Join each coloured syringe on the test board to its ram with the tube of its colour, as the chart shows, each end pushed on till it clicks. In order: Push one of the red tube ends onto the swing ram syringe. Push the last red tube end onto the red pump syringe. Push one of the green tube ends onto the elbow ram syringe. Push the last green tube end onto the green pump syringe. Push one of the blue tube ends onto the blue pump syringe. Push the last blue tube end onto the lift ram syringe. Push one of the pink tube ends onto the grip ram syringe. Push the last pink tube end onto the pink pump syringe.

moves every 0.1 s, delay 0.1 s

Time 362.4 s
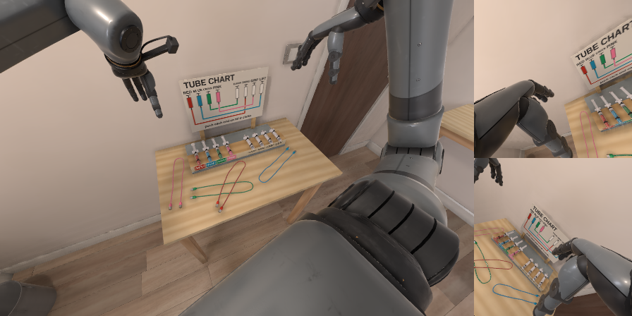C549 R553543364500600500444500583096t517487622i529606624m506607625r482607621e601570308 L442561355500600501555500417096t517513622i529394623m506393625r482393621e405526260 E466549

hold
E490498
E467494
E433488
E401482
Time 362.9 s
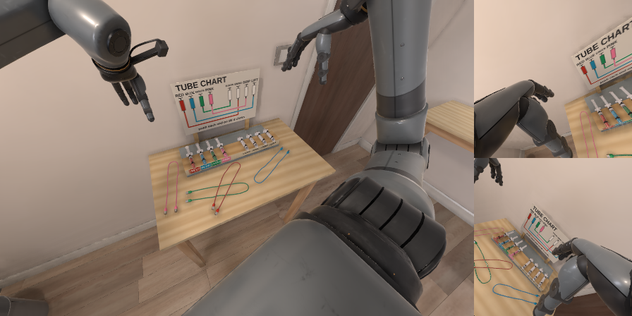C548 R543544367500600500438500579096t517487622i529606624m506607625r482607621e595570315 L432561350500600501562500421096t517513622i529394623m506393625r482393621e403527253 E462548

E378478
E371477
E380479
E403483
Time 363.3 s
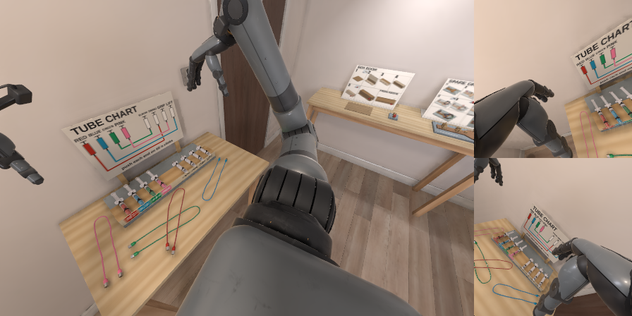C543 R470546368500600500407500538096t517487622i529606624m506607625r482607621e540572349 L382563299500600501592500462096t517513622i529394623m506393625r482393621e404529200 E432543

E438489
hold
hold
hold
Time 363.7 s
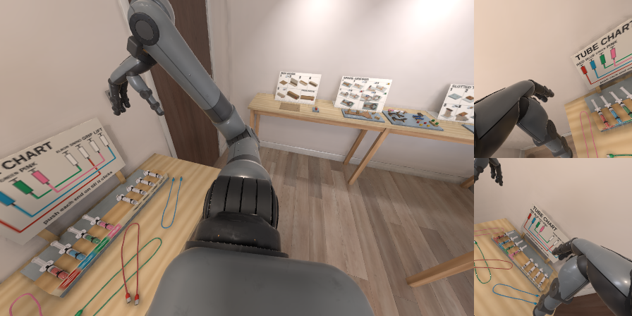C540 R432547354500600500401500511096t517487622i529606624m506607625r482607621e506573354 L367564263500600501599500488096t517513622i529394623m506393625r482393621e416530174 E416540

hold
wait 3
B500500497
B500500492
B500500484
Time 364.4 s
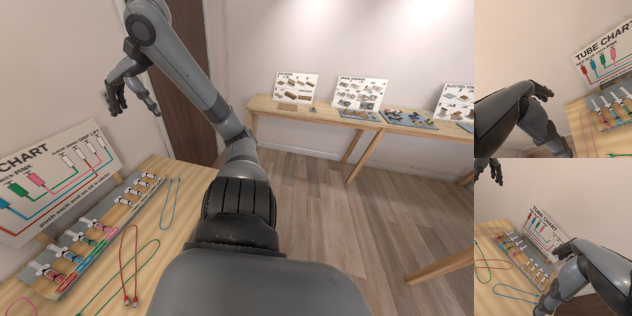C540 R432547353500600500401500511096t517487622i529606624m506607625r482607621e505573354 L367564263500600501599500489096t517513622i529394623m506393625r482393621e416530174 E416540

B500500475
R501500501 B500500468
R502500502 L501500502 B500500462
B500500457
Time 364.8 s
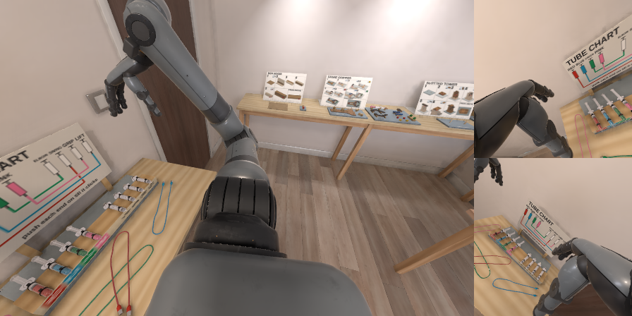C540 R432547353500600500401500511096t517487622i529606623m506607625r482607621e506573354 L367564263500600501599500489096t517513622i529394623m506393625r482393621e416530174 E416540

B500500451
L501499500 B500500445
B500500440
B500500436
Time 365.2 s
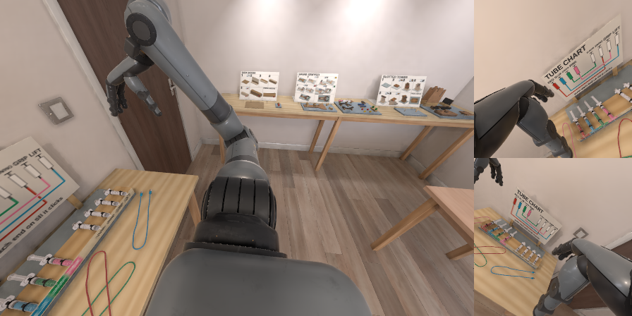C540 R432547354500600500401500511096t517487622i529606623m506607625r482607621e506573354 L367564263500600501599500489096t517513622i529394623m506393625r482393621e416530174 E416540

L501500501 B500500431
R501500500 B500500426
B500500422
B500500421
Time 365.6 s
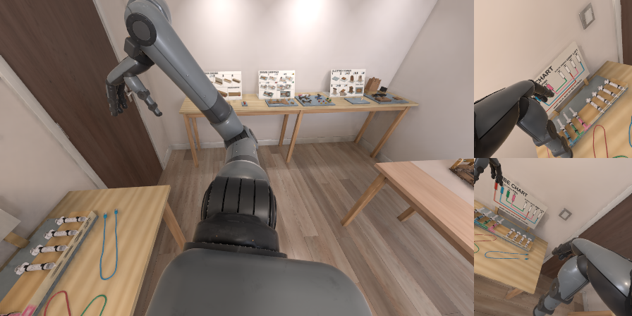C540 R432547354500600500401500511096t517487622i529606623m506607625r482607621e506573354 L367564263500600501599500489096t517513622i529394623m506393625r482393621e416530174 E416540

B500500418
L500499500 B500500417
R501499500 B500500416
B500500416
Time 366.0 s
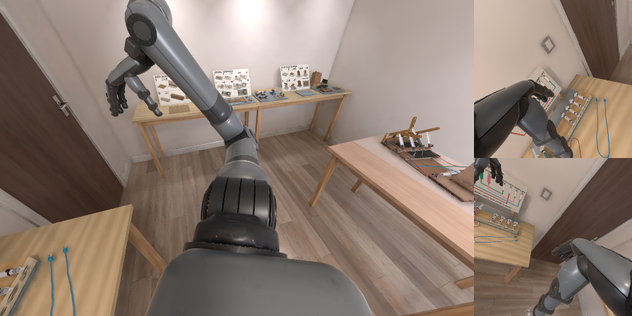C540 R432547354500600500401500511096t517487622i529606623m506607625r482607621e506573354 L367564263500600501599500489096t517513622i529394623m506393625r482393621e416530174 E416540

B500500416
B500500416
R501500499 B500500419
B500500422
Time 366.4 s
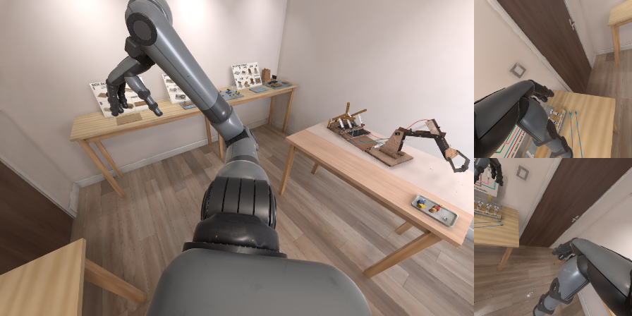C540 R432547354500600500401500511096t517487622i529606623m506607625r482607621e506573354 L367564263500600501599500489096t517513622i529394623m506393625r482393621e416530174 E416540

B500500425
B500500428
B500500433
B500500437
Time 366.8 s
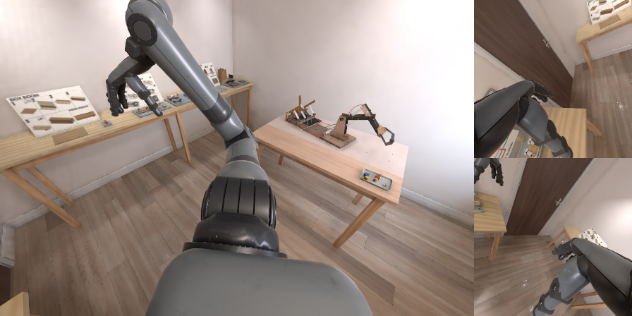C540 R433547354500600500401500511096t517487622i529606623m506607625r482607621e506574354 L367564263500600501599500489096t517513622i529394623m506393625r482393621e416530174 E416540

B500500442
R499499499 B500500447
L500500498 B500500454
B500500460
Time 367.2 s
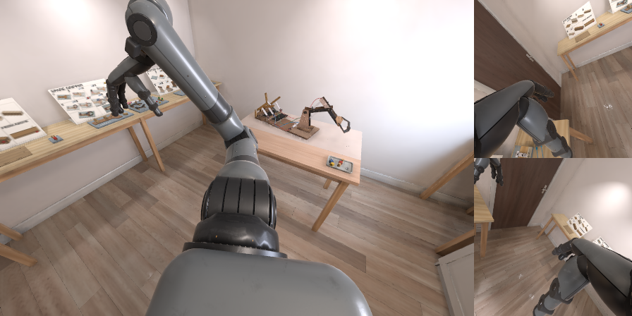C540 R432547354500600499401500511096t517487622i529606623m506607625r482607621e505573354 L367564263500600501599500489096t517513622i529394623m506393625r482393621e416530174 E416540

R500500498 B500500466
B500500473
B500500480
R499500499 L500500499 B500500488
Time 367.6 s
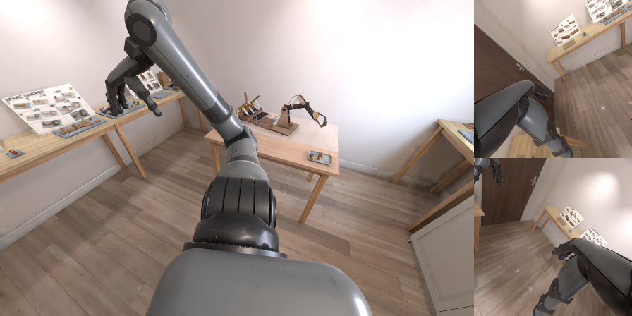C540 R432547354500600500401500511096t517487622i529606623m506607625r482607621e505573354 L367564263500600501599500489096t517513622i529394623m506393625r482393621e416530174 E416540

L500500498 B500500495
B505500499
B516500500
B530500500
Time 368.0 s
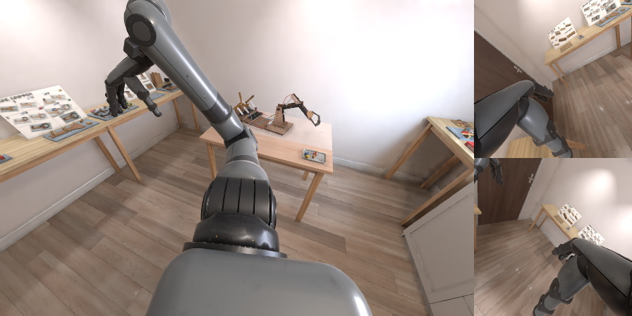C540 R432547353500600500401500511096t517487622i529606623m506607625r482607621e503573354 L367564263499600501599501489096t517513622i529394623m506393625r482393621e413530174 E416540

B542500501
B551500501
B557500501
B560500500
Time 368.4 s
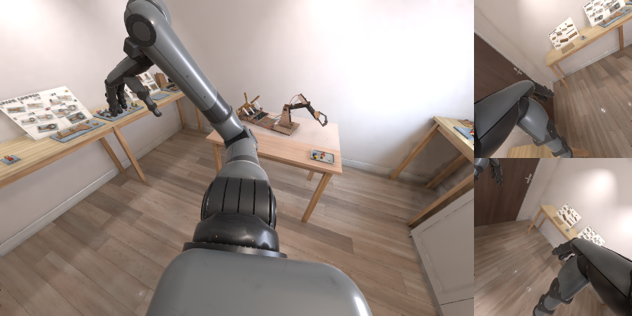C540 R432547353500600500401500511096t517487622i529606623m506607625r482607621e505573354 L367564262499600501599501489096t517513622i529394623m506393625r482393621e416530174 E416540

B560500500
B555500500
R501499500 B549500500
B540500500
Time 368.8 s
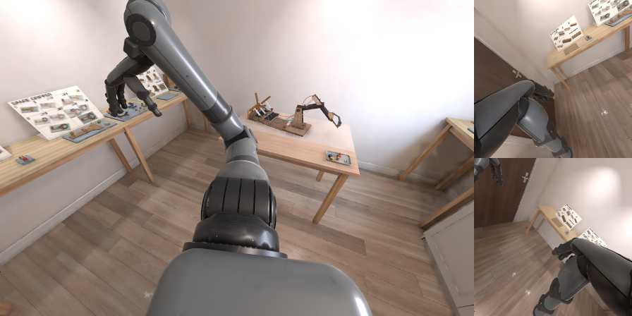C540 R432547353500600500401500511096t517487622i529606623m506607625r482607621e506573354 L367564263500600501599500489096t517513622i529394623m506393625r482393621e416530174 E416540

B528500500
B514500500
B503500502
B499500508
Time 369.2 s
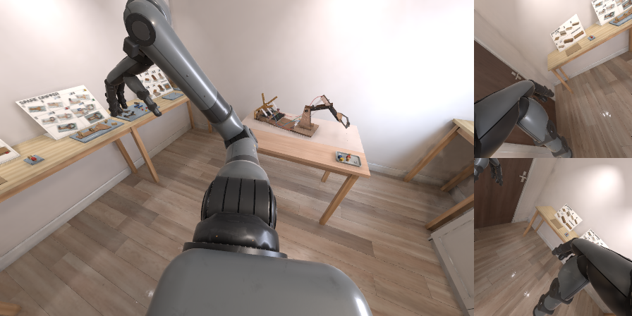C540 R432547353501600500401501511096t517487622i529606623m506607625r482607621e507573354 L367565263500600501599500489096t517513622i529394623m506393625r482393621e418530174 E416540

B499500517
B500500527
R494501499 L495503498 B500500536
B500500544
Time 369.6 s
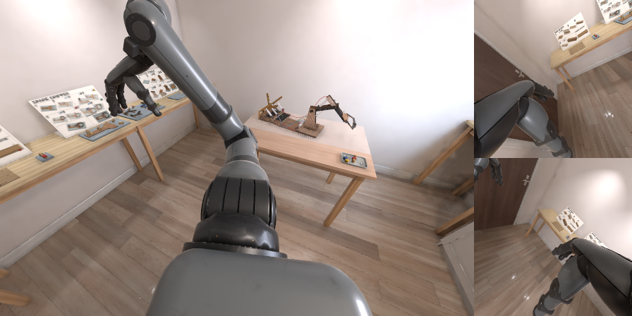C540 R432547353500600499401500511096t517487622i529606623m506607625r482607621e503573354 L367564262500600500599501489096t517513622i529394623m506393625r482393621e416530172 E416540

R500499498 B500500550
L502498498 B500500556
B500500561
R499500499 B500500567
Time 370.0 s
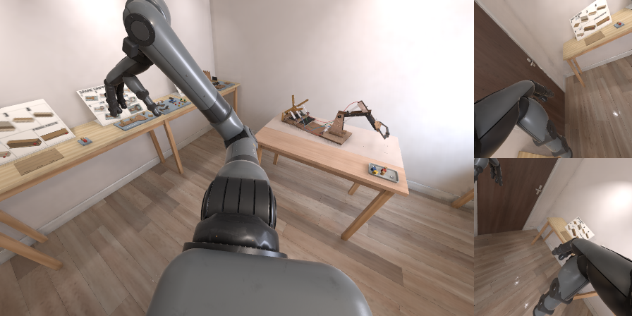C540 R432547353500600500401500511096t517487622i529606623m506607625r482607621e505573354 L367564262500600501599500489096t517513622i529394623m506393625r482393621e416530174 E416540

B500500572
L499500499 B500500576
B500500579
L501499498 B500500581
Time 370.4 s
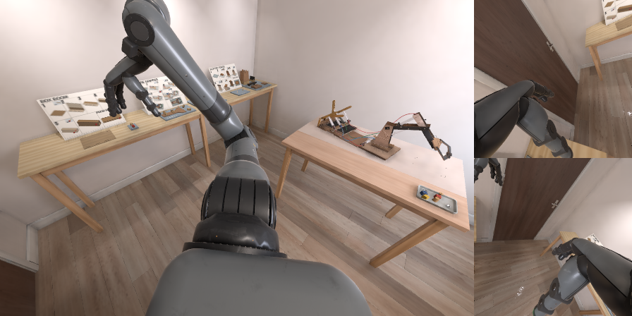C540 R432547353500600500401500511096t517487622i529606623m506607625r482607621e502573354 L367564262500600501599500489096t517513622i529394623m506393625r482393621e418530170 E416540

B500500582
B500500583
B500500582
B500500580
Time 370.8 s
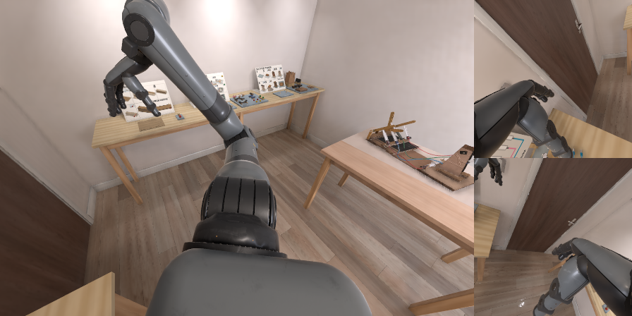C540 R431547353500600500401500511096t517487622i529606623m506607625r482607621e505573354 L367564262500600501599500489096t517513622i529394623m506393625r482393621e416530173 E416540

B500500577
B500500574
B500500569
B500500564
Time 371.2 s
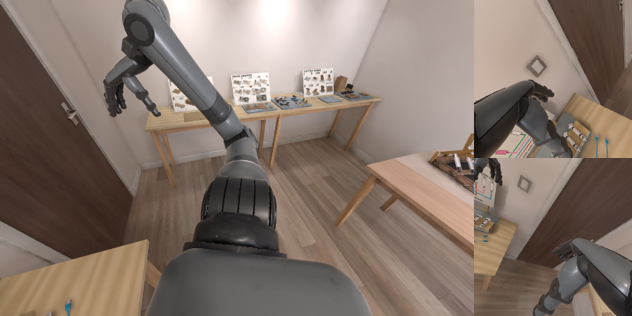C540 R431547353500600500401500511096t517487622i529606623m506607625r482607621e502573354 L367564262500600501599500489096t517513622i529394623m506393625r482393621e417530171 E416540

L501500501 B500500559
B500500553
R501500500 B500500545
B500500537
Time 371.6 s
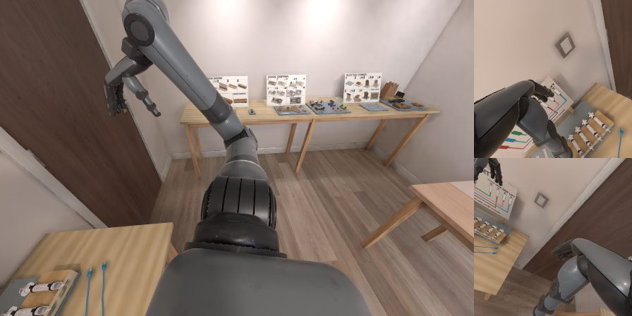C540 R431547353500600500401500511096t517487622i529606623m506607625r482607621e505573354 L367564262500600501599500489096t517513622i529394623m506393625r482393621e416530173 E416540

L501499501 B500500529
R502500501 B500500521
B500500512
R501500501 L501500502
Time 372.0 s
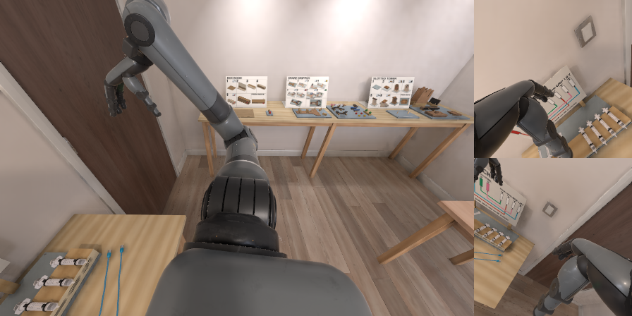C540 R432547353500600500401500511096t517487622i529606623m506607625r482607621e505573354 L367564262500600501599500489096t517513622i529394623m506393625r482393621e416530174 E416540

hold
hold
hold
hold
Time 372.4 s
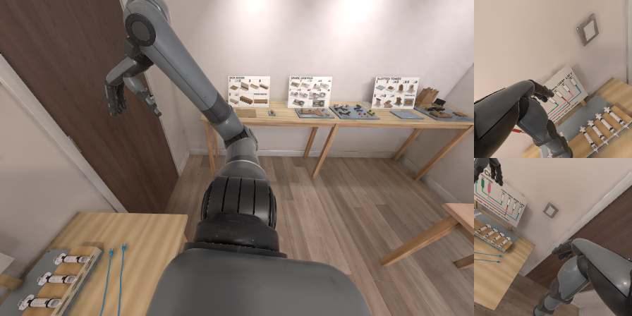C540 R432547353500600500401500511096t517487622i529606623m506607625r482607621e505573354 L367564263500600501599500489096t517513622i529394623m506393625r482393621e416530174 E416540

hold
E507501
E527504
E556509
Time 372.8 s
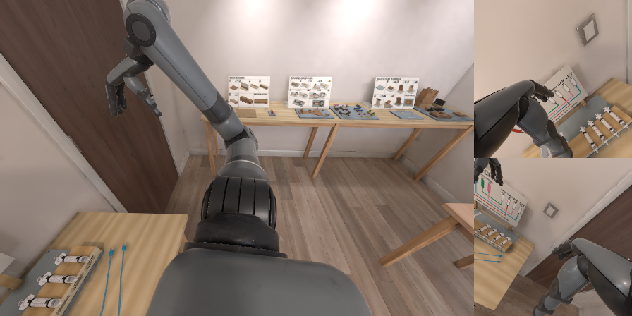C540 R433547354500600500401500511096t517487622i529606623m506607625r482607621e506573354 L367564263500600501599500488096t517513622i529394623m506393625r482393621e416530174 E416540

E588515
E616519
E638523
E651525
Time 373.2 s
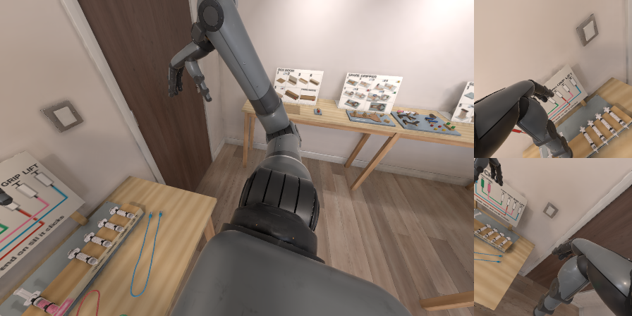C544 R487545371500600500413500549096t517487622i529606623m506607625r482607621e555572343 L392563313500600501587500451096t517513622i529394623m506393625r482393621e402528213 E439544

E656526
E651525
E638523
E616520
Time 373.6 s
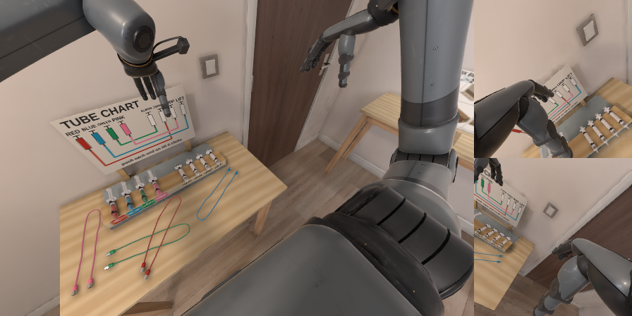C549 R569543356500600500455500589096t517487622i529606623m506607625r482607621e610570295 L458561362500600501544500410096t517513622i529394623m506393625r482393621e410526272 E473549

E587515
E554509
hold
hold
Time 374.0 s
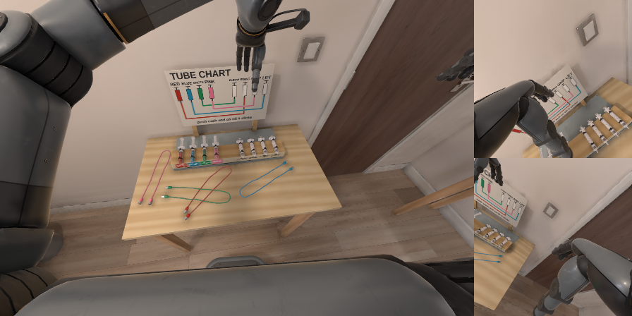C554 R616542317500600500497500600096t517487622i529606623m506607625r482607621e627568244 L518559369501600500503500400096t517513622i529394623m506393625r482393621e436525308 E498554

hold
hold
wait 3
R500496500e500497500 L500496500e500497500
R500489500e500489500 L500489500e500489500
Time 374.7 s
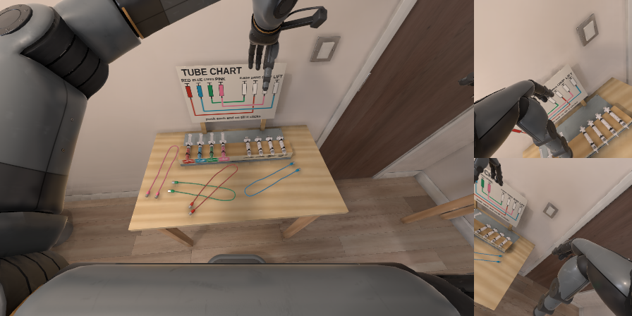C554 R619542313500600500500500600096t517487622i529606623m506607625r482607621e628568240 L523559368501600500499500400096t517513622i529394623m506393625r482393621e439524310 E500554

R500482499e500482500 L500482500e500482500
R499476499e500477501 L499476499e500478500
R499472499e501474501 L499472499e501476499
R500477500e501477501 L500476500e501478499
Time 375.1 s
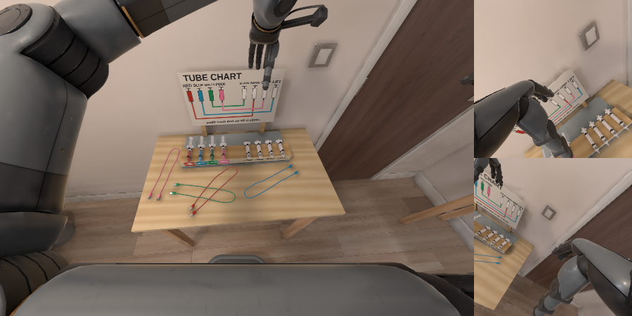C554 R619540313500600500500500600096t517487622i529606623m506607625r482607621e628566240 L523558368501600500499500400096t517513622i529394623m506393625r482393621e439523310 E500554

R500483500e500483500 L500483500e500482500
R500483501e500482500 L500483500e500482500
R500482500e500482500 L500482500e500482500
R500487499e499487498 L500487500e499485501
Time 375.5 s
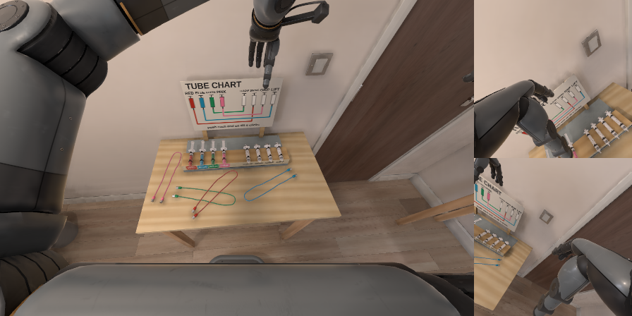C554 R619540313500600500500500600096t517487622i529606623m506607625r482607621e628566240 L523557368501600500499500400096t517513622i529394623m506393625r482393621e439523310 E500554

Le499491501
hold
hold
hold
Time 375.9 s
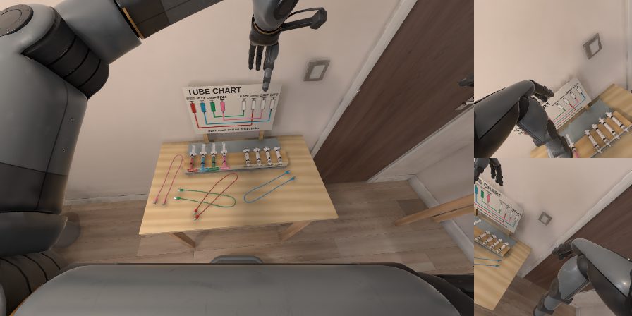C554 R620542312500600500501500600096t517487622i529606623m506607625r482607621e628569240 L523559368501600500499500400096t517513622i529394623m506393625r482393621e439525310 E500554

hold
hold
Lm500509501r500504501
Lm500534493r502523500
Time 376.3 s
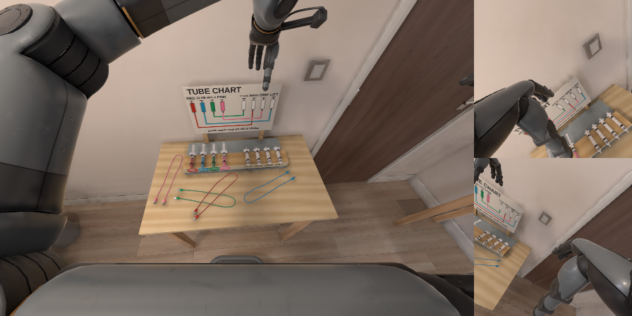C554 R620542312500600500500500600096t517487622i529606623m506607625r482607621e628568240 L523559368501600500499500400096t517513622i529394623m506395625r482394621e439524310 E500554

Li500501500m500555472r505557482
Lm500549457r504559456
Lm500527463r502538451
hold
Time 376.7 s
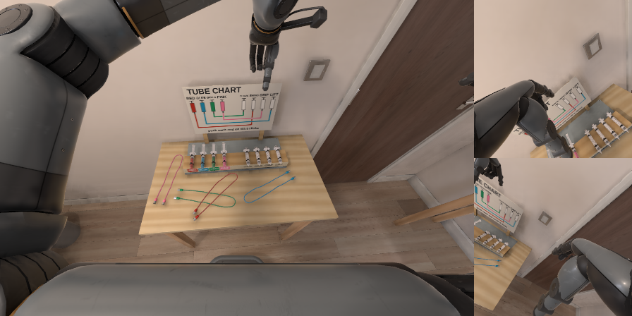C554 R620542312500600500500500600096t517487622i529606623m506607625r482607621e628568239 L523559368501600500499500400073t517513622i529395624m506452590r487456591e439524310 E500554

Lm500502493
Lm500500495r500500494
Lm500500496
L501501499500500499500r500500497
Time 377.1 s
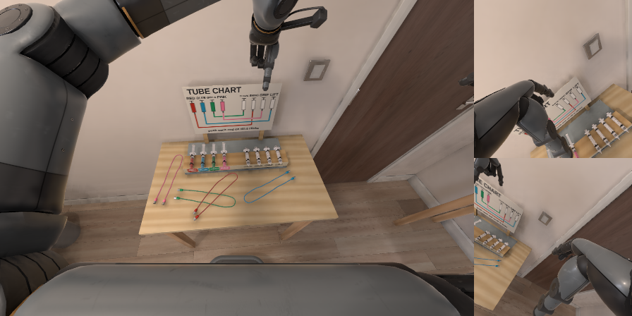C554 R620542312500600500500500600096t517487622i529606623m506607625r482607621e628568239 L523559368501600500499500400071t517513622i529395624m506456576r487460568e439524310 E500554

L503502499499499497500
L505504498498498494500
L508507496498497491500e495503500
L511509495497497488500e494503500
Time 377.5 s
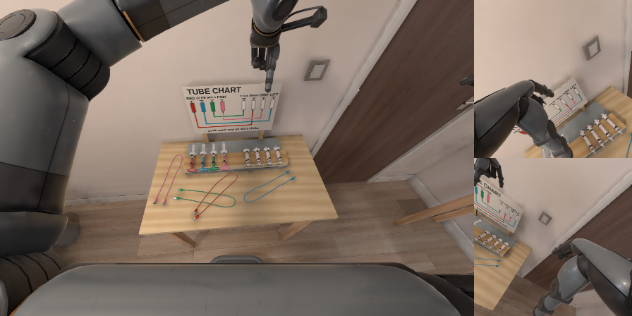C554 R620542312500600500500500600096t517487622i529606623m506607625r482607621e628568240 L525561367507600498501498400071t517513622i529395624m506456575r487460567e439526311 E500554

L514510494495496485500e494507501
L516511492493494482500e493508501
L518512491492492480500e492510501
L520511489490490477500e492510501
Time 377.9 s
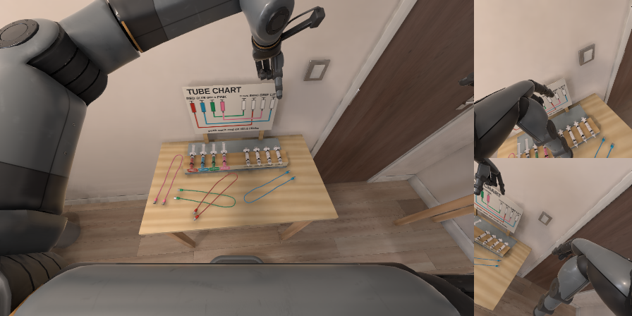C554 R620542312500600500500500600096t517487622i529606623m506607625r482607621e628568239 L533566363535593491509487401071t517513622i529395624m506456575r487460567e436529311 E500554

L521511487487489475500e490510500
L521509486484487473500e489513500
L520506485481485471500e488515500
L519504485477483469500e486515499
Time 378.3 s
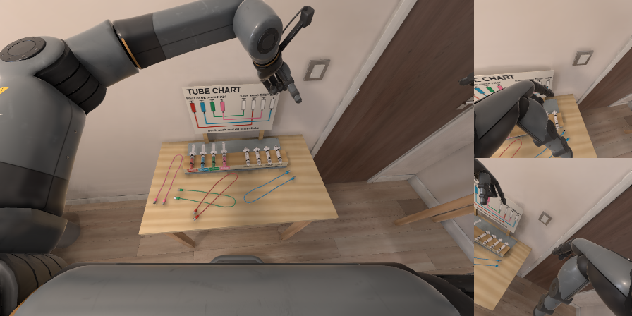C554 R620542312500600500500500600096t517487622i529606623m506607625r482607621e628568240 L543568358567572483516463408071t517513622i529395624m506456575r487460567e432533311 E500554

L517502486474481468500e485515498
L514500487470479467500e486518498
L510499489466478467500e485518497
L505497494462477467500e485517496
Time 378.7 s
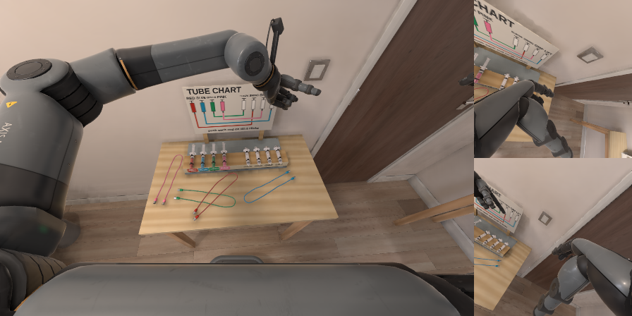C554 R620542312500600500500500600096t517487622i529606623m506607625r482607621e628568239 L551567352596524487511422439071t517513622i529395624m506456575r487460567e427539310 E500554

L500497498459475467500e483519496
Re500499500 L495499502455474467500e484520494
L489502506453473466500e485519494
L484508510451472466500e484521492
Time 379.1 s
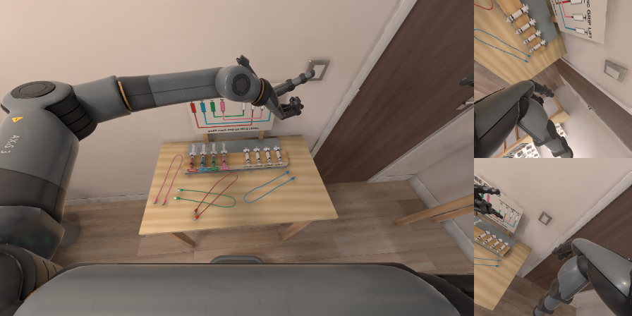C554 R620542312500600500500500600096t517487622i529606623m506607625r482607621e628568239 L550565353594478526478402498071t517513622i529395624m506456575r487460567e420547309 E500554

L479512512448472466500
L473519513447472466500
L469526514448471466500
L466531513448470466500e484519488
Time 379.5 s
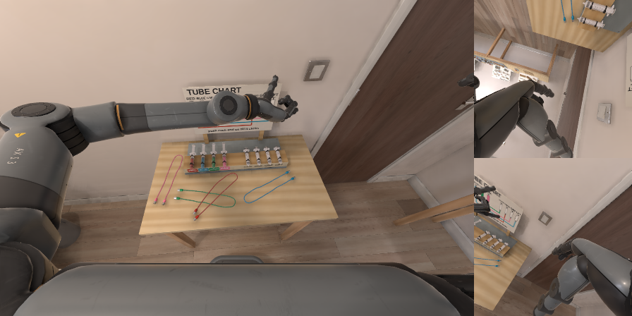C554 R620542312500600500500500600096t517487622i529606623m506607625r482607621e628568239 L539572361558482579426447541071t517513622i529395623m506456575r487460567e413555305 E500554

L463538510449469465500e485517488
L460543506451468465500e486517487
L459546502454467466500e486516486
L457549497457465468500e487514486
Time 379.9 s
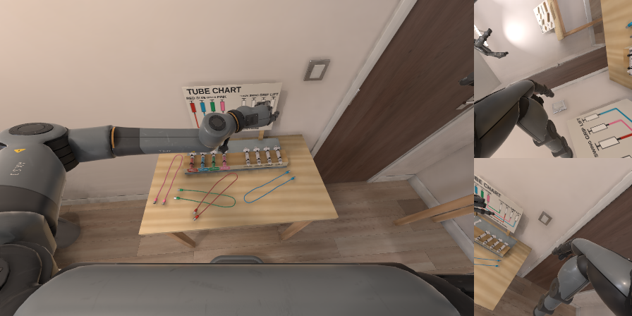C554 R620542312500600500500500600096t517487622i529606623m506607625r482607621e628568239 L518594366514540590404526503071t517513622i529395624m506456575r487460567e404564298 E500554

L456551492460464469500e487513486
L456551487463463471500e488511486
L456550482467461473500e488510486
L457548478471461477500e490509487
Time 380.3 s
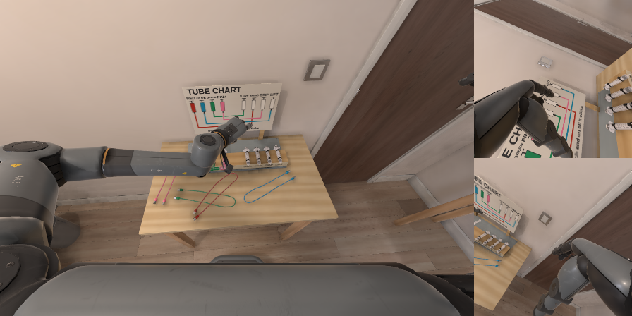C554 R620542312500600500500500600096t517487622i529606623m506607625r482607621e628568239 L501615361501579561434546441071t517513622i529395623m506456575r487460567e400568293 E500554

L458545474474462481500e491509487
L458542470478463484500e492507488
L460538468482464487500e492505489
L462534467484465490500e493506489
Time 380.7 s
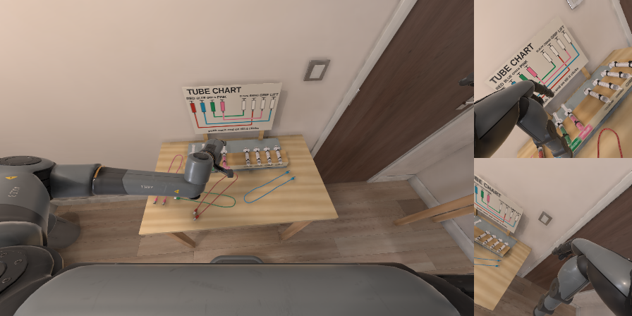C554 R620542312500600500500500600096t517487622i529606623m506607625r482607621e628568239 L479637346502597525499525403071t517513622i529395623m506456575r487460567e394572285 E500554

L465529466486467493500e495506490
L467524467489470496500e495505491
L470520468491473498500e495504492
L474516471493477500500e496504493
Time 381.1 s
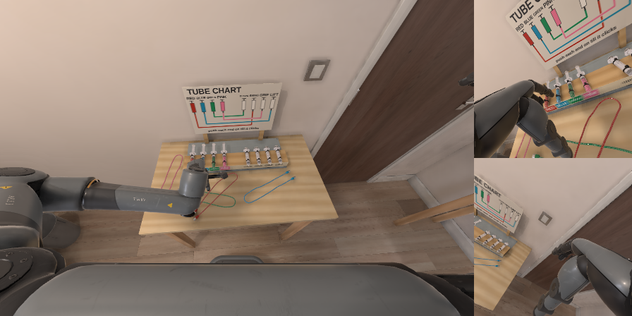C554 R620542312500600500500500600096t517487622i529606623m506607625r482607621e628568240 L464649330503600508545506411071t517513622i529395623m506456575r487460567e391574280 E500554

L477512474494480501500e497503494
L481510477496483501500e498502495
L485507481497486501500e499502496
L488505486497490501500e499501497
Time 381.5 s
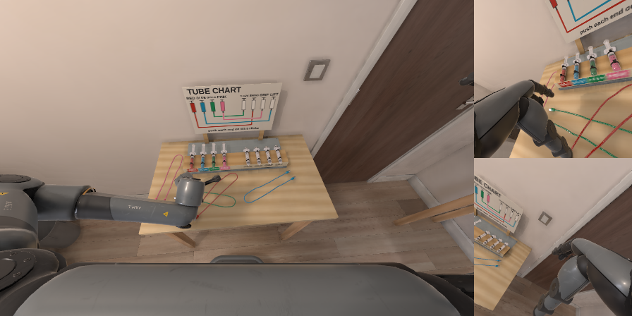C554 R620542312500600500500500600096t517487622i529606623m506607625r482607621e628568239 L455654320501600502567500426071t517513622i529395623m506456575r487460567e390575277 E500554

L492503490498493501500e499501498
L496502494499496501500
hold
L500500500
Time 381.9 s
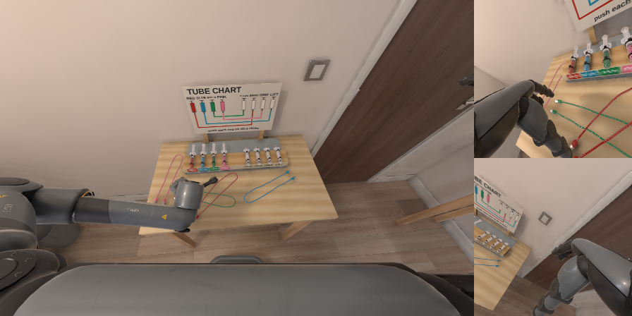C554 R620542312500600500500500600096t517487622i529606623m506607625r482607621e628568239 L453655317500600500572500431071t517513622i529395623m506456575r487460567e389575277 E500554

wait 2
R498521502500497500500e498510484 L501507493500490500500t500495501i499510501
R496543504500493500500e496515466 L502514485500480501500t500490502i499516501
R497551504500491500500e495513458 L503517482500477501500t500490501i499515497
R498550504500492500500e492517468 L503516482500477501500t500489500i499513490
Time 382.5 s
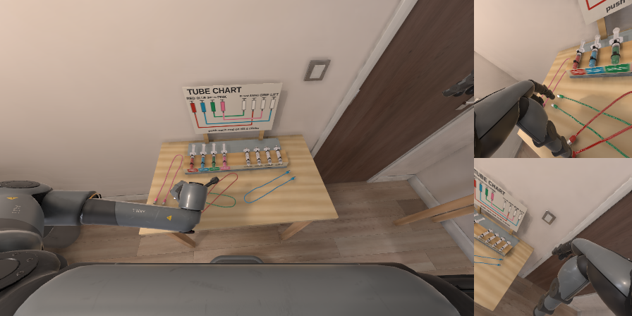C554 R619551313500600499495501600096t517487622i529606623m506607625r482607621e627572232 L453658313500600500582500442061t517508623i528405625m506456575r487460567e392580277 E500554

R497550504500492500500e489523480 L502517484500479501500t500489494i499512485
R495550505500491500500e488524484 L502518487500482500500t500487488i499511488
R495550506500490500500e488522485 L501517491500488500500t500488485i499510494
R496550506500489500500 L500515495500493500500t500490489i499510499
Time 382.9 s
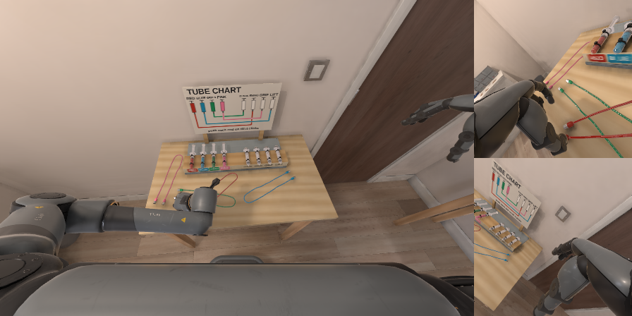C554 R617573315500600499482501598096t517487622i529606623m506607625r482607621e623580222 L454666307500600500596500471036t517492618i527423610m506456575r487460567e397590275 E500554

R495550505500489500500 L500512498t500490495i500505500
R495550506501488500500 L500508499t500490499i500505500
R494550507501487500500 L500504500t500494499i500502499
R493550508500485500500 L500502500t500493498i499510496m500500497r500500498
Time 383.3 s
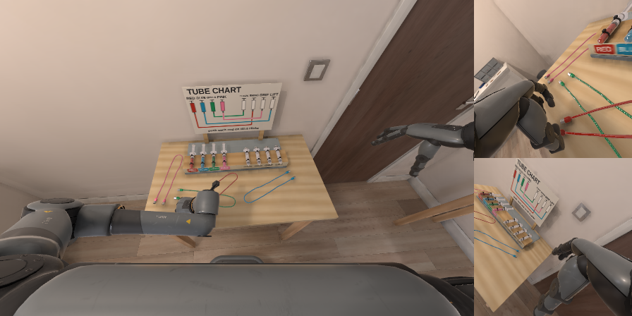C554 R615595318500600500465500594096t517487622i529606623m506607625r482607621e618587217 L454671305500600500597500477019t517479608i526432609m506456575r487460567e399594274 E500554

R492548509500483500500 Lt500501500i500502500m500500499r500500499
R492546510500482500500 Lt500499500
R491541511501481500500 Li500498501m500500501r500500501
R490534511501479500500 Lt501491497i499508496m500500499r500500499
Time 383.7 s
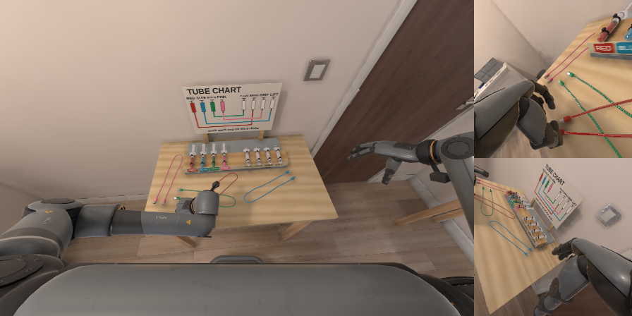C554 R611617322500600499443501582096t517487622i529606623m506607625r482607621e616591219 L454671305500600500597500477013t517475607i526436608m506456574r487460566e399594273 E500554

R489528511500478500500 Lt500499500i500499500m500500501r500500501
R489521512500478500500
R490513512501479500500 Lt499503502
R492507510501482500500 Li500498501
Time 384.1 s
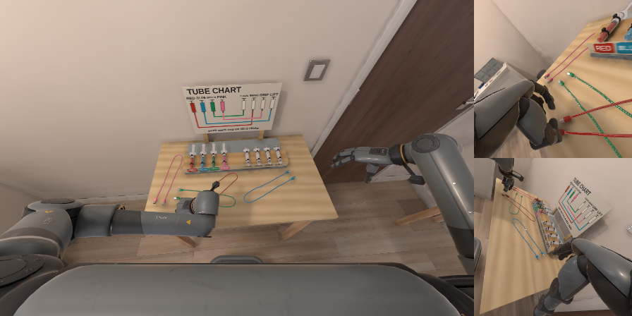C554 R606631328500600500417500555096t517487622i529606623m506607625r482607621e617592231 L454671305500600500597500477010t517473607i526436608m506456575r487460567e399594273 E500554

R494503506500489500500 L500500500
R497501502500495500500
R499500500500498500500
hold
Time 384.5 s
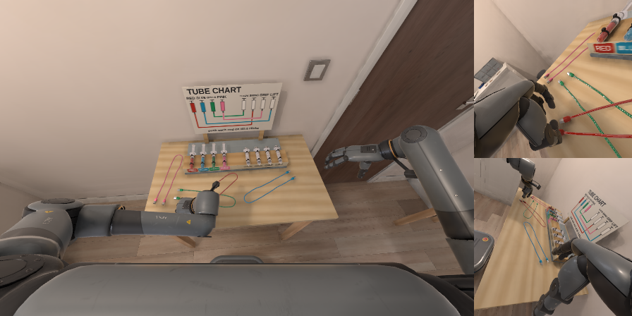C554 R604632330500600500409500542096t517487622i529606623m506607625r482607621e617592235 L454671305500600500597500477011t517473608i526435609m506456575r487460567e399594273 E500554

R500500500
hold
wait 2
L500509502501502500500
L501518504501504500500
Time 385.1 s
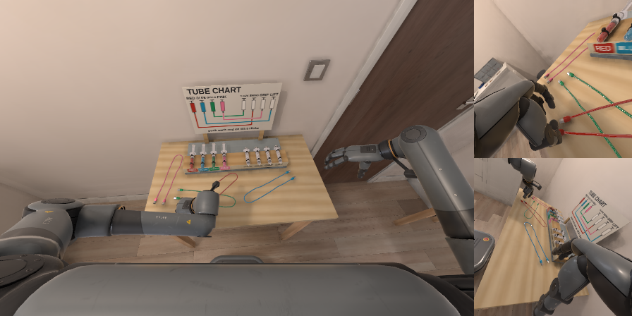C554 R604632330500600500409500542096t517487622i529606623m506607625r482607621e617592235 L454671305500600500597500477011t517473608i526435609m506456575r487460567e399594273 E500554

L501520504
L500517502e505503502
L500513500
L500508500
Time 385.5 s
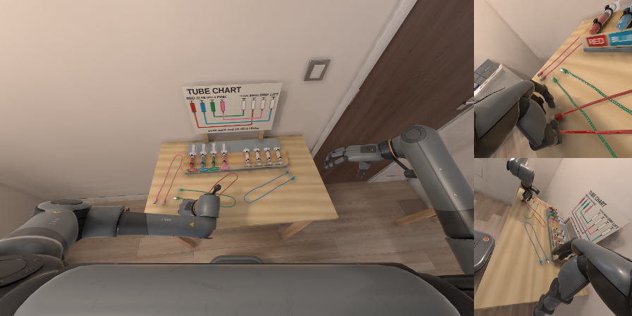C554 R604633330500600500409500542096t517487622i529606623m506607625r482607621e617592235 L454680307500600500596501474011t517473608i526435609m506456575r487460567e402596274 E500554

L500505500
hold
hold
hold
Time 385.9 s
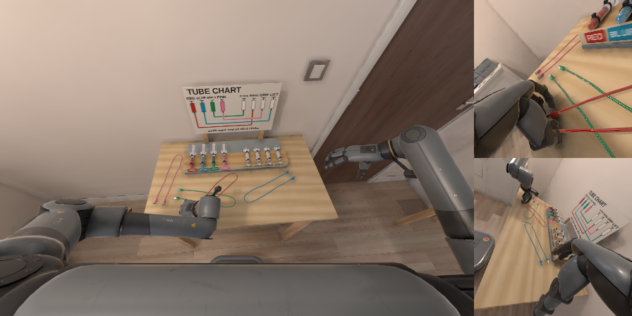C554 R604633330500600500409500542096t517487622i529606623m506607625r482607621e617592235 L455682307500600501596500474011t517473608i526435609m506456575r487460567e403597274 E500554

hold
Lt501499499
hold
hold
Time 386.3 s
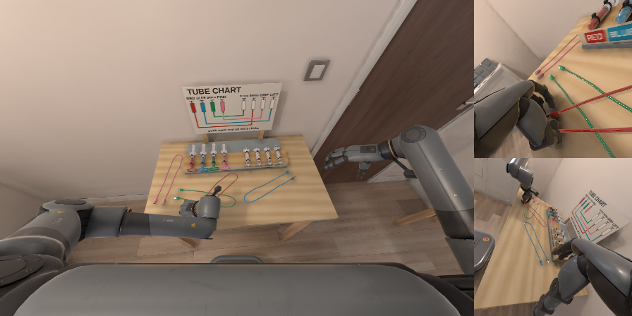C554 R604633330500600500409500542096t517487622i529606623m506607625r482607621e617592235 L455682307500600501596500474011t517473607i526435609m506456575r487460567e403597274 E500554

hold
hold
Lt500500501
hold
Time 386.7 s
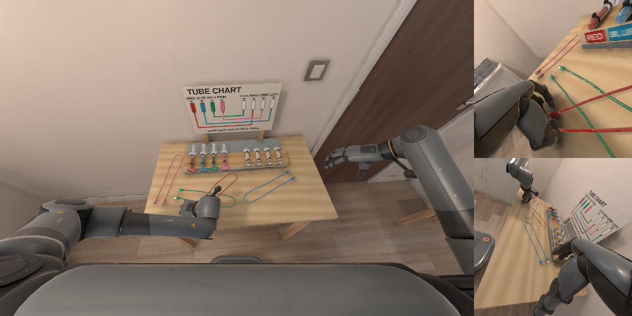C554 R604633330500600500409500542096t517487622i529606623m506607625r482607621e617592235 L455682307500600501596500474011t518473607i526435609m506456575r487460567e403597274 E500554

hold
hold
hold
Lt500495500i500505500
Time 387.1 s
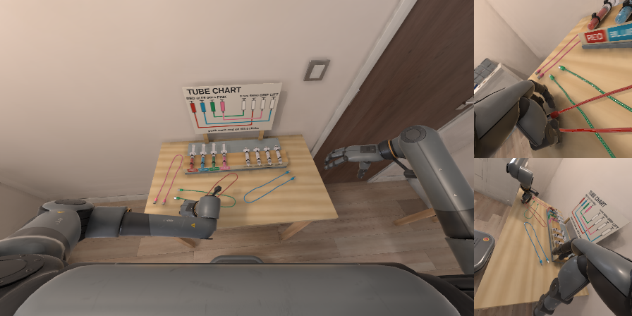C554 R604633330500600500409500542096t517487622i529606623m506607625r482607621e617592235 L455682307500600501596500474011t518473608i526435609m506456575r487460567e403597274 E500554

hold
Li500505500
Li500505500
Li500505500
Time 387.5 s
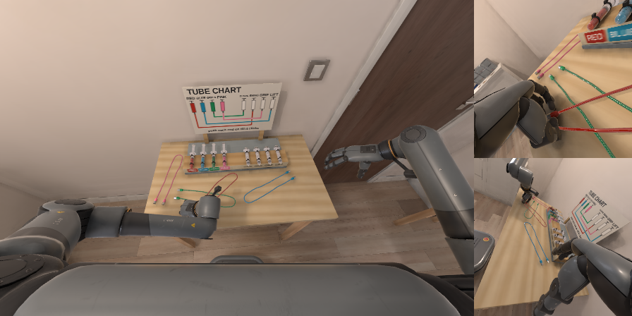C554 R604633330500600500409500542096t517487622i529606623m506607625r482607621e617592235 L455682307500600501596500474004t518469608i525439609m506456575r487460567e403597274 E500554

Lt500499500i500505500
Lt499497500i499505500
Lt499501500i500501500
Lt501492497i500507496m500500498r500500498
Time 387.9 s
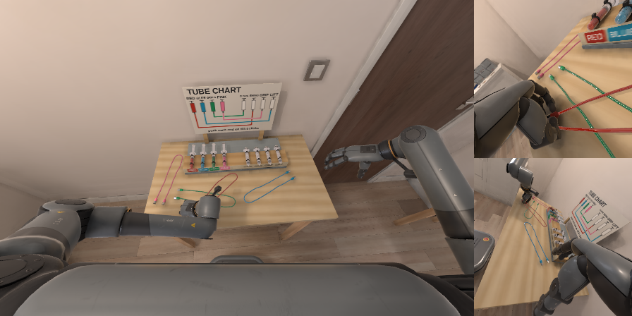C554 R604633330500600500409500542096t517487622i529606623m506607625r482607621e617592235 L455682307500600501596500474001t517468608i525445609m506456575r487460567e403597274 E500554

Lt502484492i499514490m500500497r500500497
L502491501500504500500t503479489i498518487m500500497
L506477503500508500500m500500497r500500497
L512469507501513500500m500500497r500500497
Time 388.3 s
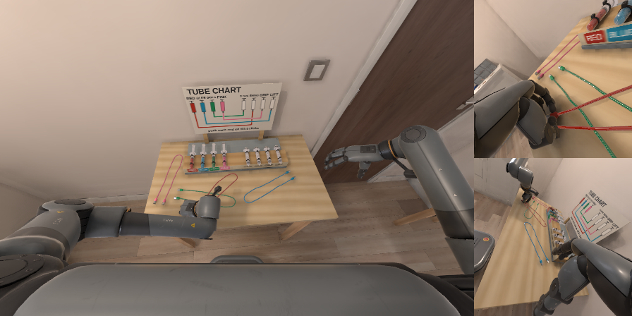C554 R604633330500600500409500542096t517487622i529606623m506607625r482607621e617592235 L455680307500600500596500471000t516466607i525445609m506456572r487460564e402596274 E500554

L518468509500519500500m500500497r500500497e497484515
L523474512500524500500m500500497r500500497e501484519
L528483515500526500500e506488519
L531489517500527500500m500500497r500499497e509489519
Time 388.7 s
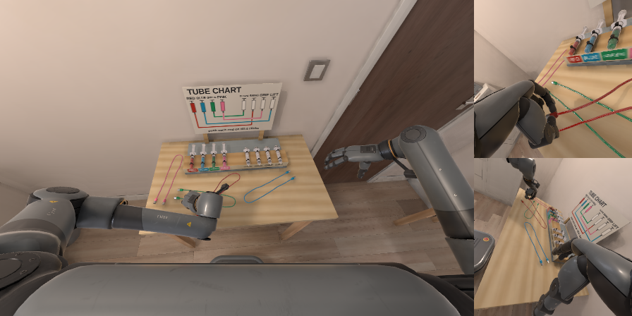C554 R604632330500600500409500542096t517487622i529606623m506607625r482607621e617592235 L462667311500600501584501446000t516465607i525445610m506456569r487460561e401590280 E500554

L532492517500529499500e509488519
L532494517500529499500m500500497r500499498e509488518
L531495517500528500500e509488516
L531497517500528500500e509488515
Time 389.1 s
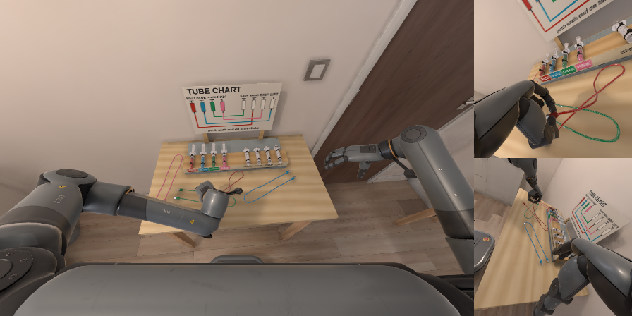C554 R604632330500600500409500542096t517487622i529606623m506607625r482607621e617592235 L477663318500600501554501416000t516465607i525445610m506456565r487459558e405585288 E500554

L531499516500528499500m500499499r500499499e509488514
L531500516500527499500e509488514
L530500517499527499500e510488513
L531500517499528499500e510488513
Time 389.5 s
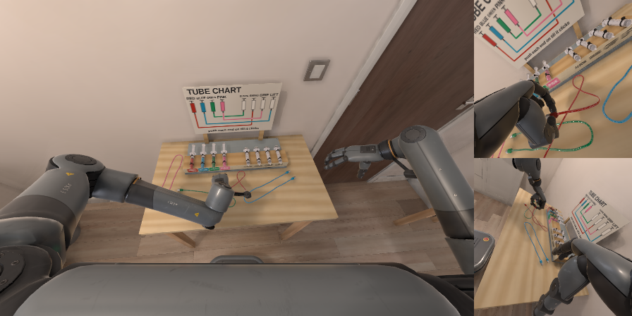C554 R604633330500600500409500542096t517487622i529606623m506607625r482607621e617592235 L492663326500600501509501400000t515465607i525445610m506455564r487458557e411579297 E500554

L531500517500528499500e511488513
L530500517500528499500e513488513
L531500516500527499500e515489512
L531501517499527499500e517489512
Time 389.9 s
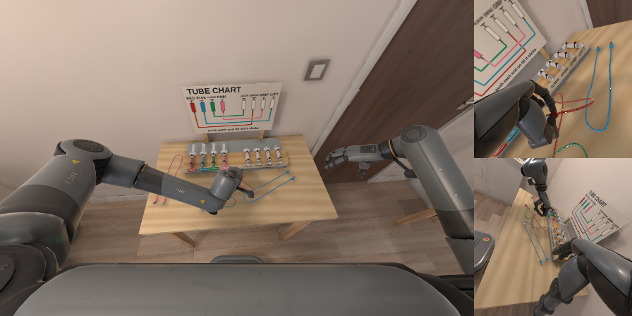C554 R604632330500600500409500542096t517487622i529606623m506607625r482607621e617592235 L504662332500600501472500404000t515465607i525445610m506455564r487458557e416574301 E500554

L530501516499528499500e520487513
L531502517500528499500e524486514
L531503518500529499500
L530504517499528499500
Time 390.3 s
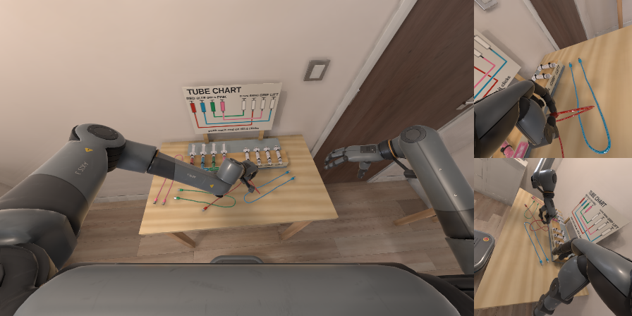C554 R604632330500600500409500542096t517487622i529606623m506607625r482607621e617592235 L520664340500600500430500428000t515465607i525445610m506455564r487458557e429567309 E500554

L528504517499527499500
L522505517499523499500
L515506519500518500500
L508506517500512500500
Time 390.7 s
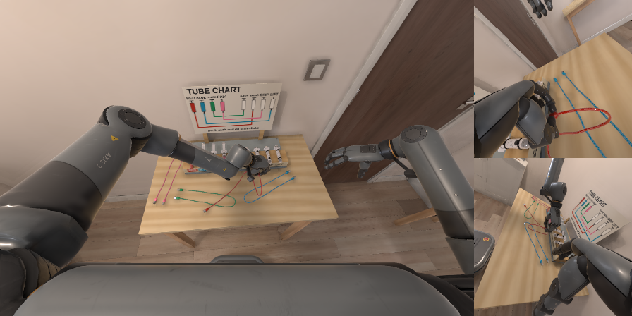C554 R604632330500600500409500542096t517487622i529606623m506607625r482607621e617592235 L531666347500600499408500460000t515465607i525445610m506455564r487458557e447560312 E500554

L503504513500507499500
L499503509
L498502505500501500500
L499501502
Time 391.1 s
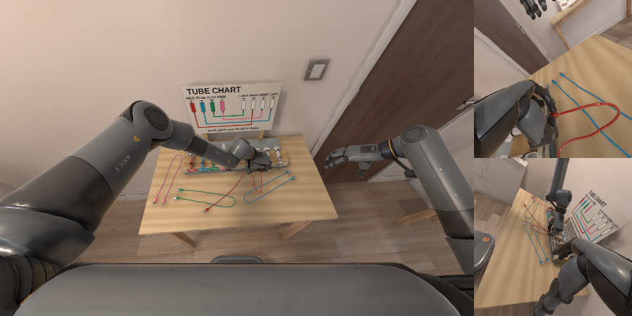C554 R604632330500600500409500542096t517487622i529606623m506607625r482607621e617592235 L532668353500600499405500469000t515465607i525445609m506455564r487458557e453560312 E500554

hold
hold
L500500500
hold
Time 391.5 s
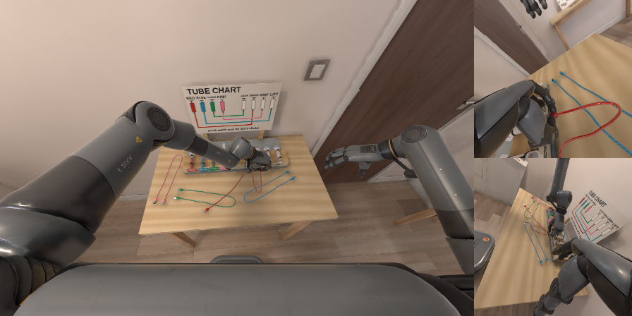C554 R604632330500600500409500542096t517487622i529606623m506607625r482607621e617592235 L532668353500600499405500469000t515465607i525445609m506455564r487458557e453560312 E500554

hold
L500500502503496500500
L500500505505492500500
L500500505504493499500
L500499503503496499500
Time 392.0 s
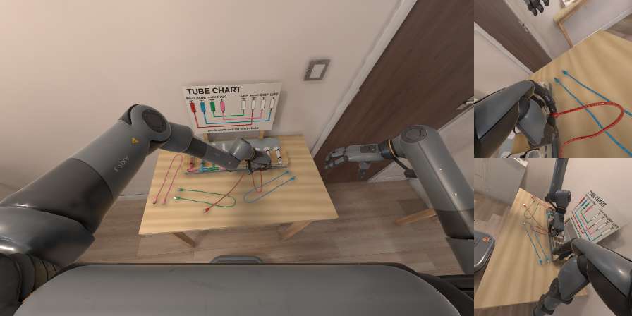C554 R604632330500600500409500542096t517487622i529606623m506607625r482607621e617592235 L532668354500600503407501464000t515465607i525445609m506455564r487458557e450563312 E500554

L500500501
hold
hold
hold
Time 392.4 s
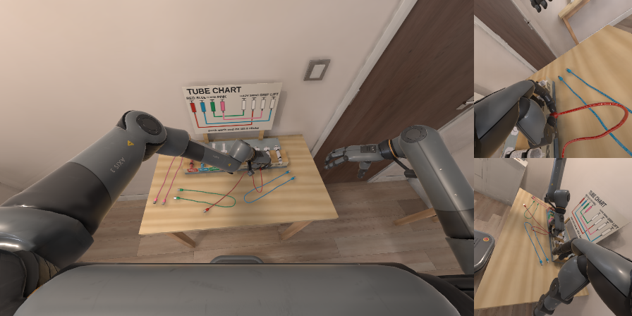C554 R604632330500600500409500542096t517487622i529606623m506607625r482607621e617592235 L532668355501600505408503460000t515465607i525445609m506455564r487458557e448566311 E500554

hold
hold
hold
L499499500501498501500
L499499501501497501500
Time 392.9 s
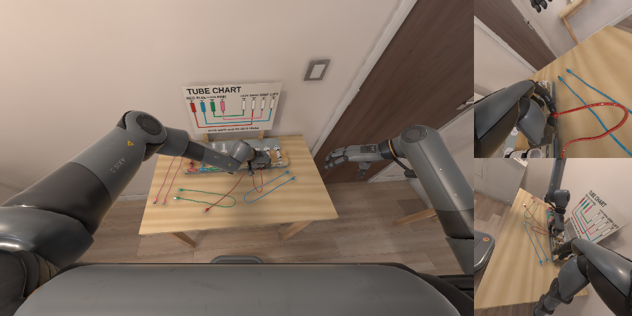C554 R604632330500600500409500542096t517487622i529606623m506607625r482607621e617592235 L532668355500600506408503460000t515465607i525445609m506455564r487458557e447566311 E500554

L499499502
L500499504
L500500504
L500500503
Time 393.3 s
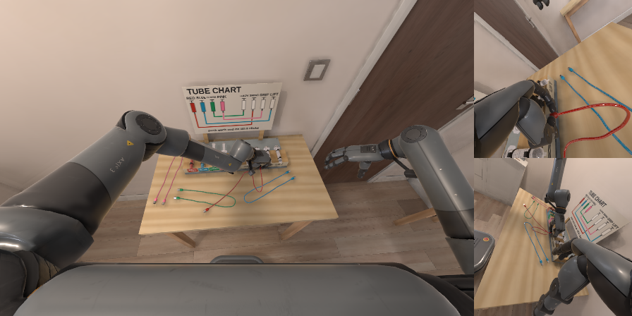C554 R604632330500600500409500542096t517487622i529606623m506607625r482607621e617592235 L532668356500600506409502458000t515465607i525445609m506455564r487458557e448565311 E500554

L499500504
L499500506
L499499508
L499499510
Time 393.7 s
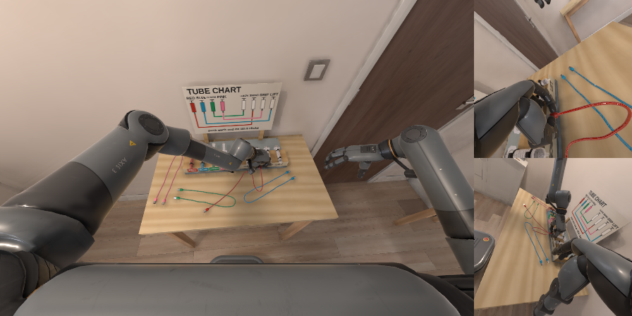C554 R604632330500600500409500542096t517487622i529606623m506607625r482607621e617592235 L532668358500600506409502458000t515465607i525446609m506455564r487458557e449565312 E500554

L498499511
L498499512
hold
hold
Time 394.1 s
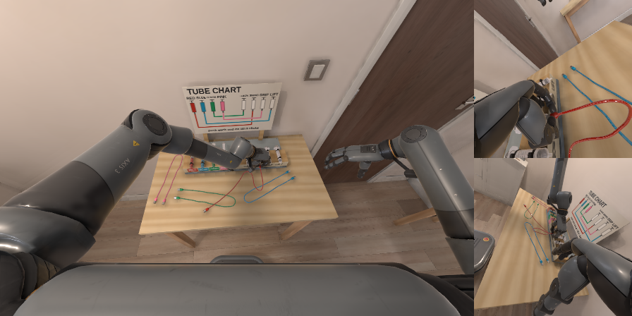C554 R604632330500600500409500542096t517487622i529606623m506607625r482607621e617592236 L532668360500600506409502459000t515465607i525446609m506455564r487458557e451565312 E500554

L499499504
L499499501
L499499500
hold
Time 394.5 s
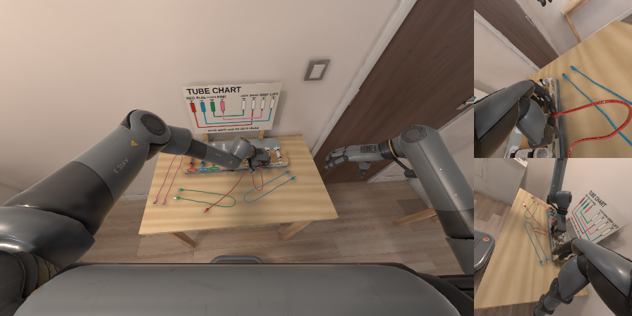C554 R604632330500600500409500542096t517487622i529606623m506607625r482607621e617592235 L532668359500600506409502458000t515465607i525446609m506455564r487458557e450565311 E500554

hold
Lt507481489r500499500
hold
hold
L499500501t503490495i499510494
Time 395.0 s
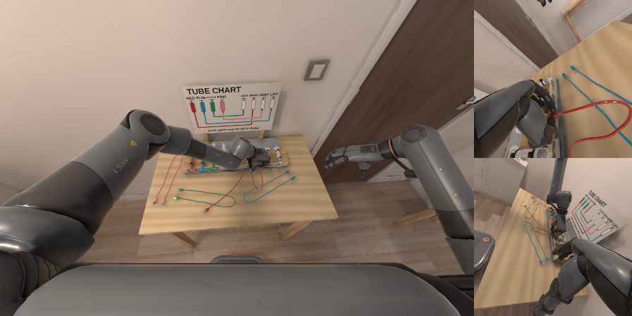C554 R604632330500600500409500542096t517487622i529606623m506607625r482607621e617592235 L532668359500600506409502458000t515465607i525446610m506455564r486457557e449565311 E500554

Lt499500500i500501500r500501500
L499500502t500501500i500499500
L499499502t500502500i500498500
L499497501t500502500i500497500
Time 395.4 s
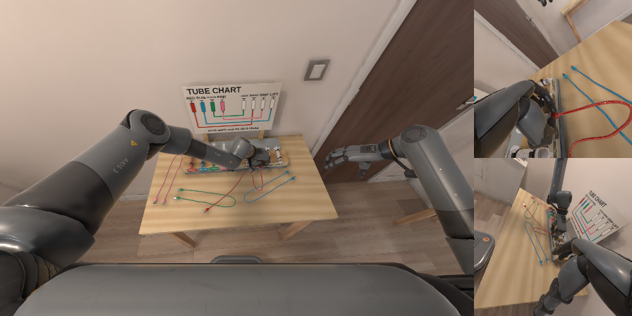C554 R604632330500600500409500542096t517487622i529606623m506607625r482607621e617592235 L532668360500600506409502458000t515466607i525445610m506455564r486458557e450565312 E500554

L500494499t500503500i500497500
L500487499t501508500i501490499m500501504r500501504
L498483497500498500500t502506500m500500506r500502506
L487489489500489500500t502503500m500500506r500502506
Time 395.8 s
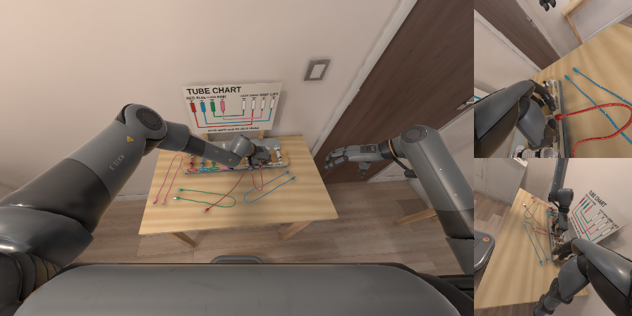C554 R604632330500600500409500542096t517487622i529606623m506607625r482607621e617592235 L531663359499600506410502457011t516473607i526436609m506456567r487459560e447561312 E500554

L477497480500479500500i500498500m500500506r500501506e456515493
L470500476500474499500m500501505r500500504e453521488
L469499475501473499500
L470500475501474499500m500500502
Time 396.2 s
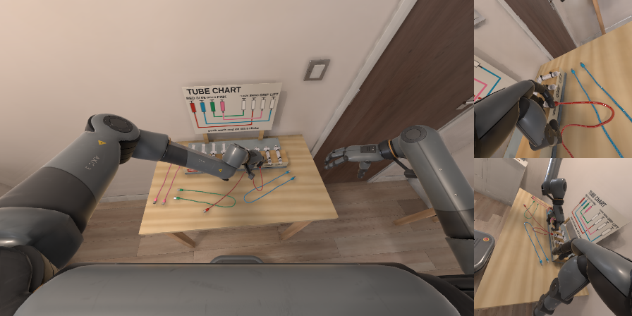C554 R604632330500600500409500542096t517487622i529606623m506607625r482607621e618592235 L520661350498600506430503428011t517473607i526434609m506456574r487460566e429568308 E500554

L472500476500474499500r500500501
L472500476500474499500e479512487
L471501476500474500500
L470502475499474500500
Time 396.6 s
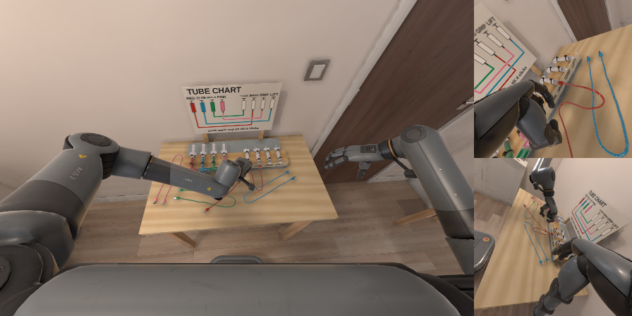C554 R604633330500600500409500542096t517487622i529606623m506607625r482607621e617592235 L508661341498600506459505409011t517473607i526434609m506456575r487460567e419573303 E500554

L470501475499474499500
L470501476500474500500e487512487
L470501476499474500500e490511488
L472501476499474500500e490513486
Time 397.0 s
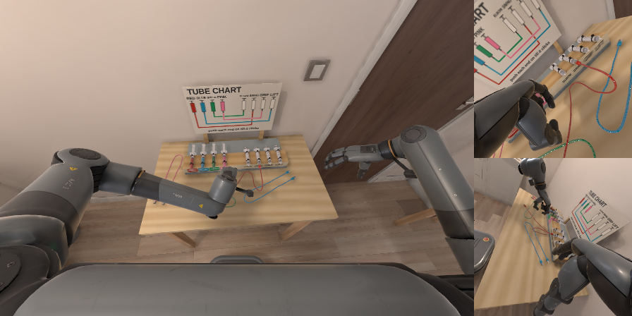C554 R604632330500600500409500542096t517487622i529606623m506607625r482607621e617592235 L494661329498600504502504400011t517473607i526434609m506456575r487460567e411580296 E500554

L471501476499474500500e490514485
L470501476499473499500e490513484
L469502475499473499500e490513483
L470504475499474500500e491513482
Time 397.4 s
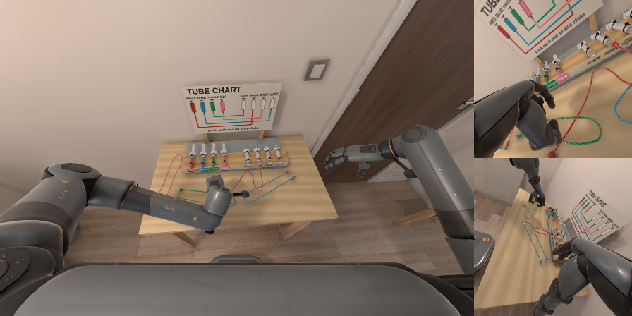C554 R604632330500600500409500542096t517487622i529606623m506607625r482607621e617592235 L480661319499600502541502409011t517473607i526434609m506456575r487460567e406585288 E500554

L471507476499474500500e491513481
L474510478499476499500e492512481
L475513479499478500500e493512482
L482515485499484500500
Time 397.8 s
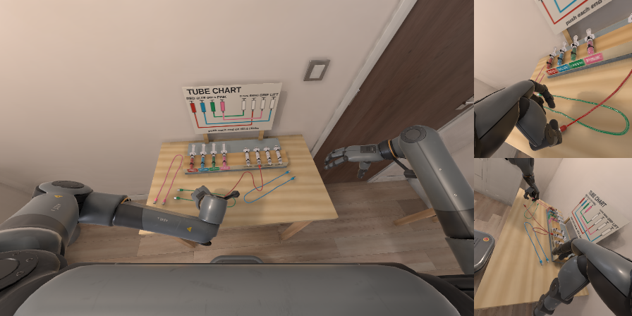C554 R604633330500600500409500542096t517487622i529606623m506607625r482607621e617592235 L468665310500600501571501430011t517473607i526434609m506456575r487460567e402590280 E500554

L489517491499491500500
L496513496500496500500
L499508499
L500505500
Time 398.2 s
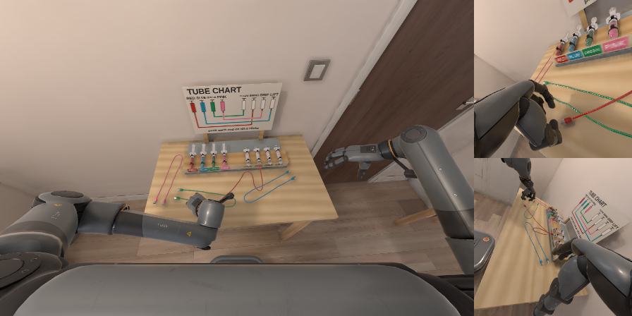C554 R604632330500600500409500542096t517487622i529606623m506607625r482607621e617592235 L466670307500600500577500436011t517473607i526434609m506456575r487460567e401593277 E500554

L500503500
hold
hold
hold
hold
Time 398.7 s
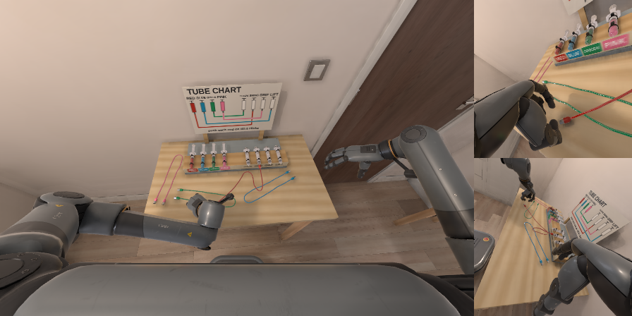C554 R604632330500600500409500542096t517487622i529606623m506607625r482607621e617592235 L466672307500600500577500436011t517473607i526434609m506456575r487460567e402593277 E500554

hold
L502509501
L504518502500501500500
L504520501e508506502
L501516500
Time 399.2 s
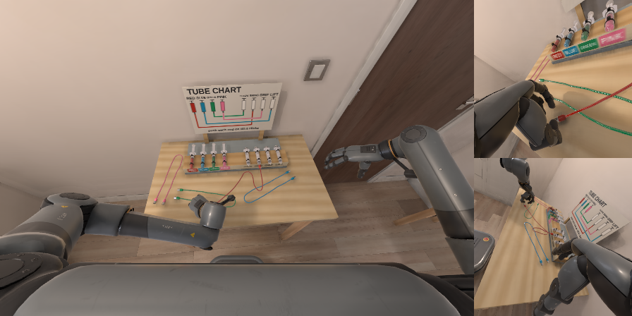C554 R604632330500600500409500542096t517487622i529606623m506607625r482607621e617592235 L467678308500600500576500435011t517473607i526434609m506456575r487460567e404595278 E500554

L500512500
L500508500
L500504500
L500502500
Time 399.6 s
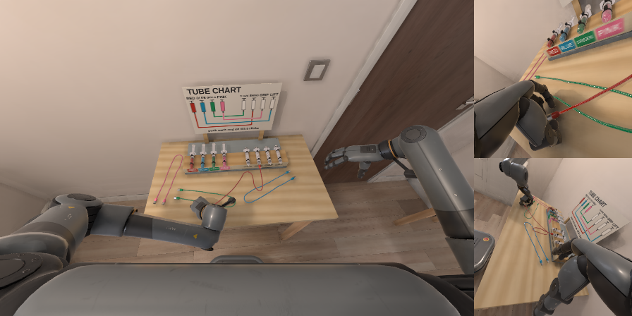C554 R604632330500600500409500542096t517487622i529606623m506607625r482607621e617592235 L467681308500600500576500435011t517473607i526434609m506456575r487460567e406597277 E500554

hold
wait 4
Lt500496500i499505500
hold
Lt500496500i499505500
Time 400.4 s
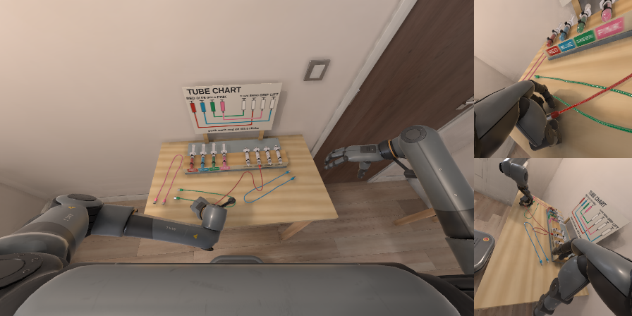C554 R604632330500600500409500542096t517487622i529606623m506607625r482607621e617592235 L467682308500600500576500435010t517472607i526435609m506456575r487460567e406597277 E500554

Li499505500
Li499505500
Lt500499500i499505500
Lt500497500i499505500
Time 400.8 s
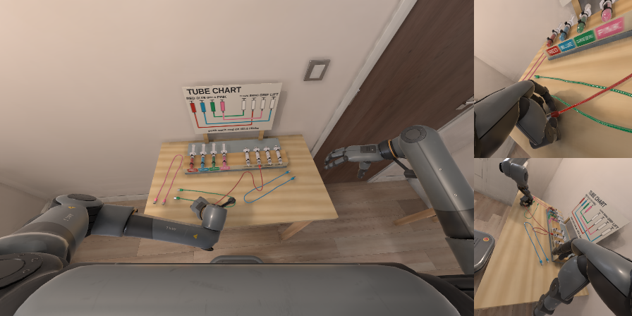C554 R604632330500600500409500542096t517487622i529606623m506607625r482607621e617592235 L467682308500600500576500435002t517468607i525443609m506456575r487460567e406597277 E500554

Lt500496500i499505500
Lt501498499i500503498
Lt502490495i500509493m500500498r500500498
Lt503483491i499515488m500500497r500500497
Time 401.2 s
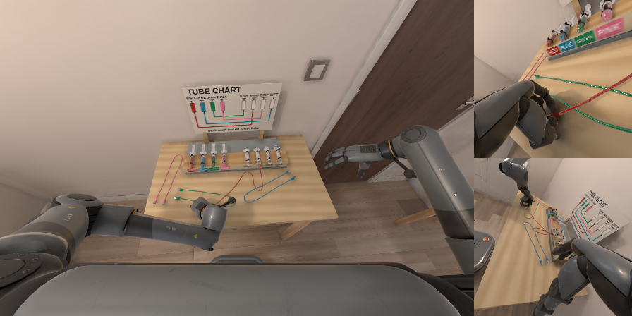C554 R604632330500600500409500542096t517487622i529606623m506607625r482607621e617592235 L467682308500600500576500435000t517467608i525446609m506456575r487460567e406597277 E500554

Lt503482490i499517487m500500497
Lt503481490i498518487m500500497r500500497
Lm500500497r500500497
L499492502500503500500m500500497r500500497
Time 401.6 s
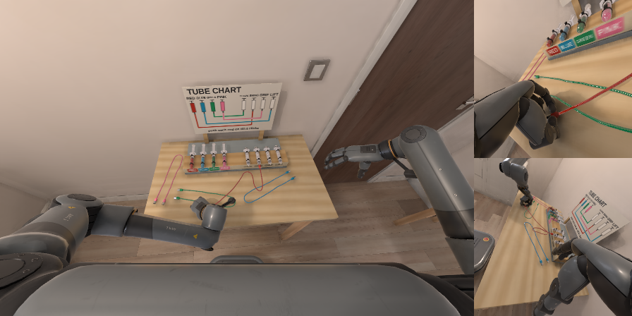C554 R604632330500600500409500542096t517487622i529606623m506607625r482607621e617592235 L467682308500600500576500435000t517466607i525446609m506456571r487460563e406597277 E500554

L496477506500507500500m500500497r500500497
L493467510500512500500e481474507
L491467514500517500500t505483492i499517488m500500497r500499497e479468508
L491474516500522500500m500500497e478466504
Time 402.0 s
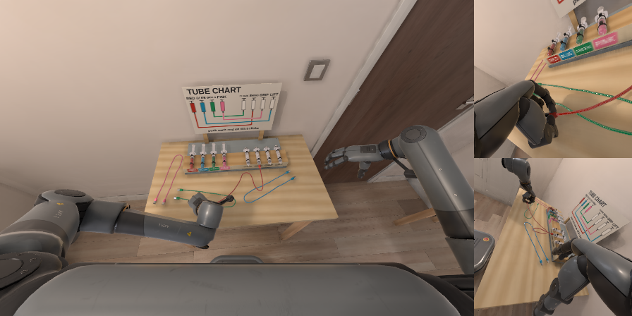C554 R604633330500600500409500542096t517487622i529606623m506607625r482607621e617592235 L465673310500600500569500428000t515463606i524448608m506456567r487460560e401591279 E500554

L491481516500526500500m500500497e478466500
L491487515500527500500i499517487m500499498r500499499e478466497
L491491514500527499500e481467495
L491494514500528499500
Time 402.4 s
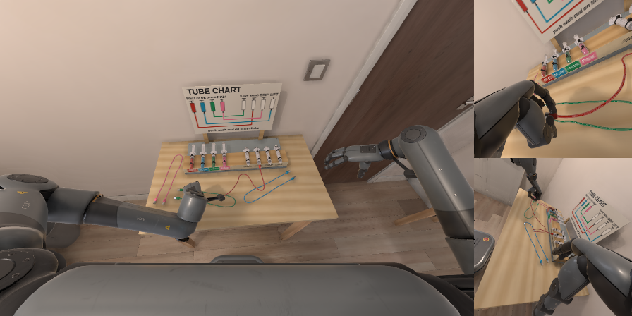C554 R604632330500600500409500542096t517487622i529606623m506607625r482607621e617592235 L461664318500600500533501406000t513463606i524448609m506455564r487458557e390572279 E500554

L491497515500528500500
L490499515500529500500t509483490i499517486r500499499
L490500515500529499500
L491500515499528499500
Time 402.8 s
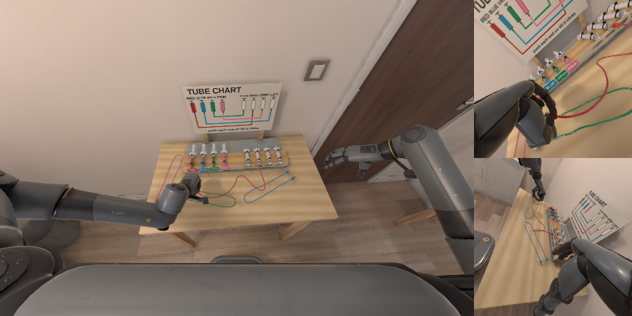C554 R604633330500600500409500542096t517487622i529606623m506607625r482607621e617592235 L458662324499600501495501400000t513463606i524448609m506455564r487458557e385564276 E500554

L491501515499528499500e496481499
L491501515500528499500
L490501515500528499500
L490501515499529499500
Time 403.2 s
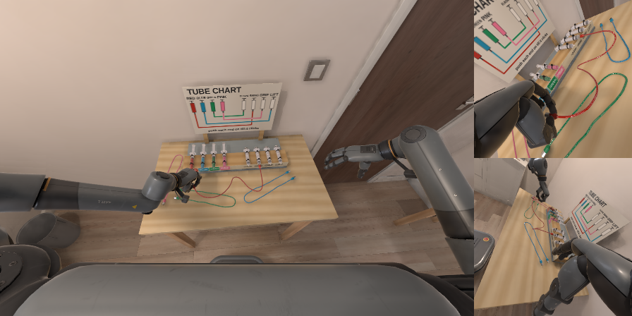C554 R604633330500600500409500542096t517487622i529606623m506607625r482607621e617592235 L454663331500600501449500414000t513463606i524448609m506455564r486457556e383556275 E500554

L491502515499528499500
L492504515500528499500
L492505516500528500500
L492506516500525500500
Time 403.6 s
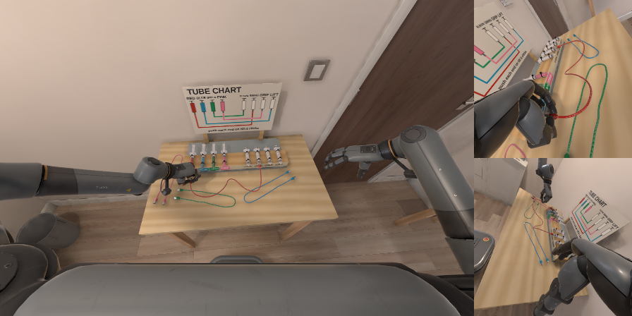C554 R604632330500600500409500542096t517487622i529606623m506607625r482607621e617592235 L450664337500600500421500439000t513463606i524448609m506455564r486457556e385555278 E500554

L494507517499519499500t510482490
L497507516499513500500
L499506513500507500500
L499504509500503500500
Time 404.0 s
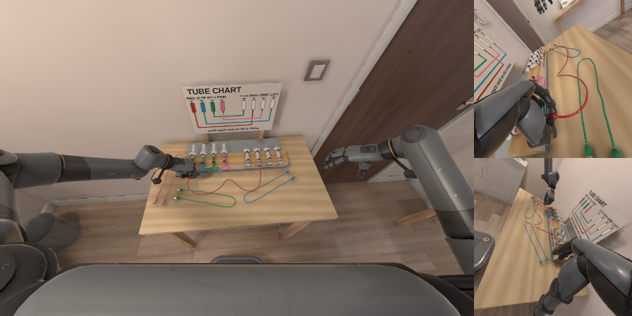C554 R604633330500600500409500542096t517487622i529606623m506607625r482607621e617592235 L448667344500600500406500466000t513463607i524448609m506455564r486457556e390559284 E500554

L499503505
hold
L500500501
hold
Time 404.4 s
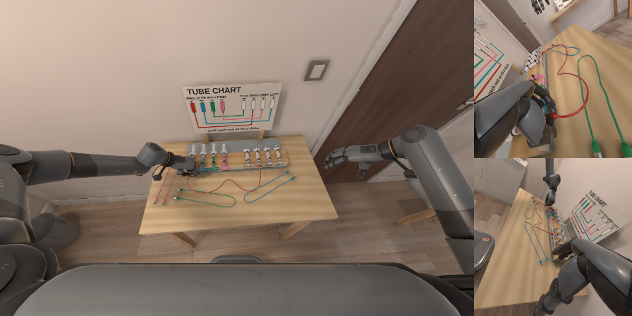C554 R604633330500600500409500542096t517487622i529606623m506607625r482607621e617592235 L447668347500600500405500469000t513463607i524448609m506455564r486457556e391561286 E500554

L500500500t511482490i499518485
hold
hold
L500500501499496500500
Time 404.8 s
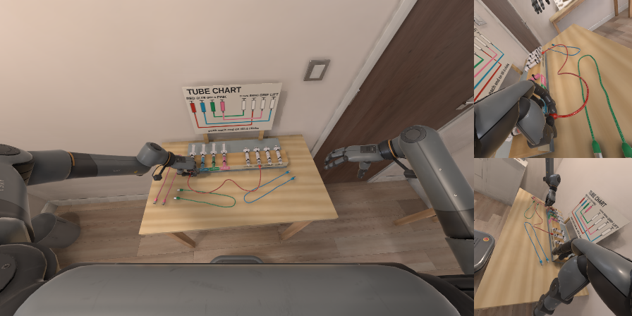C554 R604633330500600500409500542096t517487622i529606623m506607625r482607621e617592235 L447668347500600500405500469000t513463607i524448609m506455564r486457556e392561286 E500554

L499500502498492500500
L499500502498490501500
L500500502498489501500
L500500502498489500500
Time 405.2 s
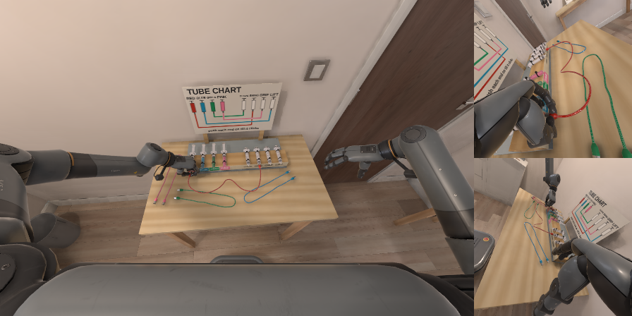C554 R604633330500600500409500542096t517487622i529606623m506607625r482607621e617592235 L447668347500600497409499459000t513463607i524448609m506455564r486457556e391560286 E500554

L499500502498489500500t512482489
L499501503498490500500
L500501503498490501500
L500500502499492501500
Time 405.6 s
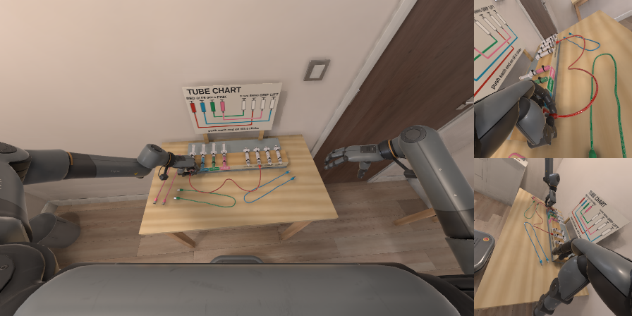C554 R604632330500600500409500542096t517487622i529606623m506607625r482607621e617592235 L447669348500600494418497443000t513463607i524448609m506455564r486457556e392559287 E500554

L500499501500495500500
hold
L500500500500499500500
hold
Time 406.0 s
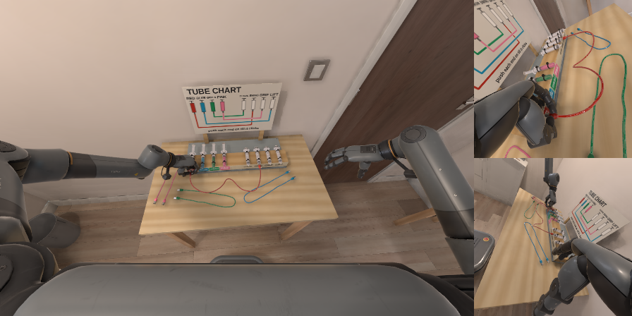C554 R604633330500600500409500542096t517487622i529606623m506607625r482607621e617592235 L447668349501600493422496438000t513464607i524448609m506455564r486457556e391559287 E500554

Lt513481489i499519484
hold
hold
hold
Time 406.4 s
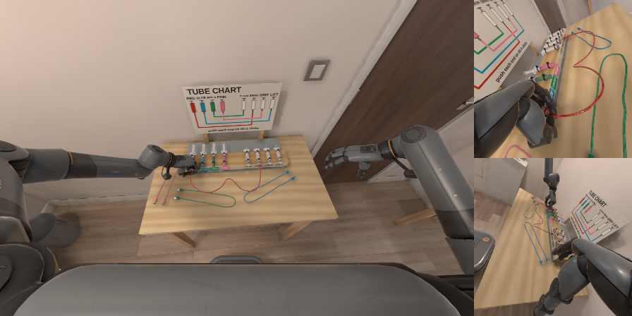C554 R604633330500600500409500542096t517487622i529606623m506607625r482607621e617592235 L447668349501600493422496437000t514464607i524448610m506455564r486457556e391559287 E500554

hold
hold
hold
hold
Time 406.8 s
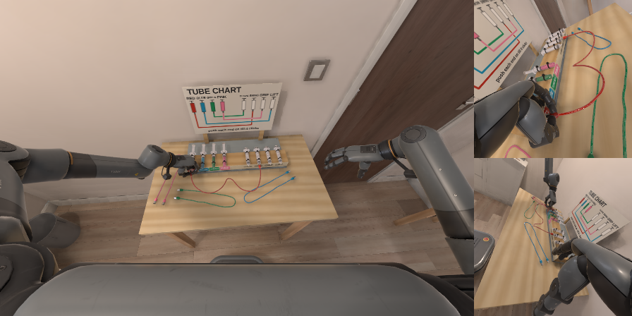C554 R604633330500600500409500542096t517487622i529606623m506607625r482607621e617592235 L447668349501600493422496438000t516464607i524447610m506455564r486457556e391559287 E500554

hold
L500500500499503500500
L500499500499506499500
L500499501500505499500
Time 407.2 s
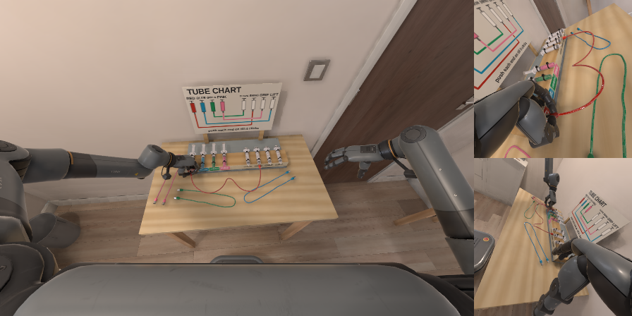C554 R604632330500600500409500542096t517487622i529606623m506607625r482607621e617592235 L447668349500600492420496440000t516464607i524447610m506455564r486457556e392559287 E500554

L500500501500503500500
L500500501
L500500503
L500500504
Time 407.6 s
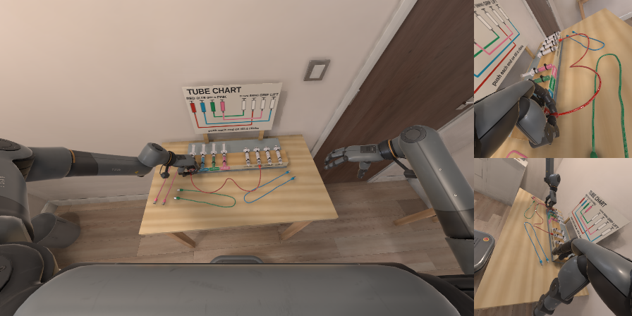C554 R604633330500600500409500542096t517487622i529606623m506607625r482607621e617592235 L447668349500600492418496443000t516464607i524447610m506455564r486457556e392559288 E500554

L500499504
L499499504
L499499507
L499500510500500500500
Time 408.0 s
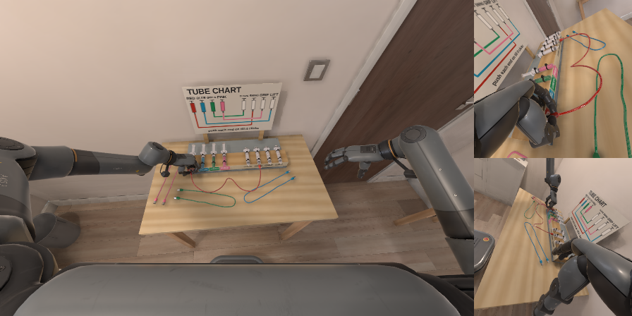C554 R604632330500600500409500542096t517487622i529606623m506607625r482607621e617592235 L447668351501600492418496443000t517465608i524447610m506455564r486457556e393559289 E500554

L498500512
L497499513
L496500513t505479488i499520482
hold
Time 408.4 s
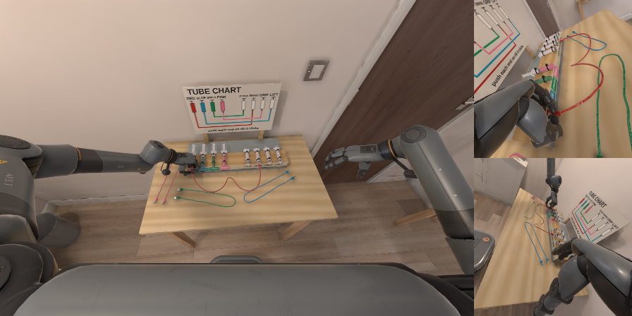C554 R604632330500600500409500542096t517487622i529606623m506607625r482607621e617592236 L448668353501600492417496444000t522466608i524446610m506455564r486457556e394560291 E500554

hold
L496499503t502479488
L496499500
L497499500
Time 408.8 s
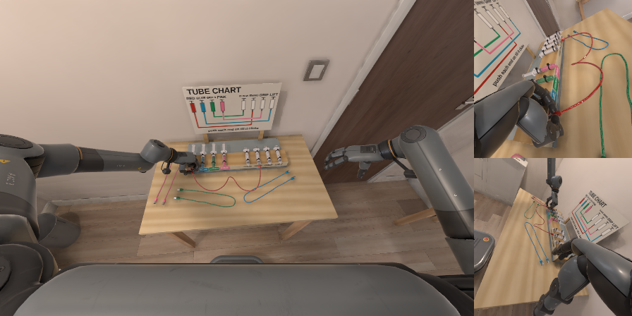C554 R604633330500600500409500542096t517487622i529606623m506607625r482607621e617592235 L447668353501600492417496444000t523466608i524447610m506455564r486457556e394560290 E500554

R499500501 L496499500
hold
hold
L497500500
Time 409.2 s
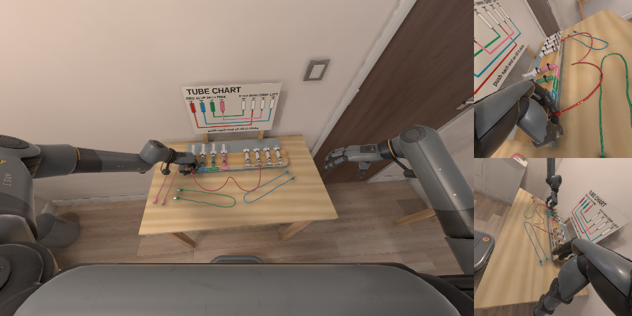C554 R604633330500600500409500542096t517487622i529606623m506607625r482607621e617592235 L447668353501600492417496444000t522466608i525446610m506455564r486457556e394560290 E500554

hold
Lt502480489
hold
R499499499 L496500500500500500500
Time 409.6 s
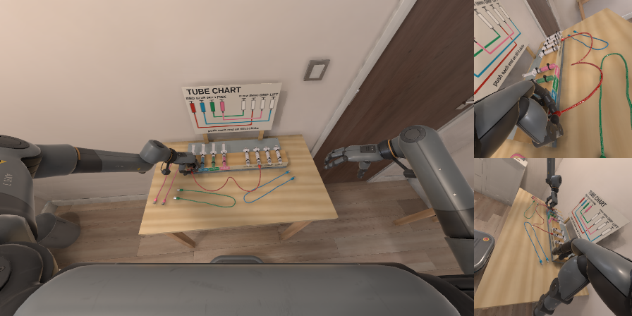C554 R604633330500600500409500542096t517487622i529606623m506607625r482607621e617592235 L447668353501600492417496444000t522466608i525446610m506455564r486457556e394560289 E500554

L496500499500504499500
L496500498500509499500
L497500498500511499500t501480489i499521482
L497500498500511499500
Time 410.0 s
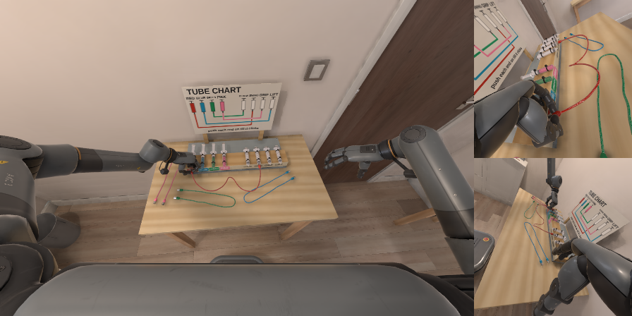C554 R604633330500600500409500542096t517487622i529606623m506607625r482607621e617592235 L447668352501600492414497450000t522466608i525446610m506455564r486457556e394560290 E500554

L497500497500511499500
L497500497500511499500
L497500498499511499500
L498500498499511499500
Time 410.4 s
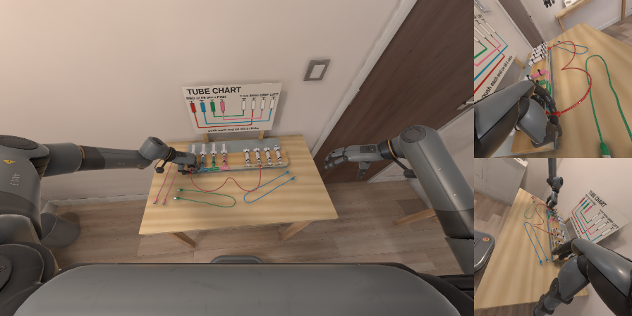C554 R604633330500600500409500542096t517487622i529606623m506607625r482607621e617592235 L447668351501600491406498467000t521466608i524447610m506455564r486457556e397562291 E500554

R500500500 L499500499500508499500
L500500499500505499500
L500500499500503499500
L500500499500502500500
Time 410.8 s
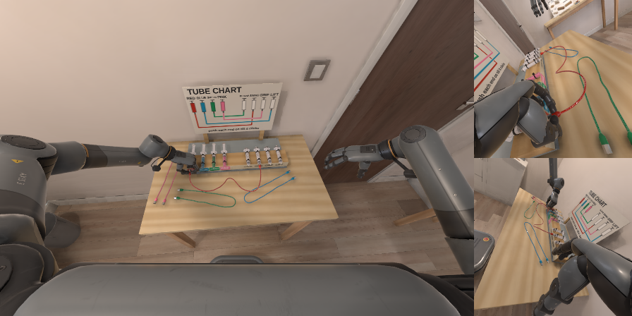C554 R604633330500600500409500542096t517487622i529606623m506607625r482607621e617592235 L447668351502600491403499478000t521466608i524447610m506455564r486457556e398563292 E500554

Lt501480489i499520483
hold
hold
hold
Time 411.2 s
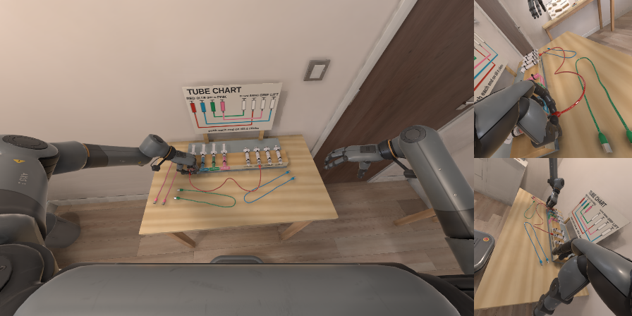C554 R604633330500600500409500542096t517487622i529606623m506607625r482607621e617592235 L447668351501600491402499479000t520466608i524447610m506455564r486457556e398563292 E500554

hold
L501499500499498500500
L503499499499497500500
hold
L501500499500499500500
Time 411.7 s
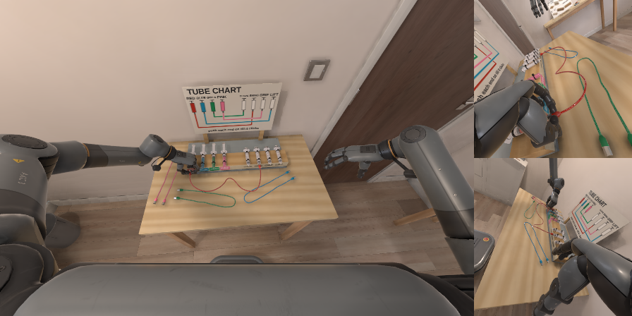C554 R604633330500600500409500542096t517487622i529606623m506607625r482607621e617592235 L447668350501599490403499476000t520466608i524447610m506455564r486457556e398563292 E500554

hold
hold
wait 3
Lt500480489
L500500501499500501500
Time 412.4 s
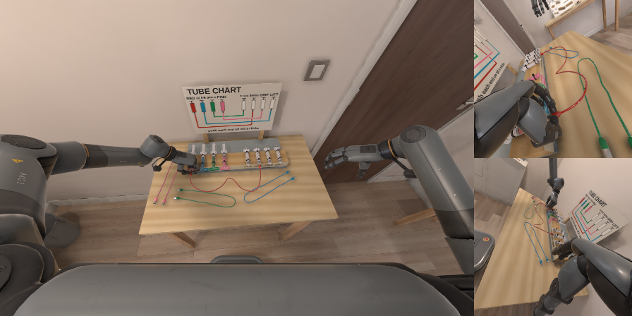C554 R604633330500600500409500542096t517487622i529606623m506607625r482607621e617592235 L447668350501599490403499475000t520466608i524447610m506455564r486457556e398563292 E500554

L500500502
L500499503
L500499503
L500499505
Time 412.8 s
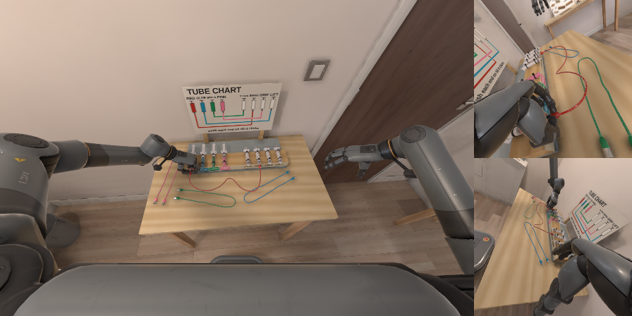C554 R604633330500600500409500542096t517487622i529606623m506607625r482607621e617592235 L447668351501599489403498475000t517465608i524447610m506455564r486457556e398563293 E500554

L500499507
L500499510
L499499512
L498499515501499500500
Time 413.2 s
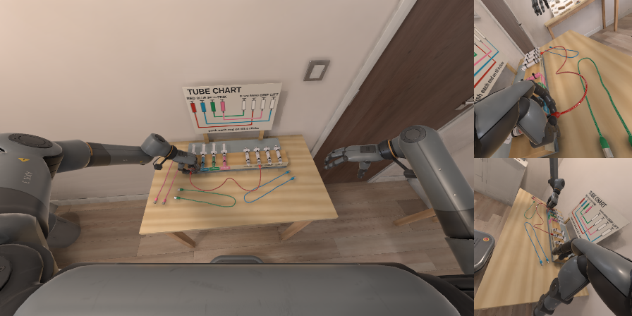C554 R604632330500600500409500542096t517487622i529606623m506607625r482607621e617592236 L448669352501599488403498476000t518466608i524447610m506455564r486457556e399564294 E500554

L498498517
L497498518t502480488i499519485
hold
hold
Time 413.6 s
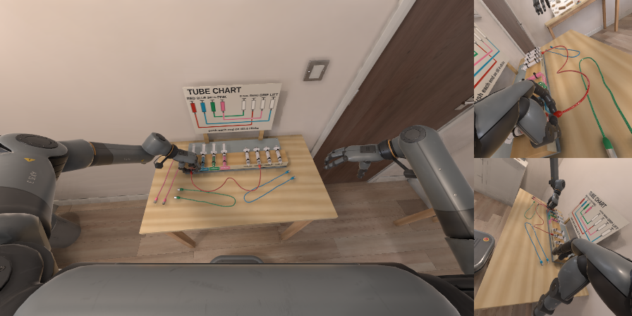C554 R604632331500600500409500542096t517487622i529606623m506607625r482607621e617592237 L447669354501599489403498475000t518466608i524447610m506455564r486457556e400565296 E500554

L500499502
L501499496
hold
hold
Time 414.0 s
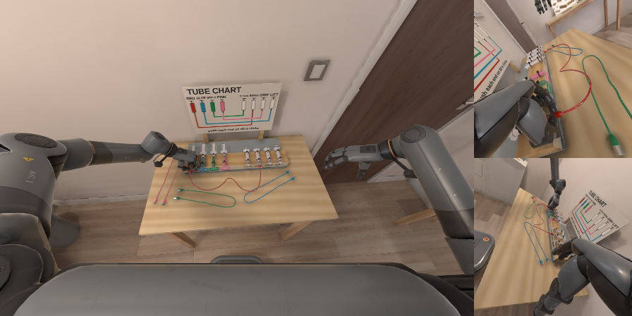C554 R604633330500600500409500542096t517487622i529606623m506607625r482607621e617592235 L447668355501599489403498475000t517466608i524447610m506455564r486457556e400564294 E500554

L501500497
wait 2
Lt502489495i499511493
L500500498t501500500i500501500
Lt500501500i500499500
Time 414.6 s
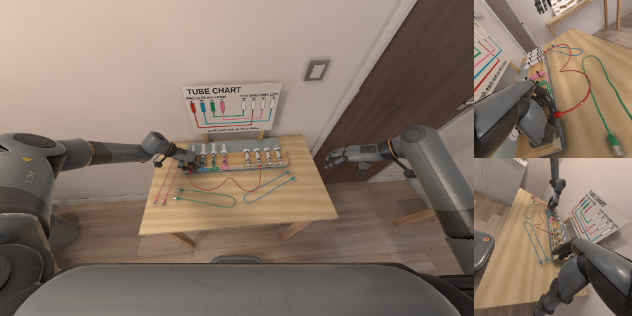C554 R604633330500600500409500542096t517487622i529606623m506607625r482607621e617592235 L447668354501599489403498475000t516466608i524446611m506455564r486457556e400564294 E500554

L500500499t500502500i500498500
L500497499t500502500i500498500
L501493500t500503500i500497500
L501487500t501508500i501490499m500501504r500501504
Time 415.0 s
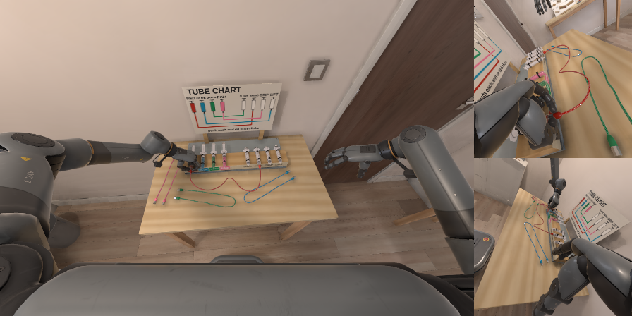C554 R604633330500600500409500542096t517487622i529606623m506607625r482607621e617592235 L447667354501599489403498475002t516468608i525444611m506455564r486457556e400563294 E500554

L499483499500498500500t501507501i501490499m500500506r500503506
L496488495499490501500t501503500i501493499m500500506r500502507
L493495490498481502500m500500506r500501506
L491499488498477502500m500501505r500500504
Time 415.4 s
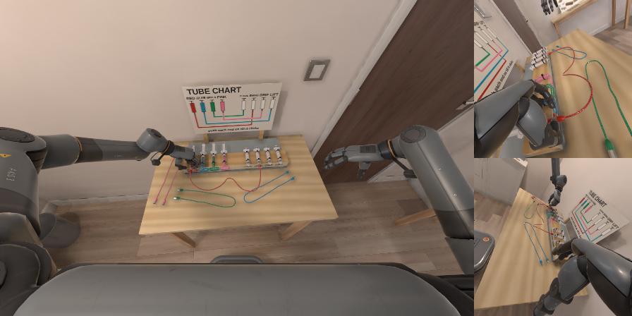C554 R604633330500600500409500542096t517487622i529606623m506607625r482607621e617592235 L446662353501599488406497465013t517474608i526434610m506455570r487460563e397558292 E500554

L491500488498476502500m500501504r500500503
L491500487498475503500
L491499487498475503500
L491500487498476504500
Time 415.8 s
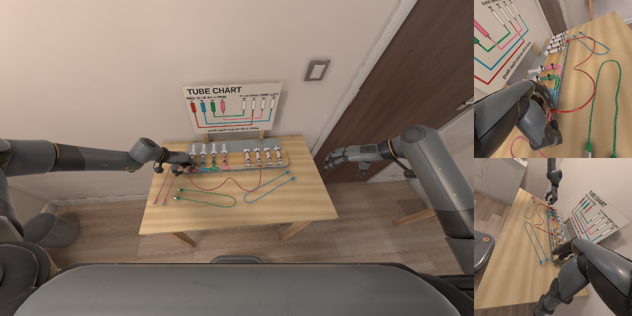C554 R604632330500600500409500542096t517487622i529606623m506607625r482607621e618592235 L442662347502599486426492433012t517473608i526434609m506457574r487460566e390552286 E500554

L491500488498476504500
L491500488499476504500
L492501488499476504500
L492502488499476505500
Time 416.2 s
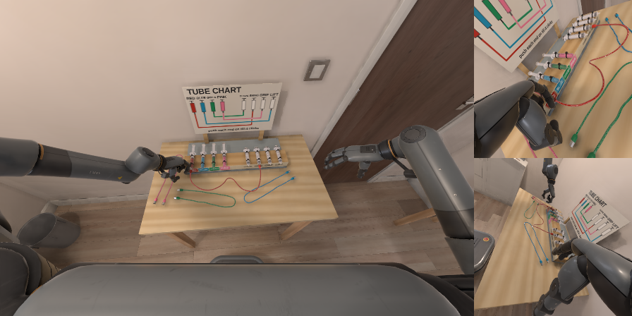C554 R604633330500600500409500542096t517487622i529606623m506607625r482607621e617592235 L438662342502599484456487411012t517473608i526434609m506457574r487460567e389545284 E500554

L491504488499477505500
L491505488499477506500e500498500
L492506487499477506500e496506496
L492509487499479506500e495513495
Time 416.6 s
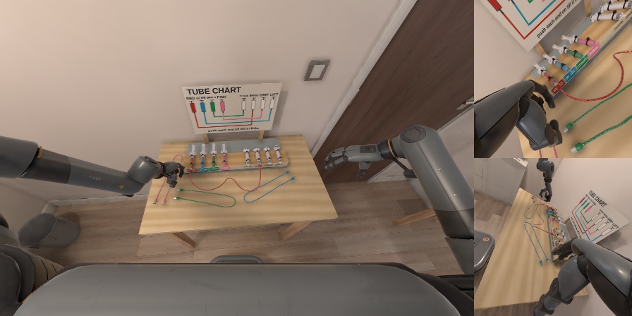C554 R604633330500600500409500542096t517487622i529606623m506607625r482607621e617592235 L434664337501599483492483402012t517473608i526434609m506457574r487460567e390541285 E500554

L493511490500482505500e494518494
L496513493500487503500e496519496
Re500501499 L498513497500493502500e498518497
L500511499e499515498
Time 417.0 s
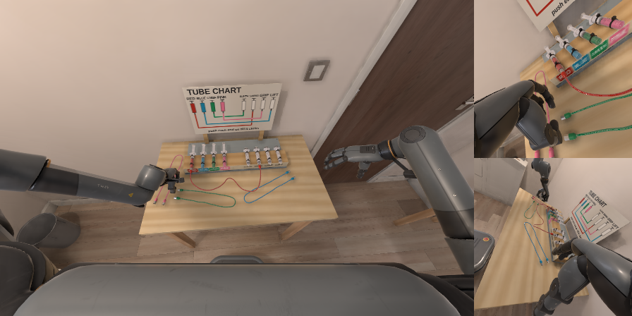C554 R604633330500600500409500542096t517487622i529606623m506607625r482607621e617592235 L432669333500598483517483403012t517473608i526434609m506457574r487460567e388547283 E500554

L500508500e499509498
L500505500e499508498
Le497506495
hold
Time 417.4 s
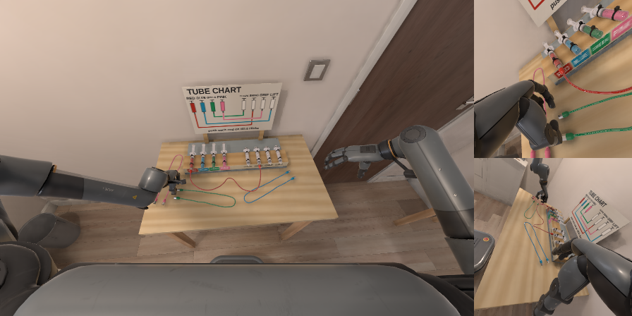C554 R604632330500600500409500542096t517487622i529606623m506607625r482607621e617592235 L431671333499598483518483403012t517473608i526434609m506457574r487460567e387552282 E500554

hold
hold
hold
hold
L502510501
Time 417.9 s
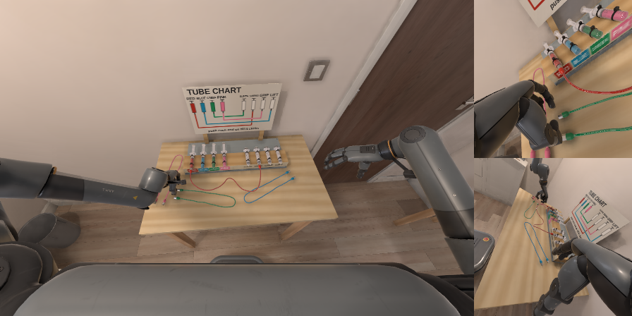C554 R604633330500600500409500542096t517487622i529606623m506607625r482607621e617592235 L431672333499598483518483403012t517473608i526434609m506457574r487460567e387553281 E500554

L504519503500501500500
L503520503
L501516502
L500511500
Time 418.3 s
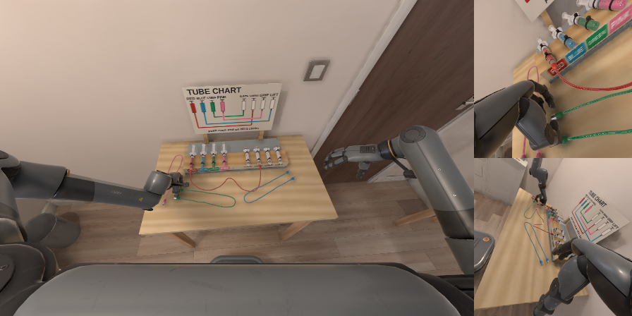C554 R604633330500600500409500542096t517487622i529606623m506607625r482607621e617592235 L432680334499598482517483403012t517473608i526434609m506457574r487460567e389560283 E500554

L500508499
L500504500
L500502500
hold
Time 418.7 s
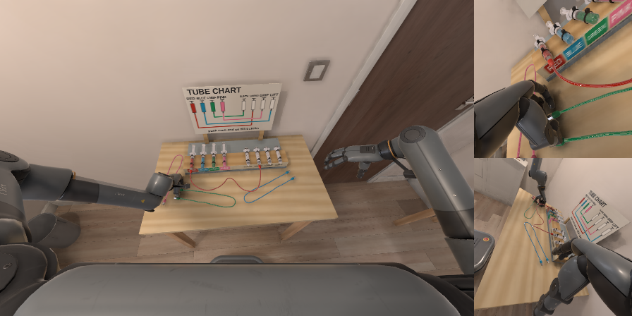C554 R604633330500600500409500542096t517487622i529606623m506607625r482607621e617592235 L432682334499599483517483403011t517473608i526435609m506457574r487460567e390562284 E500554

hold
hold
L500501499500500500500
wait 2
Lt500495499i500505500
hold
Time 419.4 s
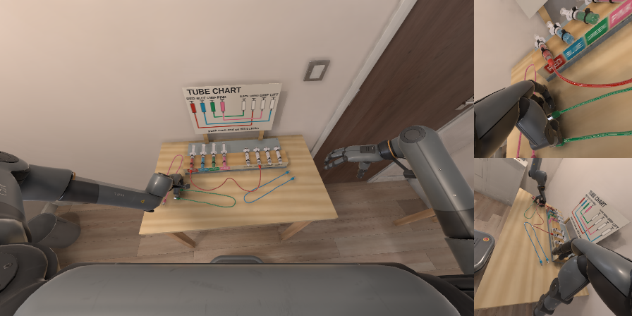C554 R604633330500600500409500542096t517487622i529606623m506607625r482607621e617592235 L432682334499599483517484403011t517473608i526435609m506457574r487460567e389562284 E500554

Lt500496500
Li500505500
Lt500499500
Lt500498500i500505500
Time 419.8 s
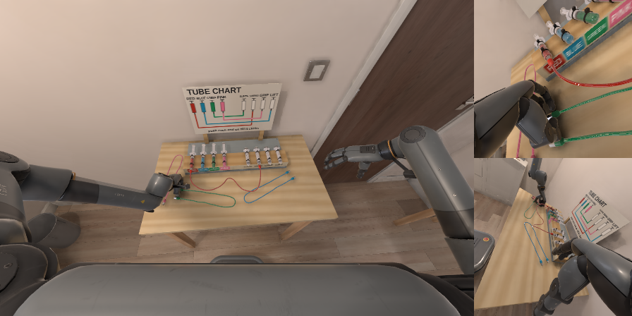C554 R604633330500600500409500542096t517487622i529606623m506607625r482607621e617592235 L432682334499599483517484403003t517469608i525441609m506457574r487460567e390562284 E500554

Lt500497500i500505500
Lt500496500i500505500
Lt500500499i500500499
Lt501493497i499506496m500500499r500500499
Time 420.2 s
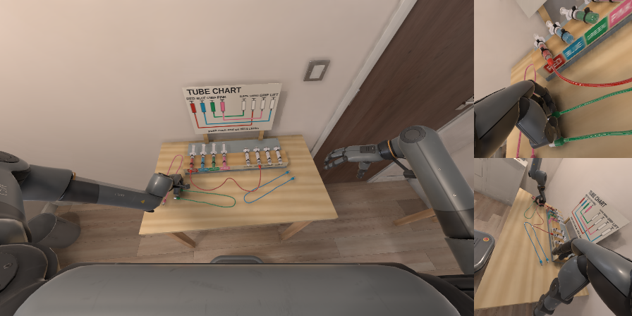C554 R604633330500600500409500542096t517487622i529606623m506607625r482607621e617592235 L432682334499599483517483403000t517467608i525445609m506457574r487460567e390562284 E500554

Lt502486493i499512491m500500497r500500497
Lt503481490i499517488
Lt503482490m500500497r500500497
Lt503481490i498518487m500500497r500500497
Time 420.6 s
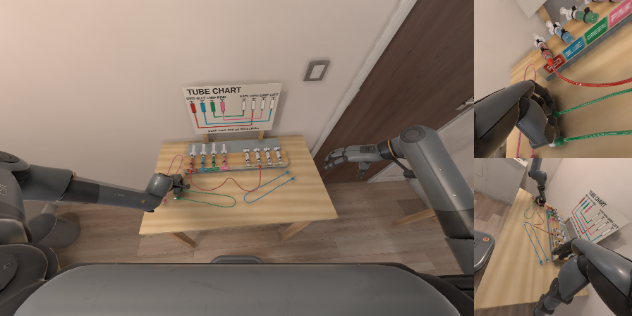C554 R604633330500600500409500542096t517487622i529606623m506607625r482607621e617592235 L432682334499599483517483403000t517465607i525445609m506456572r487460564e390562284 E500554

L502493500500501500500m500500497r500500497
L506480501500504499500m500500497r500500497e497482501
L514470502500507499500t504482490m500500497r500500497
L523467504500511499500
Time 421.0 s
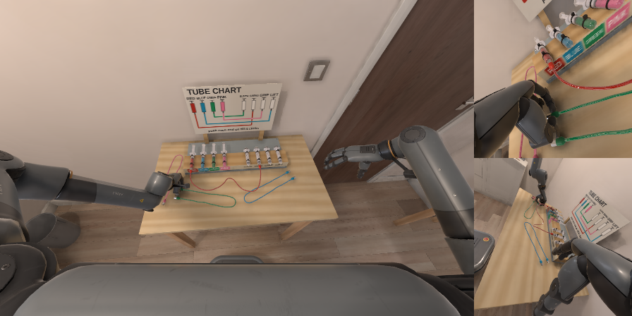C554 R604632330500600500409500542096t517487622i529606623m506607625r482607621e618592235 L434676334499599483513484402000t517465607i525445609m506456568r487460560e389555284 E500554

L531472505500516498500m500500497r500499498
L540479507500519497500
L545486507501520497500e515495519
L548491507501521497500t504481490i499519487m500499498r500499499
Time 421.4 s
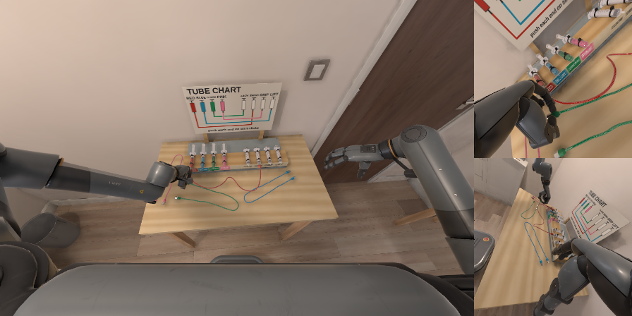C554 R604632330500600500409500542096t517487622i529606623m506607625r482607621e617592235 L447666336498599484492484402000t517465607i525445609m506456565r487459558e390551286 E500554

L550494506501522498500
L552497506502523497500
L552498505502523497500
L550499504502522497500e530503523
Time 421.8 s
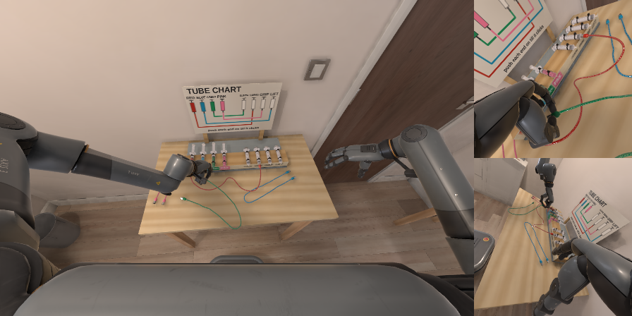C554 R604632330500600500409500542096t517487622i529606623m506607625r482607621e617592235 L469662338497599487459487410000t517465608i525445610m506455563r487458557e399551295 E500554

L551500504502522497500
L552500505503523497500
L550501507503523497500
L548502509503522497500
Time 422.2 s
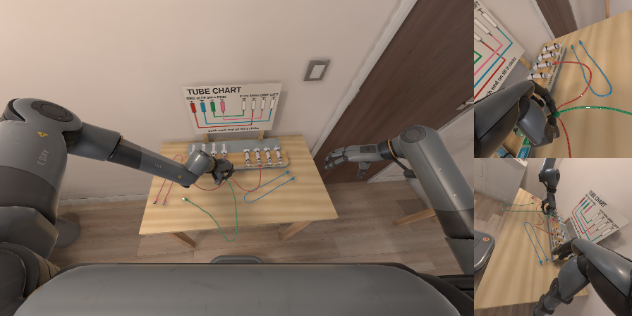C554 R604633330500600500409500542096t517487622i529606623m506607625r482607621e617592235 L492663340497600492430492429000t516465608i525445610m506455563r487458557e413553305 E500554

L545503511503520497500
L541504513503519497500
L534506515503517498500
L523508516502513498500
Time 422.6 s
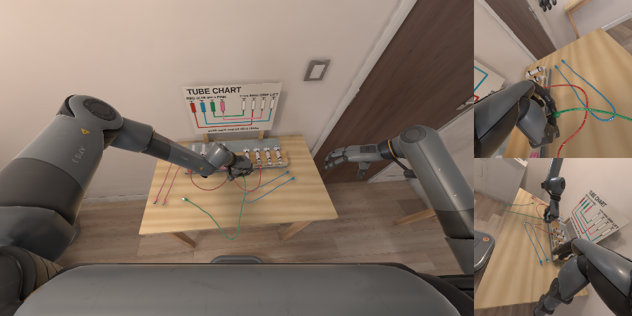C554 R604633330500600500409500542096t517487622i529606623m506607625r482607621e617592235 L512665345498600497411497455000t516465608i525445610m506455563r487458557e430556311 E500554

L512507516502509498500
L503506512
L499504508501502500500
L499502505
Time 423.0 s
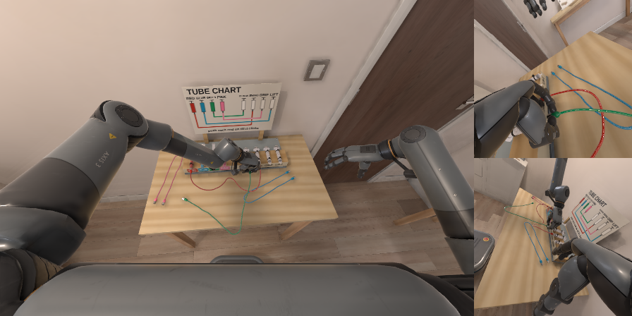C554 R604633330500600500409500542096t517487622i529606623m506607625r482607621e617592235 L519668351500600499405500468000t516465608i525445610m506455563r487458557e439560312 E500554

hold
hold
hold
hold
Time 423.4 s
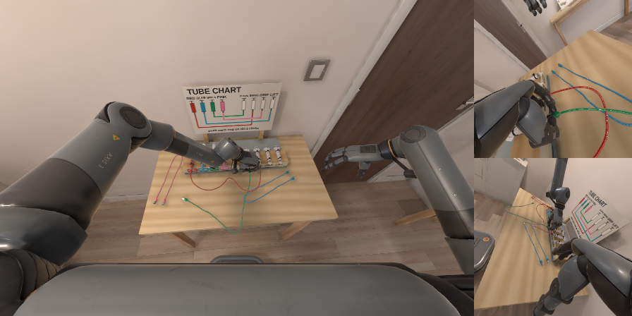C554 R604633330500600500409500542096t517487622i529606623m506607625r482607621e617592235 L519668353500600500405500469000t516465608i525445610m506455563r487458557e440561312 E500554

hold
hold
L499499503500498500500
L499499505500496499500
L499498504500496499500
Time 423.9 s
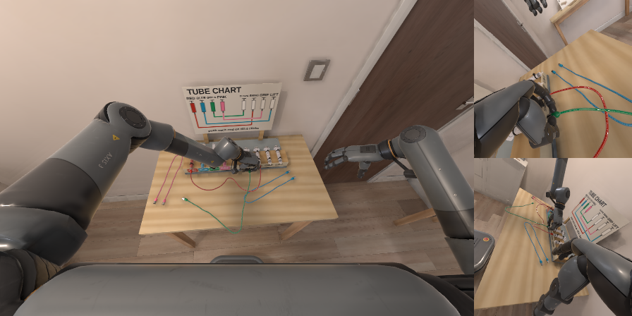C554 R604633330500600500409500542096t517487622i529606623m506607625r482607621e617592235 L518668353500600500405500468000t516465608i525445610m506455563r487458557e440561312 E500554

L499499502500497500500
hold
L500500500
hold
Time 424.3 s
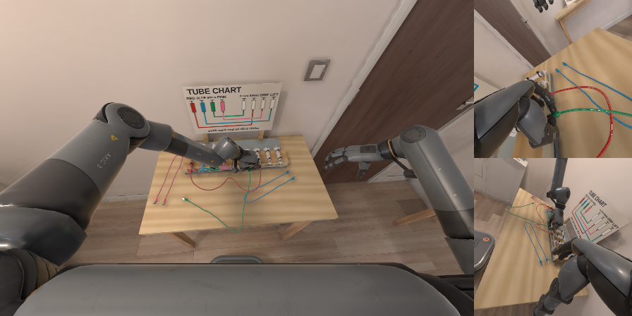C554 R604633330500600500409500542096t517487622i529606623m506607625r482607621e617592235 L518668354500600500407500464000t516465608i525445610m506455563r487458557e439561312 E500554

hold
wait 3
L500500501499501500500
hold
L500499502500501500500
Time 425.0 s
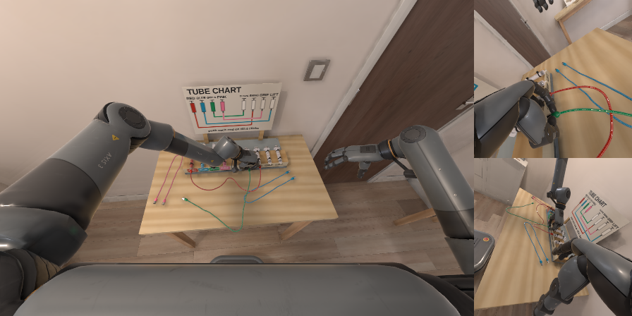C554 R604633330500600500409500542096t517487622i529606623m506607625r482607621e617592235 L518668355500600499406500465000t516465608i525445610m506455563r487458557e440561312 E500554

hold
L500500502
L499500502
L499500503
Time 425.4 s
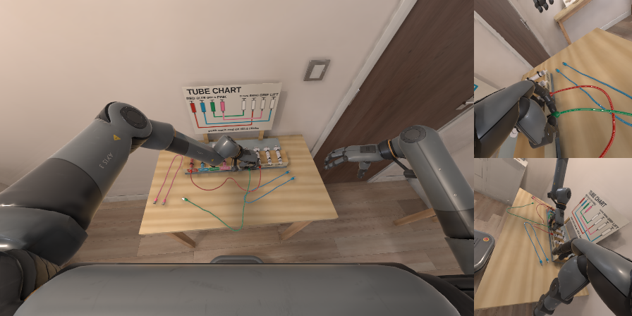C554 R604633330500600500409500542096t517487622i529606623m506607625r482607621e617592235 L518668356500600499406500465000t516465608i525445610m506455563r487458557e440561312 E500554

L500500504
L500500504
L500499506
L499499508
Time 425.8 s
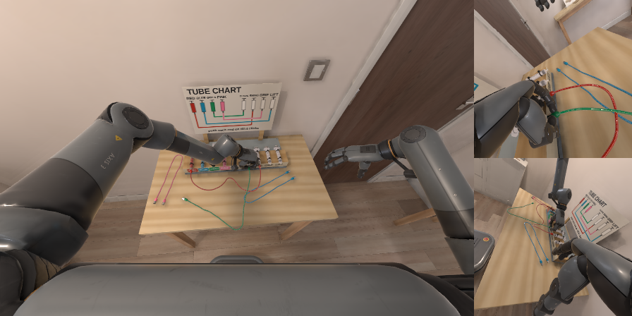C554 R604632330500600500409500542096t517487622i529606623m506607625r482607621e617592235 L518668357500600499406500465000t517465608i525445610m506455563r487458557e442561312 E500554

L499499509
L499499510
L498499511
L499499509
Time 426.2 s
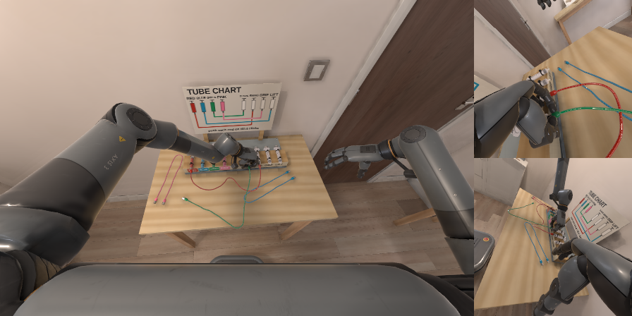C554 R604632330500600500409500542096t517487622i529606623m506607625r482607621e617592236 L518668359500600499406500465000t517465608i525446610m506455563r487458557e443561313 E500554

hold
L499499504
L499499500
hold
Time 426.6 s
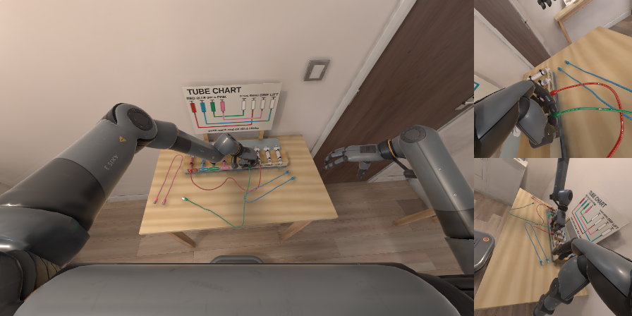C554 R604633330500600500409500542096t517487622i529606623m506607625r482607621e617592235 L518668359500600499406500465000t517465608i525446610m506455563r487458557e442561312 E500554

L500499500
hold
hold
hold
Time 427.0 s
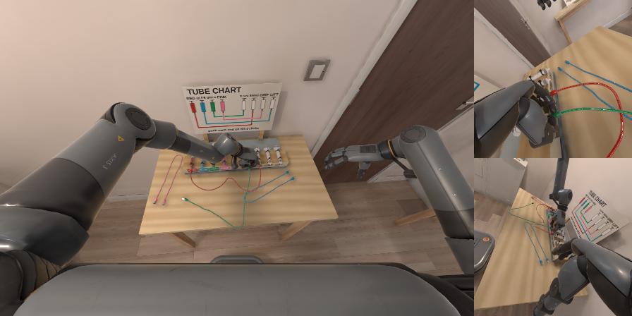C554 R604633330500600500409500542096t517487622i529606623m506607625r482607621e617592235 L518668359500600499406500465000t516465608i525446610m506455563r487458557e442561312 E500554

Lt503485492i499515489
L499499501t501495498i500505497
Lt500501500i500499500
Lt500502500
L499496501t500502500i500498500
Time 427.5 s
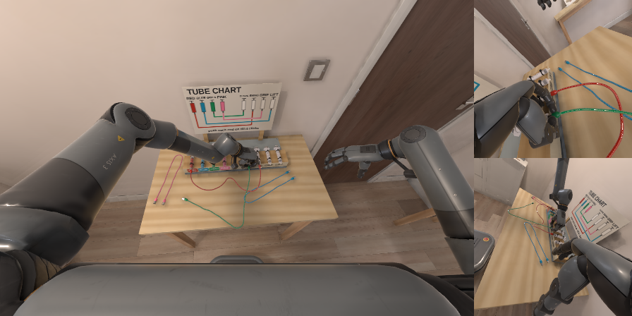C554 R604633330500600500409500542096t517487622i529606623m506607625r482607621e617592235 L518668359500600499406500465000t516466608i525445610m506455563r487458557e442561312 E500554

L499493500t500503500i500497500
L500487500t500505500i501493499m500500502r500501501
L497484498500499500500t500508501i501490499m500500506r500501505
L478489489500492500500t501505500i501493499m500502507r500501505
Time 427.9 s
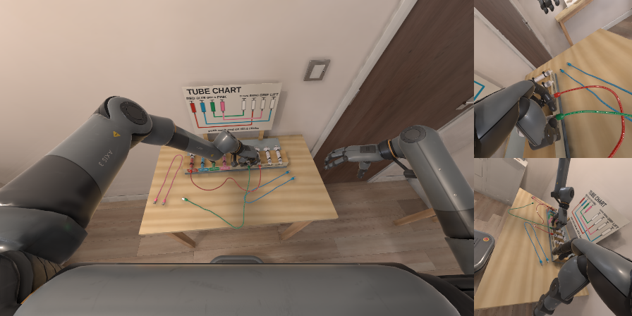C554 R604633330500600500409500542096t517487622i529606623m506607625r482607621e617592235 L517663359500600499407500464008t516471608i525438610m506456565r487459559e440556313 E500554

L459496480500485500500t501502500m500501507r500501506
L449500475500482500500m500500506r500501505
L448500475500481500500e442504477
L450500475500482500500r500500502
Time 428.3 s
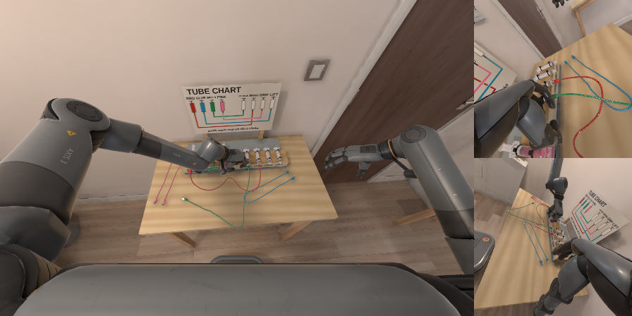C554 R604633330500600500409500542096t517487622i529606623m506607625r482607621e617592235 L500662351500600500417500445012t517473608i526434609m506456573r487460565e422556309 E500554

L452501476499482500500m500500501r500500501
L452501476499482500500
L451501475500482501500
L449501475500482501500e465498464
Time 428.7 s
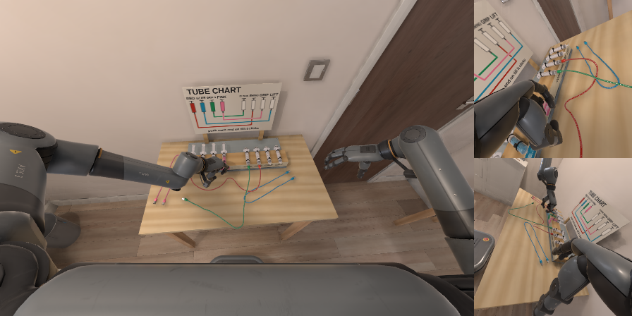C554 R604633330500600500409500542096t517487622i529606623m506607625r482607621e617592235 L475661339500600500438500422012t517473608i526434609m506456575r487460566e395559291 E500554

L448502475500481500500
L449503475500481500500
L451505476499482500500
L455508478499483500500e483497468
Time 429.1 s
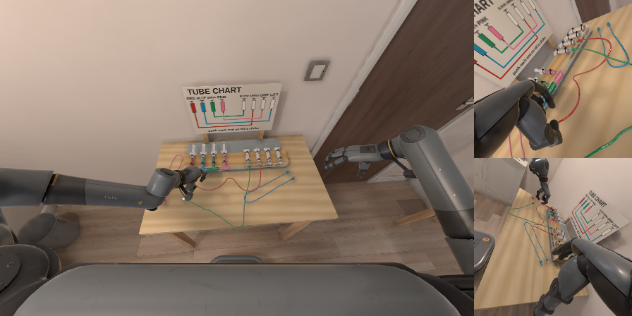C554 R604633330500600500409500542096t517487622i529606623m506607625r482607621e617592235 L456662330500600500459500409012t517473608i526434609m506456575r487460566e385558278 E500554

L460513480500485501500e488497476
L470516486500489501500
L482517492500494500500
L492514496500497500500
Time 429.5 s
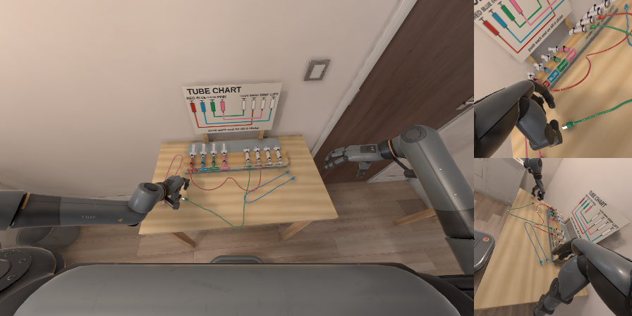C554 R604632330500600500409500542096t517487622i529606623m506607625r482607621e617592235 L440667323500600500478500403012t517473608i526434609m506456575r487460566e379557267 E500554

L498510499
L501506500
L500503500
hold
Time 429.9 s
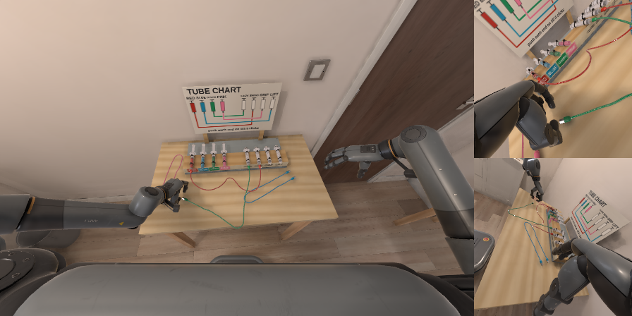C554 R604632330500600500409500542096t517487622i529606623m506607625r482607621e617592235 L439671323500600500479500402012t517473608i526434609m506456575r487460566e379560266 E500554

L500500500
hold
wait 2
L503509499500503500500
L504518499500505500500
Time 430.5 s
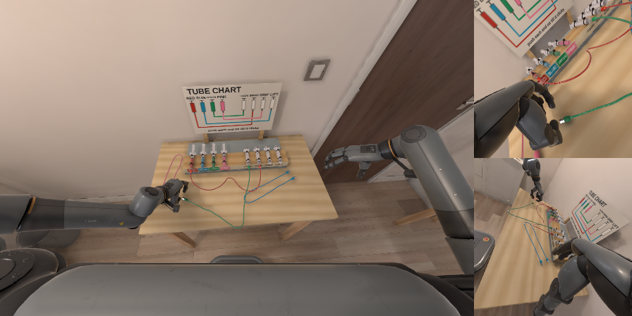C554 R604632330500600500409500542096t517487622i529606623m506607625r482607621e617592235 L439672323500600500479500402012t517473608i526434609m506456575r487460566e379560266 E500554

L503520499501504500500
L501516500501502500500
L500512499500501500500
L500508499
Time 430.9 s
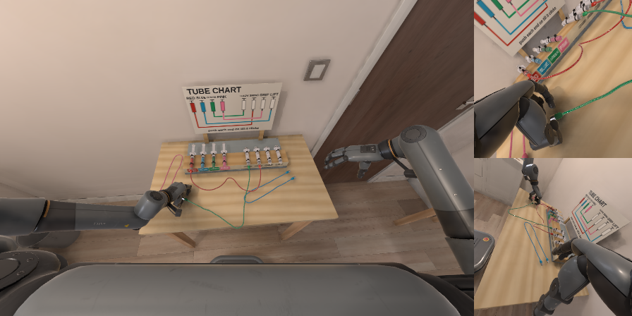C554 R604632330500600500409500542096t517487622i529606623m506607625r482607621e617592235 L441680322500600501474501404012t517473608i526434609m506456575r487460566e381566267 E500554

L500504499
L500502500
hold
hold
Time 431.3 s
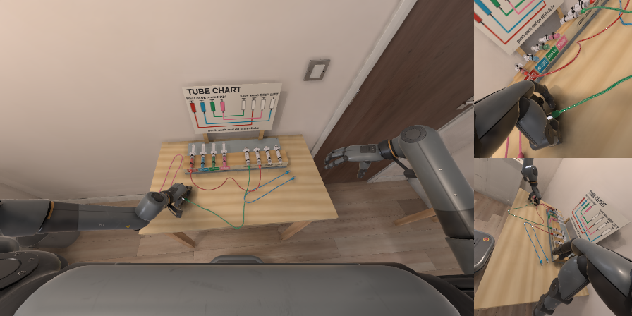C554 R604632330500600500409500542096t517487622i529606623m506607625r482607621e617592235 L441682322500600501473501404012t517473608i526434609m506456575r487460566e382568267 E500554

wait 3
Lt500495500i500505500
hold
Li500505500
Li500505500
Li500505500
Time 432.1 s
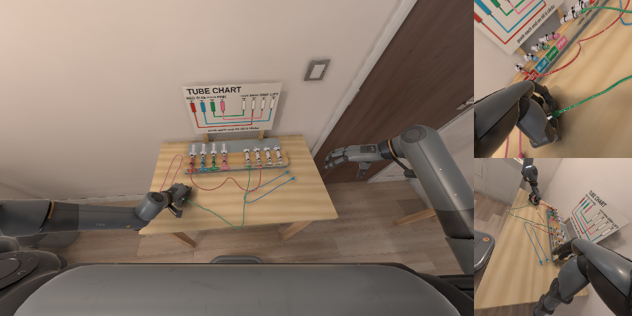C554 R604632330500600500409500542096t517487622i529606623m506607625r482607621e617592235 L441682322500600501474501404005t517469608i525440609m506456575r487460566e382568267 E500554

Lt500499500i500505500
Lt500497500i500505500
Lt500496500
L500500500t501497498i500503498
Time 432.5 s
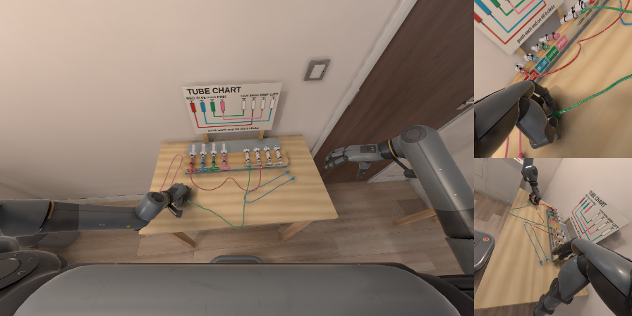C554 R604632330500600500409500542096t517487622i529606623m506607625r482607621e617592235 L441682322500600501474501404001t517468608i525445609m506456575r487460566e382568267 E500554

Lt501490494i499509493m500500498r500499498
L502493501500501500500t503483490i499515488m500500497r500500497
L506479504500502500500t503482490i499517487m500500497e498483505
L510469507500506500500t504481490i499518487m500500497r500500497
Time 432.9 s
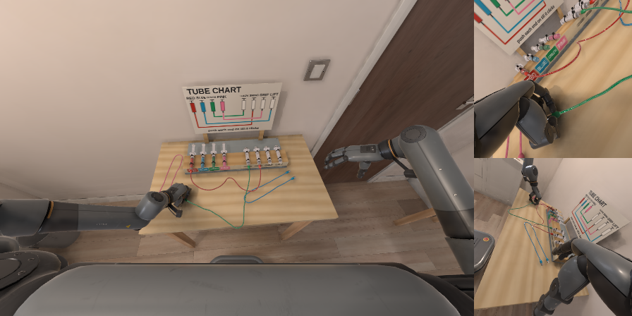C554 R604632330500600500409500542096t517487622i529606623m506607625r482607621e617592235 L441680322500600501473501404000t517466607i525445609m506456573r487459565e382568267 E500554

L515466510500510500500m500500497r500500497
L522470513500515500500t503485493i499515490m500500497r500500497
L527477517500520500500t502490496i499512493m500500497r500500497
L529484519499523500500t501492496i499510494m500500497
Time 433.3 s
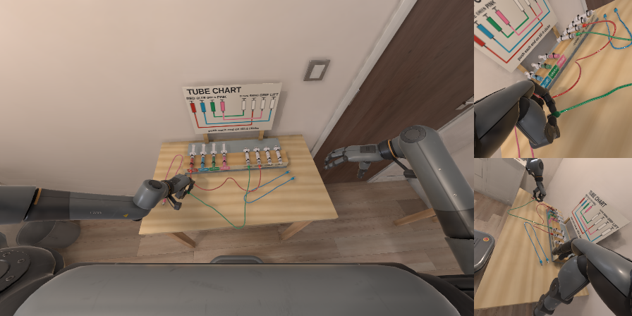C554 R604633330500600500409500542096t517487622i529606623m506607625r482607621e617592235 L447667327500600501459501409000t517466607i525445609m506456569r487460561e381558271 E500554

L530492520499525500500t502491496i499510493m500500497r500499497
L530497519500526500500t502489495i499511492m500500497
L530499518500526500500t503488494i499512491
L530502519500525500500t503486493i499514490m500499498r500499499
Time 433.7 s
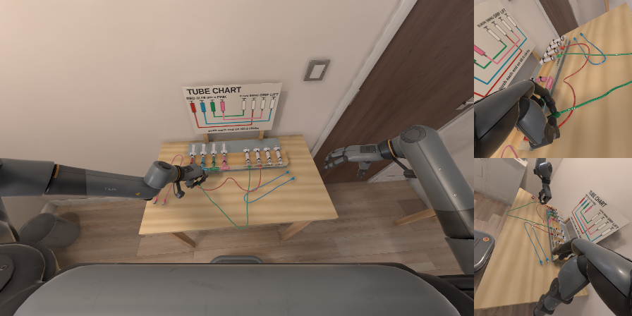C554 R604633330500600500409500542096t517487622i529606623m506607625r482607621e617592235 L461663335500600501428500430000t517466608i525446610m506456565r487459558e388555282 E500554

L528505521499524500500t503484492i499516488
L523507521499521500500t504482491i499517487r500499499
L515509520500515500500t504481490i499518486
L508508517500509499500r500499500
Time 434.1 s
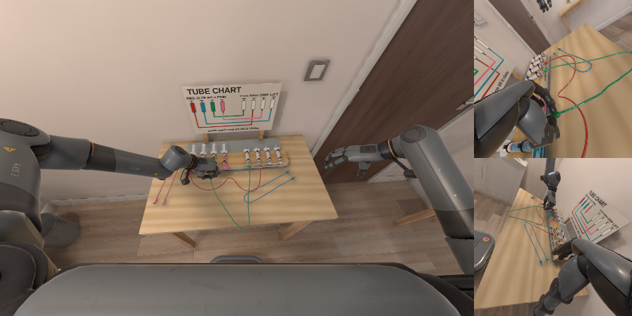C554 R604633330500600500409500542096t517487622i529606623m506607625r482607621e617592235 L474665344499600500407499463000t517466608i525446610m506455563r486458556e402557297 E500554

L502506513500504499500
L499504508
L499502504
hold
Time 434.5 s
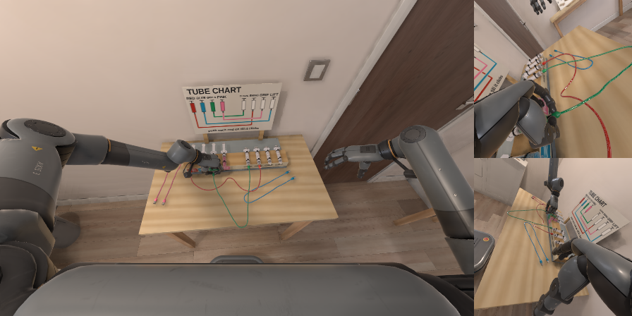C554 R604633330500600500409500542096t517487622i529606623m506607625r482607621e617592235 L475668349500600500405500468000t517466608i525446610m506455563r486457557e405560299 E500554

L500500501
hold
L499500500500501500500
hold
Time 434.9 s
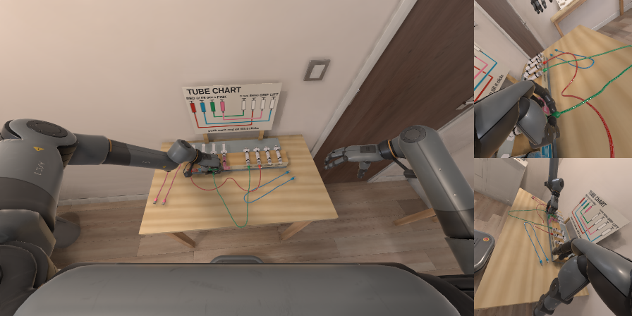C554 R604633330500600500409500542096t517487622i529606623m506607625r482607621e617592235 L475668350500600500405500468000t517466608i525446610m506455563r486457557e405560299 E500554

hold
hold
L500500503499500500500e501503500
L500500507498500500500
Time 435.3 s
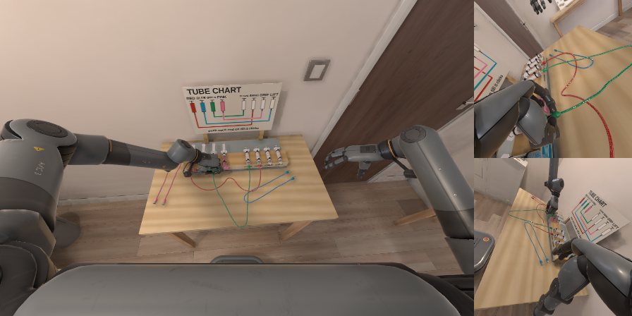C554 R604633330500600500409500542096t517487622i529606623m506607625r482607621e617592235 L475668350500600500405500469000t517466608i525446610m506455563r486457557e406560299 E500554

L499500507
L499500505
L500500503i499519485
L500500502
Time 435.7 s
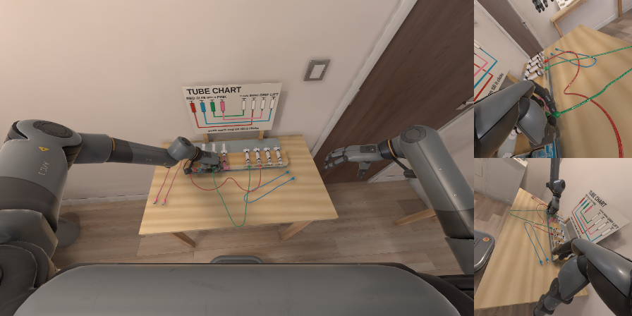C554 R604633330500600500409500542096t517487622i529606623m506607625r482607621e617592235 L475668353500600498405500469000t517466608i525446610m506455563r486457557e407561300 E500554

L500500502
L500500503
L500500505
L499500506
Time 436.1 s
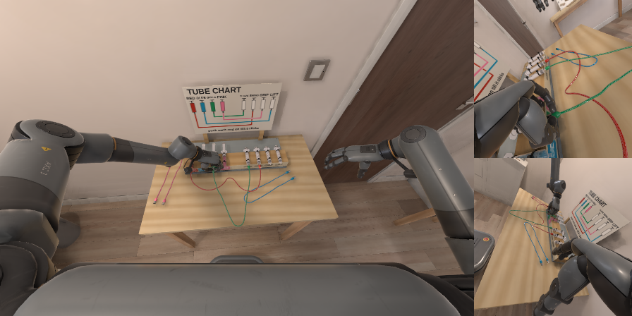C554 R604632330500600500409500542096t517487622i529606623m506607625r482607621e617592235 L475668354500600498405500469000t517466608i525446610m506455563r486457557e408562300 E500554

L499499508
L499499509
L499499511
L499499511
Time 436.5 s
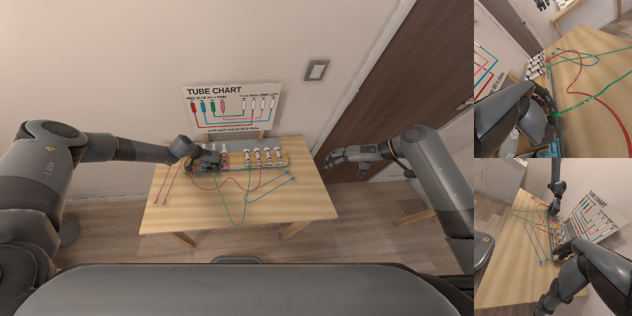C554 R604632330500600500409500542096t517487622i529606623m506607625r482607621e617592236 L475668356500600498405500469000t517466608i525446610m506455563r486457557e409563302 E500554

L499499509
L499499507
L499499504
L499500501
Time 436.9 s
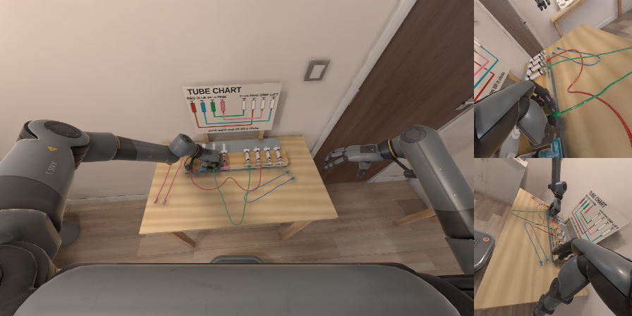C554 R604632330500600500409500542096t517487622i529606623m506607625r482607621e617592236 L475668356500600498405500469000t517466608i525446610m506455563r486457557e409563302 E500554

L500500500
hold
hold
hold
hold
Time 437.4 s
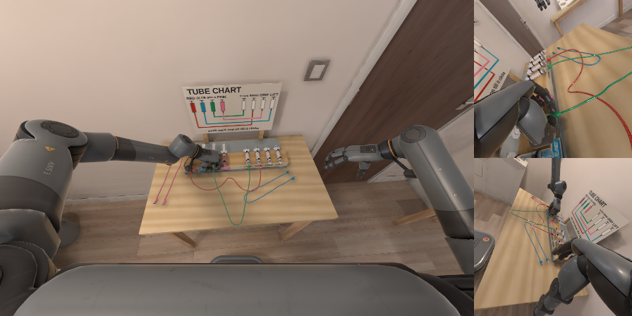C554 R604632330500600500409500542096t517487622i529606623m506607625r482607621e617592235 L475668356500600498405500469000t517466608i525446610m506455563r486457557e409562301 E500554

Rm500499500
Rm500485500r501492501
Rm500453486r503463497
Ri500499500m500445466r505438472
Rm500458454r504447451
Rm500482465r502473455
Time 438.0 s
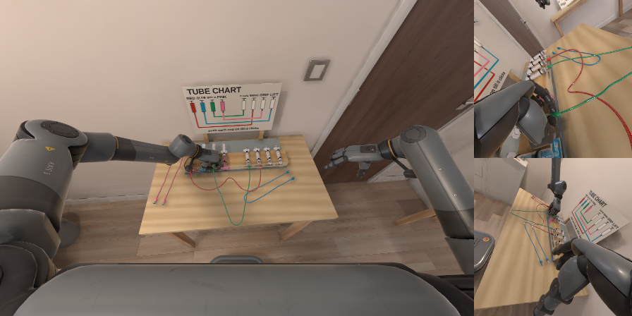C554 R604632330500600500409500542080t517487622i529606624m506562610r486567616e617592235 L475668356500600498405500469000t517466608i525446610m506455563r486457557e409562301 E500554

Rr500494476
hold
Rr500500495
R496511503501503500500t500505502i499490502r500501496 Lt502490496i499511493
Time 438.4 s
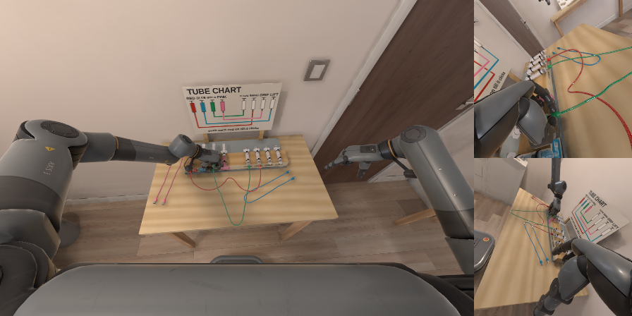C554 R604632330500600500409500542071t517487622i529605624m506544576r487540571e617592235 L475668356500600498405500469000t517466608i525446610m506455563r486457557e409562301 E500554

R489530508501509501500t500511502i499484500 L500500501t501500500i500501500
R483543511501515501500i499485498 Lt500501500i500499500
R481546513502518501500t500510500i499489491 Lt500502500i500498500
R478542515503520502500t500509496i499489486 L499499501t499502500i500497500
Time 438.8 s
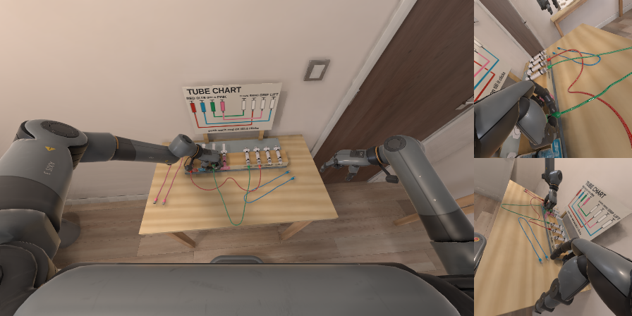C554 R599644333499600501415499553054t517496624i527589624m506544575r487540567e614597234 L475668356500600498405500469000t517467608i525446610m506455563r486457557e409562301 E500554

R475537517503522502500t500511491i499489488 L499496500t500503500i500497500
R474530517503523502500t500512485i499489493 L500490500t500508500i501490499m500501504r500502504
R473523518503524503500t500511488i499490498 L500484500t501506500m500500506r500502506
R473518518503524503500t500510492i499494499 L490480494500499500500t501502500m500500506r500502507
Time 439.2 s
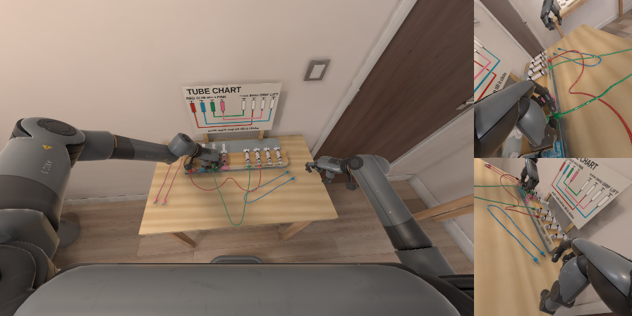C554 R589660340497600505436494577032t517511615i527575610m506544575r487540567e604606232 L475666356500600498405500469006t517471608i525441610m506456564r486457557e408560301 E500554

R474517517502523503500t500510497i499495499e462524500 L474481484500497500500t500499500m500500506r500501505
R478517513502518502500t500510499i500496500 L462482478500496500500m500500505r500501504
R485517508502512501500t500501499i500497499m500500499r500500499 L459483475500496500500m500500504
R492516504501506500500t501507498i499490496m500500497r500500497 L460482475500496500500
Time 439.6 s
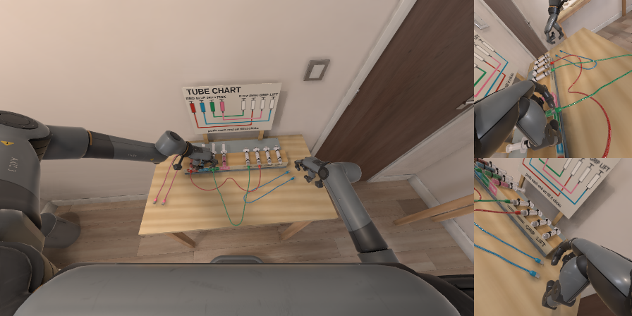C554 R578667348494599509464489593016t517523608i526567609m506544575r487540567e590616233 L465658351500600499406500465012t517473608i526434609m506456572r487460565e398552295 E500554

R498512501t500499500i500499500m500500499r500499500 L463483476500496500500
R501507500501501500500t500502501m500500501r500500501 L464483477499496500500
R501504499t500502500i500500501m500500501r500500501 L462483477499496500500
Rt501510497i499491496m500500497r500500498 L459482476500495500500
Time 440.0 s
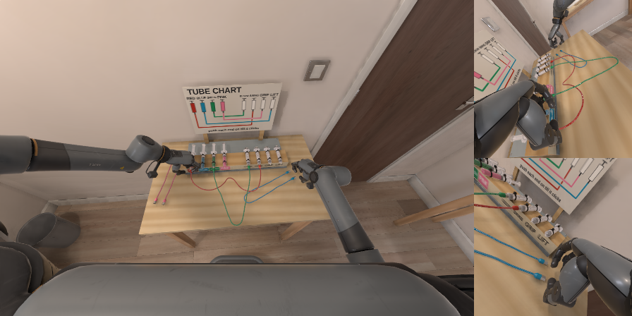C554 R576673349494599510469488594012t518525607i525563608m506544574r487540566e586618233 L448650340500600500409500459012t517473608i526434609m506456574r487460566e386543281 E500554

R500500500t500501500i500502501m500500501r500500501 L459482475500495500500
Rm500500501r500500501 L461483476499496500500
Rr500500501 L463484477499496500500
L463484477500496500500
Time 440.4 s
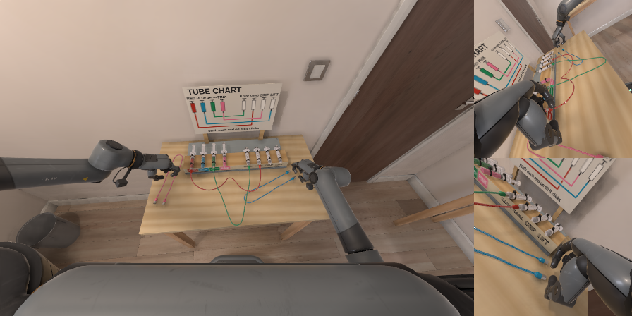C554 R576673349494599511469488594009t518529607i526564609m506544575r487540567e586618233 L428641329500600500412500452012t517473608i526434609m506456574r487460566e378534258 E500554

L461483477500496500500
Rt500499500 L463484477499496500500
L466486480499496500500
L475489485
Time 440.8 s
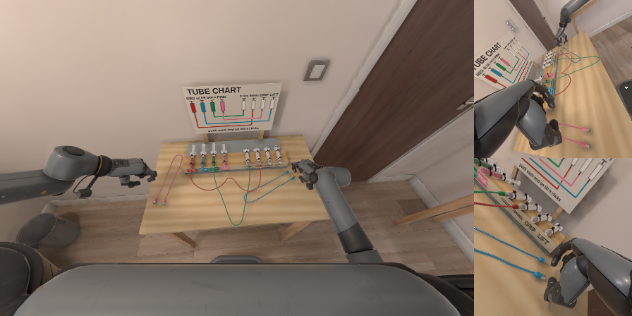C554 R576673349494599511469488594011t518528607i526566609m506544575r487540567e586618233 L413634320500600500415500447012t517473608i526434609m506456574r487460566e376531244 E500554

L486494492500499500500
L494497497
hold
hold
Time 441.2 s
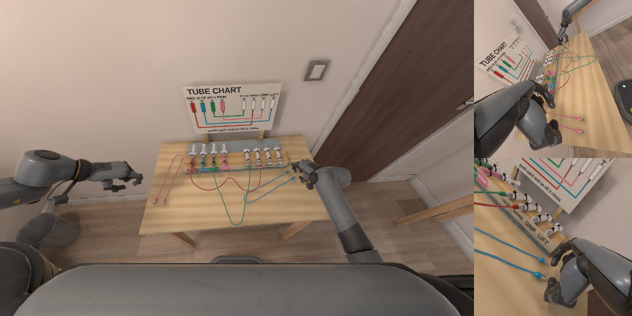C554 R576673349494599511469488594011t517527607i526566609m506544575r487540567e586618233 L405631315500600501416500445012t517473608i526434609m506456574r487460566e377529237 E500554

hold
hold
hold
R495508499500501500500
R491516497500503501500
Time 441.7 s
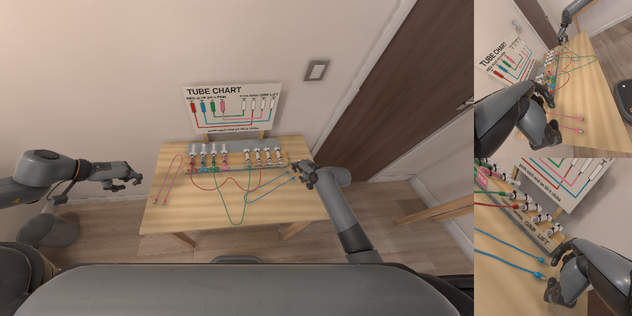C554 R575674349494599511470488595011t517527607i526566609m506544575r487540567e585618233 L405631315500600500416500445012t517473608i526434609m506456574r487460566e377529237 E500554

R493518497
R497515499 L499500500
R499511500
R500508500
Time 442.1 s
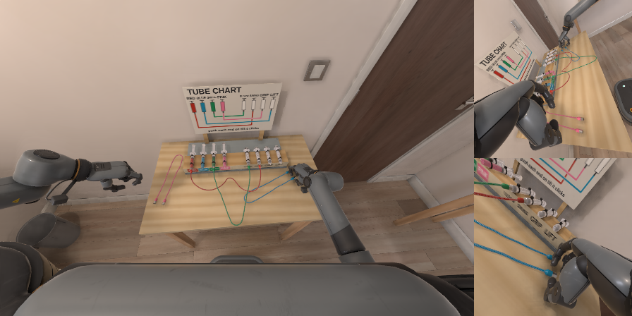C554 R573680348494599511472488595011t517527607i526566609m506544575r487540567e582619233 L405631315500600500416500445012t517473608i526434609m506456574r487460566e377529237 E500554

R501505500
hold
R500500500
hold
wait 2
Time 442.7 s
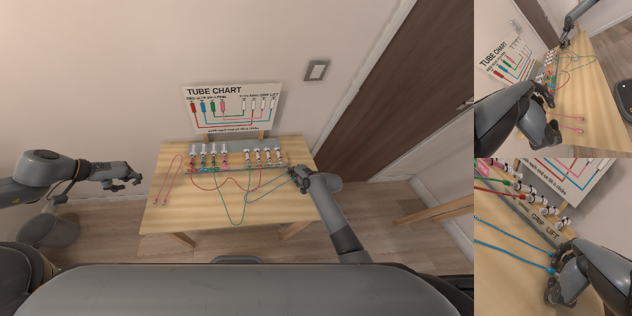C554 R573682348494599511472488595011t517527607i526566609m506544575r487540567e582619233 L405631315500600500416500445012t517473608i526434609m506456574r487460566e377529237 E500554

hold
Rt500505500i500495500
hold
Ri500495499
Ri500495499
Ri500495500
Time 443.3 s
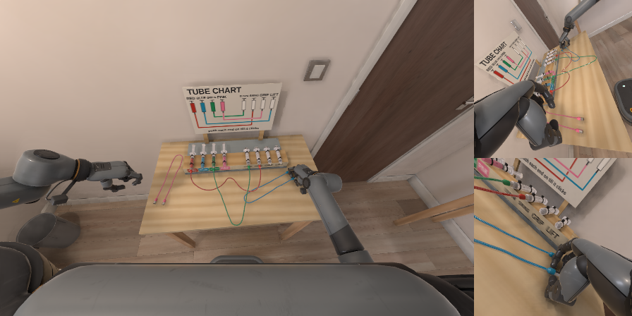C554 R573682348494599511472488595004t518532607i525560609m506544575r487540567e582619233 L405631315500600500416500445012t517473608i526434609m506456574r487460566e377529237 E500554

Rt500501500i500496500
Rt500503500i500495500
Rt500504500i500499500
Rt500503498i500497498
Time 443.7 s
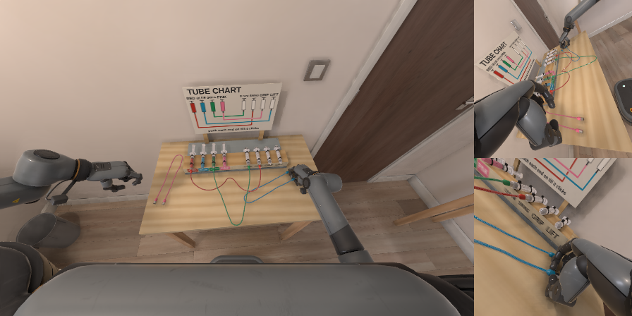C554 R573682348494599511472488595000t517533608i525556609m506544575r487540567e582619233 L405631315500600500416500445012t517473608i526434609m506456574r487460566e377529237 E500554

Rt501510495i499491494m500500497r500500497
R498492500500499500500t503516491i499484489
R493478500500497499500t503517491i499483488m500500497r500500497
R485470499500494499500t504518490i499482487m500500497r500500497
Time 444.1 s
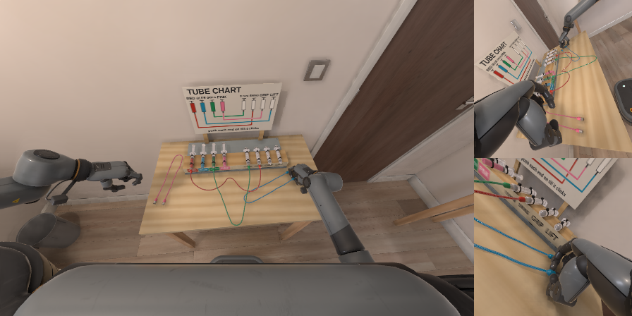C554 R572679348494599511471488595000t517535607i525555609m506544572r487540564e582619233 L405631315500600500416500445012t517473608i526434609m506456574r487460566e377529237 E500554

R475469497500491499500t504519490m500500497r500500497
R465474495499489498500m500500497r500500497
R458482495499488498500m500500497r500500497
R453489495499487498500
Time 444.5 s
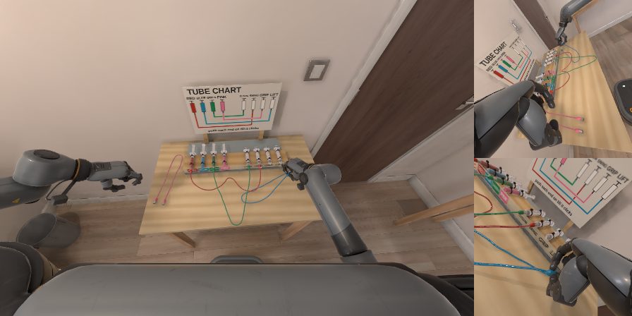C554 R560667347495599510457489590000t517535607i525555609m506544568r487540561e584618232 L405631315500600500416500445012t517473608i526434609m506456574r487460566e377529237 E500554

R450492493499487498500m500500497r500501498e490504507
R449494494500487498500e488505509
R447495495500486498500e489504513
R447498495499486498500m500501498r500501498
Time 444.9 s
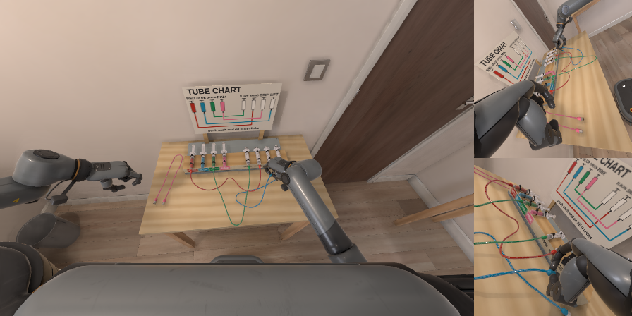C554 R535664344497600508438492578000t516535607i525555609m506544565r487541558e579620237 L405631315500600500416500445012t517473608i526434609m506456574r487460566e377529237 E500554

R447499496498486499500
R448500497498487499500
R448500497499487498500
R448500497499487498500
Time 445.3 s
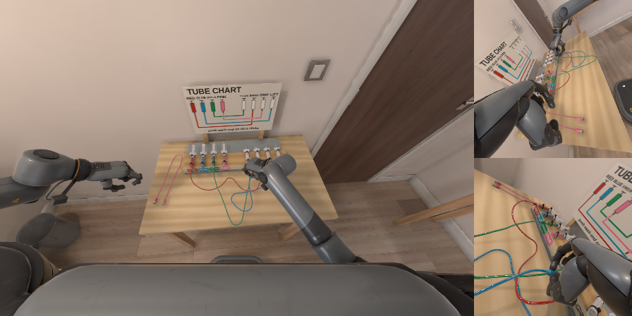C554 R512664342499600506423496563000t516535607i525555609m506545564r487542556e573621246 L405631315500600500416500445012t517473608i526434609m506456574r487460566e377529237 E500554

R447499496499486498500
R447499497498486498500e486495532
R446500498498486499500e490489540
R446501500498487499500e491483546
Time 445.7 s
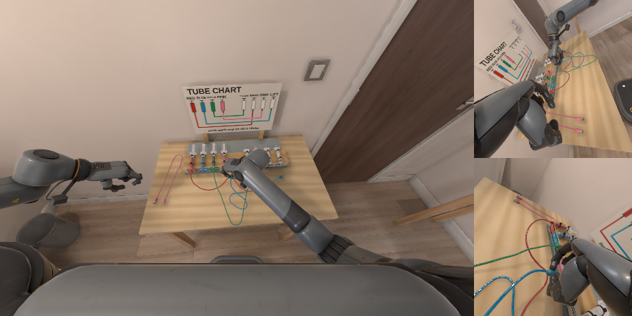C554 R489664340502600504411500546000t516535607i525555609m506545564r487542556e567619261 L405631315500600500416500445012t517473608i526434609m506456574r487460566e377529237 E500554

R446501502498487499500e488478552
R448502504498487499500e483473553
R453503505498488499500e474473543 L500500500
R460505507498489499500e466477530
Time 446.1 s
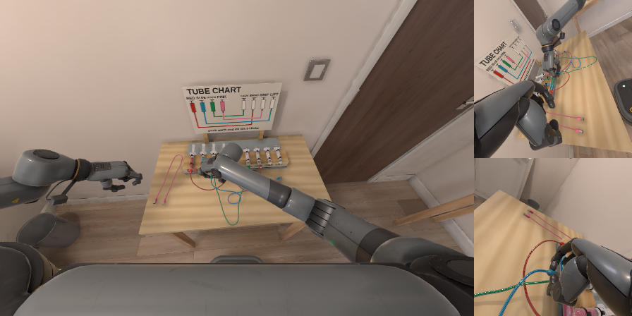C554 R470665341505600502405505530000t516535607i525555609m506545564r487542556e562611278 L405631315500600500416500445012t517473608i526434609m506456574r487460566e377529237 E500554

R471507510499491500500
R483507511499494500500
R492505511499497500500
R498503509500499501500
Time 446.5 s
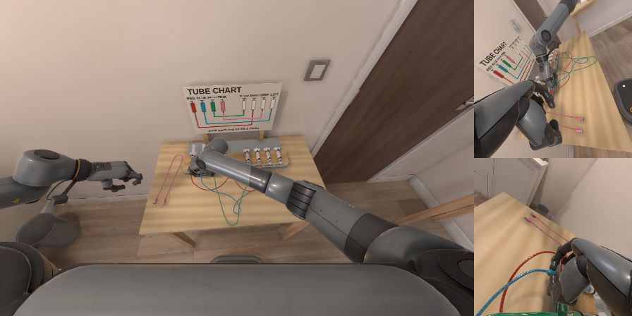C554 R459669347508600500402508518000t516535607i525555609m506545564r487542556e547601289 L405631315500600500416500445012t517473608i526434609m506456574r487460566e377529237 E500554

R500502505
R500501502
R500500501500500500500
hold
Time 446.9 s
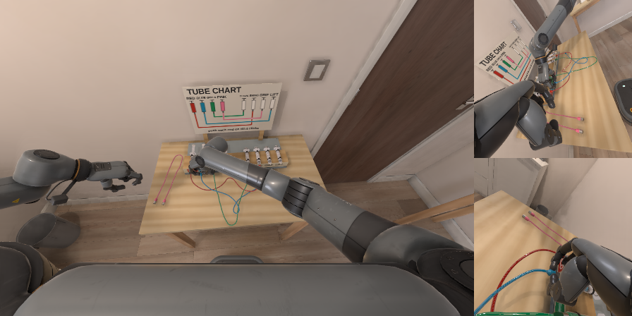C554 R459669348507600500402507517000t516535607i525555609m506545564r487542556e545600289 L405631315500600500416500445012t517473608i526434609m506456574r487460566e377529237 E500554

hold
hold
hold
hold
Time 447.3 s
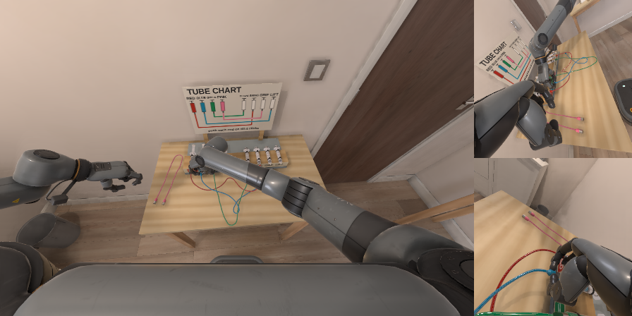C554 R459669348507600500402507517000t516535607i525555609m506545564r487542556e545600289 L405631315500600500416500445012t517473608i526434609m506456574r487460566e377529237 E500554

R501500501501501500500
R502499503501502499500
R503499503501502499500
R502499502
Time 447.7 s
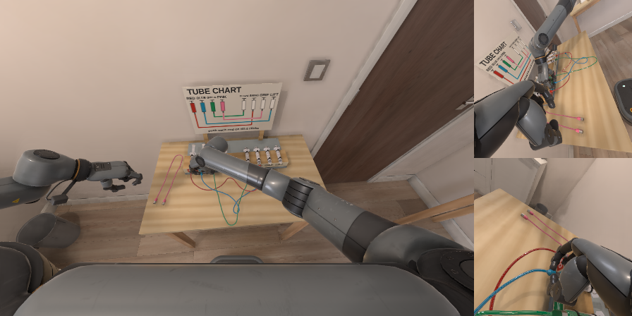C554 R459669349508600501402507519000t516535607i525555609m506545564r487542556e546600289 L405631315500600500416500445012t517473608i526434609m506456574r487460566e377529237 E500554

R502500502501501500500
hold
R501500500500501500500
hold
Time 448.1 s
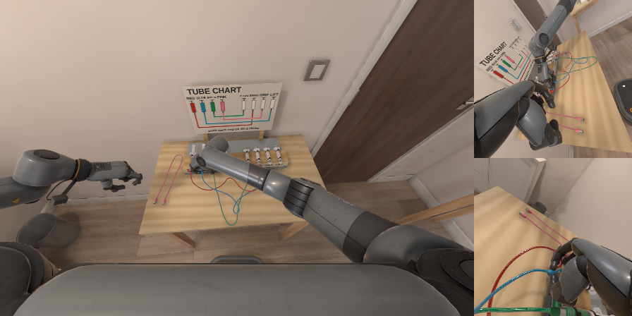C554 R460669350508600502402507520000t516535607i525555609m506545564r487542556e546601289 L405631315500600500416500445012t517473608i526434609m506456574r487460566e377529237 E500554

Rt506518490i499481486r500501500
hold
hold
hold
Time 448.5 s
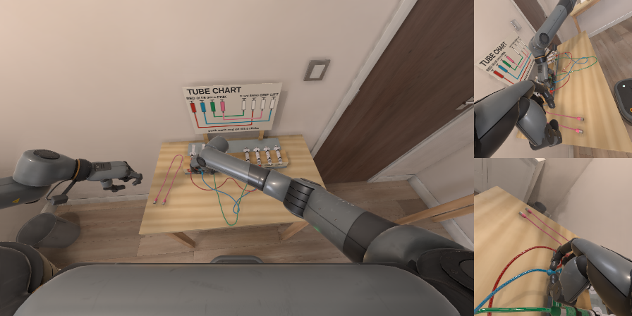C554 R460669350508600502402507521000t516535607i525555609m506545564r486543556e546601289 L405631315500600500416500445012t517473608i526434609m506456574r487460566e377529237 E500554

R499499500
R499499501
R499499502
R500500503
R500500504
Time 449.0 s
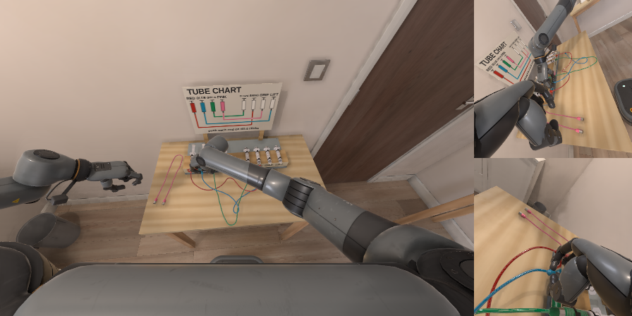C554 R460669350508600502402507521000t516535607i525555609m506545564r486543556e546600289 L405631315500600500416500445012t517473608i526434609m506456574r487460566e377529237 E500554

R500500504
R500500504
R500499506
R499499507
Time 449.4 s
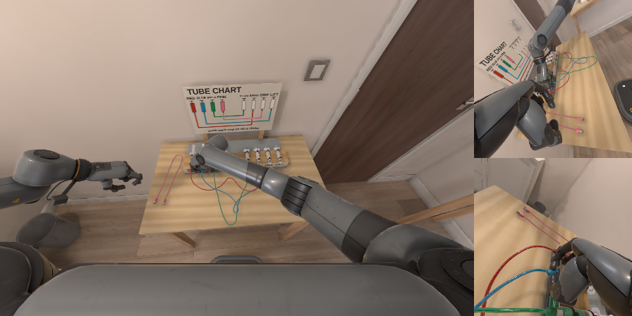C554 R460669352508600502402507521000t517535607i525555609m506545564r486543556e544599290 L405631315500600500416500445012t517473608i526434609m506456574r487460566e377529237 E500554

R499499509
R499499509
R499499510e497492505
Re499494506
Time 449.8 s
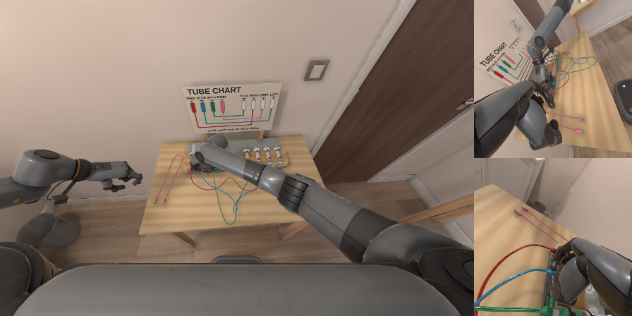C554 R459669355508600502402507521000t517535608i525554609m506545564r486543556e542597292 L405631315500600500416500445012t517473608i526434609m506456574r487460566e377529238 E500554

hold
R500498502
R501498499e508500501
R500499498e506499502
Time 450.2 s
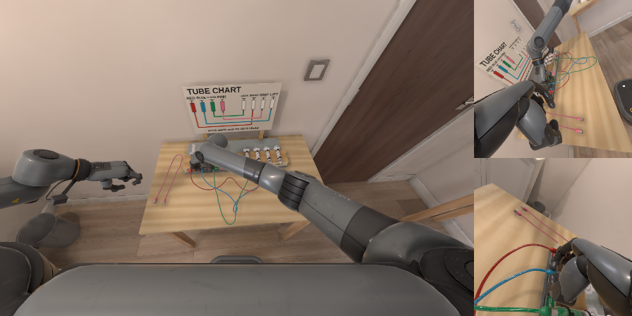C554 R459669355508600502402507521000t517535608i525554610m506545564r486543556e543597293 L405631315500600500416500445012t517473608i526434609m506456574r487460566e377529237 E500554

Re502499501
hold
hold
hold
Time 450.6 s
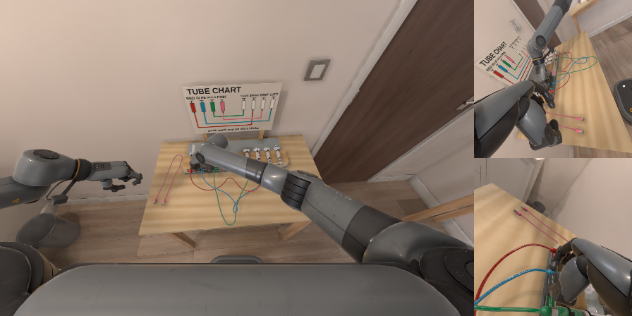C554 R459669354508600502402507521000t517535608i525554610m506545564r486543556e544597292 L405631315500600500416500445012t517473608i526434609m506456574r487460566e377529237 E500554

hold
R500499499t503510495i499490493
R500499500t500499500i500499500
Ri500501500
R500498500t500498500i500502500
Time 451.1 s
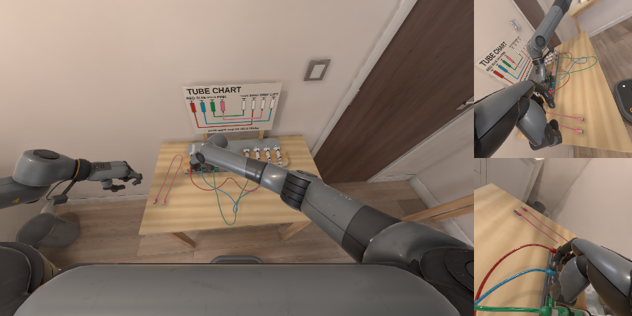C554 R459669354508600502402507521000t517534608i525554610m506545564r486543556e544596293 L405631315500600500416500445012t517473608i526434609m506456574r487460566e377529237 E500554

R501497500t500498500i500503500
R500493501t500497500i500503500
R500487501t500492500i501510500m500499504r500499504
R504483500500501500500t500494500i501509499m500500506r500499505
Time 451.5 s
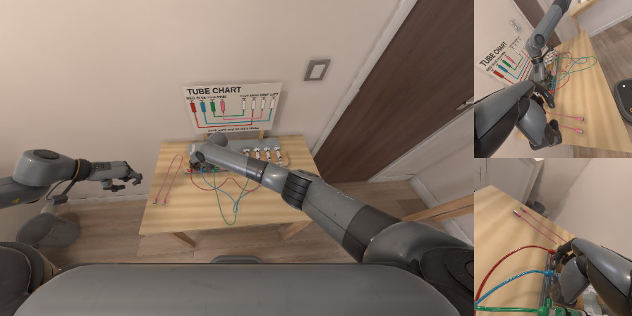C554 R459666354508600502402507521004t517531608i525558610m506545564r486543556e545596293 L405631315500600500416500445012t517473608i526434609m506456574r487460566e377529237 E500554

R523486499501508501500t500497500m500500506r500499505
R543493498502515501500i500502500m500500506r500499505
R554498496503518502500m500500505r500499505
R556499496503518502500m500500504r500499504
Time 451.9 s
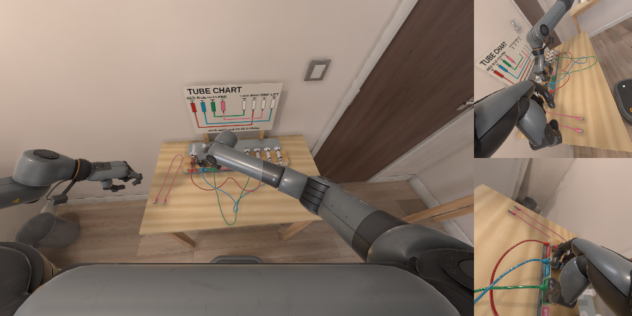C554 R471661353506600503407505535012t517527608i526566609m506544572r487541563e558600290 L405631315500600500416500445012t517473608i526434609m506456574r487460566e377529237 E500554

R556501496502519502500m500500502
R554501496502519502500
R553501496502518502500
R551501496502517502500
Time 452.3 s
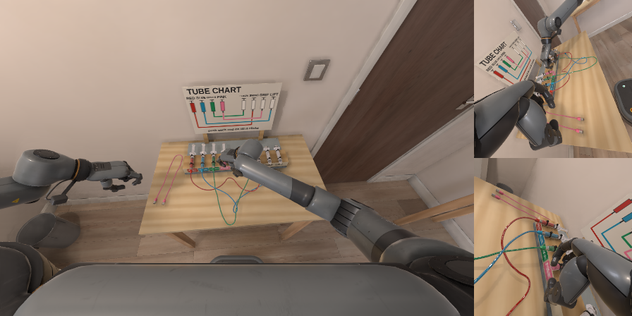C554 R498661351503600506422499562012t517527608i526566609m506544574r487540566e582609273 L405631315500600500416500445012t517473608i526434609m506456574r487460566e377529237 E500554

R552502496501517502500
R552501496501518503500
R553501496502518503500
R553502495502518503500
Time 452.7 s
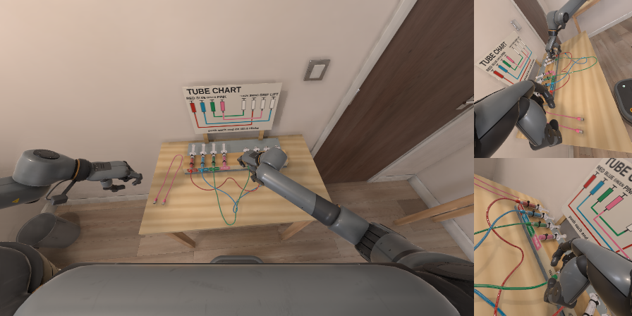C554 R519661349500600508441493581012t517527608i526566609m506544574r487540566e592611258 L405631315500600500416500445012t517473608i526434609m506456574r487460566e377529237 E500554

R553504495501518503500
R551506495501517503500
R547511496501516503500
R540515497501513503500
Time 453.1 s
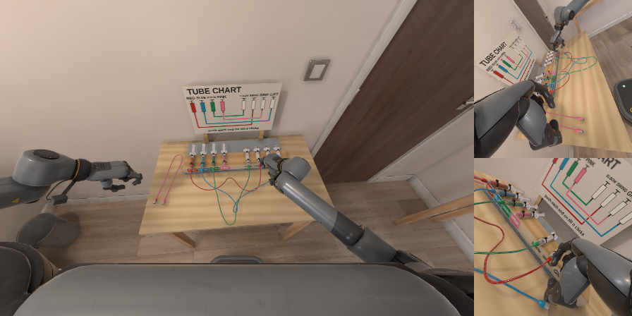C554 R539663348497599510462490592012t517527608i526566609m506544574r487540566e597611246 L405631315500600500416500445012t517473608i526434609m506456574r487460566e377529237 E500554

R527517498501509502500
R515516498500505500500
R506513499500503500500
R501509500
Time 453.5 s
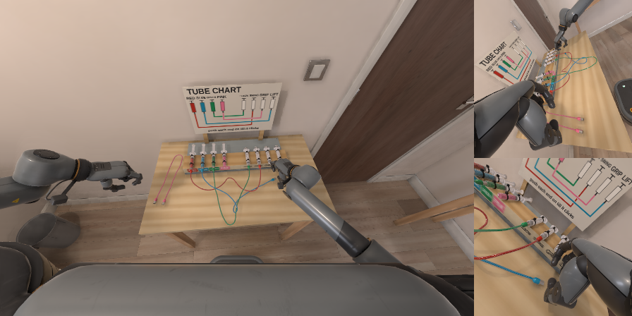C554 R549670347495599511473488596012t517527608i526566609m506544574r487540566e597612238 L405631315500600500416500445012t517473608i526434609m506456574r487460566e377529237 E500554

R499505500
R500502500
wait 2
R500500500
hold
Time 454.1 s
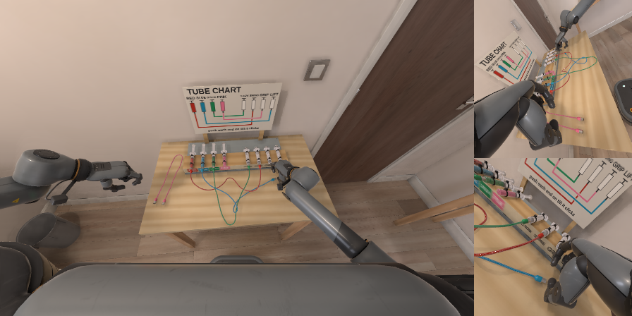C554 R549672347495599511474488596012t517527608i526566609m506544574r487540566e596612238 L405631315500600500416500445012t517473608i526434609m506456574r487460566e377529237 E500554

hold
R498509498500498500500
R497519497500497500500
R497520498
R498517499501499500500
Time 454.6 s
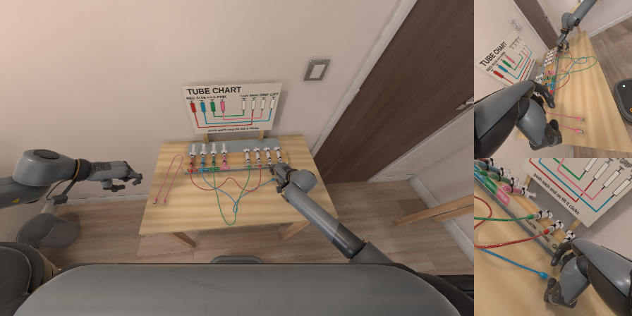C554 R548678346495599511472488595012t517527608i526566609m506544574r487540566e594613238 L405631315500600500416500445012t517473608i526434609m506456574r487460566e377529237 E500554

R499513499
R500509499
R500505500
hold
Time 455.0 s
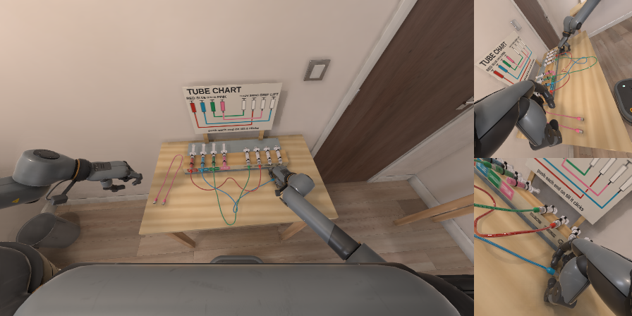C554 R548682346495599512471487595012t517527608i526566609m506544574r487540566e593614238 L405631315500600500416500445012t517473608i526434609m506456574r487460566e377529237 E500554

hold
hold
Rt500501500
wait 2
Rt500504500i499494500
hold
Ri499494500
Rt500502500i499494500
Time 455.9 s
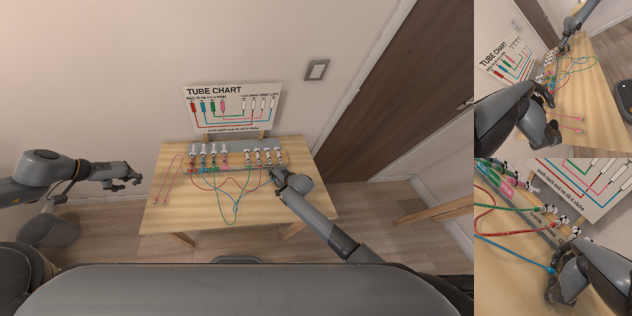C554 R548682346495599512471487595006t517530608i525561609m506544574r487540566e592614238 L405631315500600500416500445012t517473608i526434609m506456574r487460566e377529237 E500554

Ri499494500
Rt500502500i499494499
Rt500503500i500499499
Rt501506497i499494496m500500499r500500499
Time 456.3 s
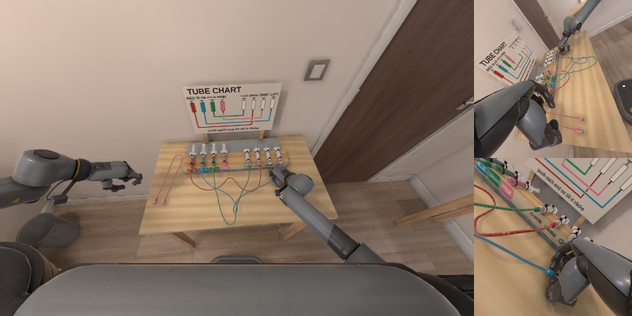C554 R548682346495599512471487595002t517532608i525555610m506544574r487540566e592614238 L405631315500600500416500445012t517473608i526434609m506456574r487460566e377529237 E500554

Rt502513493i499488491m500500497r500500497
Rt503517490i498483488
Rm500500497r500500497
Rt504518491i499481488m500500497r500500497
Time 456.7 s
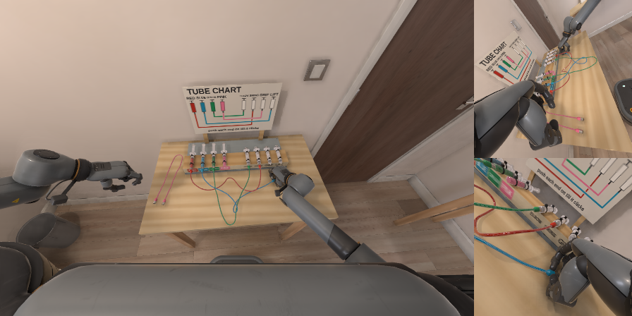C554 R548682346495599512471487595000t517534607i525555609m506544572r487540564e592615238 L405631315500600500416500445012t517473608i526434609m506456574r487460566e377529237 E500554

R501492500500498500500m500500497
R503477500500496499500i499481487m500500497r500500497e520487506
R505467501500492499500t504518490m500500497e530479510
R506465500499487499500m500500497r500501497
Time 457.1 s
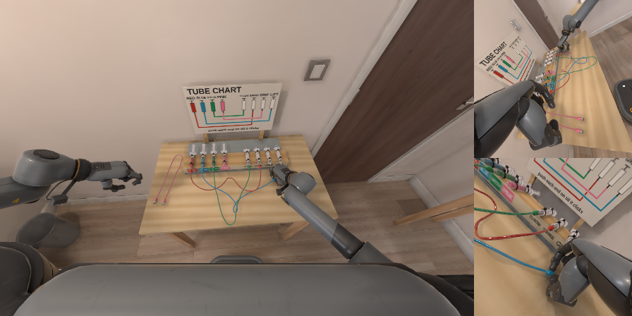C554 R549678346495599512468487594000t517534608i525554610m506544568r487540561e597612239 L405631315500600500416500445012t517473608i526434609m506456574r487460566e377529237 E500554

R506470499499481498500
R506478498499476498500m500500497r500501498
R505486498498473498500
R506493500498472497500
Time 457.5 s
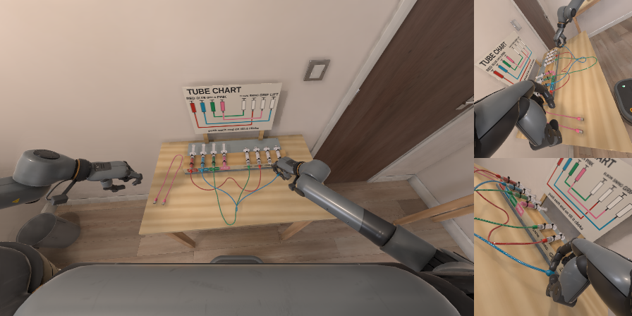C554 R552666345496599510444490582000t517534608i524553610m506544565r487541558e612597247 L405631315500600500416500445012t517473608i526434609m506456574r487460566e377529237 E500554

R508498501498472497500m500501499r500501499
R509500503497472497500e504468535
R508501507497472498500e494486531
R505504511497473498500
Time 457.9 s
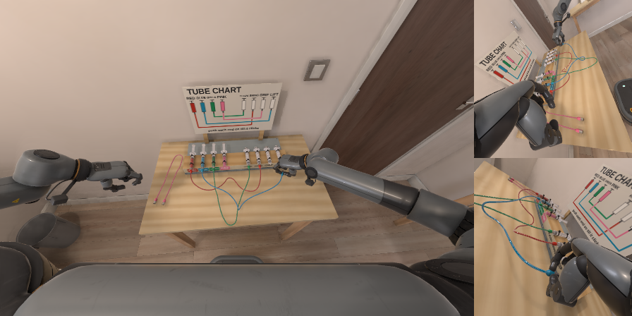C554 R556664346499600504413497549000t516534608i524553610m506545563r486543556e618578265 L405631315500600500416500445012t517473608i526434609m506456574r487460566e377529237 E500554

R503506514497477498500
R501509517497483499500
R500509517498489499500
R499506513499495500500
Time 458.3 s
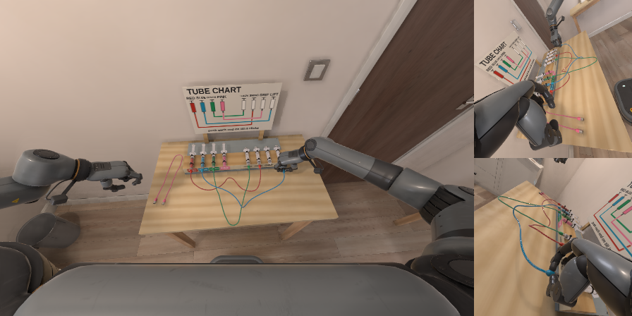C554 R558667351500600501402500522000t516534608i524553610m506545563r486543556e612581274 L405631315500600500416500445012t517473608i526434609m506456574r487460566e377529237 E500554

R499503509500498500500
R500502504
hold
R500500501
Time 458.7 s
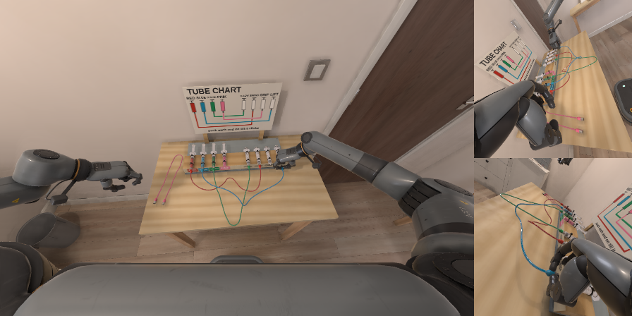C554 R558669355500600500401500516000t516534608i524553610m506545563r486543556e607584278 L405631315500600500416500445012t517473608i526434609m506456574r487460566e377529237 E500554

R500500501
hold
hold
hold
hold
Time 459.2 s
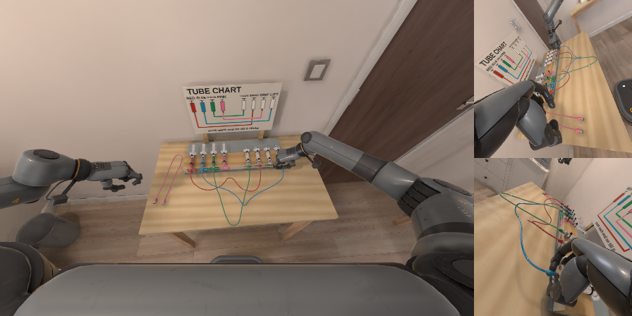C554 R558669356500600500401500517000t516534608i524553610m506545563r486543556e607584278 L405631315500600500416500445012t517473608i526434609m506456574r487460566e377529237 E500554

R501500502499501500500
R502499504498501499500
R501499504498501499500
R500500503
R500500501
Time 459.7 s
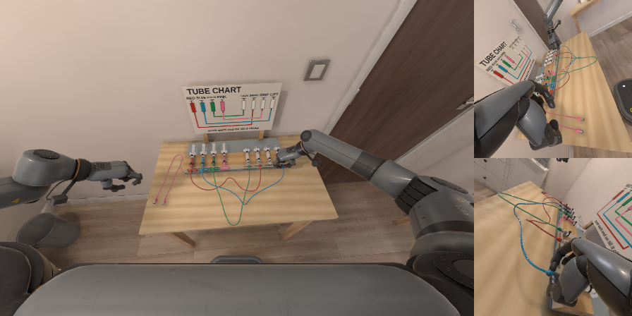C554 R558669357501600498402502518000t516534608i524553610m506545563r486543556e606584280 L405631315500600500416500445012t517473608i526434609m506456574r487460566e377529237 E500554

hold
hold
hold
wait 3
R501500501
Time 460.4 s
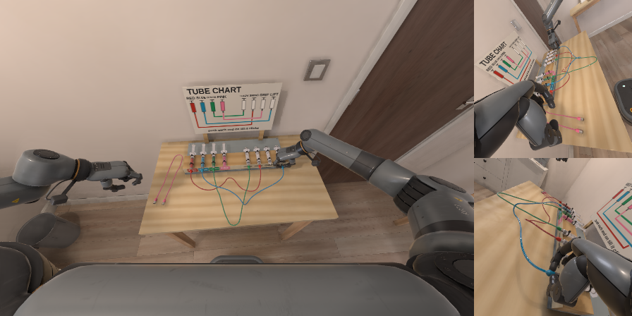C554 R558669357501600498402502518000t516534608i524553610m506545563r486543556e606584280 L405631315500600500416500445012t517473608i526434609m506456574r487460566e377529237 E500554

R501500501500501500500
R500500502
R499500503
R499500504
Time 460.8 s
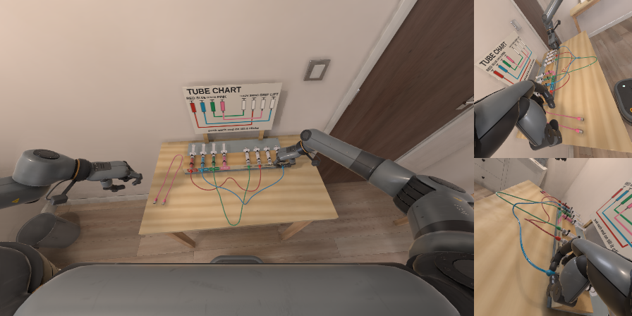C554 R559669358501600498402502519000t516534608i524553610m506545563r486543556e606584280 L405631315500600500416500445012t517473608i526434609m506456574r487460566e377529237 E500554

R500499504
R500499505
R500499506
R500499507
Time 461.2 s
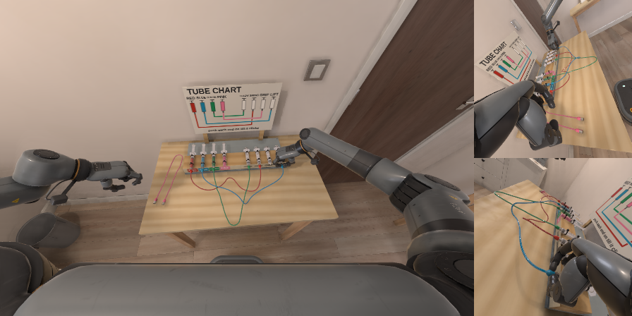C554 R558669359501600497402502519000t516534608i524553610m506545563r486543556e604584282 L405631315500600500416500445012t517473608i526434609m506456574r487460566e377529237 E500554

R500499509501500500500
R500499510
R500499510
R500499508
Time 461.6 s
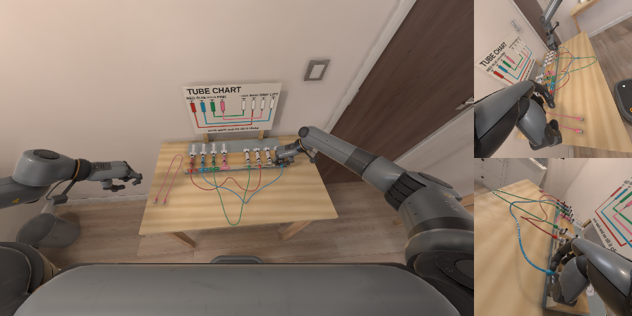C554 R558669362501600498402502519000t517534608i524553610m506545563r486543556e602585284 L405631315500600500416500445012t517473608i526434609m506456574r487460566e377529237 E500554

R500499507
R500499503 L500501501
R500499500
R500499499i499482485
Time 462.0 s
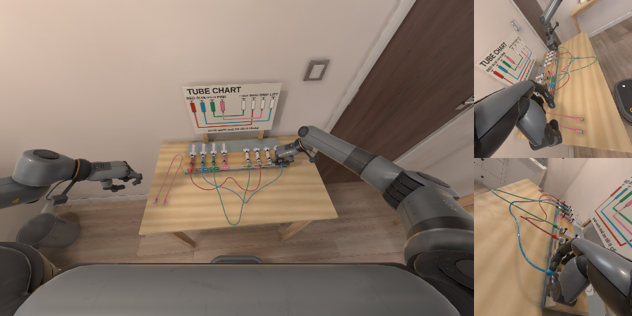C554 R558669362501600498402502519000t517534608i524553610m506545563r486543556e603585283 L405631315500600500416500445012t517473608i526434609m506456574r487460566e377529237 E500554

hold
R501499500 L500499500
hold
hold
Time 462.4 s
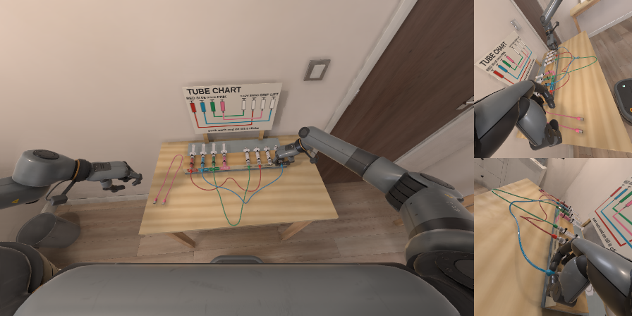C554 R558669361501600498402502519000t517534608i524553610m506545563r486543556e603584283 L405631315500600500416500445012t517473608i526434609m506456574r487460566e377529237 E500554

hold
Rt502510495i499490493
R500499501t500499500i500499500
Ri500501500
Rt500498500i500502500
R501497501t500498500i500503500
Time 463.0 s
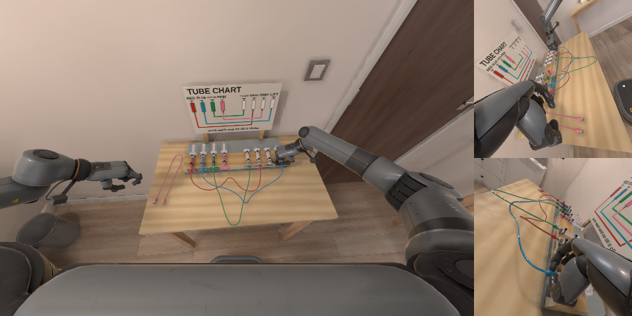C554 R558669362501600499402502519000t517533608i525554610m506545563r486543556e603584283 L405631315500600500416500445012t517473608i526434609m506456574r487460566e377529237 E500554

R500494500t500497500i500503500
R500488500t500492500i501510499m500499504r500499504
R500485499t500494501i501510499m500498507r500498506
R500489499t501497500i501507499m500499508r500498507e505492501
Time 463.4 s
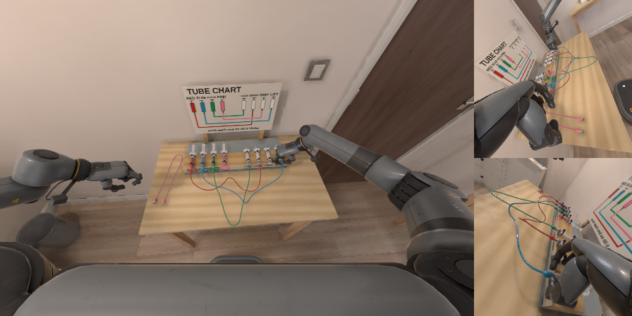C554 R558666361501600498402502519006t517529608i525559610m506545564r487542557e604583282 L405631315500600500416500445012t517473608i526434609m506456574r487460566e377529237 E500554

R500494500t501501500m500500507r500499505 L500500500
Rm500500505r500500504
Rm500500503r500500503
hold
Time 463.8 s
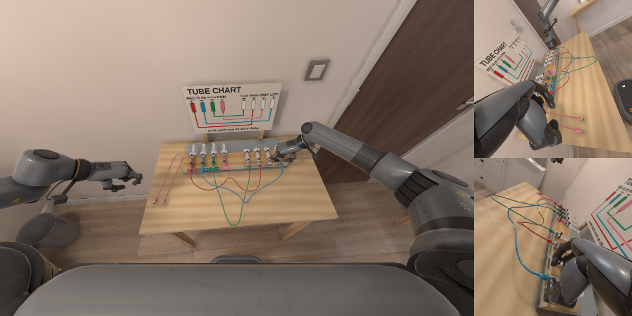C554 R558663362501600498402502519012t517527608i526566609m506544573r487540565e606581282 L405631315500600500416500445012t517473608i526434609m506456574r487460566e377529237 E500554

hold
hold
L500500501500499500500
L501500504500498500500
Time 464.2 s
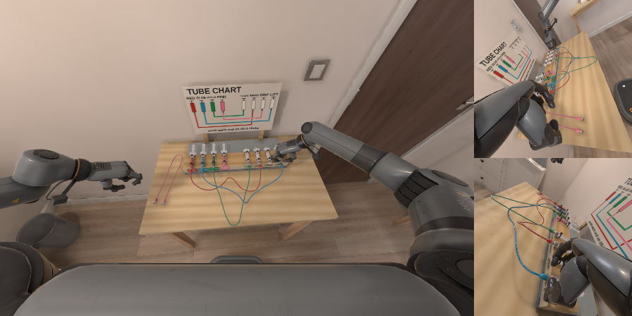C554 R558663362501600498402502519011t517527608i526566609m506544574r487540567e606581283 L405631315500600500416500445012t517473608i526434609m506456574r487460566e377529237 E500554

L502500509501495500500
L504499516502492500500
L506498522503489499500
L507498528503485499500
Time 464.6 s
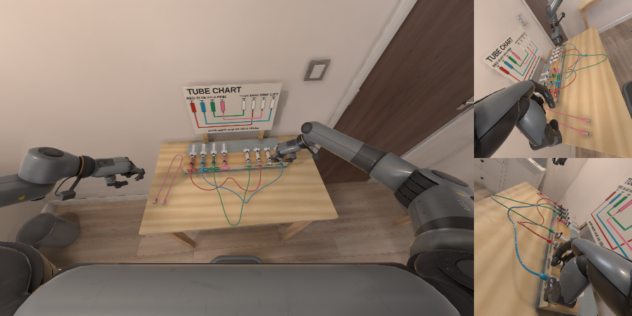C554 R558663362501600498402502519011t517527608i526566609m506544574r487540567e606581283 L407631321500600502422501438012t517473608i526434609m506456574r487460566e377529239 E500554

L509499532503481499500
L510499535504478497500
L511498537504475496500e497509514
L511499536503472495500
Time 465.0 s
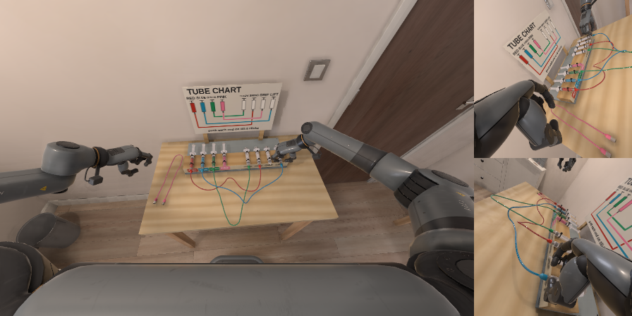C554 R558663362501600498402502519011t517527608i526566609m506544574r487540567e606581282 L411630335503600507443507418012t517473608i526434609m506456574r487460566e376531245 E500554

L512501536503466492500
L511501532503465491500e498519513
L508503525501464491500e498523510
L505507516499462490500e499523511
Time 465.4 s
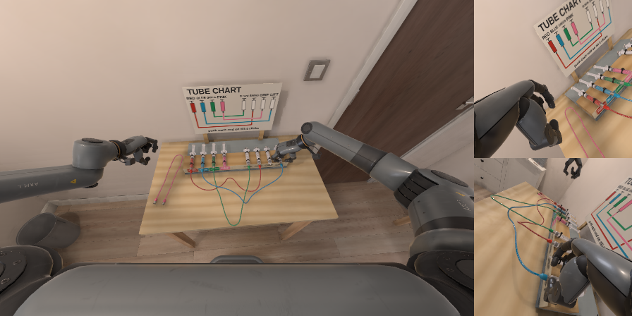C554 R558663361501600498402502519011t517527608i526566609m506544574r487540567e606581282 L416631350511599513497513401012t517473608i526434609m506456574r487460566e375539253 E500554

L502508510498461489500e499526508
L498512501496460490500e499528505
Re500502500 L495515492494460491500e500528503
L493515484492460492500e500527499
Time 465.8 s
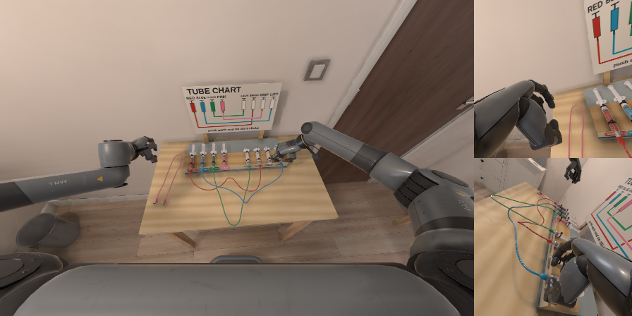C554 R558663361501600498402502519011t517527608i526566609m506544574r487540567e606581282 L416635353518597516548505413012t517473608i526434609m506456574r487460566e375547255 E500554

L493516476491461493500e501529497
L492515469490463494500e502528495
L492513465489466496500e502525493
L492511463488469498500e502524491
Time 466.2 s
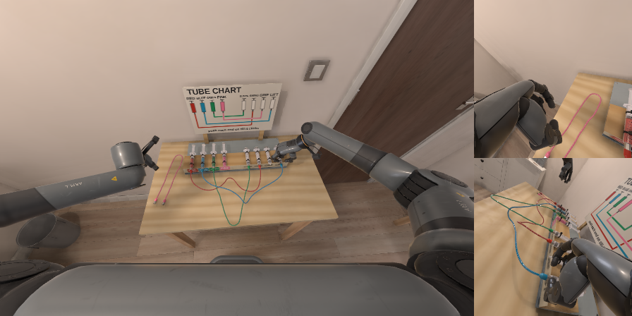C554 R558663362501600498402502519011t517527608i526566609m506544574r487540567e605581282 L412642340520597513590486459012t517473608i526434609m506456574r487460566e376562253 E500554

L493508463488473499500e503522491
L493506465489476500500e503520490
L494504467490479500500e503517490
L496502472491484501500e502512492
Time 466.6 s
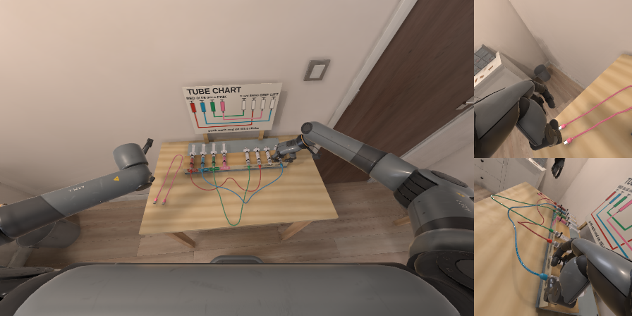C554 R558663362501600498402502519011t517527608i526566609m506544574r487540567e605581282 L409645326519598506598481494012t517473608i526434609m506456574r487460566e376568249 E500554

L496500478492488501500e502510494
L497500484494491501500e502508495
L499500490496495501500e501504498
L500500496e501503500
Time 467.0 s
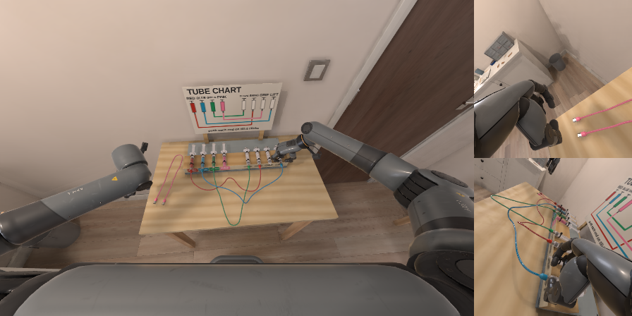C554 R558663362501600498402502519011t517527608i526566609m506544574r487540567e606581282 L407645317517598499598483512012t517473608i526434609m506456574r487460566e377572246 E500554

hold
hold
R516489490500502500500 L499521500
R531479479500504500500 L499541501
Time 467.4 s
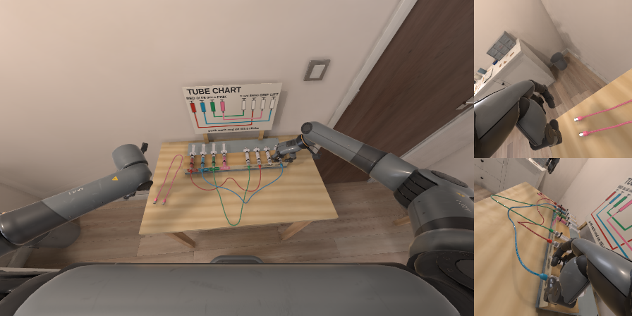C554 R558662361501600498402501519011t517527608i526566609m506544574r487540567e606581282 L407646317517598498598483513012t517473608i526434609m506456574r487460566e377573245 E500554

R537476474501505500500 L500545501
R537476474501505500500 L500541500
R537476475500506500500e525472471 L499533500
R536476476499506501500e522468470 L499525500
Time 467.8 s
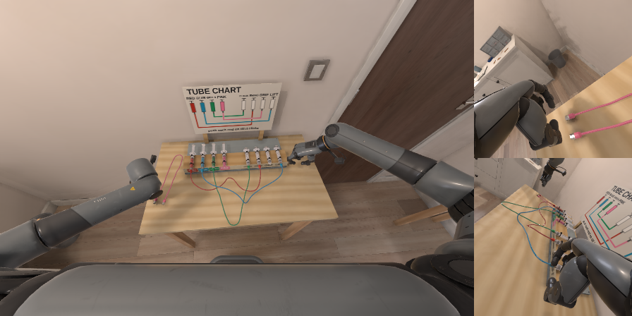C554 R576651349501600500404501528011t517527608i526566609m506544575r487540567e621569266 L407667317517598498598483513012t517473608i526434609m506456574r487460566e382584247 E500554

R534477476500505501500 L500516501
R534477476500504500500 L500509500
R535476476500505500500 L500504500
R535477476499505501500 L500502499
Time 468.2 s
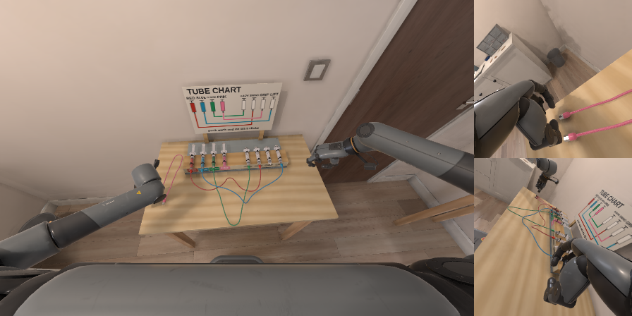C554 R590641339501600500406501535011t517527608i526566609m506544575r487540567e627558256 L407671317517598498598483513012t517473608i526434609m506456574r487460566e383587247 E500554

R532480478499504501500
R526483482500504500500
R517489489
R509494495
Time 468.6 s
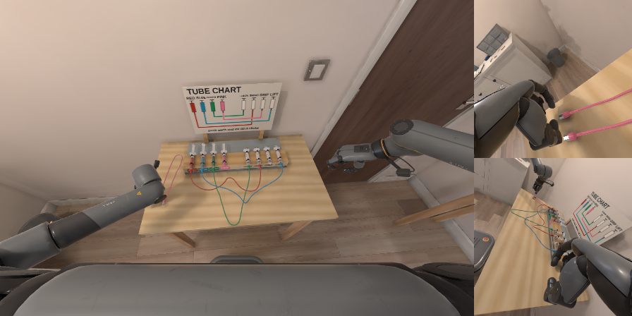C554 R603633330501600501409500541011t517527608i526566609m506544575r487540567e629544246 L407672317517598498598483513012t517473608i526434609m506456574r487460566e383587247 E500554

R503498498
hold
hold
hold
hold
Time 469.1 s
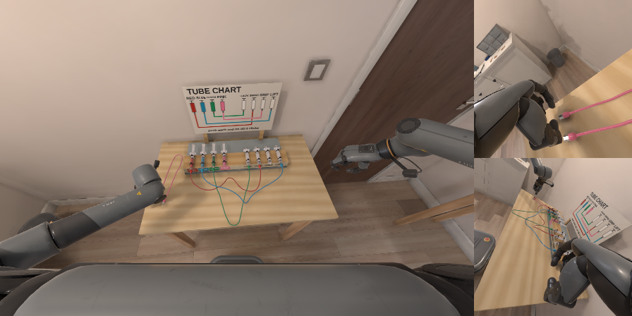C554 R604632329500600500409500541011t517527608i526566609m506544575r487540567e629541245 L407672317517598498598483513012t517473608i526434609m506456574r487460566e383587247 E500554

L499510503500502500500e502502505
L499519505500504500500e505506507
L500521504e507509505
L500517502500501500500
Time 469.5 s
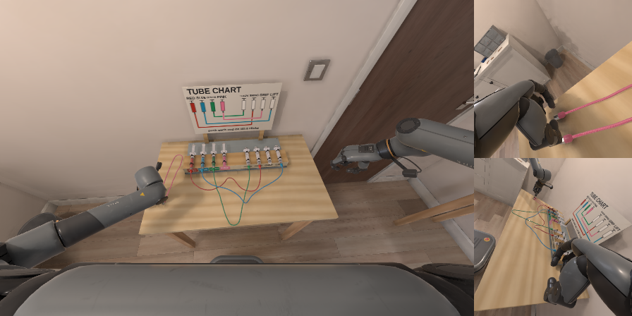C554 R604632329500600500409500541011t517527608i526566609m506544575r487540567e629541245 L407678319517598497598483509012t517473608i526434609m506456574r487460566e385589249 E500554

L499512501
L500509499
L500505499
L501504499i500500501
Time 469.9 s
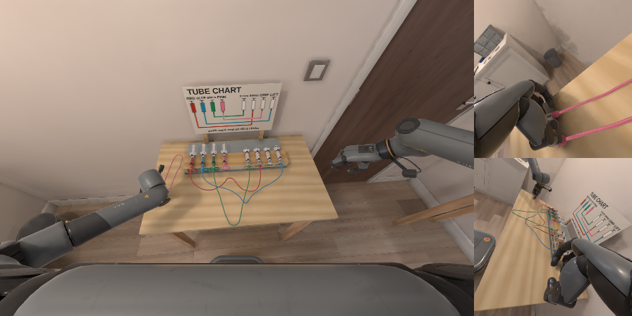C554 R604632329500600500409500541011t517527608i526566609m506544575r487540567e629542245 L406682319517599497598484509011t517473608i526435608m506456574r487460566e386591250 E500554

hold
hold
Li500499502
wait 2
L501501499
L501499499
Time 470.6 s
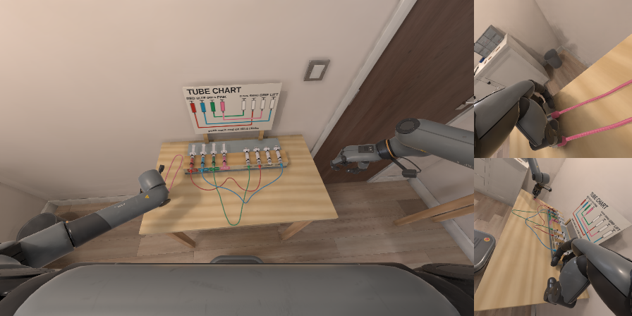C554 R604632329500600500409500541011t517527608i526566609m506544575r487540567e629542246 L406682319516599498598484509011t517473608i526435609m506456574r487460566e386591250 E500554

L501499499i500499502
hold
Li500499501
hold
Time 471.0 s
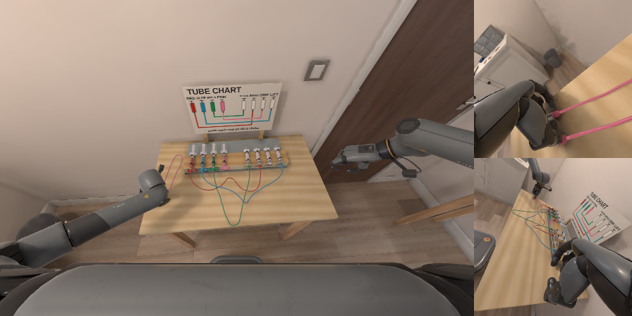C554 R604632329500600500409500541011t517527608i526566609m506544575r487540567e629542245 L407681319517599497598483509011t517473608i526434610m506456574r487460566e386591249 E500554

L500500500
Li500500499
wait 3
Lt500495500i499505500
hold
Li499505500
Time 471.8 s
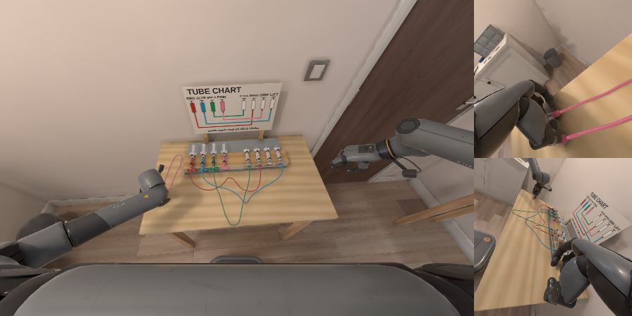C554 R604632329500600500409500541011t517527608i526566609m506544575r487540567e629542245 L407681319517598497598483509008t517471608i525436609m506456574r487460566e386591249 E500554

Li499506500
Li499505500
Lt500499500i499506500
Lt500497500i499506500
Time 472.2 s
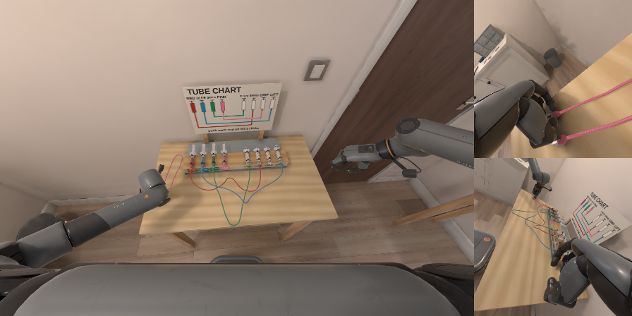C554 R604632329500600500409500541011t517527608i526566609m506544575r487540567e629541245 L407681319517598497598483509001t517468608i525444609m506456574r487460566e386591249 E500554

Lt500496500i499506500
Lt500500499i500502499
Lt501492496i499508494m500501499r500500499
Lt503485492i499514489m500500497r500500497
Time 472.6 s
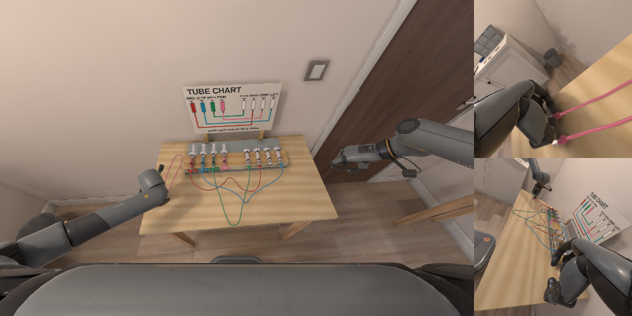C554 R604632329500600500409500541011t517527608i526566609m506544575r487540567e629541245 L407681319517598497598483509000t517468608i524446610m506456574r487460566e386591249 E500554

Lt504479489i499518486
Lm500500497r500500497
Lt504478488i498519485m500500497r500500497
L502492500500503500500m500500497
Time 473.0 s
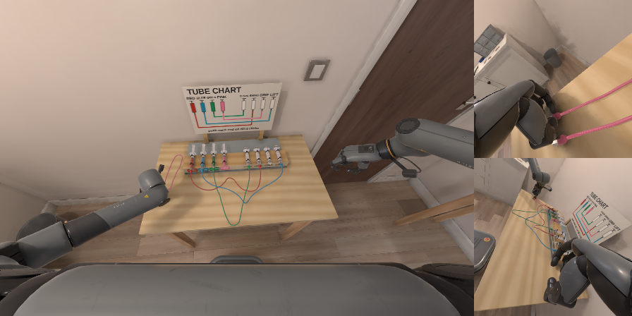C554 R604632329500600500409500541011t517527608i526566609m506544575r487540567e629542245 L407681319517598497598483509000t517467609i524446610m506456571r487460563e386591249 E500554

L506478501500508500500m500500497r500500497
L514470502500515500500
L523469501500521499500m500500497r500499497
L533475499500524499500e493486503
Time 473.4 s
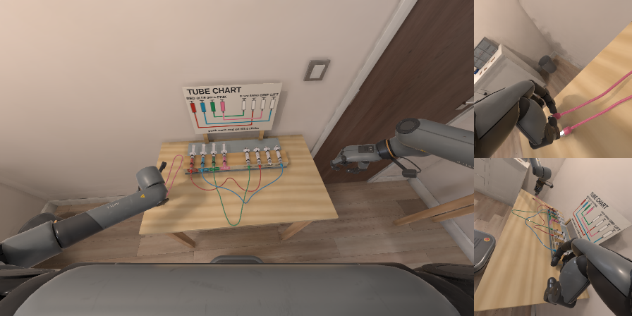C554 R604632329500600500409500541011t517527608i526566609m506544575r487540567e629542245 L411672319516598495598483492000t516467609i524446610m506456567r487460559e384587248 E500554

L541483496500526499500
L547489493500526498500m500499498r500499499
L551492492500527498500
L552494492501528499500
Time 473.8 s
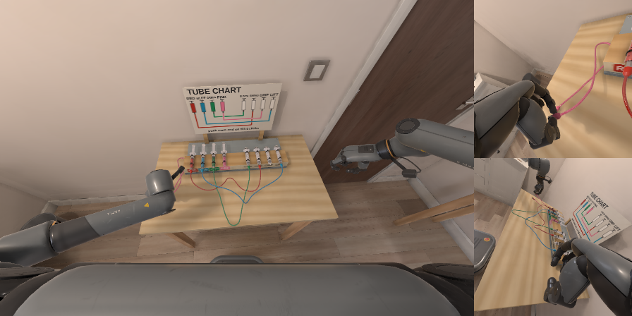C554 R604633329500600500409500541011t517527608i526566609m506544575r487540567e629542245 L430664317515598489587482455000t516467609i524446610m506455565r487459557e382584250 E500554

L552495494501527499500m500500499r500499499e508510513
L553496498501527498500e510510517
L551498502501528498500e513512518
L551499504501528498500e515512520
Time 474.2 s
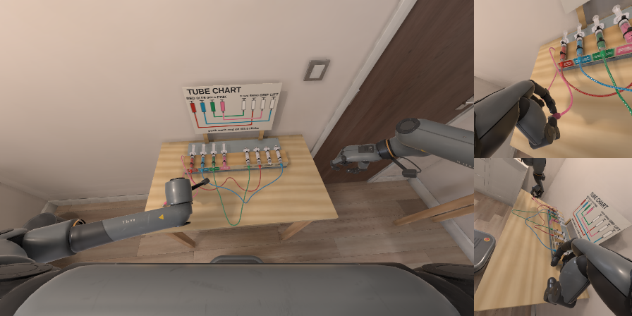C554 R604632329500600500409500541011t517527608i526566609m506544575r487540567e629541245 L455662315509598484557482419000t516467609i524447610m506455563r486457556e388590257 E500554

L552500505501528498500e517512522
L551500506501527499500e519510524
L548500508501526499500
L548500512501526498500
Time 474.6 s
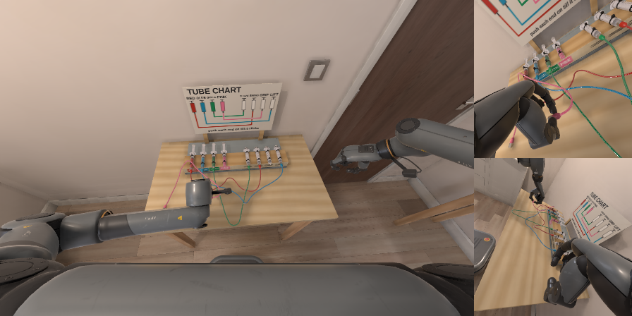C554 R604632329500600500409500541011t517527608i526566609m506544575r487540567e629541245 L475662317504599483524483404000t516467609i524447610m506455563r486457556e395594265 E500554

L549500515502527498500
L549500518502527498500e524500530
L548500520501527498500e526497532
L548500520501527498500e528496530
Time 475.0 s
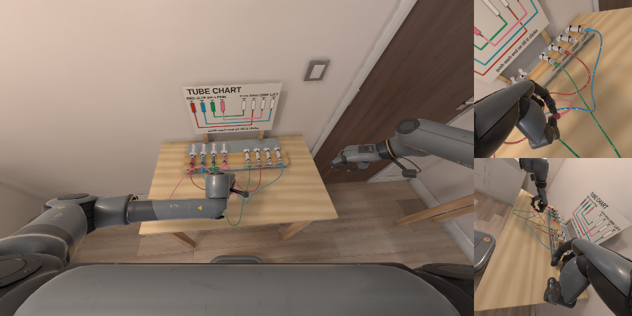C554 R604632329500600500409500541011t517527608i526566609m506544575r487540567e629541245 L497663324498599485483485403000t516467609i524447610m506455563r486457556e406596278 E500554

L548500521502527498500t506478487e530494529
L547500523502527498500e533491528
L546501524502526498500e535489527
L545502525503525498500e537488525
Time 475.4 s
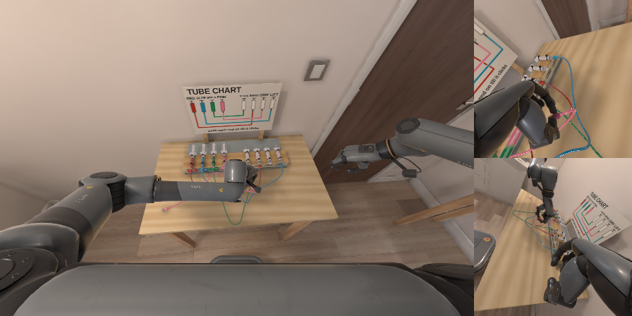C554 R604632329501600500409500541011t517527608i526566609m506544575r487540567e629542245 L520663334494599490440488421000t516467609i524447610m506455563r486457556e424592294 E500554

L544503525503525498500
L543502526502525498500
L539503525501524498500
L532504524502522498500
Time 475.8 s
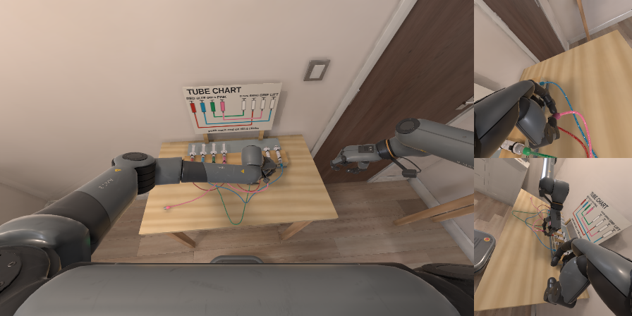C554 R604632329500600500409500541011t517527608i526566609m506544575r487540567e629541245 L539665345492600495414491449000t516467609i524447610m506455563r486457556e443585303 E500554

L522506523502518498500
L512506520501512499500
L504505515501507499500
L500503510501504499500
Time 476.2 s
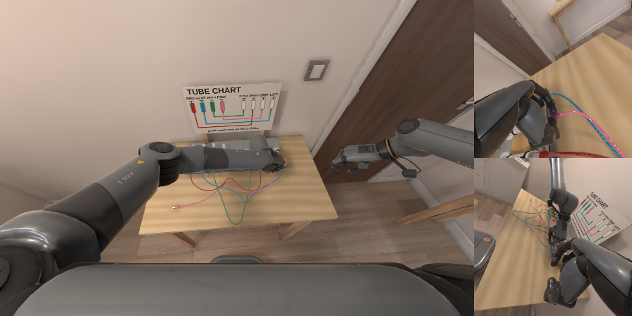C554 R604633329500600500409500541011t517527608i526566609m506544575r487540567e628541245 L546667353492600498406492467000t516467609i524447610m506455563r486457556e455582304 E500554

L499502505
L500501502
L500500501
hold
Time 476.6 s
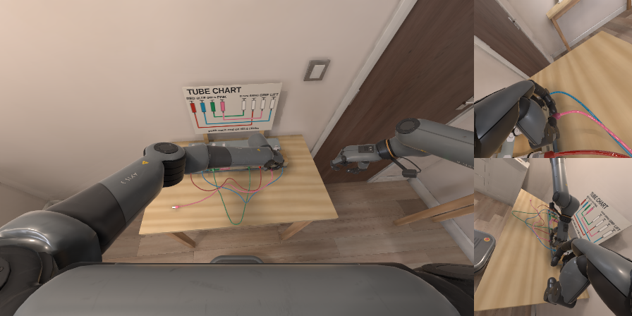C554 R604632329500600500409500541011t517527608i526566609m506544575r487540567e629542245 L546668355493600499405493469000t516467609i524447610m506455563r486457556e458582304 E500554

hold
L499500500
hold
hold
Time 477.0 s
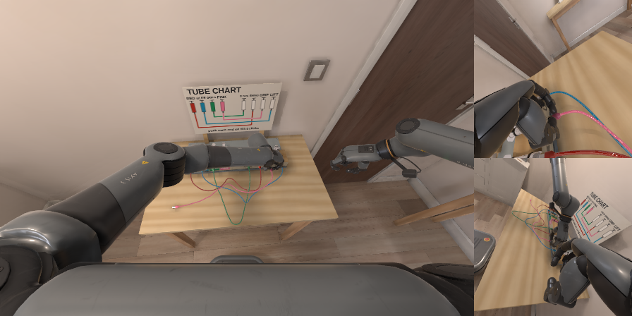C554 R604632329500600500409500541011t517527608i526566609m506544575r487540567e629542245 L546668355493600499405493469000t516467609i524447610m506455563r486457556e458582304 E500554

hold
L500499503501500500500
L501499506503501500500
L501499505
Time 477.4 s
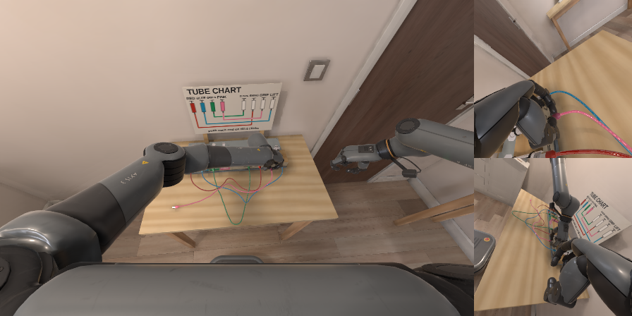C554 R604632329500600500409500541011t517527608i526566609m506544575r487540567e629542245 L546668356493600501405493469000t516467609i524447610m506455563r486457556e458582304 E500554

hold
Lt507478486i499519486
L500500501
hold
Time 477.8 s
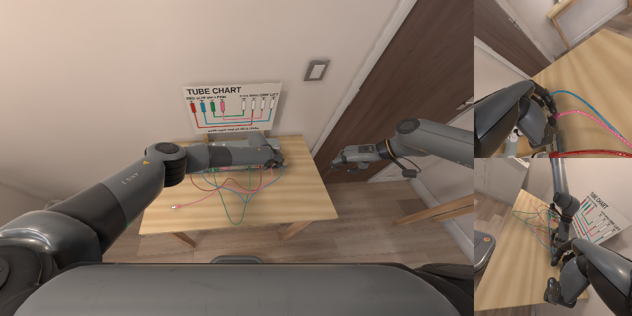C554 R604633329500600500409500541011t517527608i526566609m506544575r487540567e629542245 L546668357493600502405494470000t516467609i524447610m506455563r486457556e459582304 E500554

hold
hold
L500499500501501500500
hold
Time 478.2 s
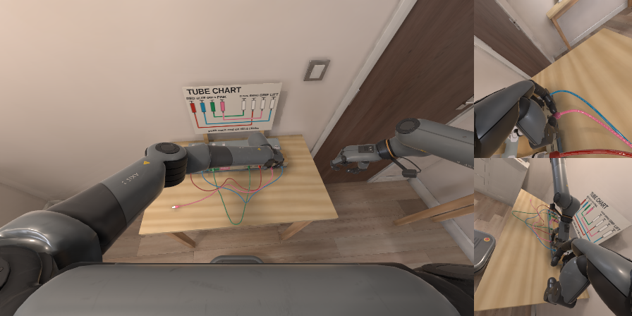C554 R604633329500600500409500541011t517527608i526566609m506544575r487540567e629542245 L546668357493600503405494470000t516466608i525446611m506455563r486457556e459582304 E500554

L500499502
hold
L500500502
L500500503
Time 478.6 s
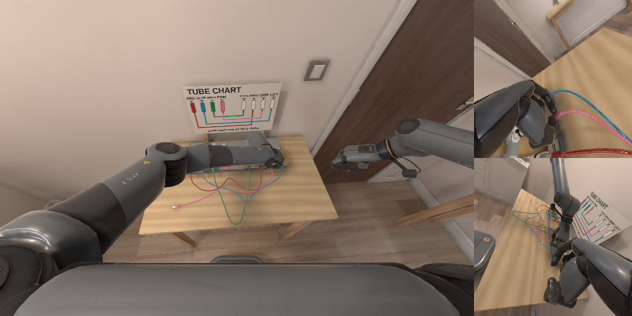C554 R604632329500600500409500541011t517527608i526566609m506544575r487540567e629542245 L546668358493600503405494470000t516466608i525446611m506455563r486457556e459582304 E500554

L500499503
L499499504
L499500507
L499499509
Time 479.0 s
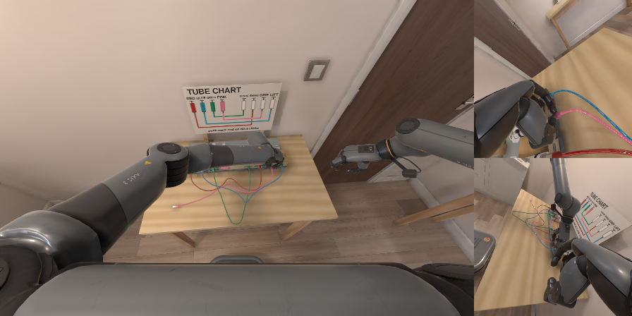C554 R604632330500600500409500541011t517527608i526566609m506544575r487540567e629542246 L546668359493600503405494470000t517466608i524446611m506455563r486457556e460582304 E500554

L498499511
L497499514501500500500
L497499516t503479488i499520484
L496499518
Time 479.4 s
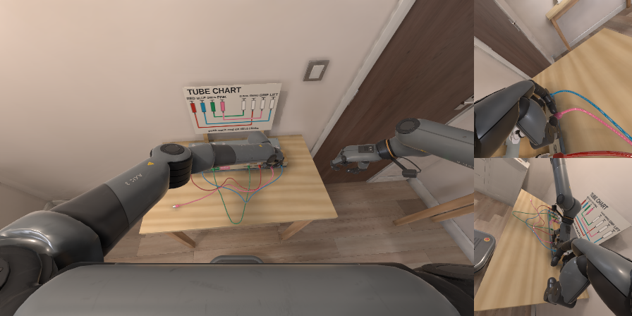C554 R604632330500600501409500541011t517527608i526566609m506544575r487540567e629542247 L547668361493600503405494471000t520467608i524447611m506455563r486457556e462582304 E500554

hold
hold
L495500510
L495500507
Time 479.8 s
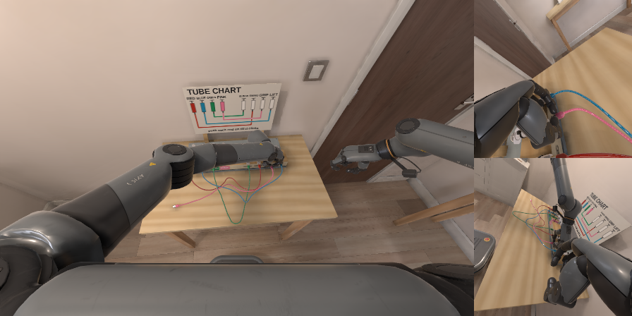C554 R604632330500600501409500541011t517527608i526566609m506544575r487540567e629542247 L547668361493600503405494471000t520468609i524447611m506455563r486457556e463582304 E500554

R499501504 L495500506e495496504
hold
hold
R500500501
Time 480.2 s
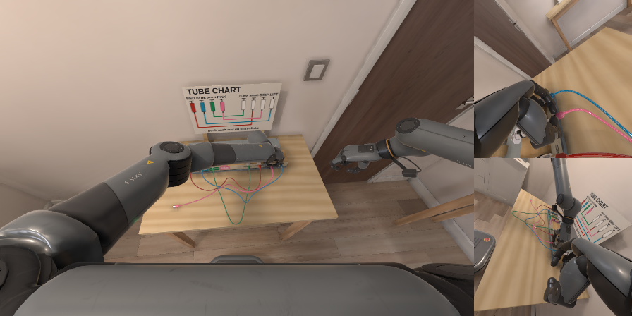C554 R604632330500600500409500541011t517527608i526566609m506544575r487540567e628541246 L547667360493600503405494471000t519467609i524447611m506455563r486457556e462581304 E500554

hold
R500501501 L496500507
hold
hold
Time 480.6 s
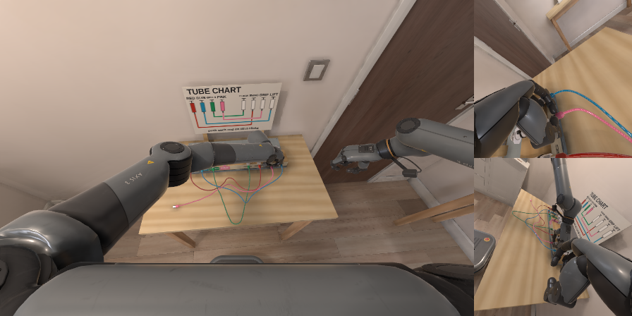C554 R604632330500600500409500541011t517527608i526566609m506544575r487540567e629541246 L547667360493600503405494471000t519467609i524447611m506455563r486457556e462581304 E500554

L496500502
L497500498
L498500494
L499500492
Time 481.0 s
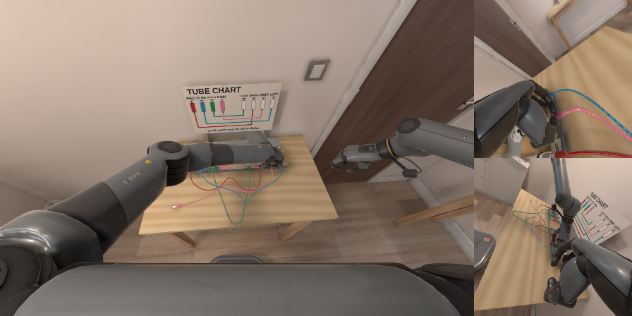C554 R604632329500600500409500541011t517527608i526566609m506544575r487540567e629541245 L546667359493600503405494470000t519467609i524447611m506455563r486457556e460581304 E500554

L500500493
L501500496
hold
L500500500
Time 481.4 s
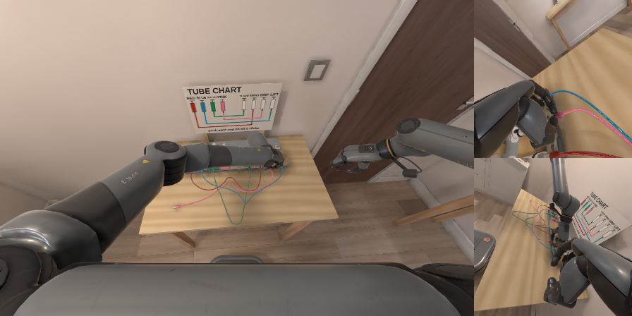C554 R604632329500600500409500541011t517527608i526566609m506544575r487540567e629541245 L546667357493600503405494470000t519467609i524447611m506455563r486457556e458581305 E500554

hold
hold
hold
L499498503497501500500
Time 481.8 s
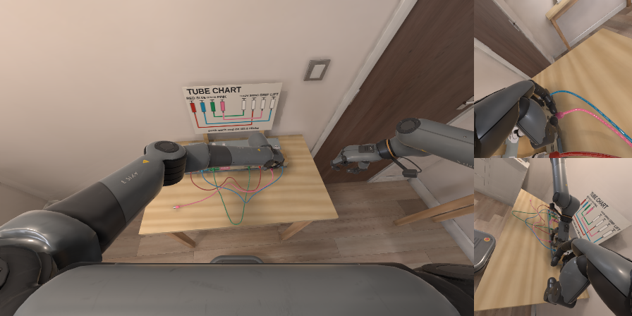C554 R604632329500600500409500541011t517527608i526566609m506544575r487540567e629541245 L546667357493600503405494470000t519467609i524447611m506455563r486457556e458581304 E500554

L499498505495502499500
L500498504495502499500
L500499502497502500500
L500499502
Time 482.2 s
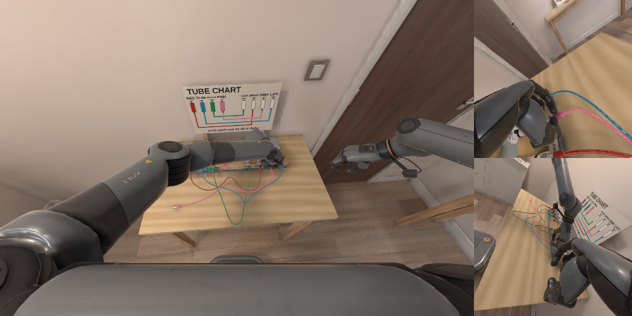C554 R604632329500600500409500541011t517527608i526566609m506544575r487540567e629541245 L546667358494600497404493474000t519467609i524447611m506455563r486457556e462581304 E500554

L499499502
L499499503
L500500503
L501500503
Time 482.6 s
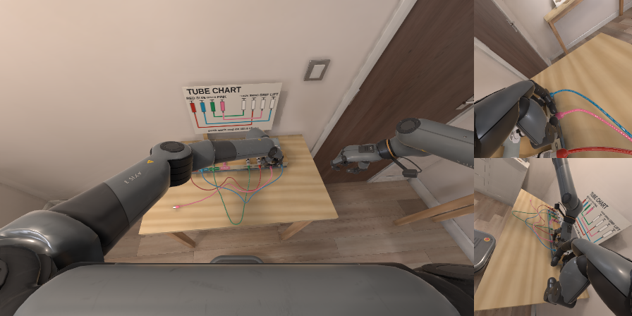C554 R604632329500600500409500541011t517527608i526566609m506544575r487540567e629541245 L546667359494600497404493474000t519467609i524447611m506455563r486457556e463581304 E500554

L500500503
L499499505
L500500506
L500500508
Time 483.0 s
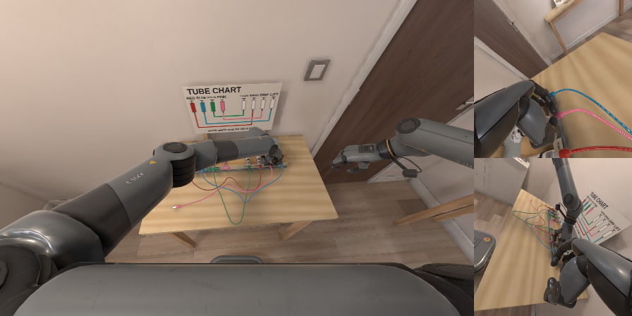C554 R604632329500600500409500541011t517527608i526566609m506544575r487540567e629541246 L546667361494600497404493474000t519467609i524447611m506455563r486457556e466581303 E500554

L499499510
L499499511
L499499510
L499499509
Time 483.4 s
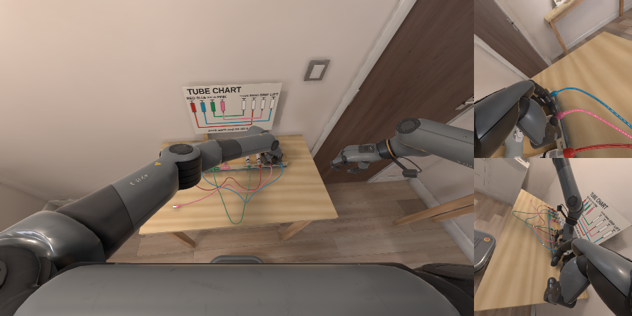C554 R604632330500600500409500541011t517527608i526566609m506544575r487540567e629541246 L546667363494600496404493474000t519467609i524447611m506455563r486457556e470581302 E500554

hold
L500499505
L500499502
L500500501
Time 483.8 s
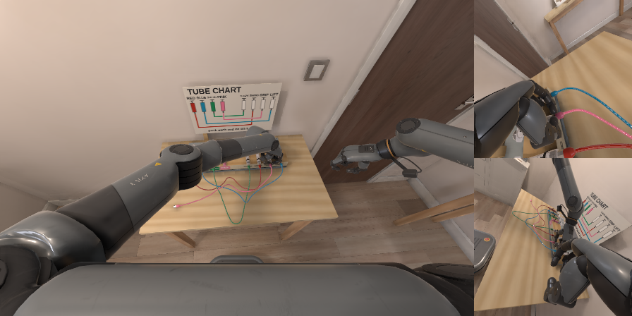C554 R604632329500600500409500541011t517527608i526566609m506544575r487540567e629541246 L546667362493600497404493474000t519467609i524447611m506455563r486457556e468581302 E500554

R500500501
hold
hold
hold
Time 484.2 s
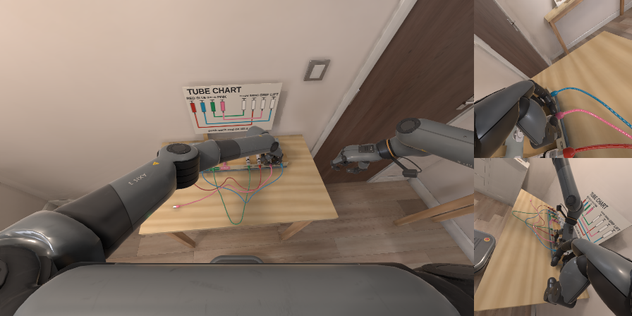C554 R604632329500600500409500541011t517527608i526566609m506544575r487540567e629541246 L546667362494600497404493474000t519467609i524447611m506455563r486457556e467581302 E500554

hold
Lt501488495i499511493
L500500502t500501500i500501500
Li500499500
L499499502t500502500i500498500
L499496502t500503500i500496500
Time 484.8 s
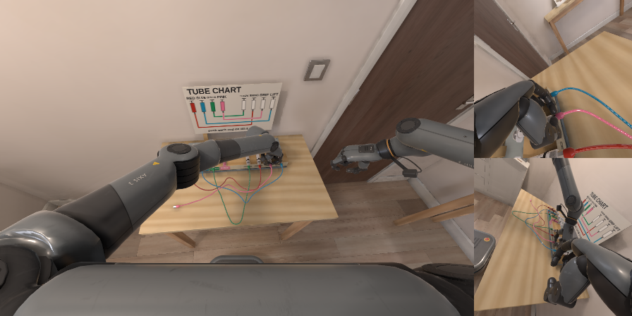C554 R604632329500600500409500541011t517527608i526566609m506544575r487540567e629541245 L546667362494600497404493474000t519468609i524448611m506455563r486457556e468581302 E500554

L499492502t500503500i500495500e496493506
L501485502t499508500i501487498m500501504r500501504
L500479502500498499500t499506499i501485496m500500506r500501505
L489480497501492499500t499502499i501487495m500500506r500500506
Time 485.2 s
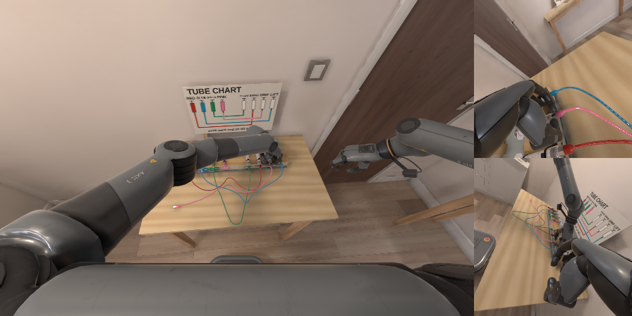C554 R604632329500600500409500541011t517527608i526566609m506544575r487540567e629541245 L544666361493600496404492474007t518472609i525442613m506455564r487458557e465579303 E500554

L470492487501486501500t500498499i501496498m500500506r500501506
L458503480500482500500i500502501m500501505
L454504478500480500500i500504501m500501504r500501503
L453504477500479500500
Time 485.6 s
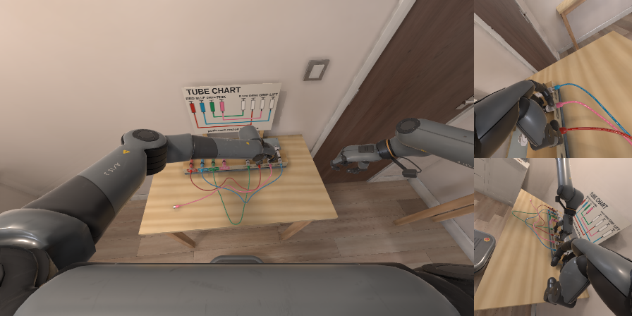C554 R604633329500600500409500541011t517527608i526566609m506544575r487540567e628542245 L534661358493600497410493457014t518474608i526431608m506456572r487459565e444575308 E500554

L452503476500478500500i500502500r500500501
L453502477500477500500
L454501477501478500500
L453501478501479501500
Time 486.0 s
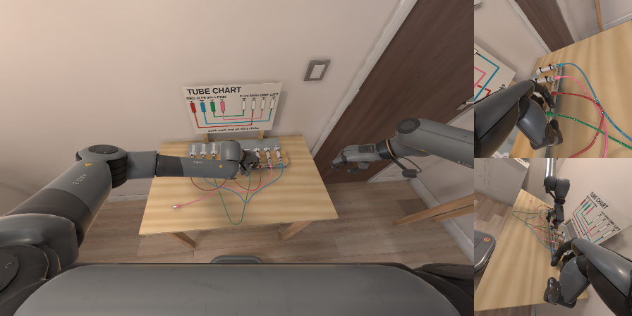C554 R604632329500600500409500541011t517527608i526566609m506544575r487540567e629541245 L514661349495600496429494430011t518473607i526434609m506457574r487459566e420581300 E500554

L451502478500478501500e463507470
L451502478500477500500e465504469
L451501477501477500500e467502467
L451501477501477501500e470500467
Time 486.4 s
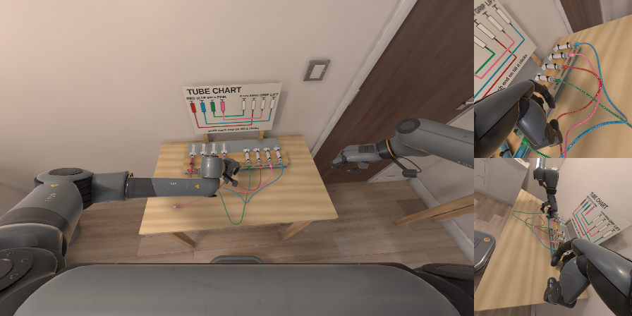C554 R604632329500600500409500541011t517527608i526566609m506544575r487540567e629541245 L493662340497600496456495410011t518473607i526435609m506457574r487459566e403585286 E500554

L452501478501478501500
L453501478501478501500
L452502477501478501500
L451502478501477500500e478489469
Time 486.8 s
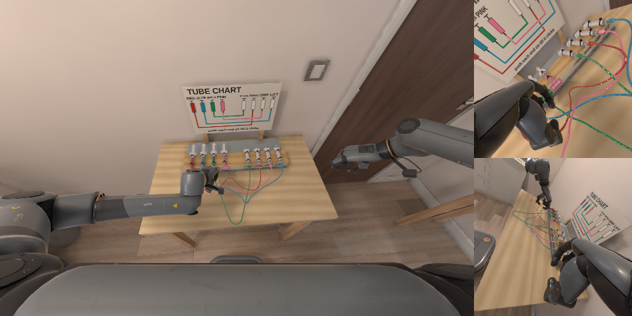C554 R604632329500600500409500541011t517527608i526566609m506544575r487540567e629542245 L472661330498600497488497401011t518473607i526435609m506457574r487459566e391584272 E500554

L450502477501477500500e480485471
L451502478501478501500e483486472
L452505478501478501500e486486475
L456508479501479500500
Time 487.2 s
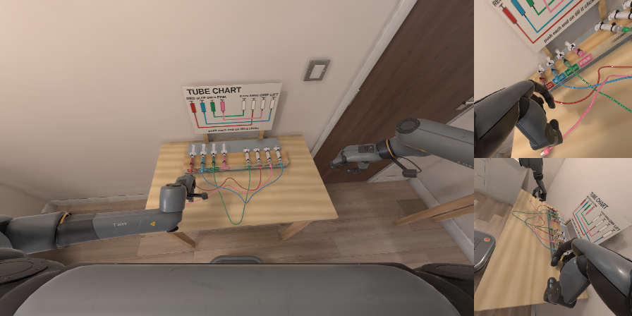C554 R604632329500600500409500541011t517527608i526566609m506544575r487540567e629542245 L451662321499600499522499402011t518473607i526435609m506457574r487459566e382579259 E500554

L459511481501481500500
L467514485501485500500
L480515491501491500500
L491514496500495501500
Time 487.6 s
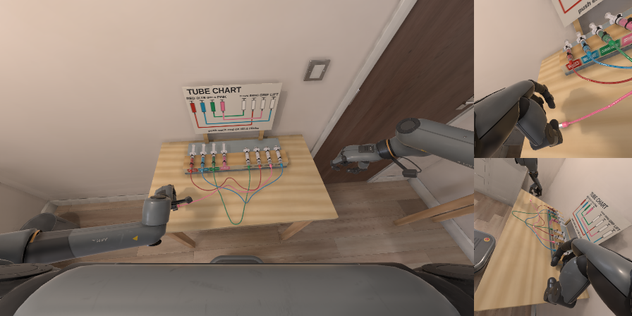C554 R604632329500600500409500541011t517527608i526566609m506544575r487540567e629541245 L432667313501600501550500413011t518473607i526435609m506457574r487459566e378574249 E500554

L497510499
L500506500
L500504500
hold
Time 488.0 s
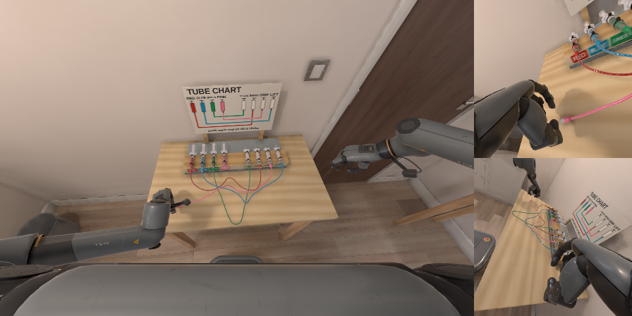C554 R604632329500600500409500541011t517527608i526566609m506544575r487540567e629541245 L431671312500600500552500415011t518473607i526435609m506457574r487459566e379577249 E500554

hold
hold
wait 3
L502508501500507499500
L503516502500513499500
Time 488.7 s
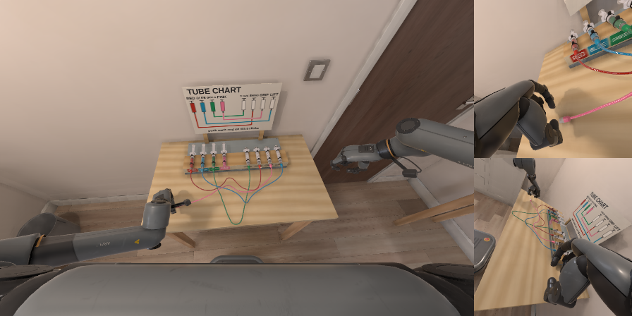C554 R604632329500600500409500541011t517527608i526566609m506544575r487540567e629541245 L431672312500600500551501414011t518473607i526435609m506457574r487459566e379577249 E500554

L502518502500510500500
L501517501500505500500
L501513500
L501509499
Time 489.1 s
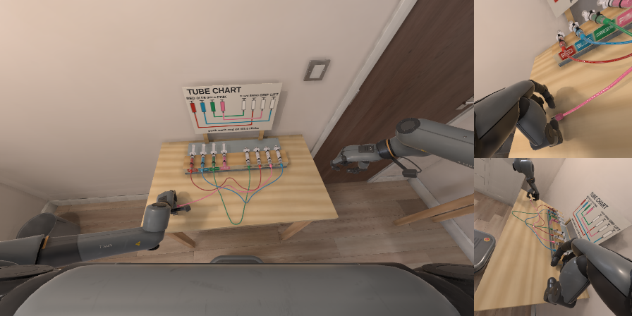C554 R604632329500600500409500541011t517527608i526566609m506544575r487540567e629541245 L432679313500600500540500408011t518473607i526435609m506457574r487459566e380579249 E500554

L500505499e501501503
hold
hold
hold
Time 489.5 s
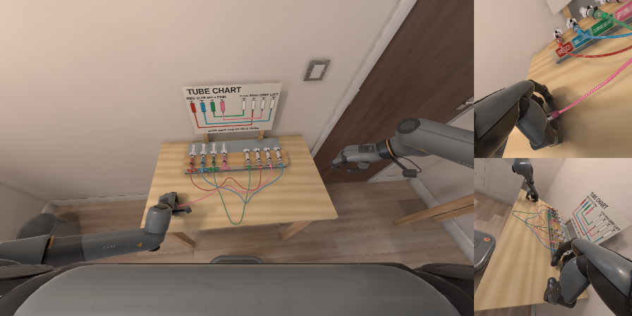C554 R604632329500600500409500541011t517527608i526566609m506544575r487540567e629541245 L432681313500600500540500408011t518473607i526435609m506457574r487459566e381581250 E500554

L500500500
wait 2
Lt500496500i500505500
hold
Li500505500
Lt500498500i500505500
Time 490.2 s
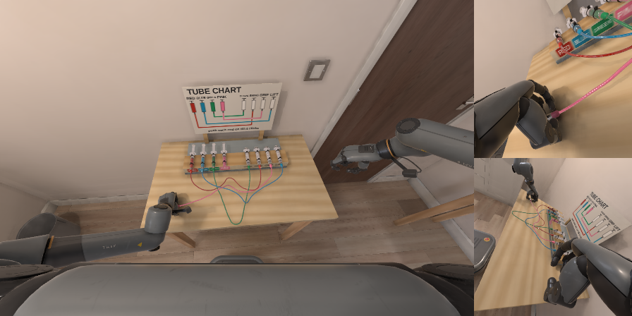C554 R604632329500600500409500541011t517527608i526566609m506544575r487540567e629541245 L432682313500600500540500408006t518470607i525439609m506457574r487459566e381581250 E500554

Lt500498500i500505500
Li499505500
Lt499497500i499505500
Lt499496500i499505500
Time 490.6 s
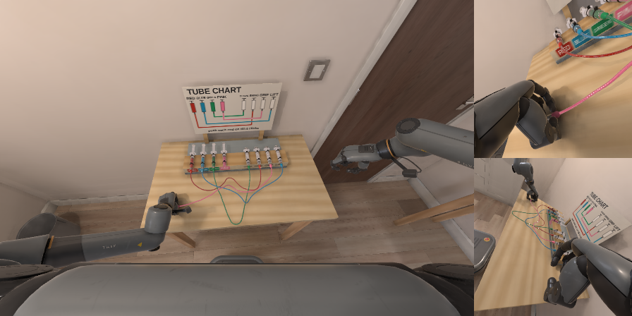C554 R604632329500600500409500541011t517527608i526566609m506544575r487540567e629541245 L432682313500600500540500408000t518468608i525445609m506457574r487459566e381581250 E500554

Lt500500499i500501499
Lt501493496i499507495m500500499r500500499
L502492501500502500500t503486493i499513490m500500497r500500497
L506477504500505500500t504481490i499517487
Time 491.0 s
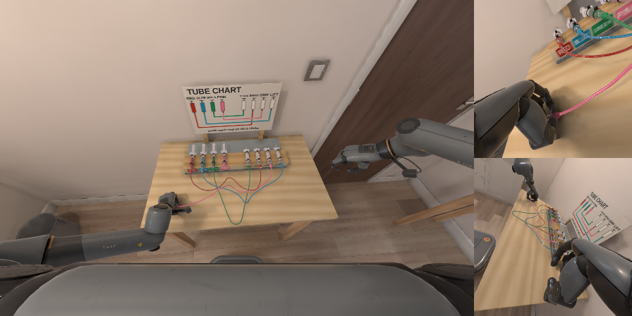C554 R604632329500600500409500541011t517527608i526566609m506544575r487540567e629541245 L433680313500600500539500408000t517467607i525446609m506457573r487459565e380580250 E500554

L512467508500510501500t503481490m500500497r500500497
L520466511499516501500t503480490i498519487m500500497r500500497
L527472515499521501500m500500497
L531480518499525501500i499519486m500500497r500500497
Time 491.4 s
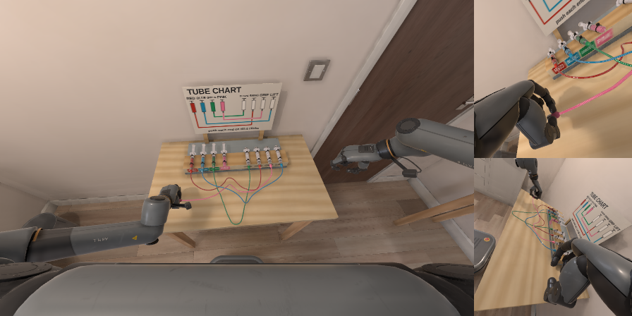C554 R604632329500600500409500541011t517527608i526566609m506544575r487540567e629541245 L439668317499600500521500402000t517466607i525446610m506456570r487459562e378574252 E500554

L534488520499528501500m500500497e504496522
L535492520499529501500t504481489m500500497r500499497e507498526
L535495521499529501500e509500527
L536498521499529501500m500499498r500499498e512501530
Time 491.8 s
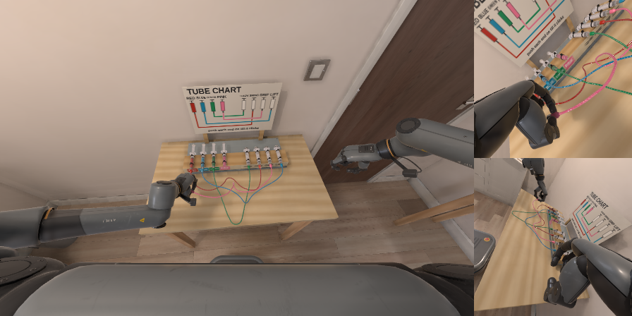C554 R604632329500600500409500541011t517527608i526566609m506544575r487540567e629541245 L454663325496600499479498402000t516466608i524446610m506456566r487459558e380572261 E500554

L535499520498528501500
L534500519498528501500
L534500519498528501500
L534501520498528501500
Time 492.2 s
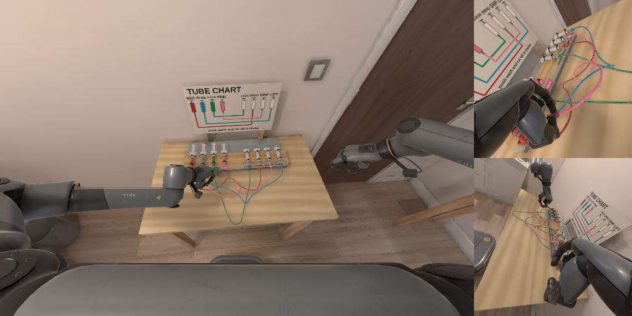C554 R604632329500600500409500541011t517527608i526566609m506544575r487540567e629541245 L470663334493600499440495420000t516466608i524446610m506455564r487458557e387572275 E500554

L534502520498528502500
L534504520498528502500e541475550
L528506520497525501500
L519508520498519501500
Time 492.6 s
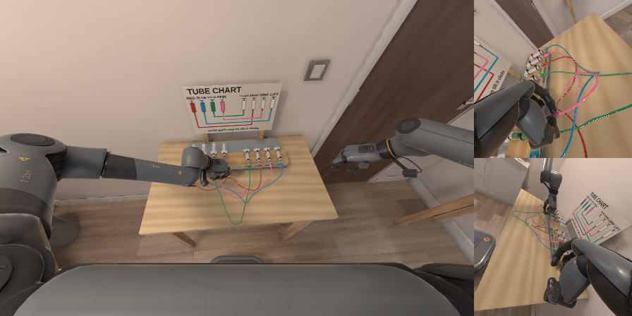C554 R604632329501600500409500541011t517527608i526566609m506544575r487540567e629541245 L486665343490599498410490457000t516466608i524446610m506455564r487458557e406561300 E500554

L510507518499513501500
L503505515499507500500
L499503511500502500500
L498501506
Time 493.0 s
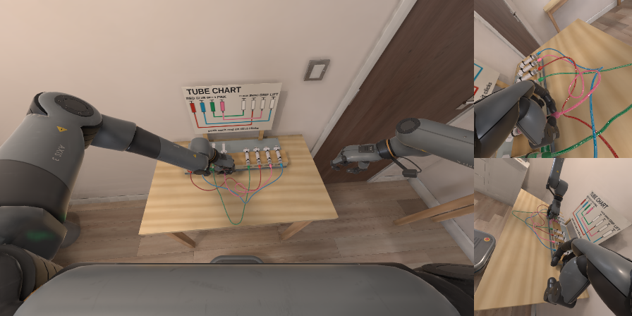C554 R604632329500600500409500541011t517527608i526566609m506544575r487540567e629541245 L489668350489599499406490469000t516466608i524446610m506455564r487458557e420553308 E500554

L499501502500500500500
L499500501
hold
hold
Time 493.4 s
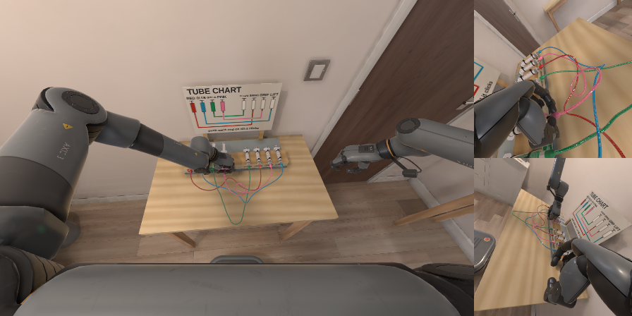C554 R604632329500600500409500541011t517527608i526566609m506544575r487540567e629541245 L488668351489599499406489469000t516466608i524446610m506455564r487458557e423551309 E500554

hold
hold
L501501503t506481490i499519485m500500499r500499499
L501501506500499500500
L501500505
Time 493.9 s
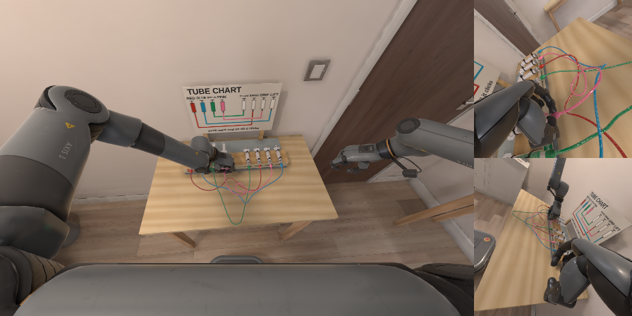C554 R604632329500600500409500541011t517527608i526566609m506544575r487540567e629541245 L489668352489599499406490469000t516466608i524446610m506455564r486457557e424551310 E500554

L500500503
hold
hold
hold
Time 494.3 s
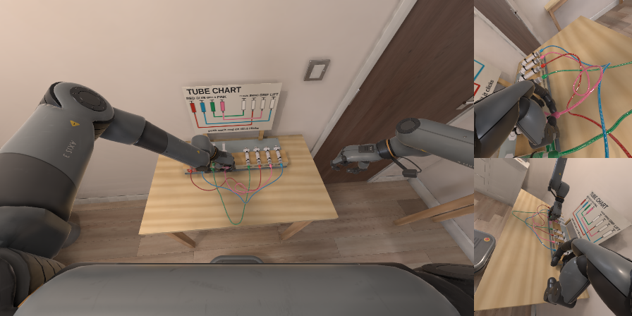C554 R604632329500600500409500541011t517527608i526566609m506544575r487540567e629541245 L489668353489599499406489468000t516466608i524446610m506455564r486457556e426550311 E500554

hold
hold
L500500500500501499500
L499500501
L499499502
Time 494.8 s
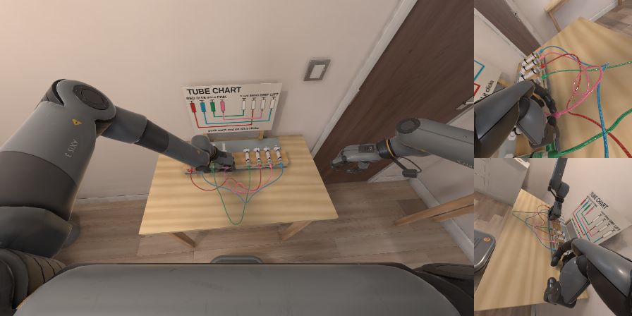C554 R604632329500600500409500541011t517527608i526566609m506544575r487540567e629541245 L489668353490600499406490469000t516466608i524446610m506455564r486457556e429548311 E500554

L499500502
L499500502
L500499503e503499502
L500500503e502500501
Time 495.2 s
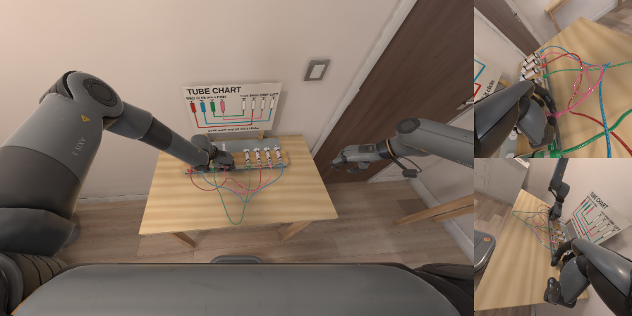C554 R604632329500600500409500541011t517527608i526566609m506544575r487540567e629541245 L488668354490600499405490469000t516466608i524446610m506455564r486457556e432546312 E500554

L499501503500500499500e507497501
L499500504e511496502
L499500506i499519484e513496502
L499500508
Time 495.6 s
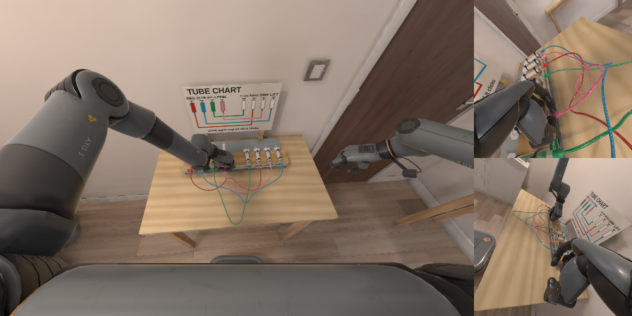C554 R604632329500600500409500541011t517527608i526566609m506544575r487540567e629541245 L488668355491600499405491469000t517466608i524446610m506455564r486457556e435545313 E500554

L499499510
L499499511
L499499511e502501500
Le500501500
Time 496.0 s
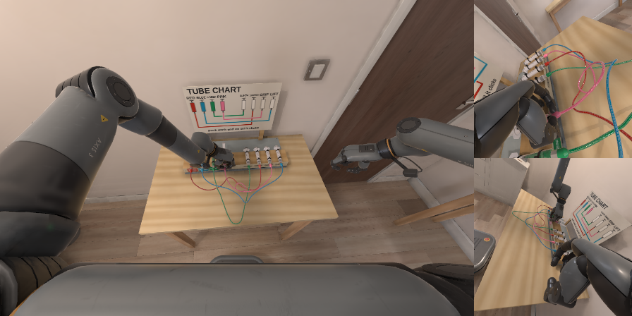C554 R604632330500600500409500541011t517527608i526566609m506544575r487540567e629541246 L488668357491600498405491469000t518466608i524447610m506455564r486457556e440545314 E500554

hold
L499499504
L499499500
hold
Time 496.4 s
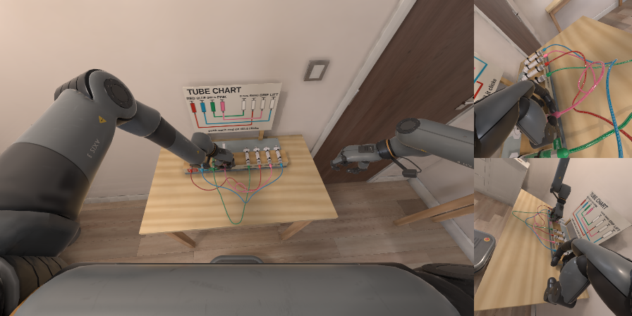C554 R604632330500600500409500541011t517527608i526566609m506544575r487540567e629541246 L488668357491600499405491469000t518466608i524447610m506455564r486457556e439545314 E500554

Le494501499
hold
hold
hold
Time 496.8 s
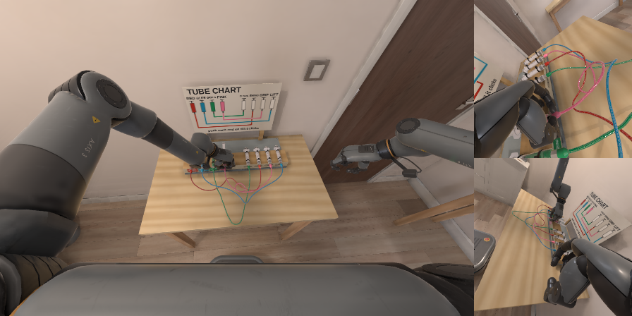C554 R604632329500600500409500541011t517527608i526566609m506544575r487540567e629541245 L488668357491600499405491469000t517466608i524447610m506455564r486457556e436546313 E500554

Lt504485493i499515489
Lt501495498i499506497
Lt500501500i500499500
Lt500502500
L499497501t500502500i500498500
L499493501t500503500i500497500
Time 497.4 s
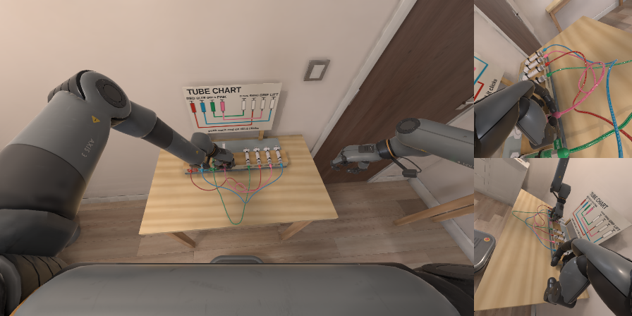C554 R604632329500600500409500541011t517527608i526566609m506544575r487540567e629541245 L488668357491600499405491469001t517468608i525445610m506455564r486457556e436545313 E500554

L500487500t500505500i501493499m500500502r500501502
L500481498t500510501i501487499m500500506r500501505
L497476490t500508500r500501505
L492473482t500503500m500500506r500501505
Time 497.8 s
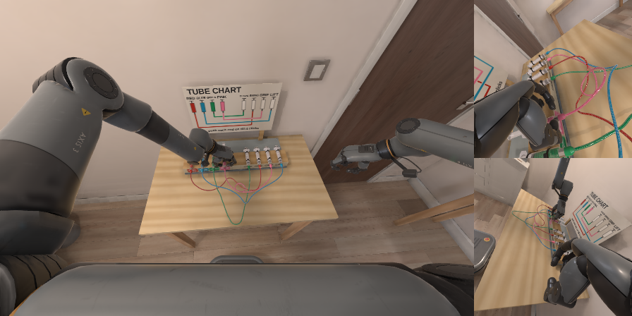C554 R604632329500600500409500541011t517527608i526566609m506544575r487540567e629541245 L488661356491600499405491469013t517475608i526435609m506456567r487458559e435540312 E500554

L485475474t500500499m500500505r500501505
L479478470m500501505r500501505
L474480467
L473482465
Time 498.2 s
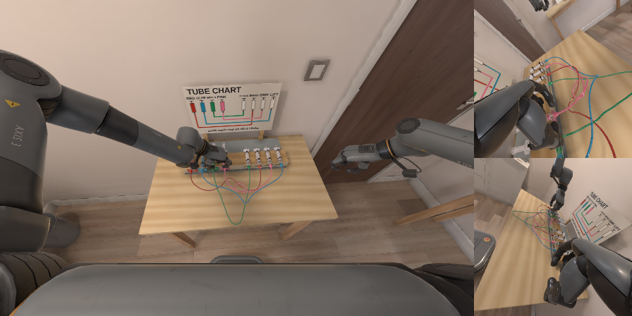C554 R604632329500600500409500541011t517527608i526566609m506544575r487540567e629541245 L480650345491600500405491469016t517476608i526431609m506456574r487460566e416535306 E500554

L473483464
L473483464e464489466
L473482465e465492461
L472483465e467494457
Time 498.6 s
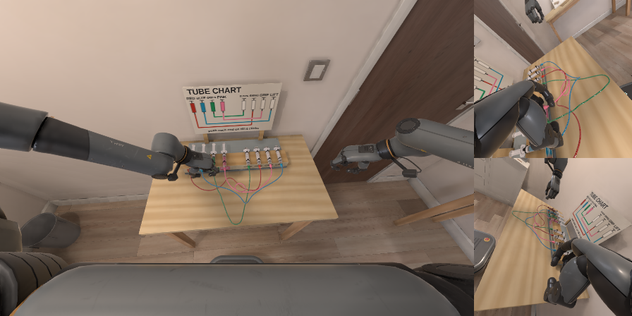C554 R604632329500600500409500541011t517527608i526566609m506544575r487540567e629542245 L466641328491600500405491469016t517476607i526431609m506457575r487460566e393530286 E500554

L474485467e471495456
L478486471e477497458
L486491481e486499471
L493496490e494500485
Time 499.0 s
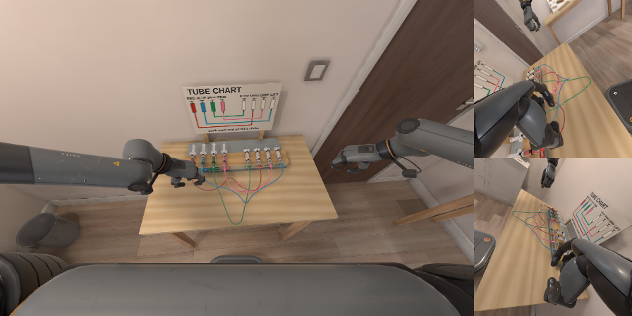C554 R604632329500600500409500541011t517527608i526566609m506544575r487540567e629542246 L457635318491600500405492469016t517476607i526431609m506457575r487460566e384529272 E500554

Le498500495
hold
L500500500
hold
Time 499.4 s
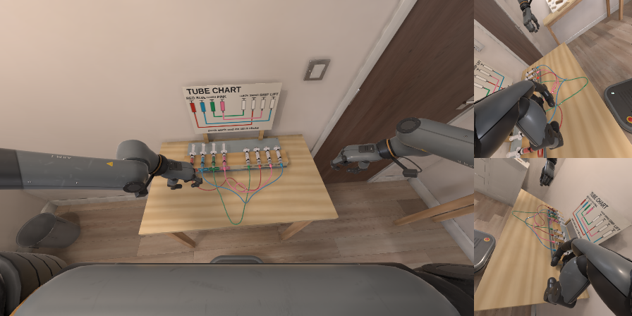C554 R604632329500600500409500541011t517527608i526566609m506544575r487540567e629541245 L456634316491600499405491469016t517476607i526431609m506457575r487460566e382529267 E500554

hold
hold
hold
hold
hold
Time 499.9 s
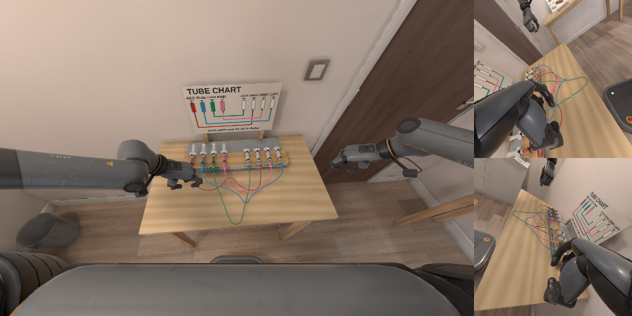C554 R604632329500600500409500541011t517527608i526566609m506544575r487540567e629541245 L456634316491600499405491469016t517476607i526431609m506457575r487460566e382529267 E500554

hold
hold
hold
hold
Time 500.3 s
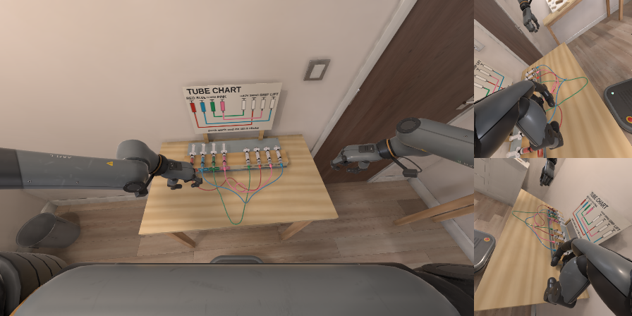C554 R604632329500600500409500541011t517527608i526566609m506544575r487540567e629541245 L456634316491600499405491469016t517476607i526431609m506457575r487460566e382529267 E500554

hold
hold
hold
hold
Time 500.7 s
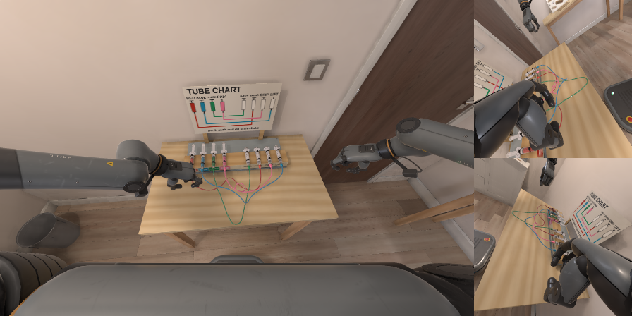C554 R604632329500600500409500541011t517527608i526566609m506544575r487540567e629541245 L456634316491600499405491469016t517476607i526431609m506457575r487460566e382529267 E500554

done
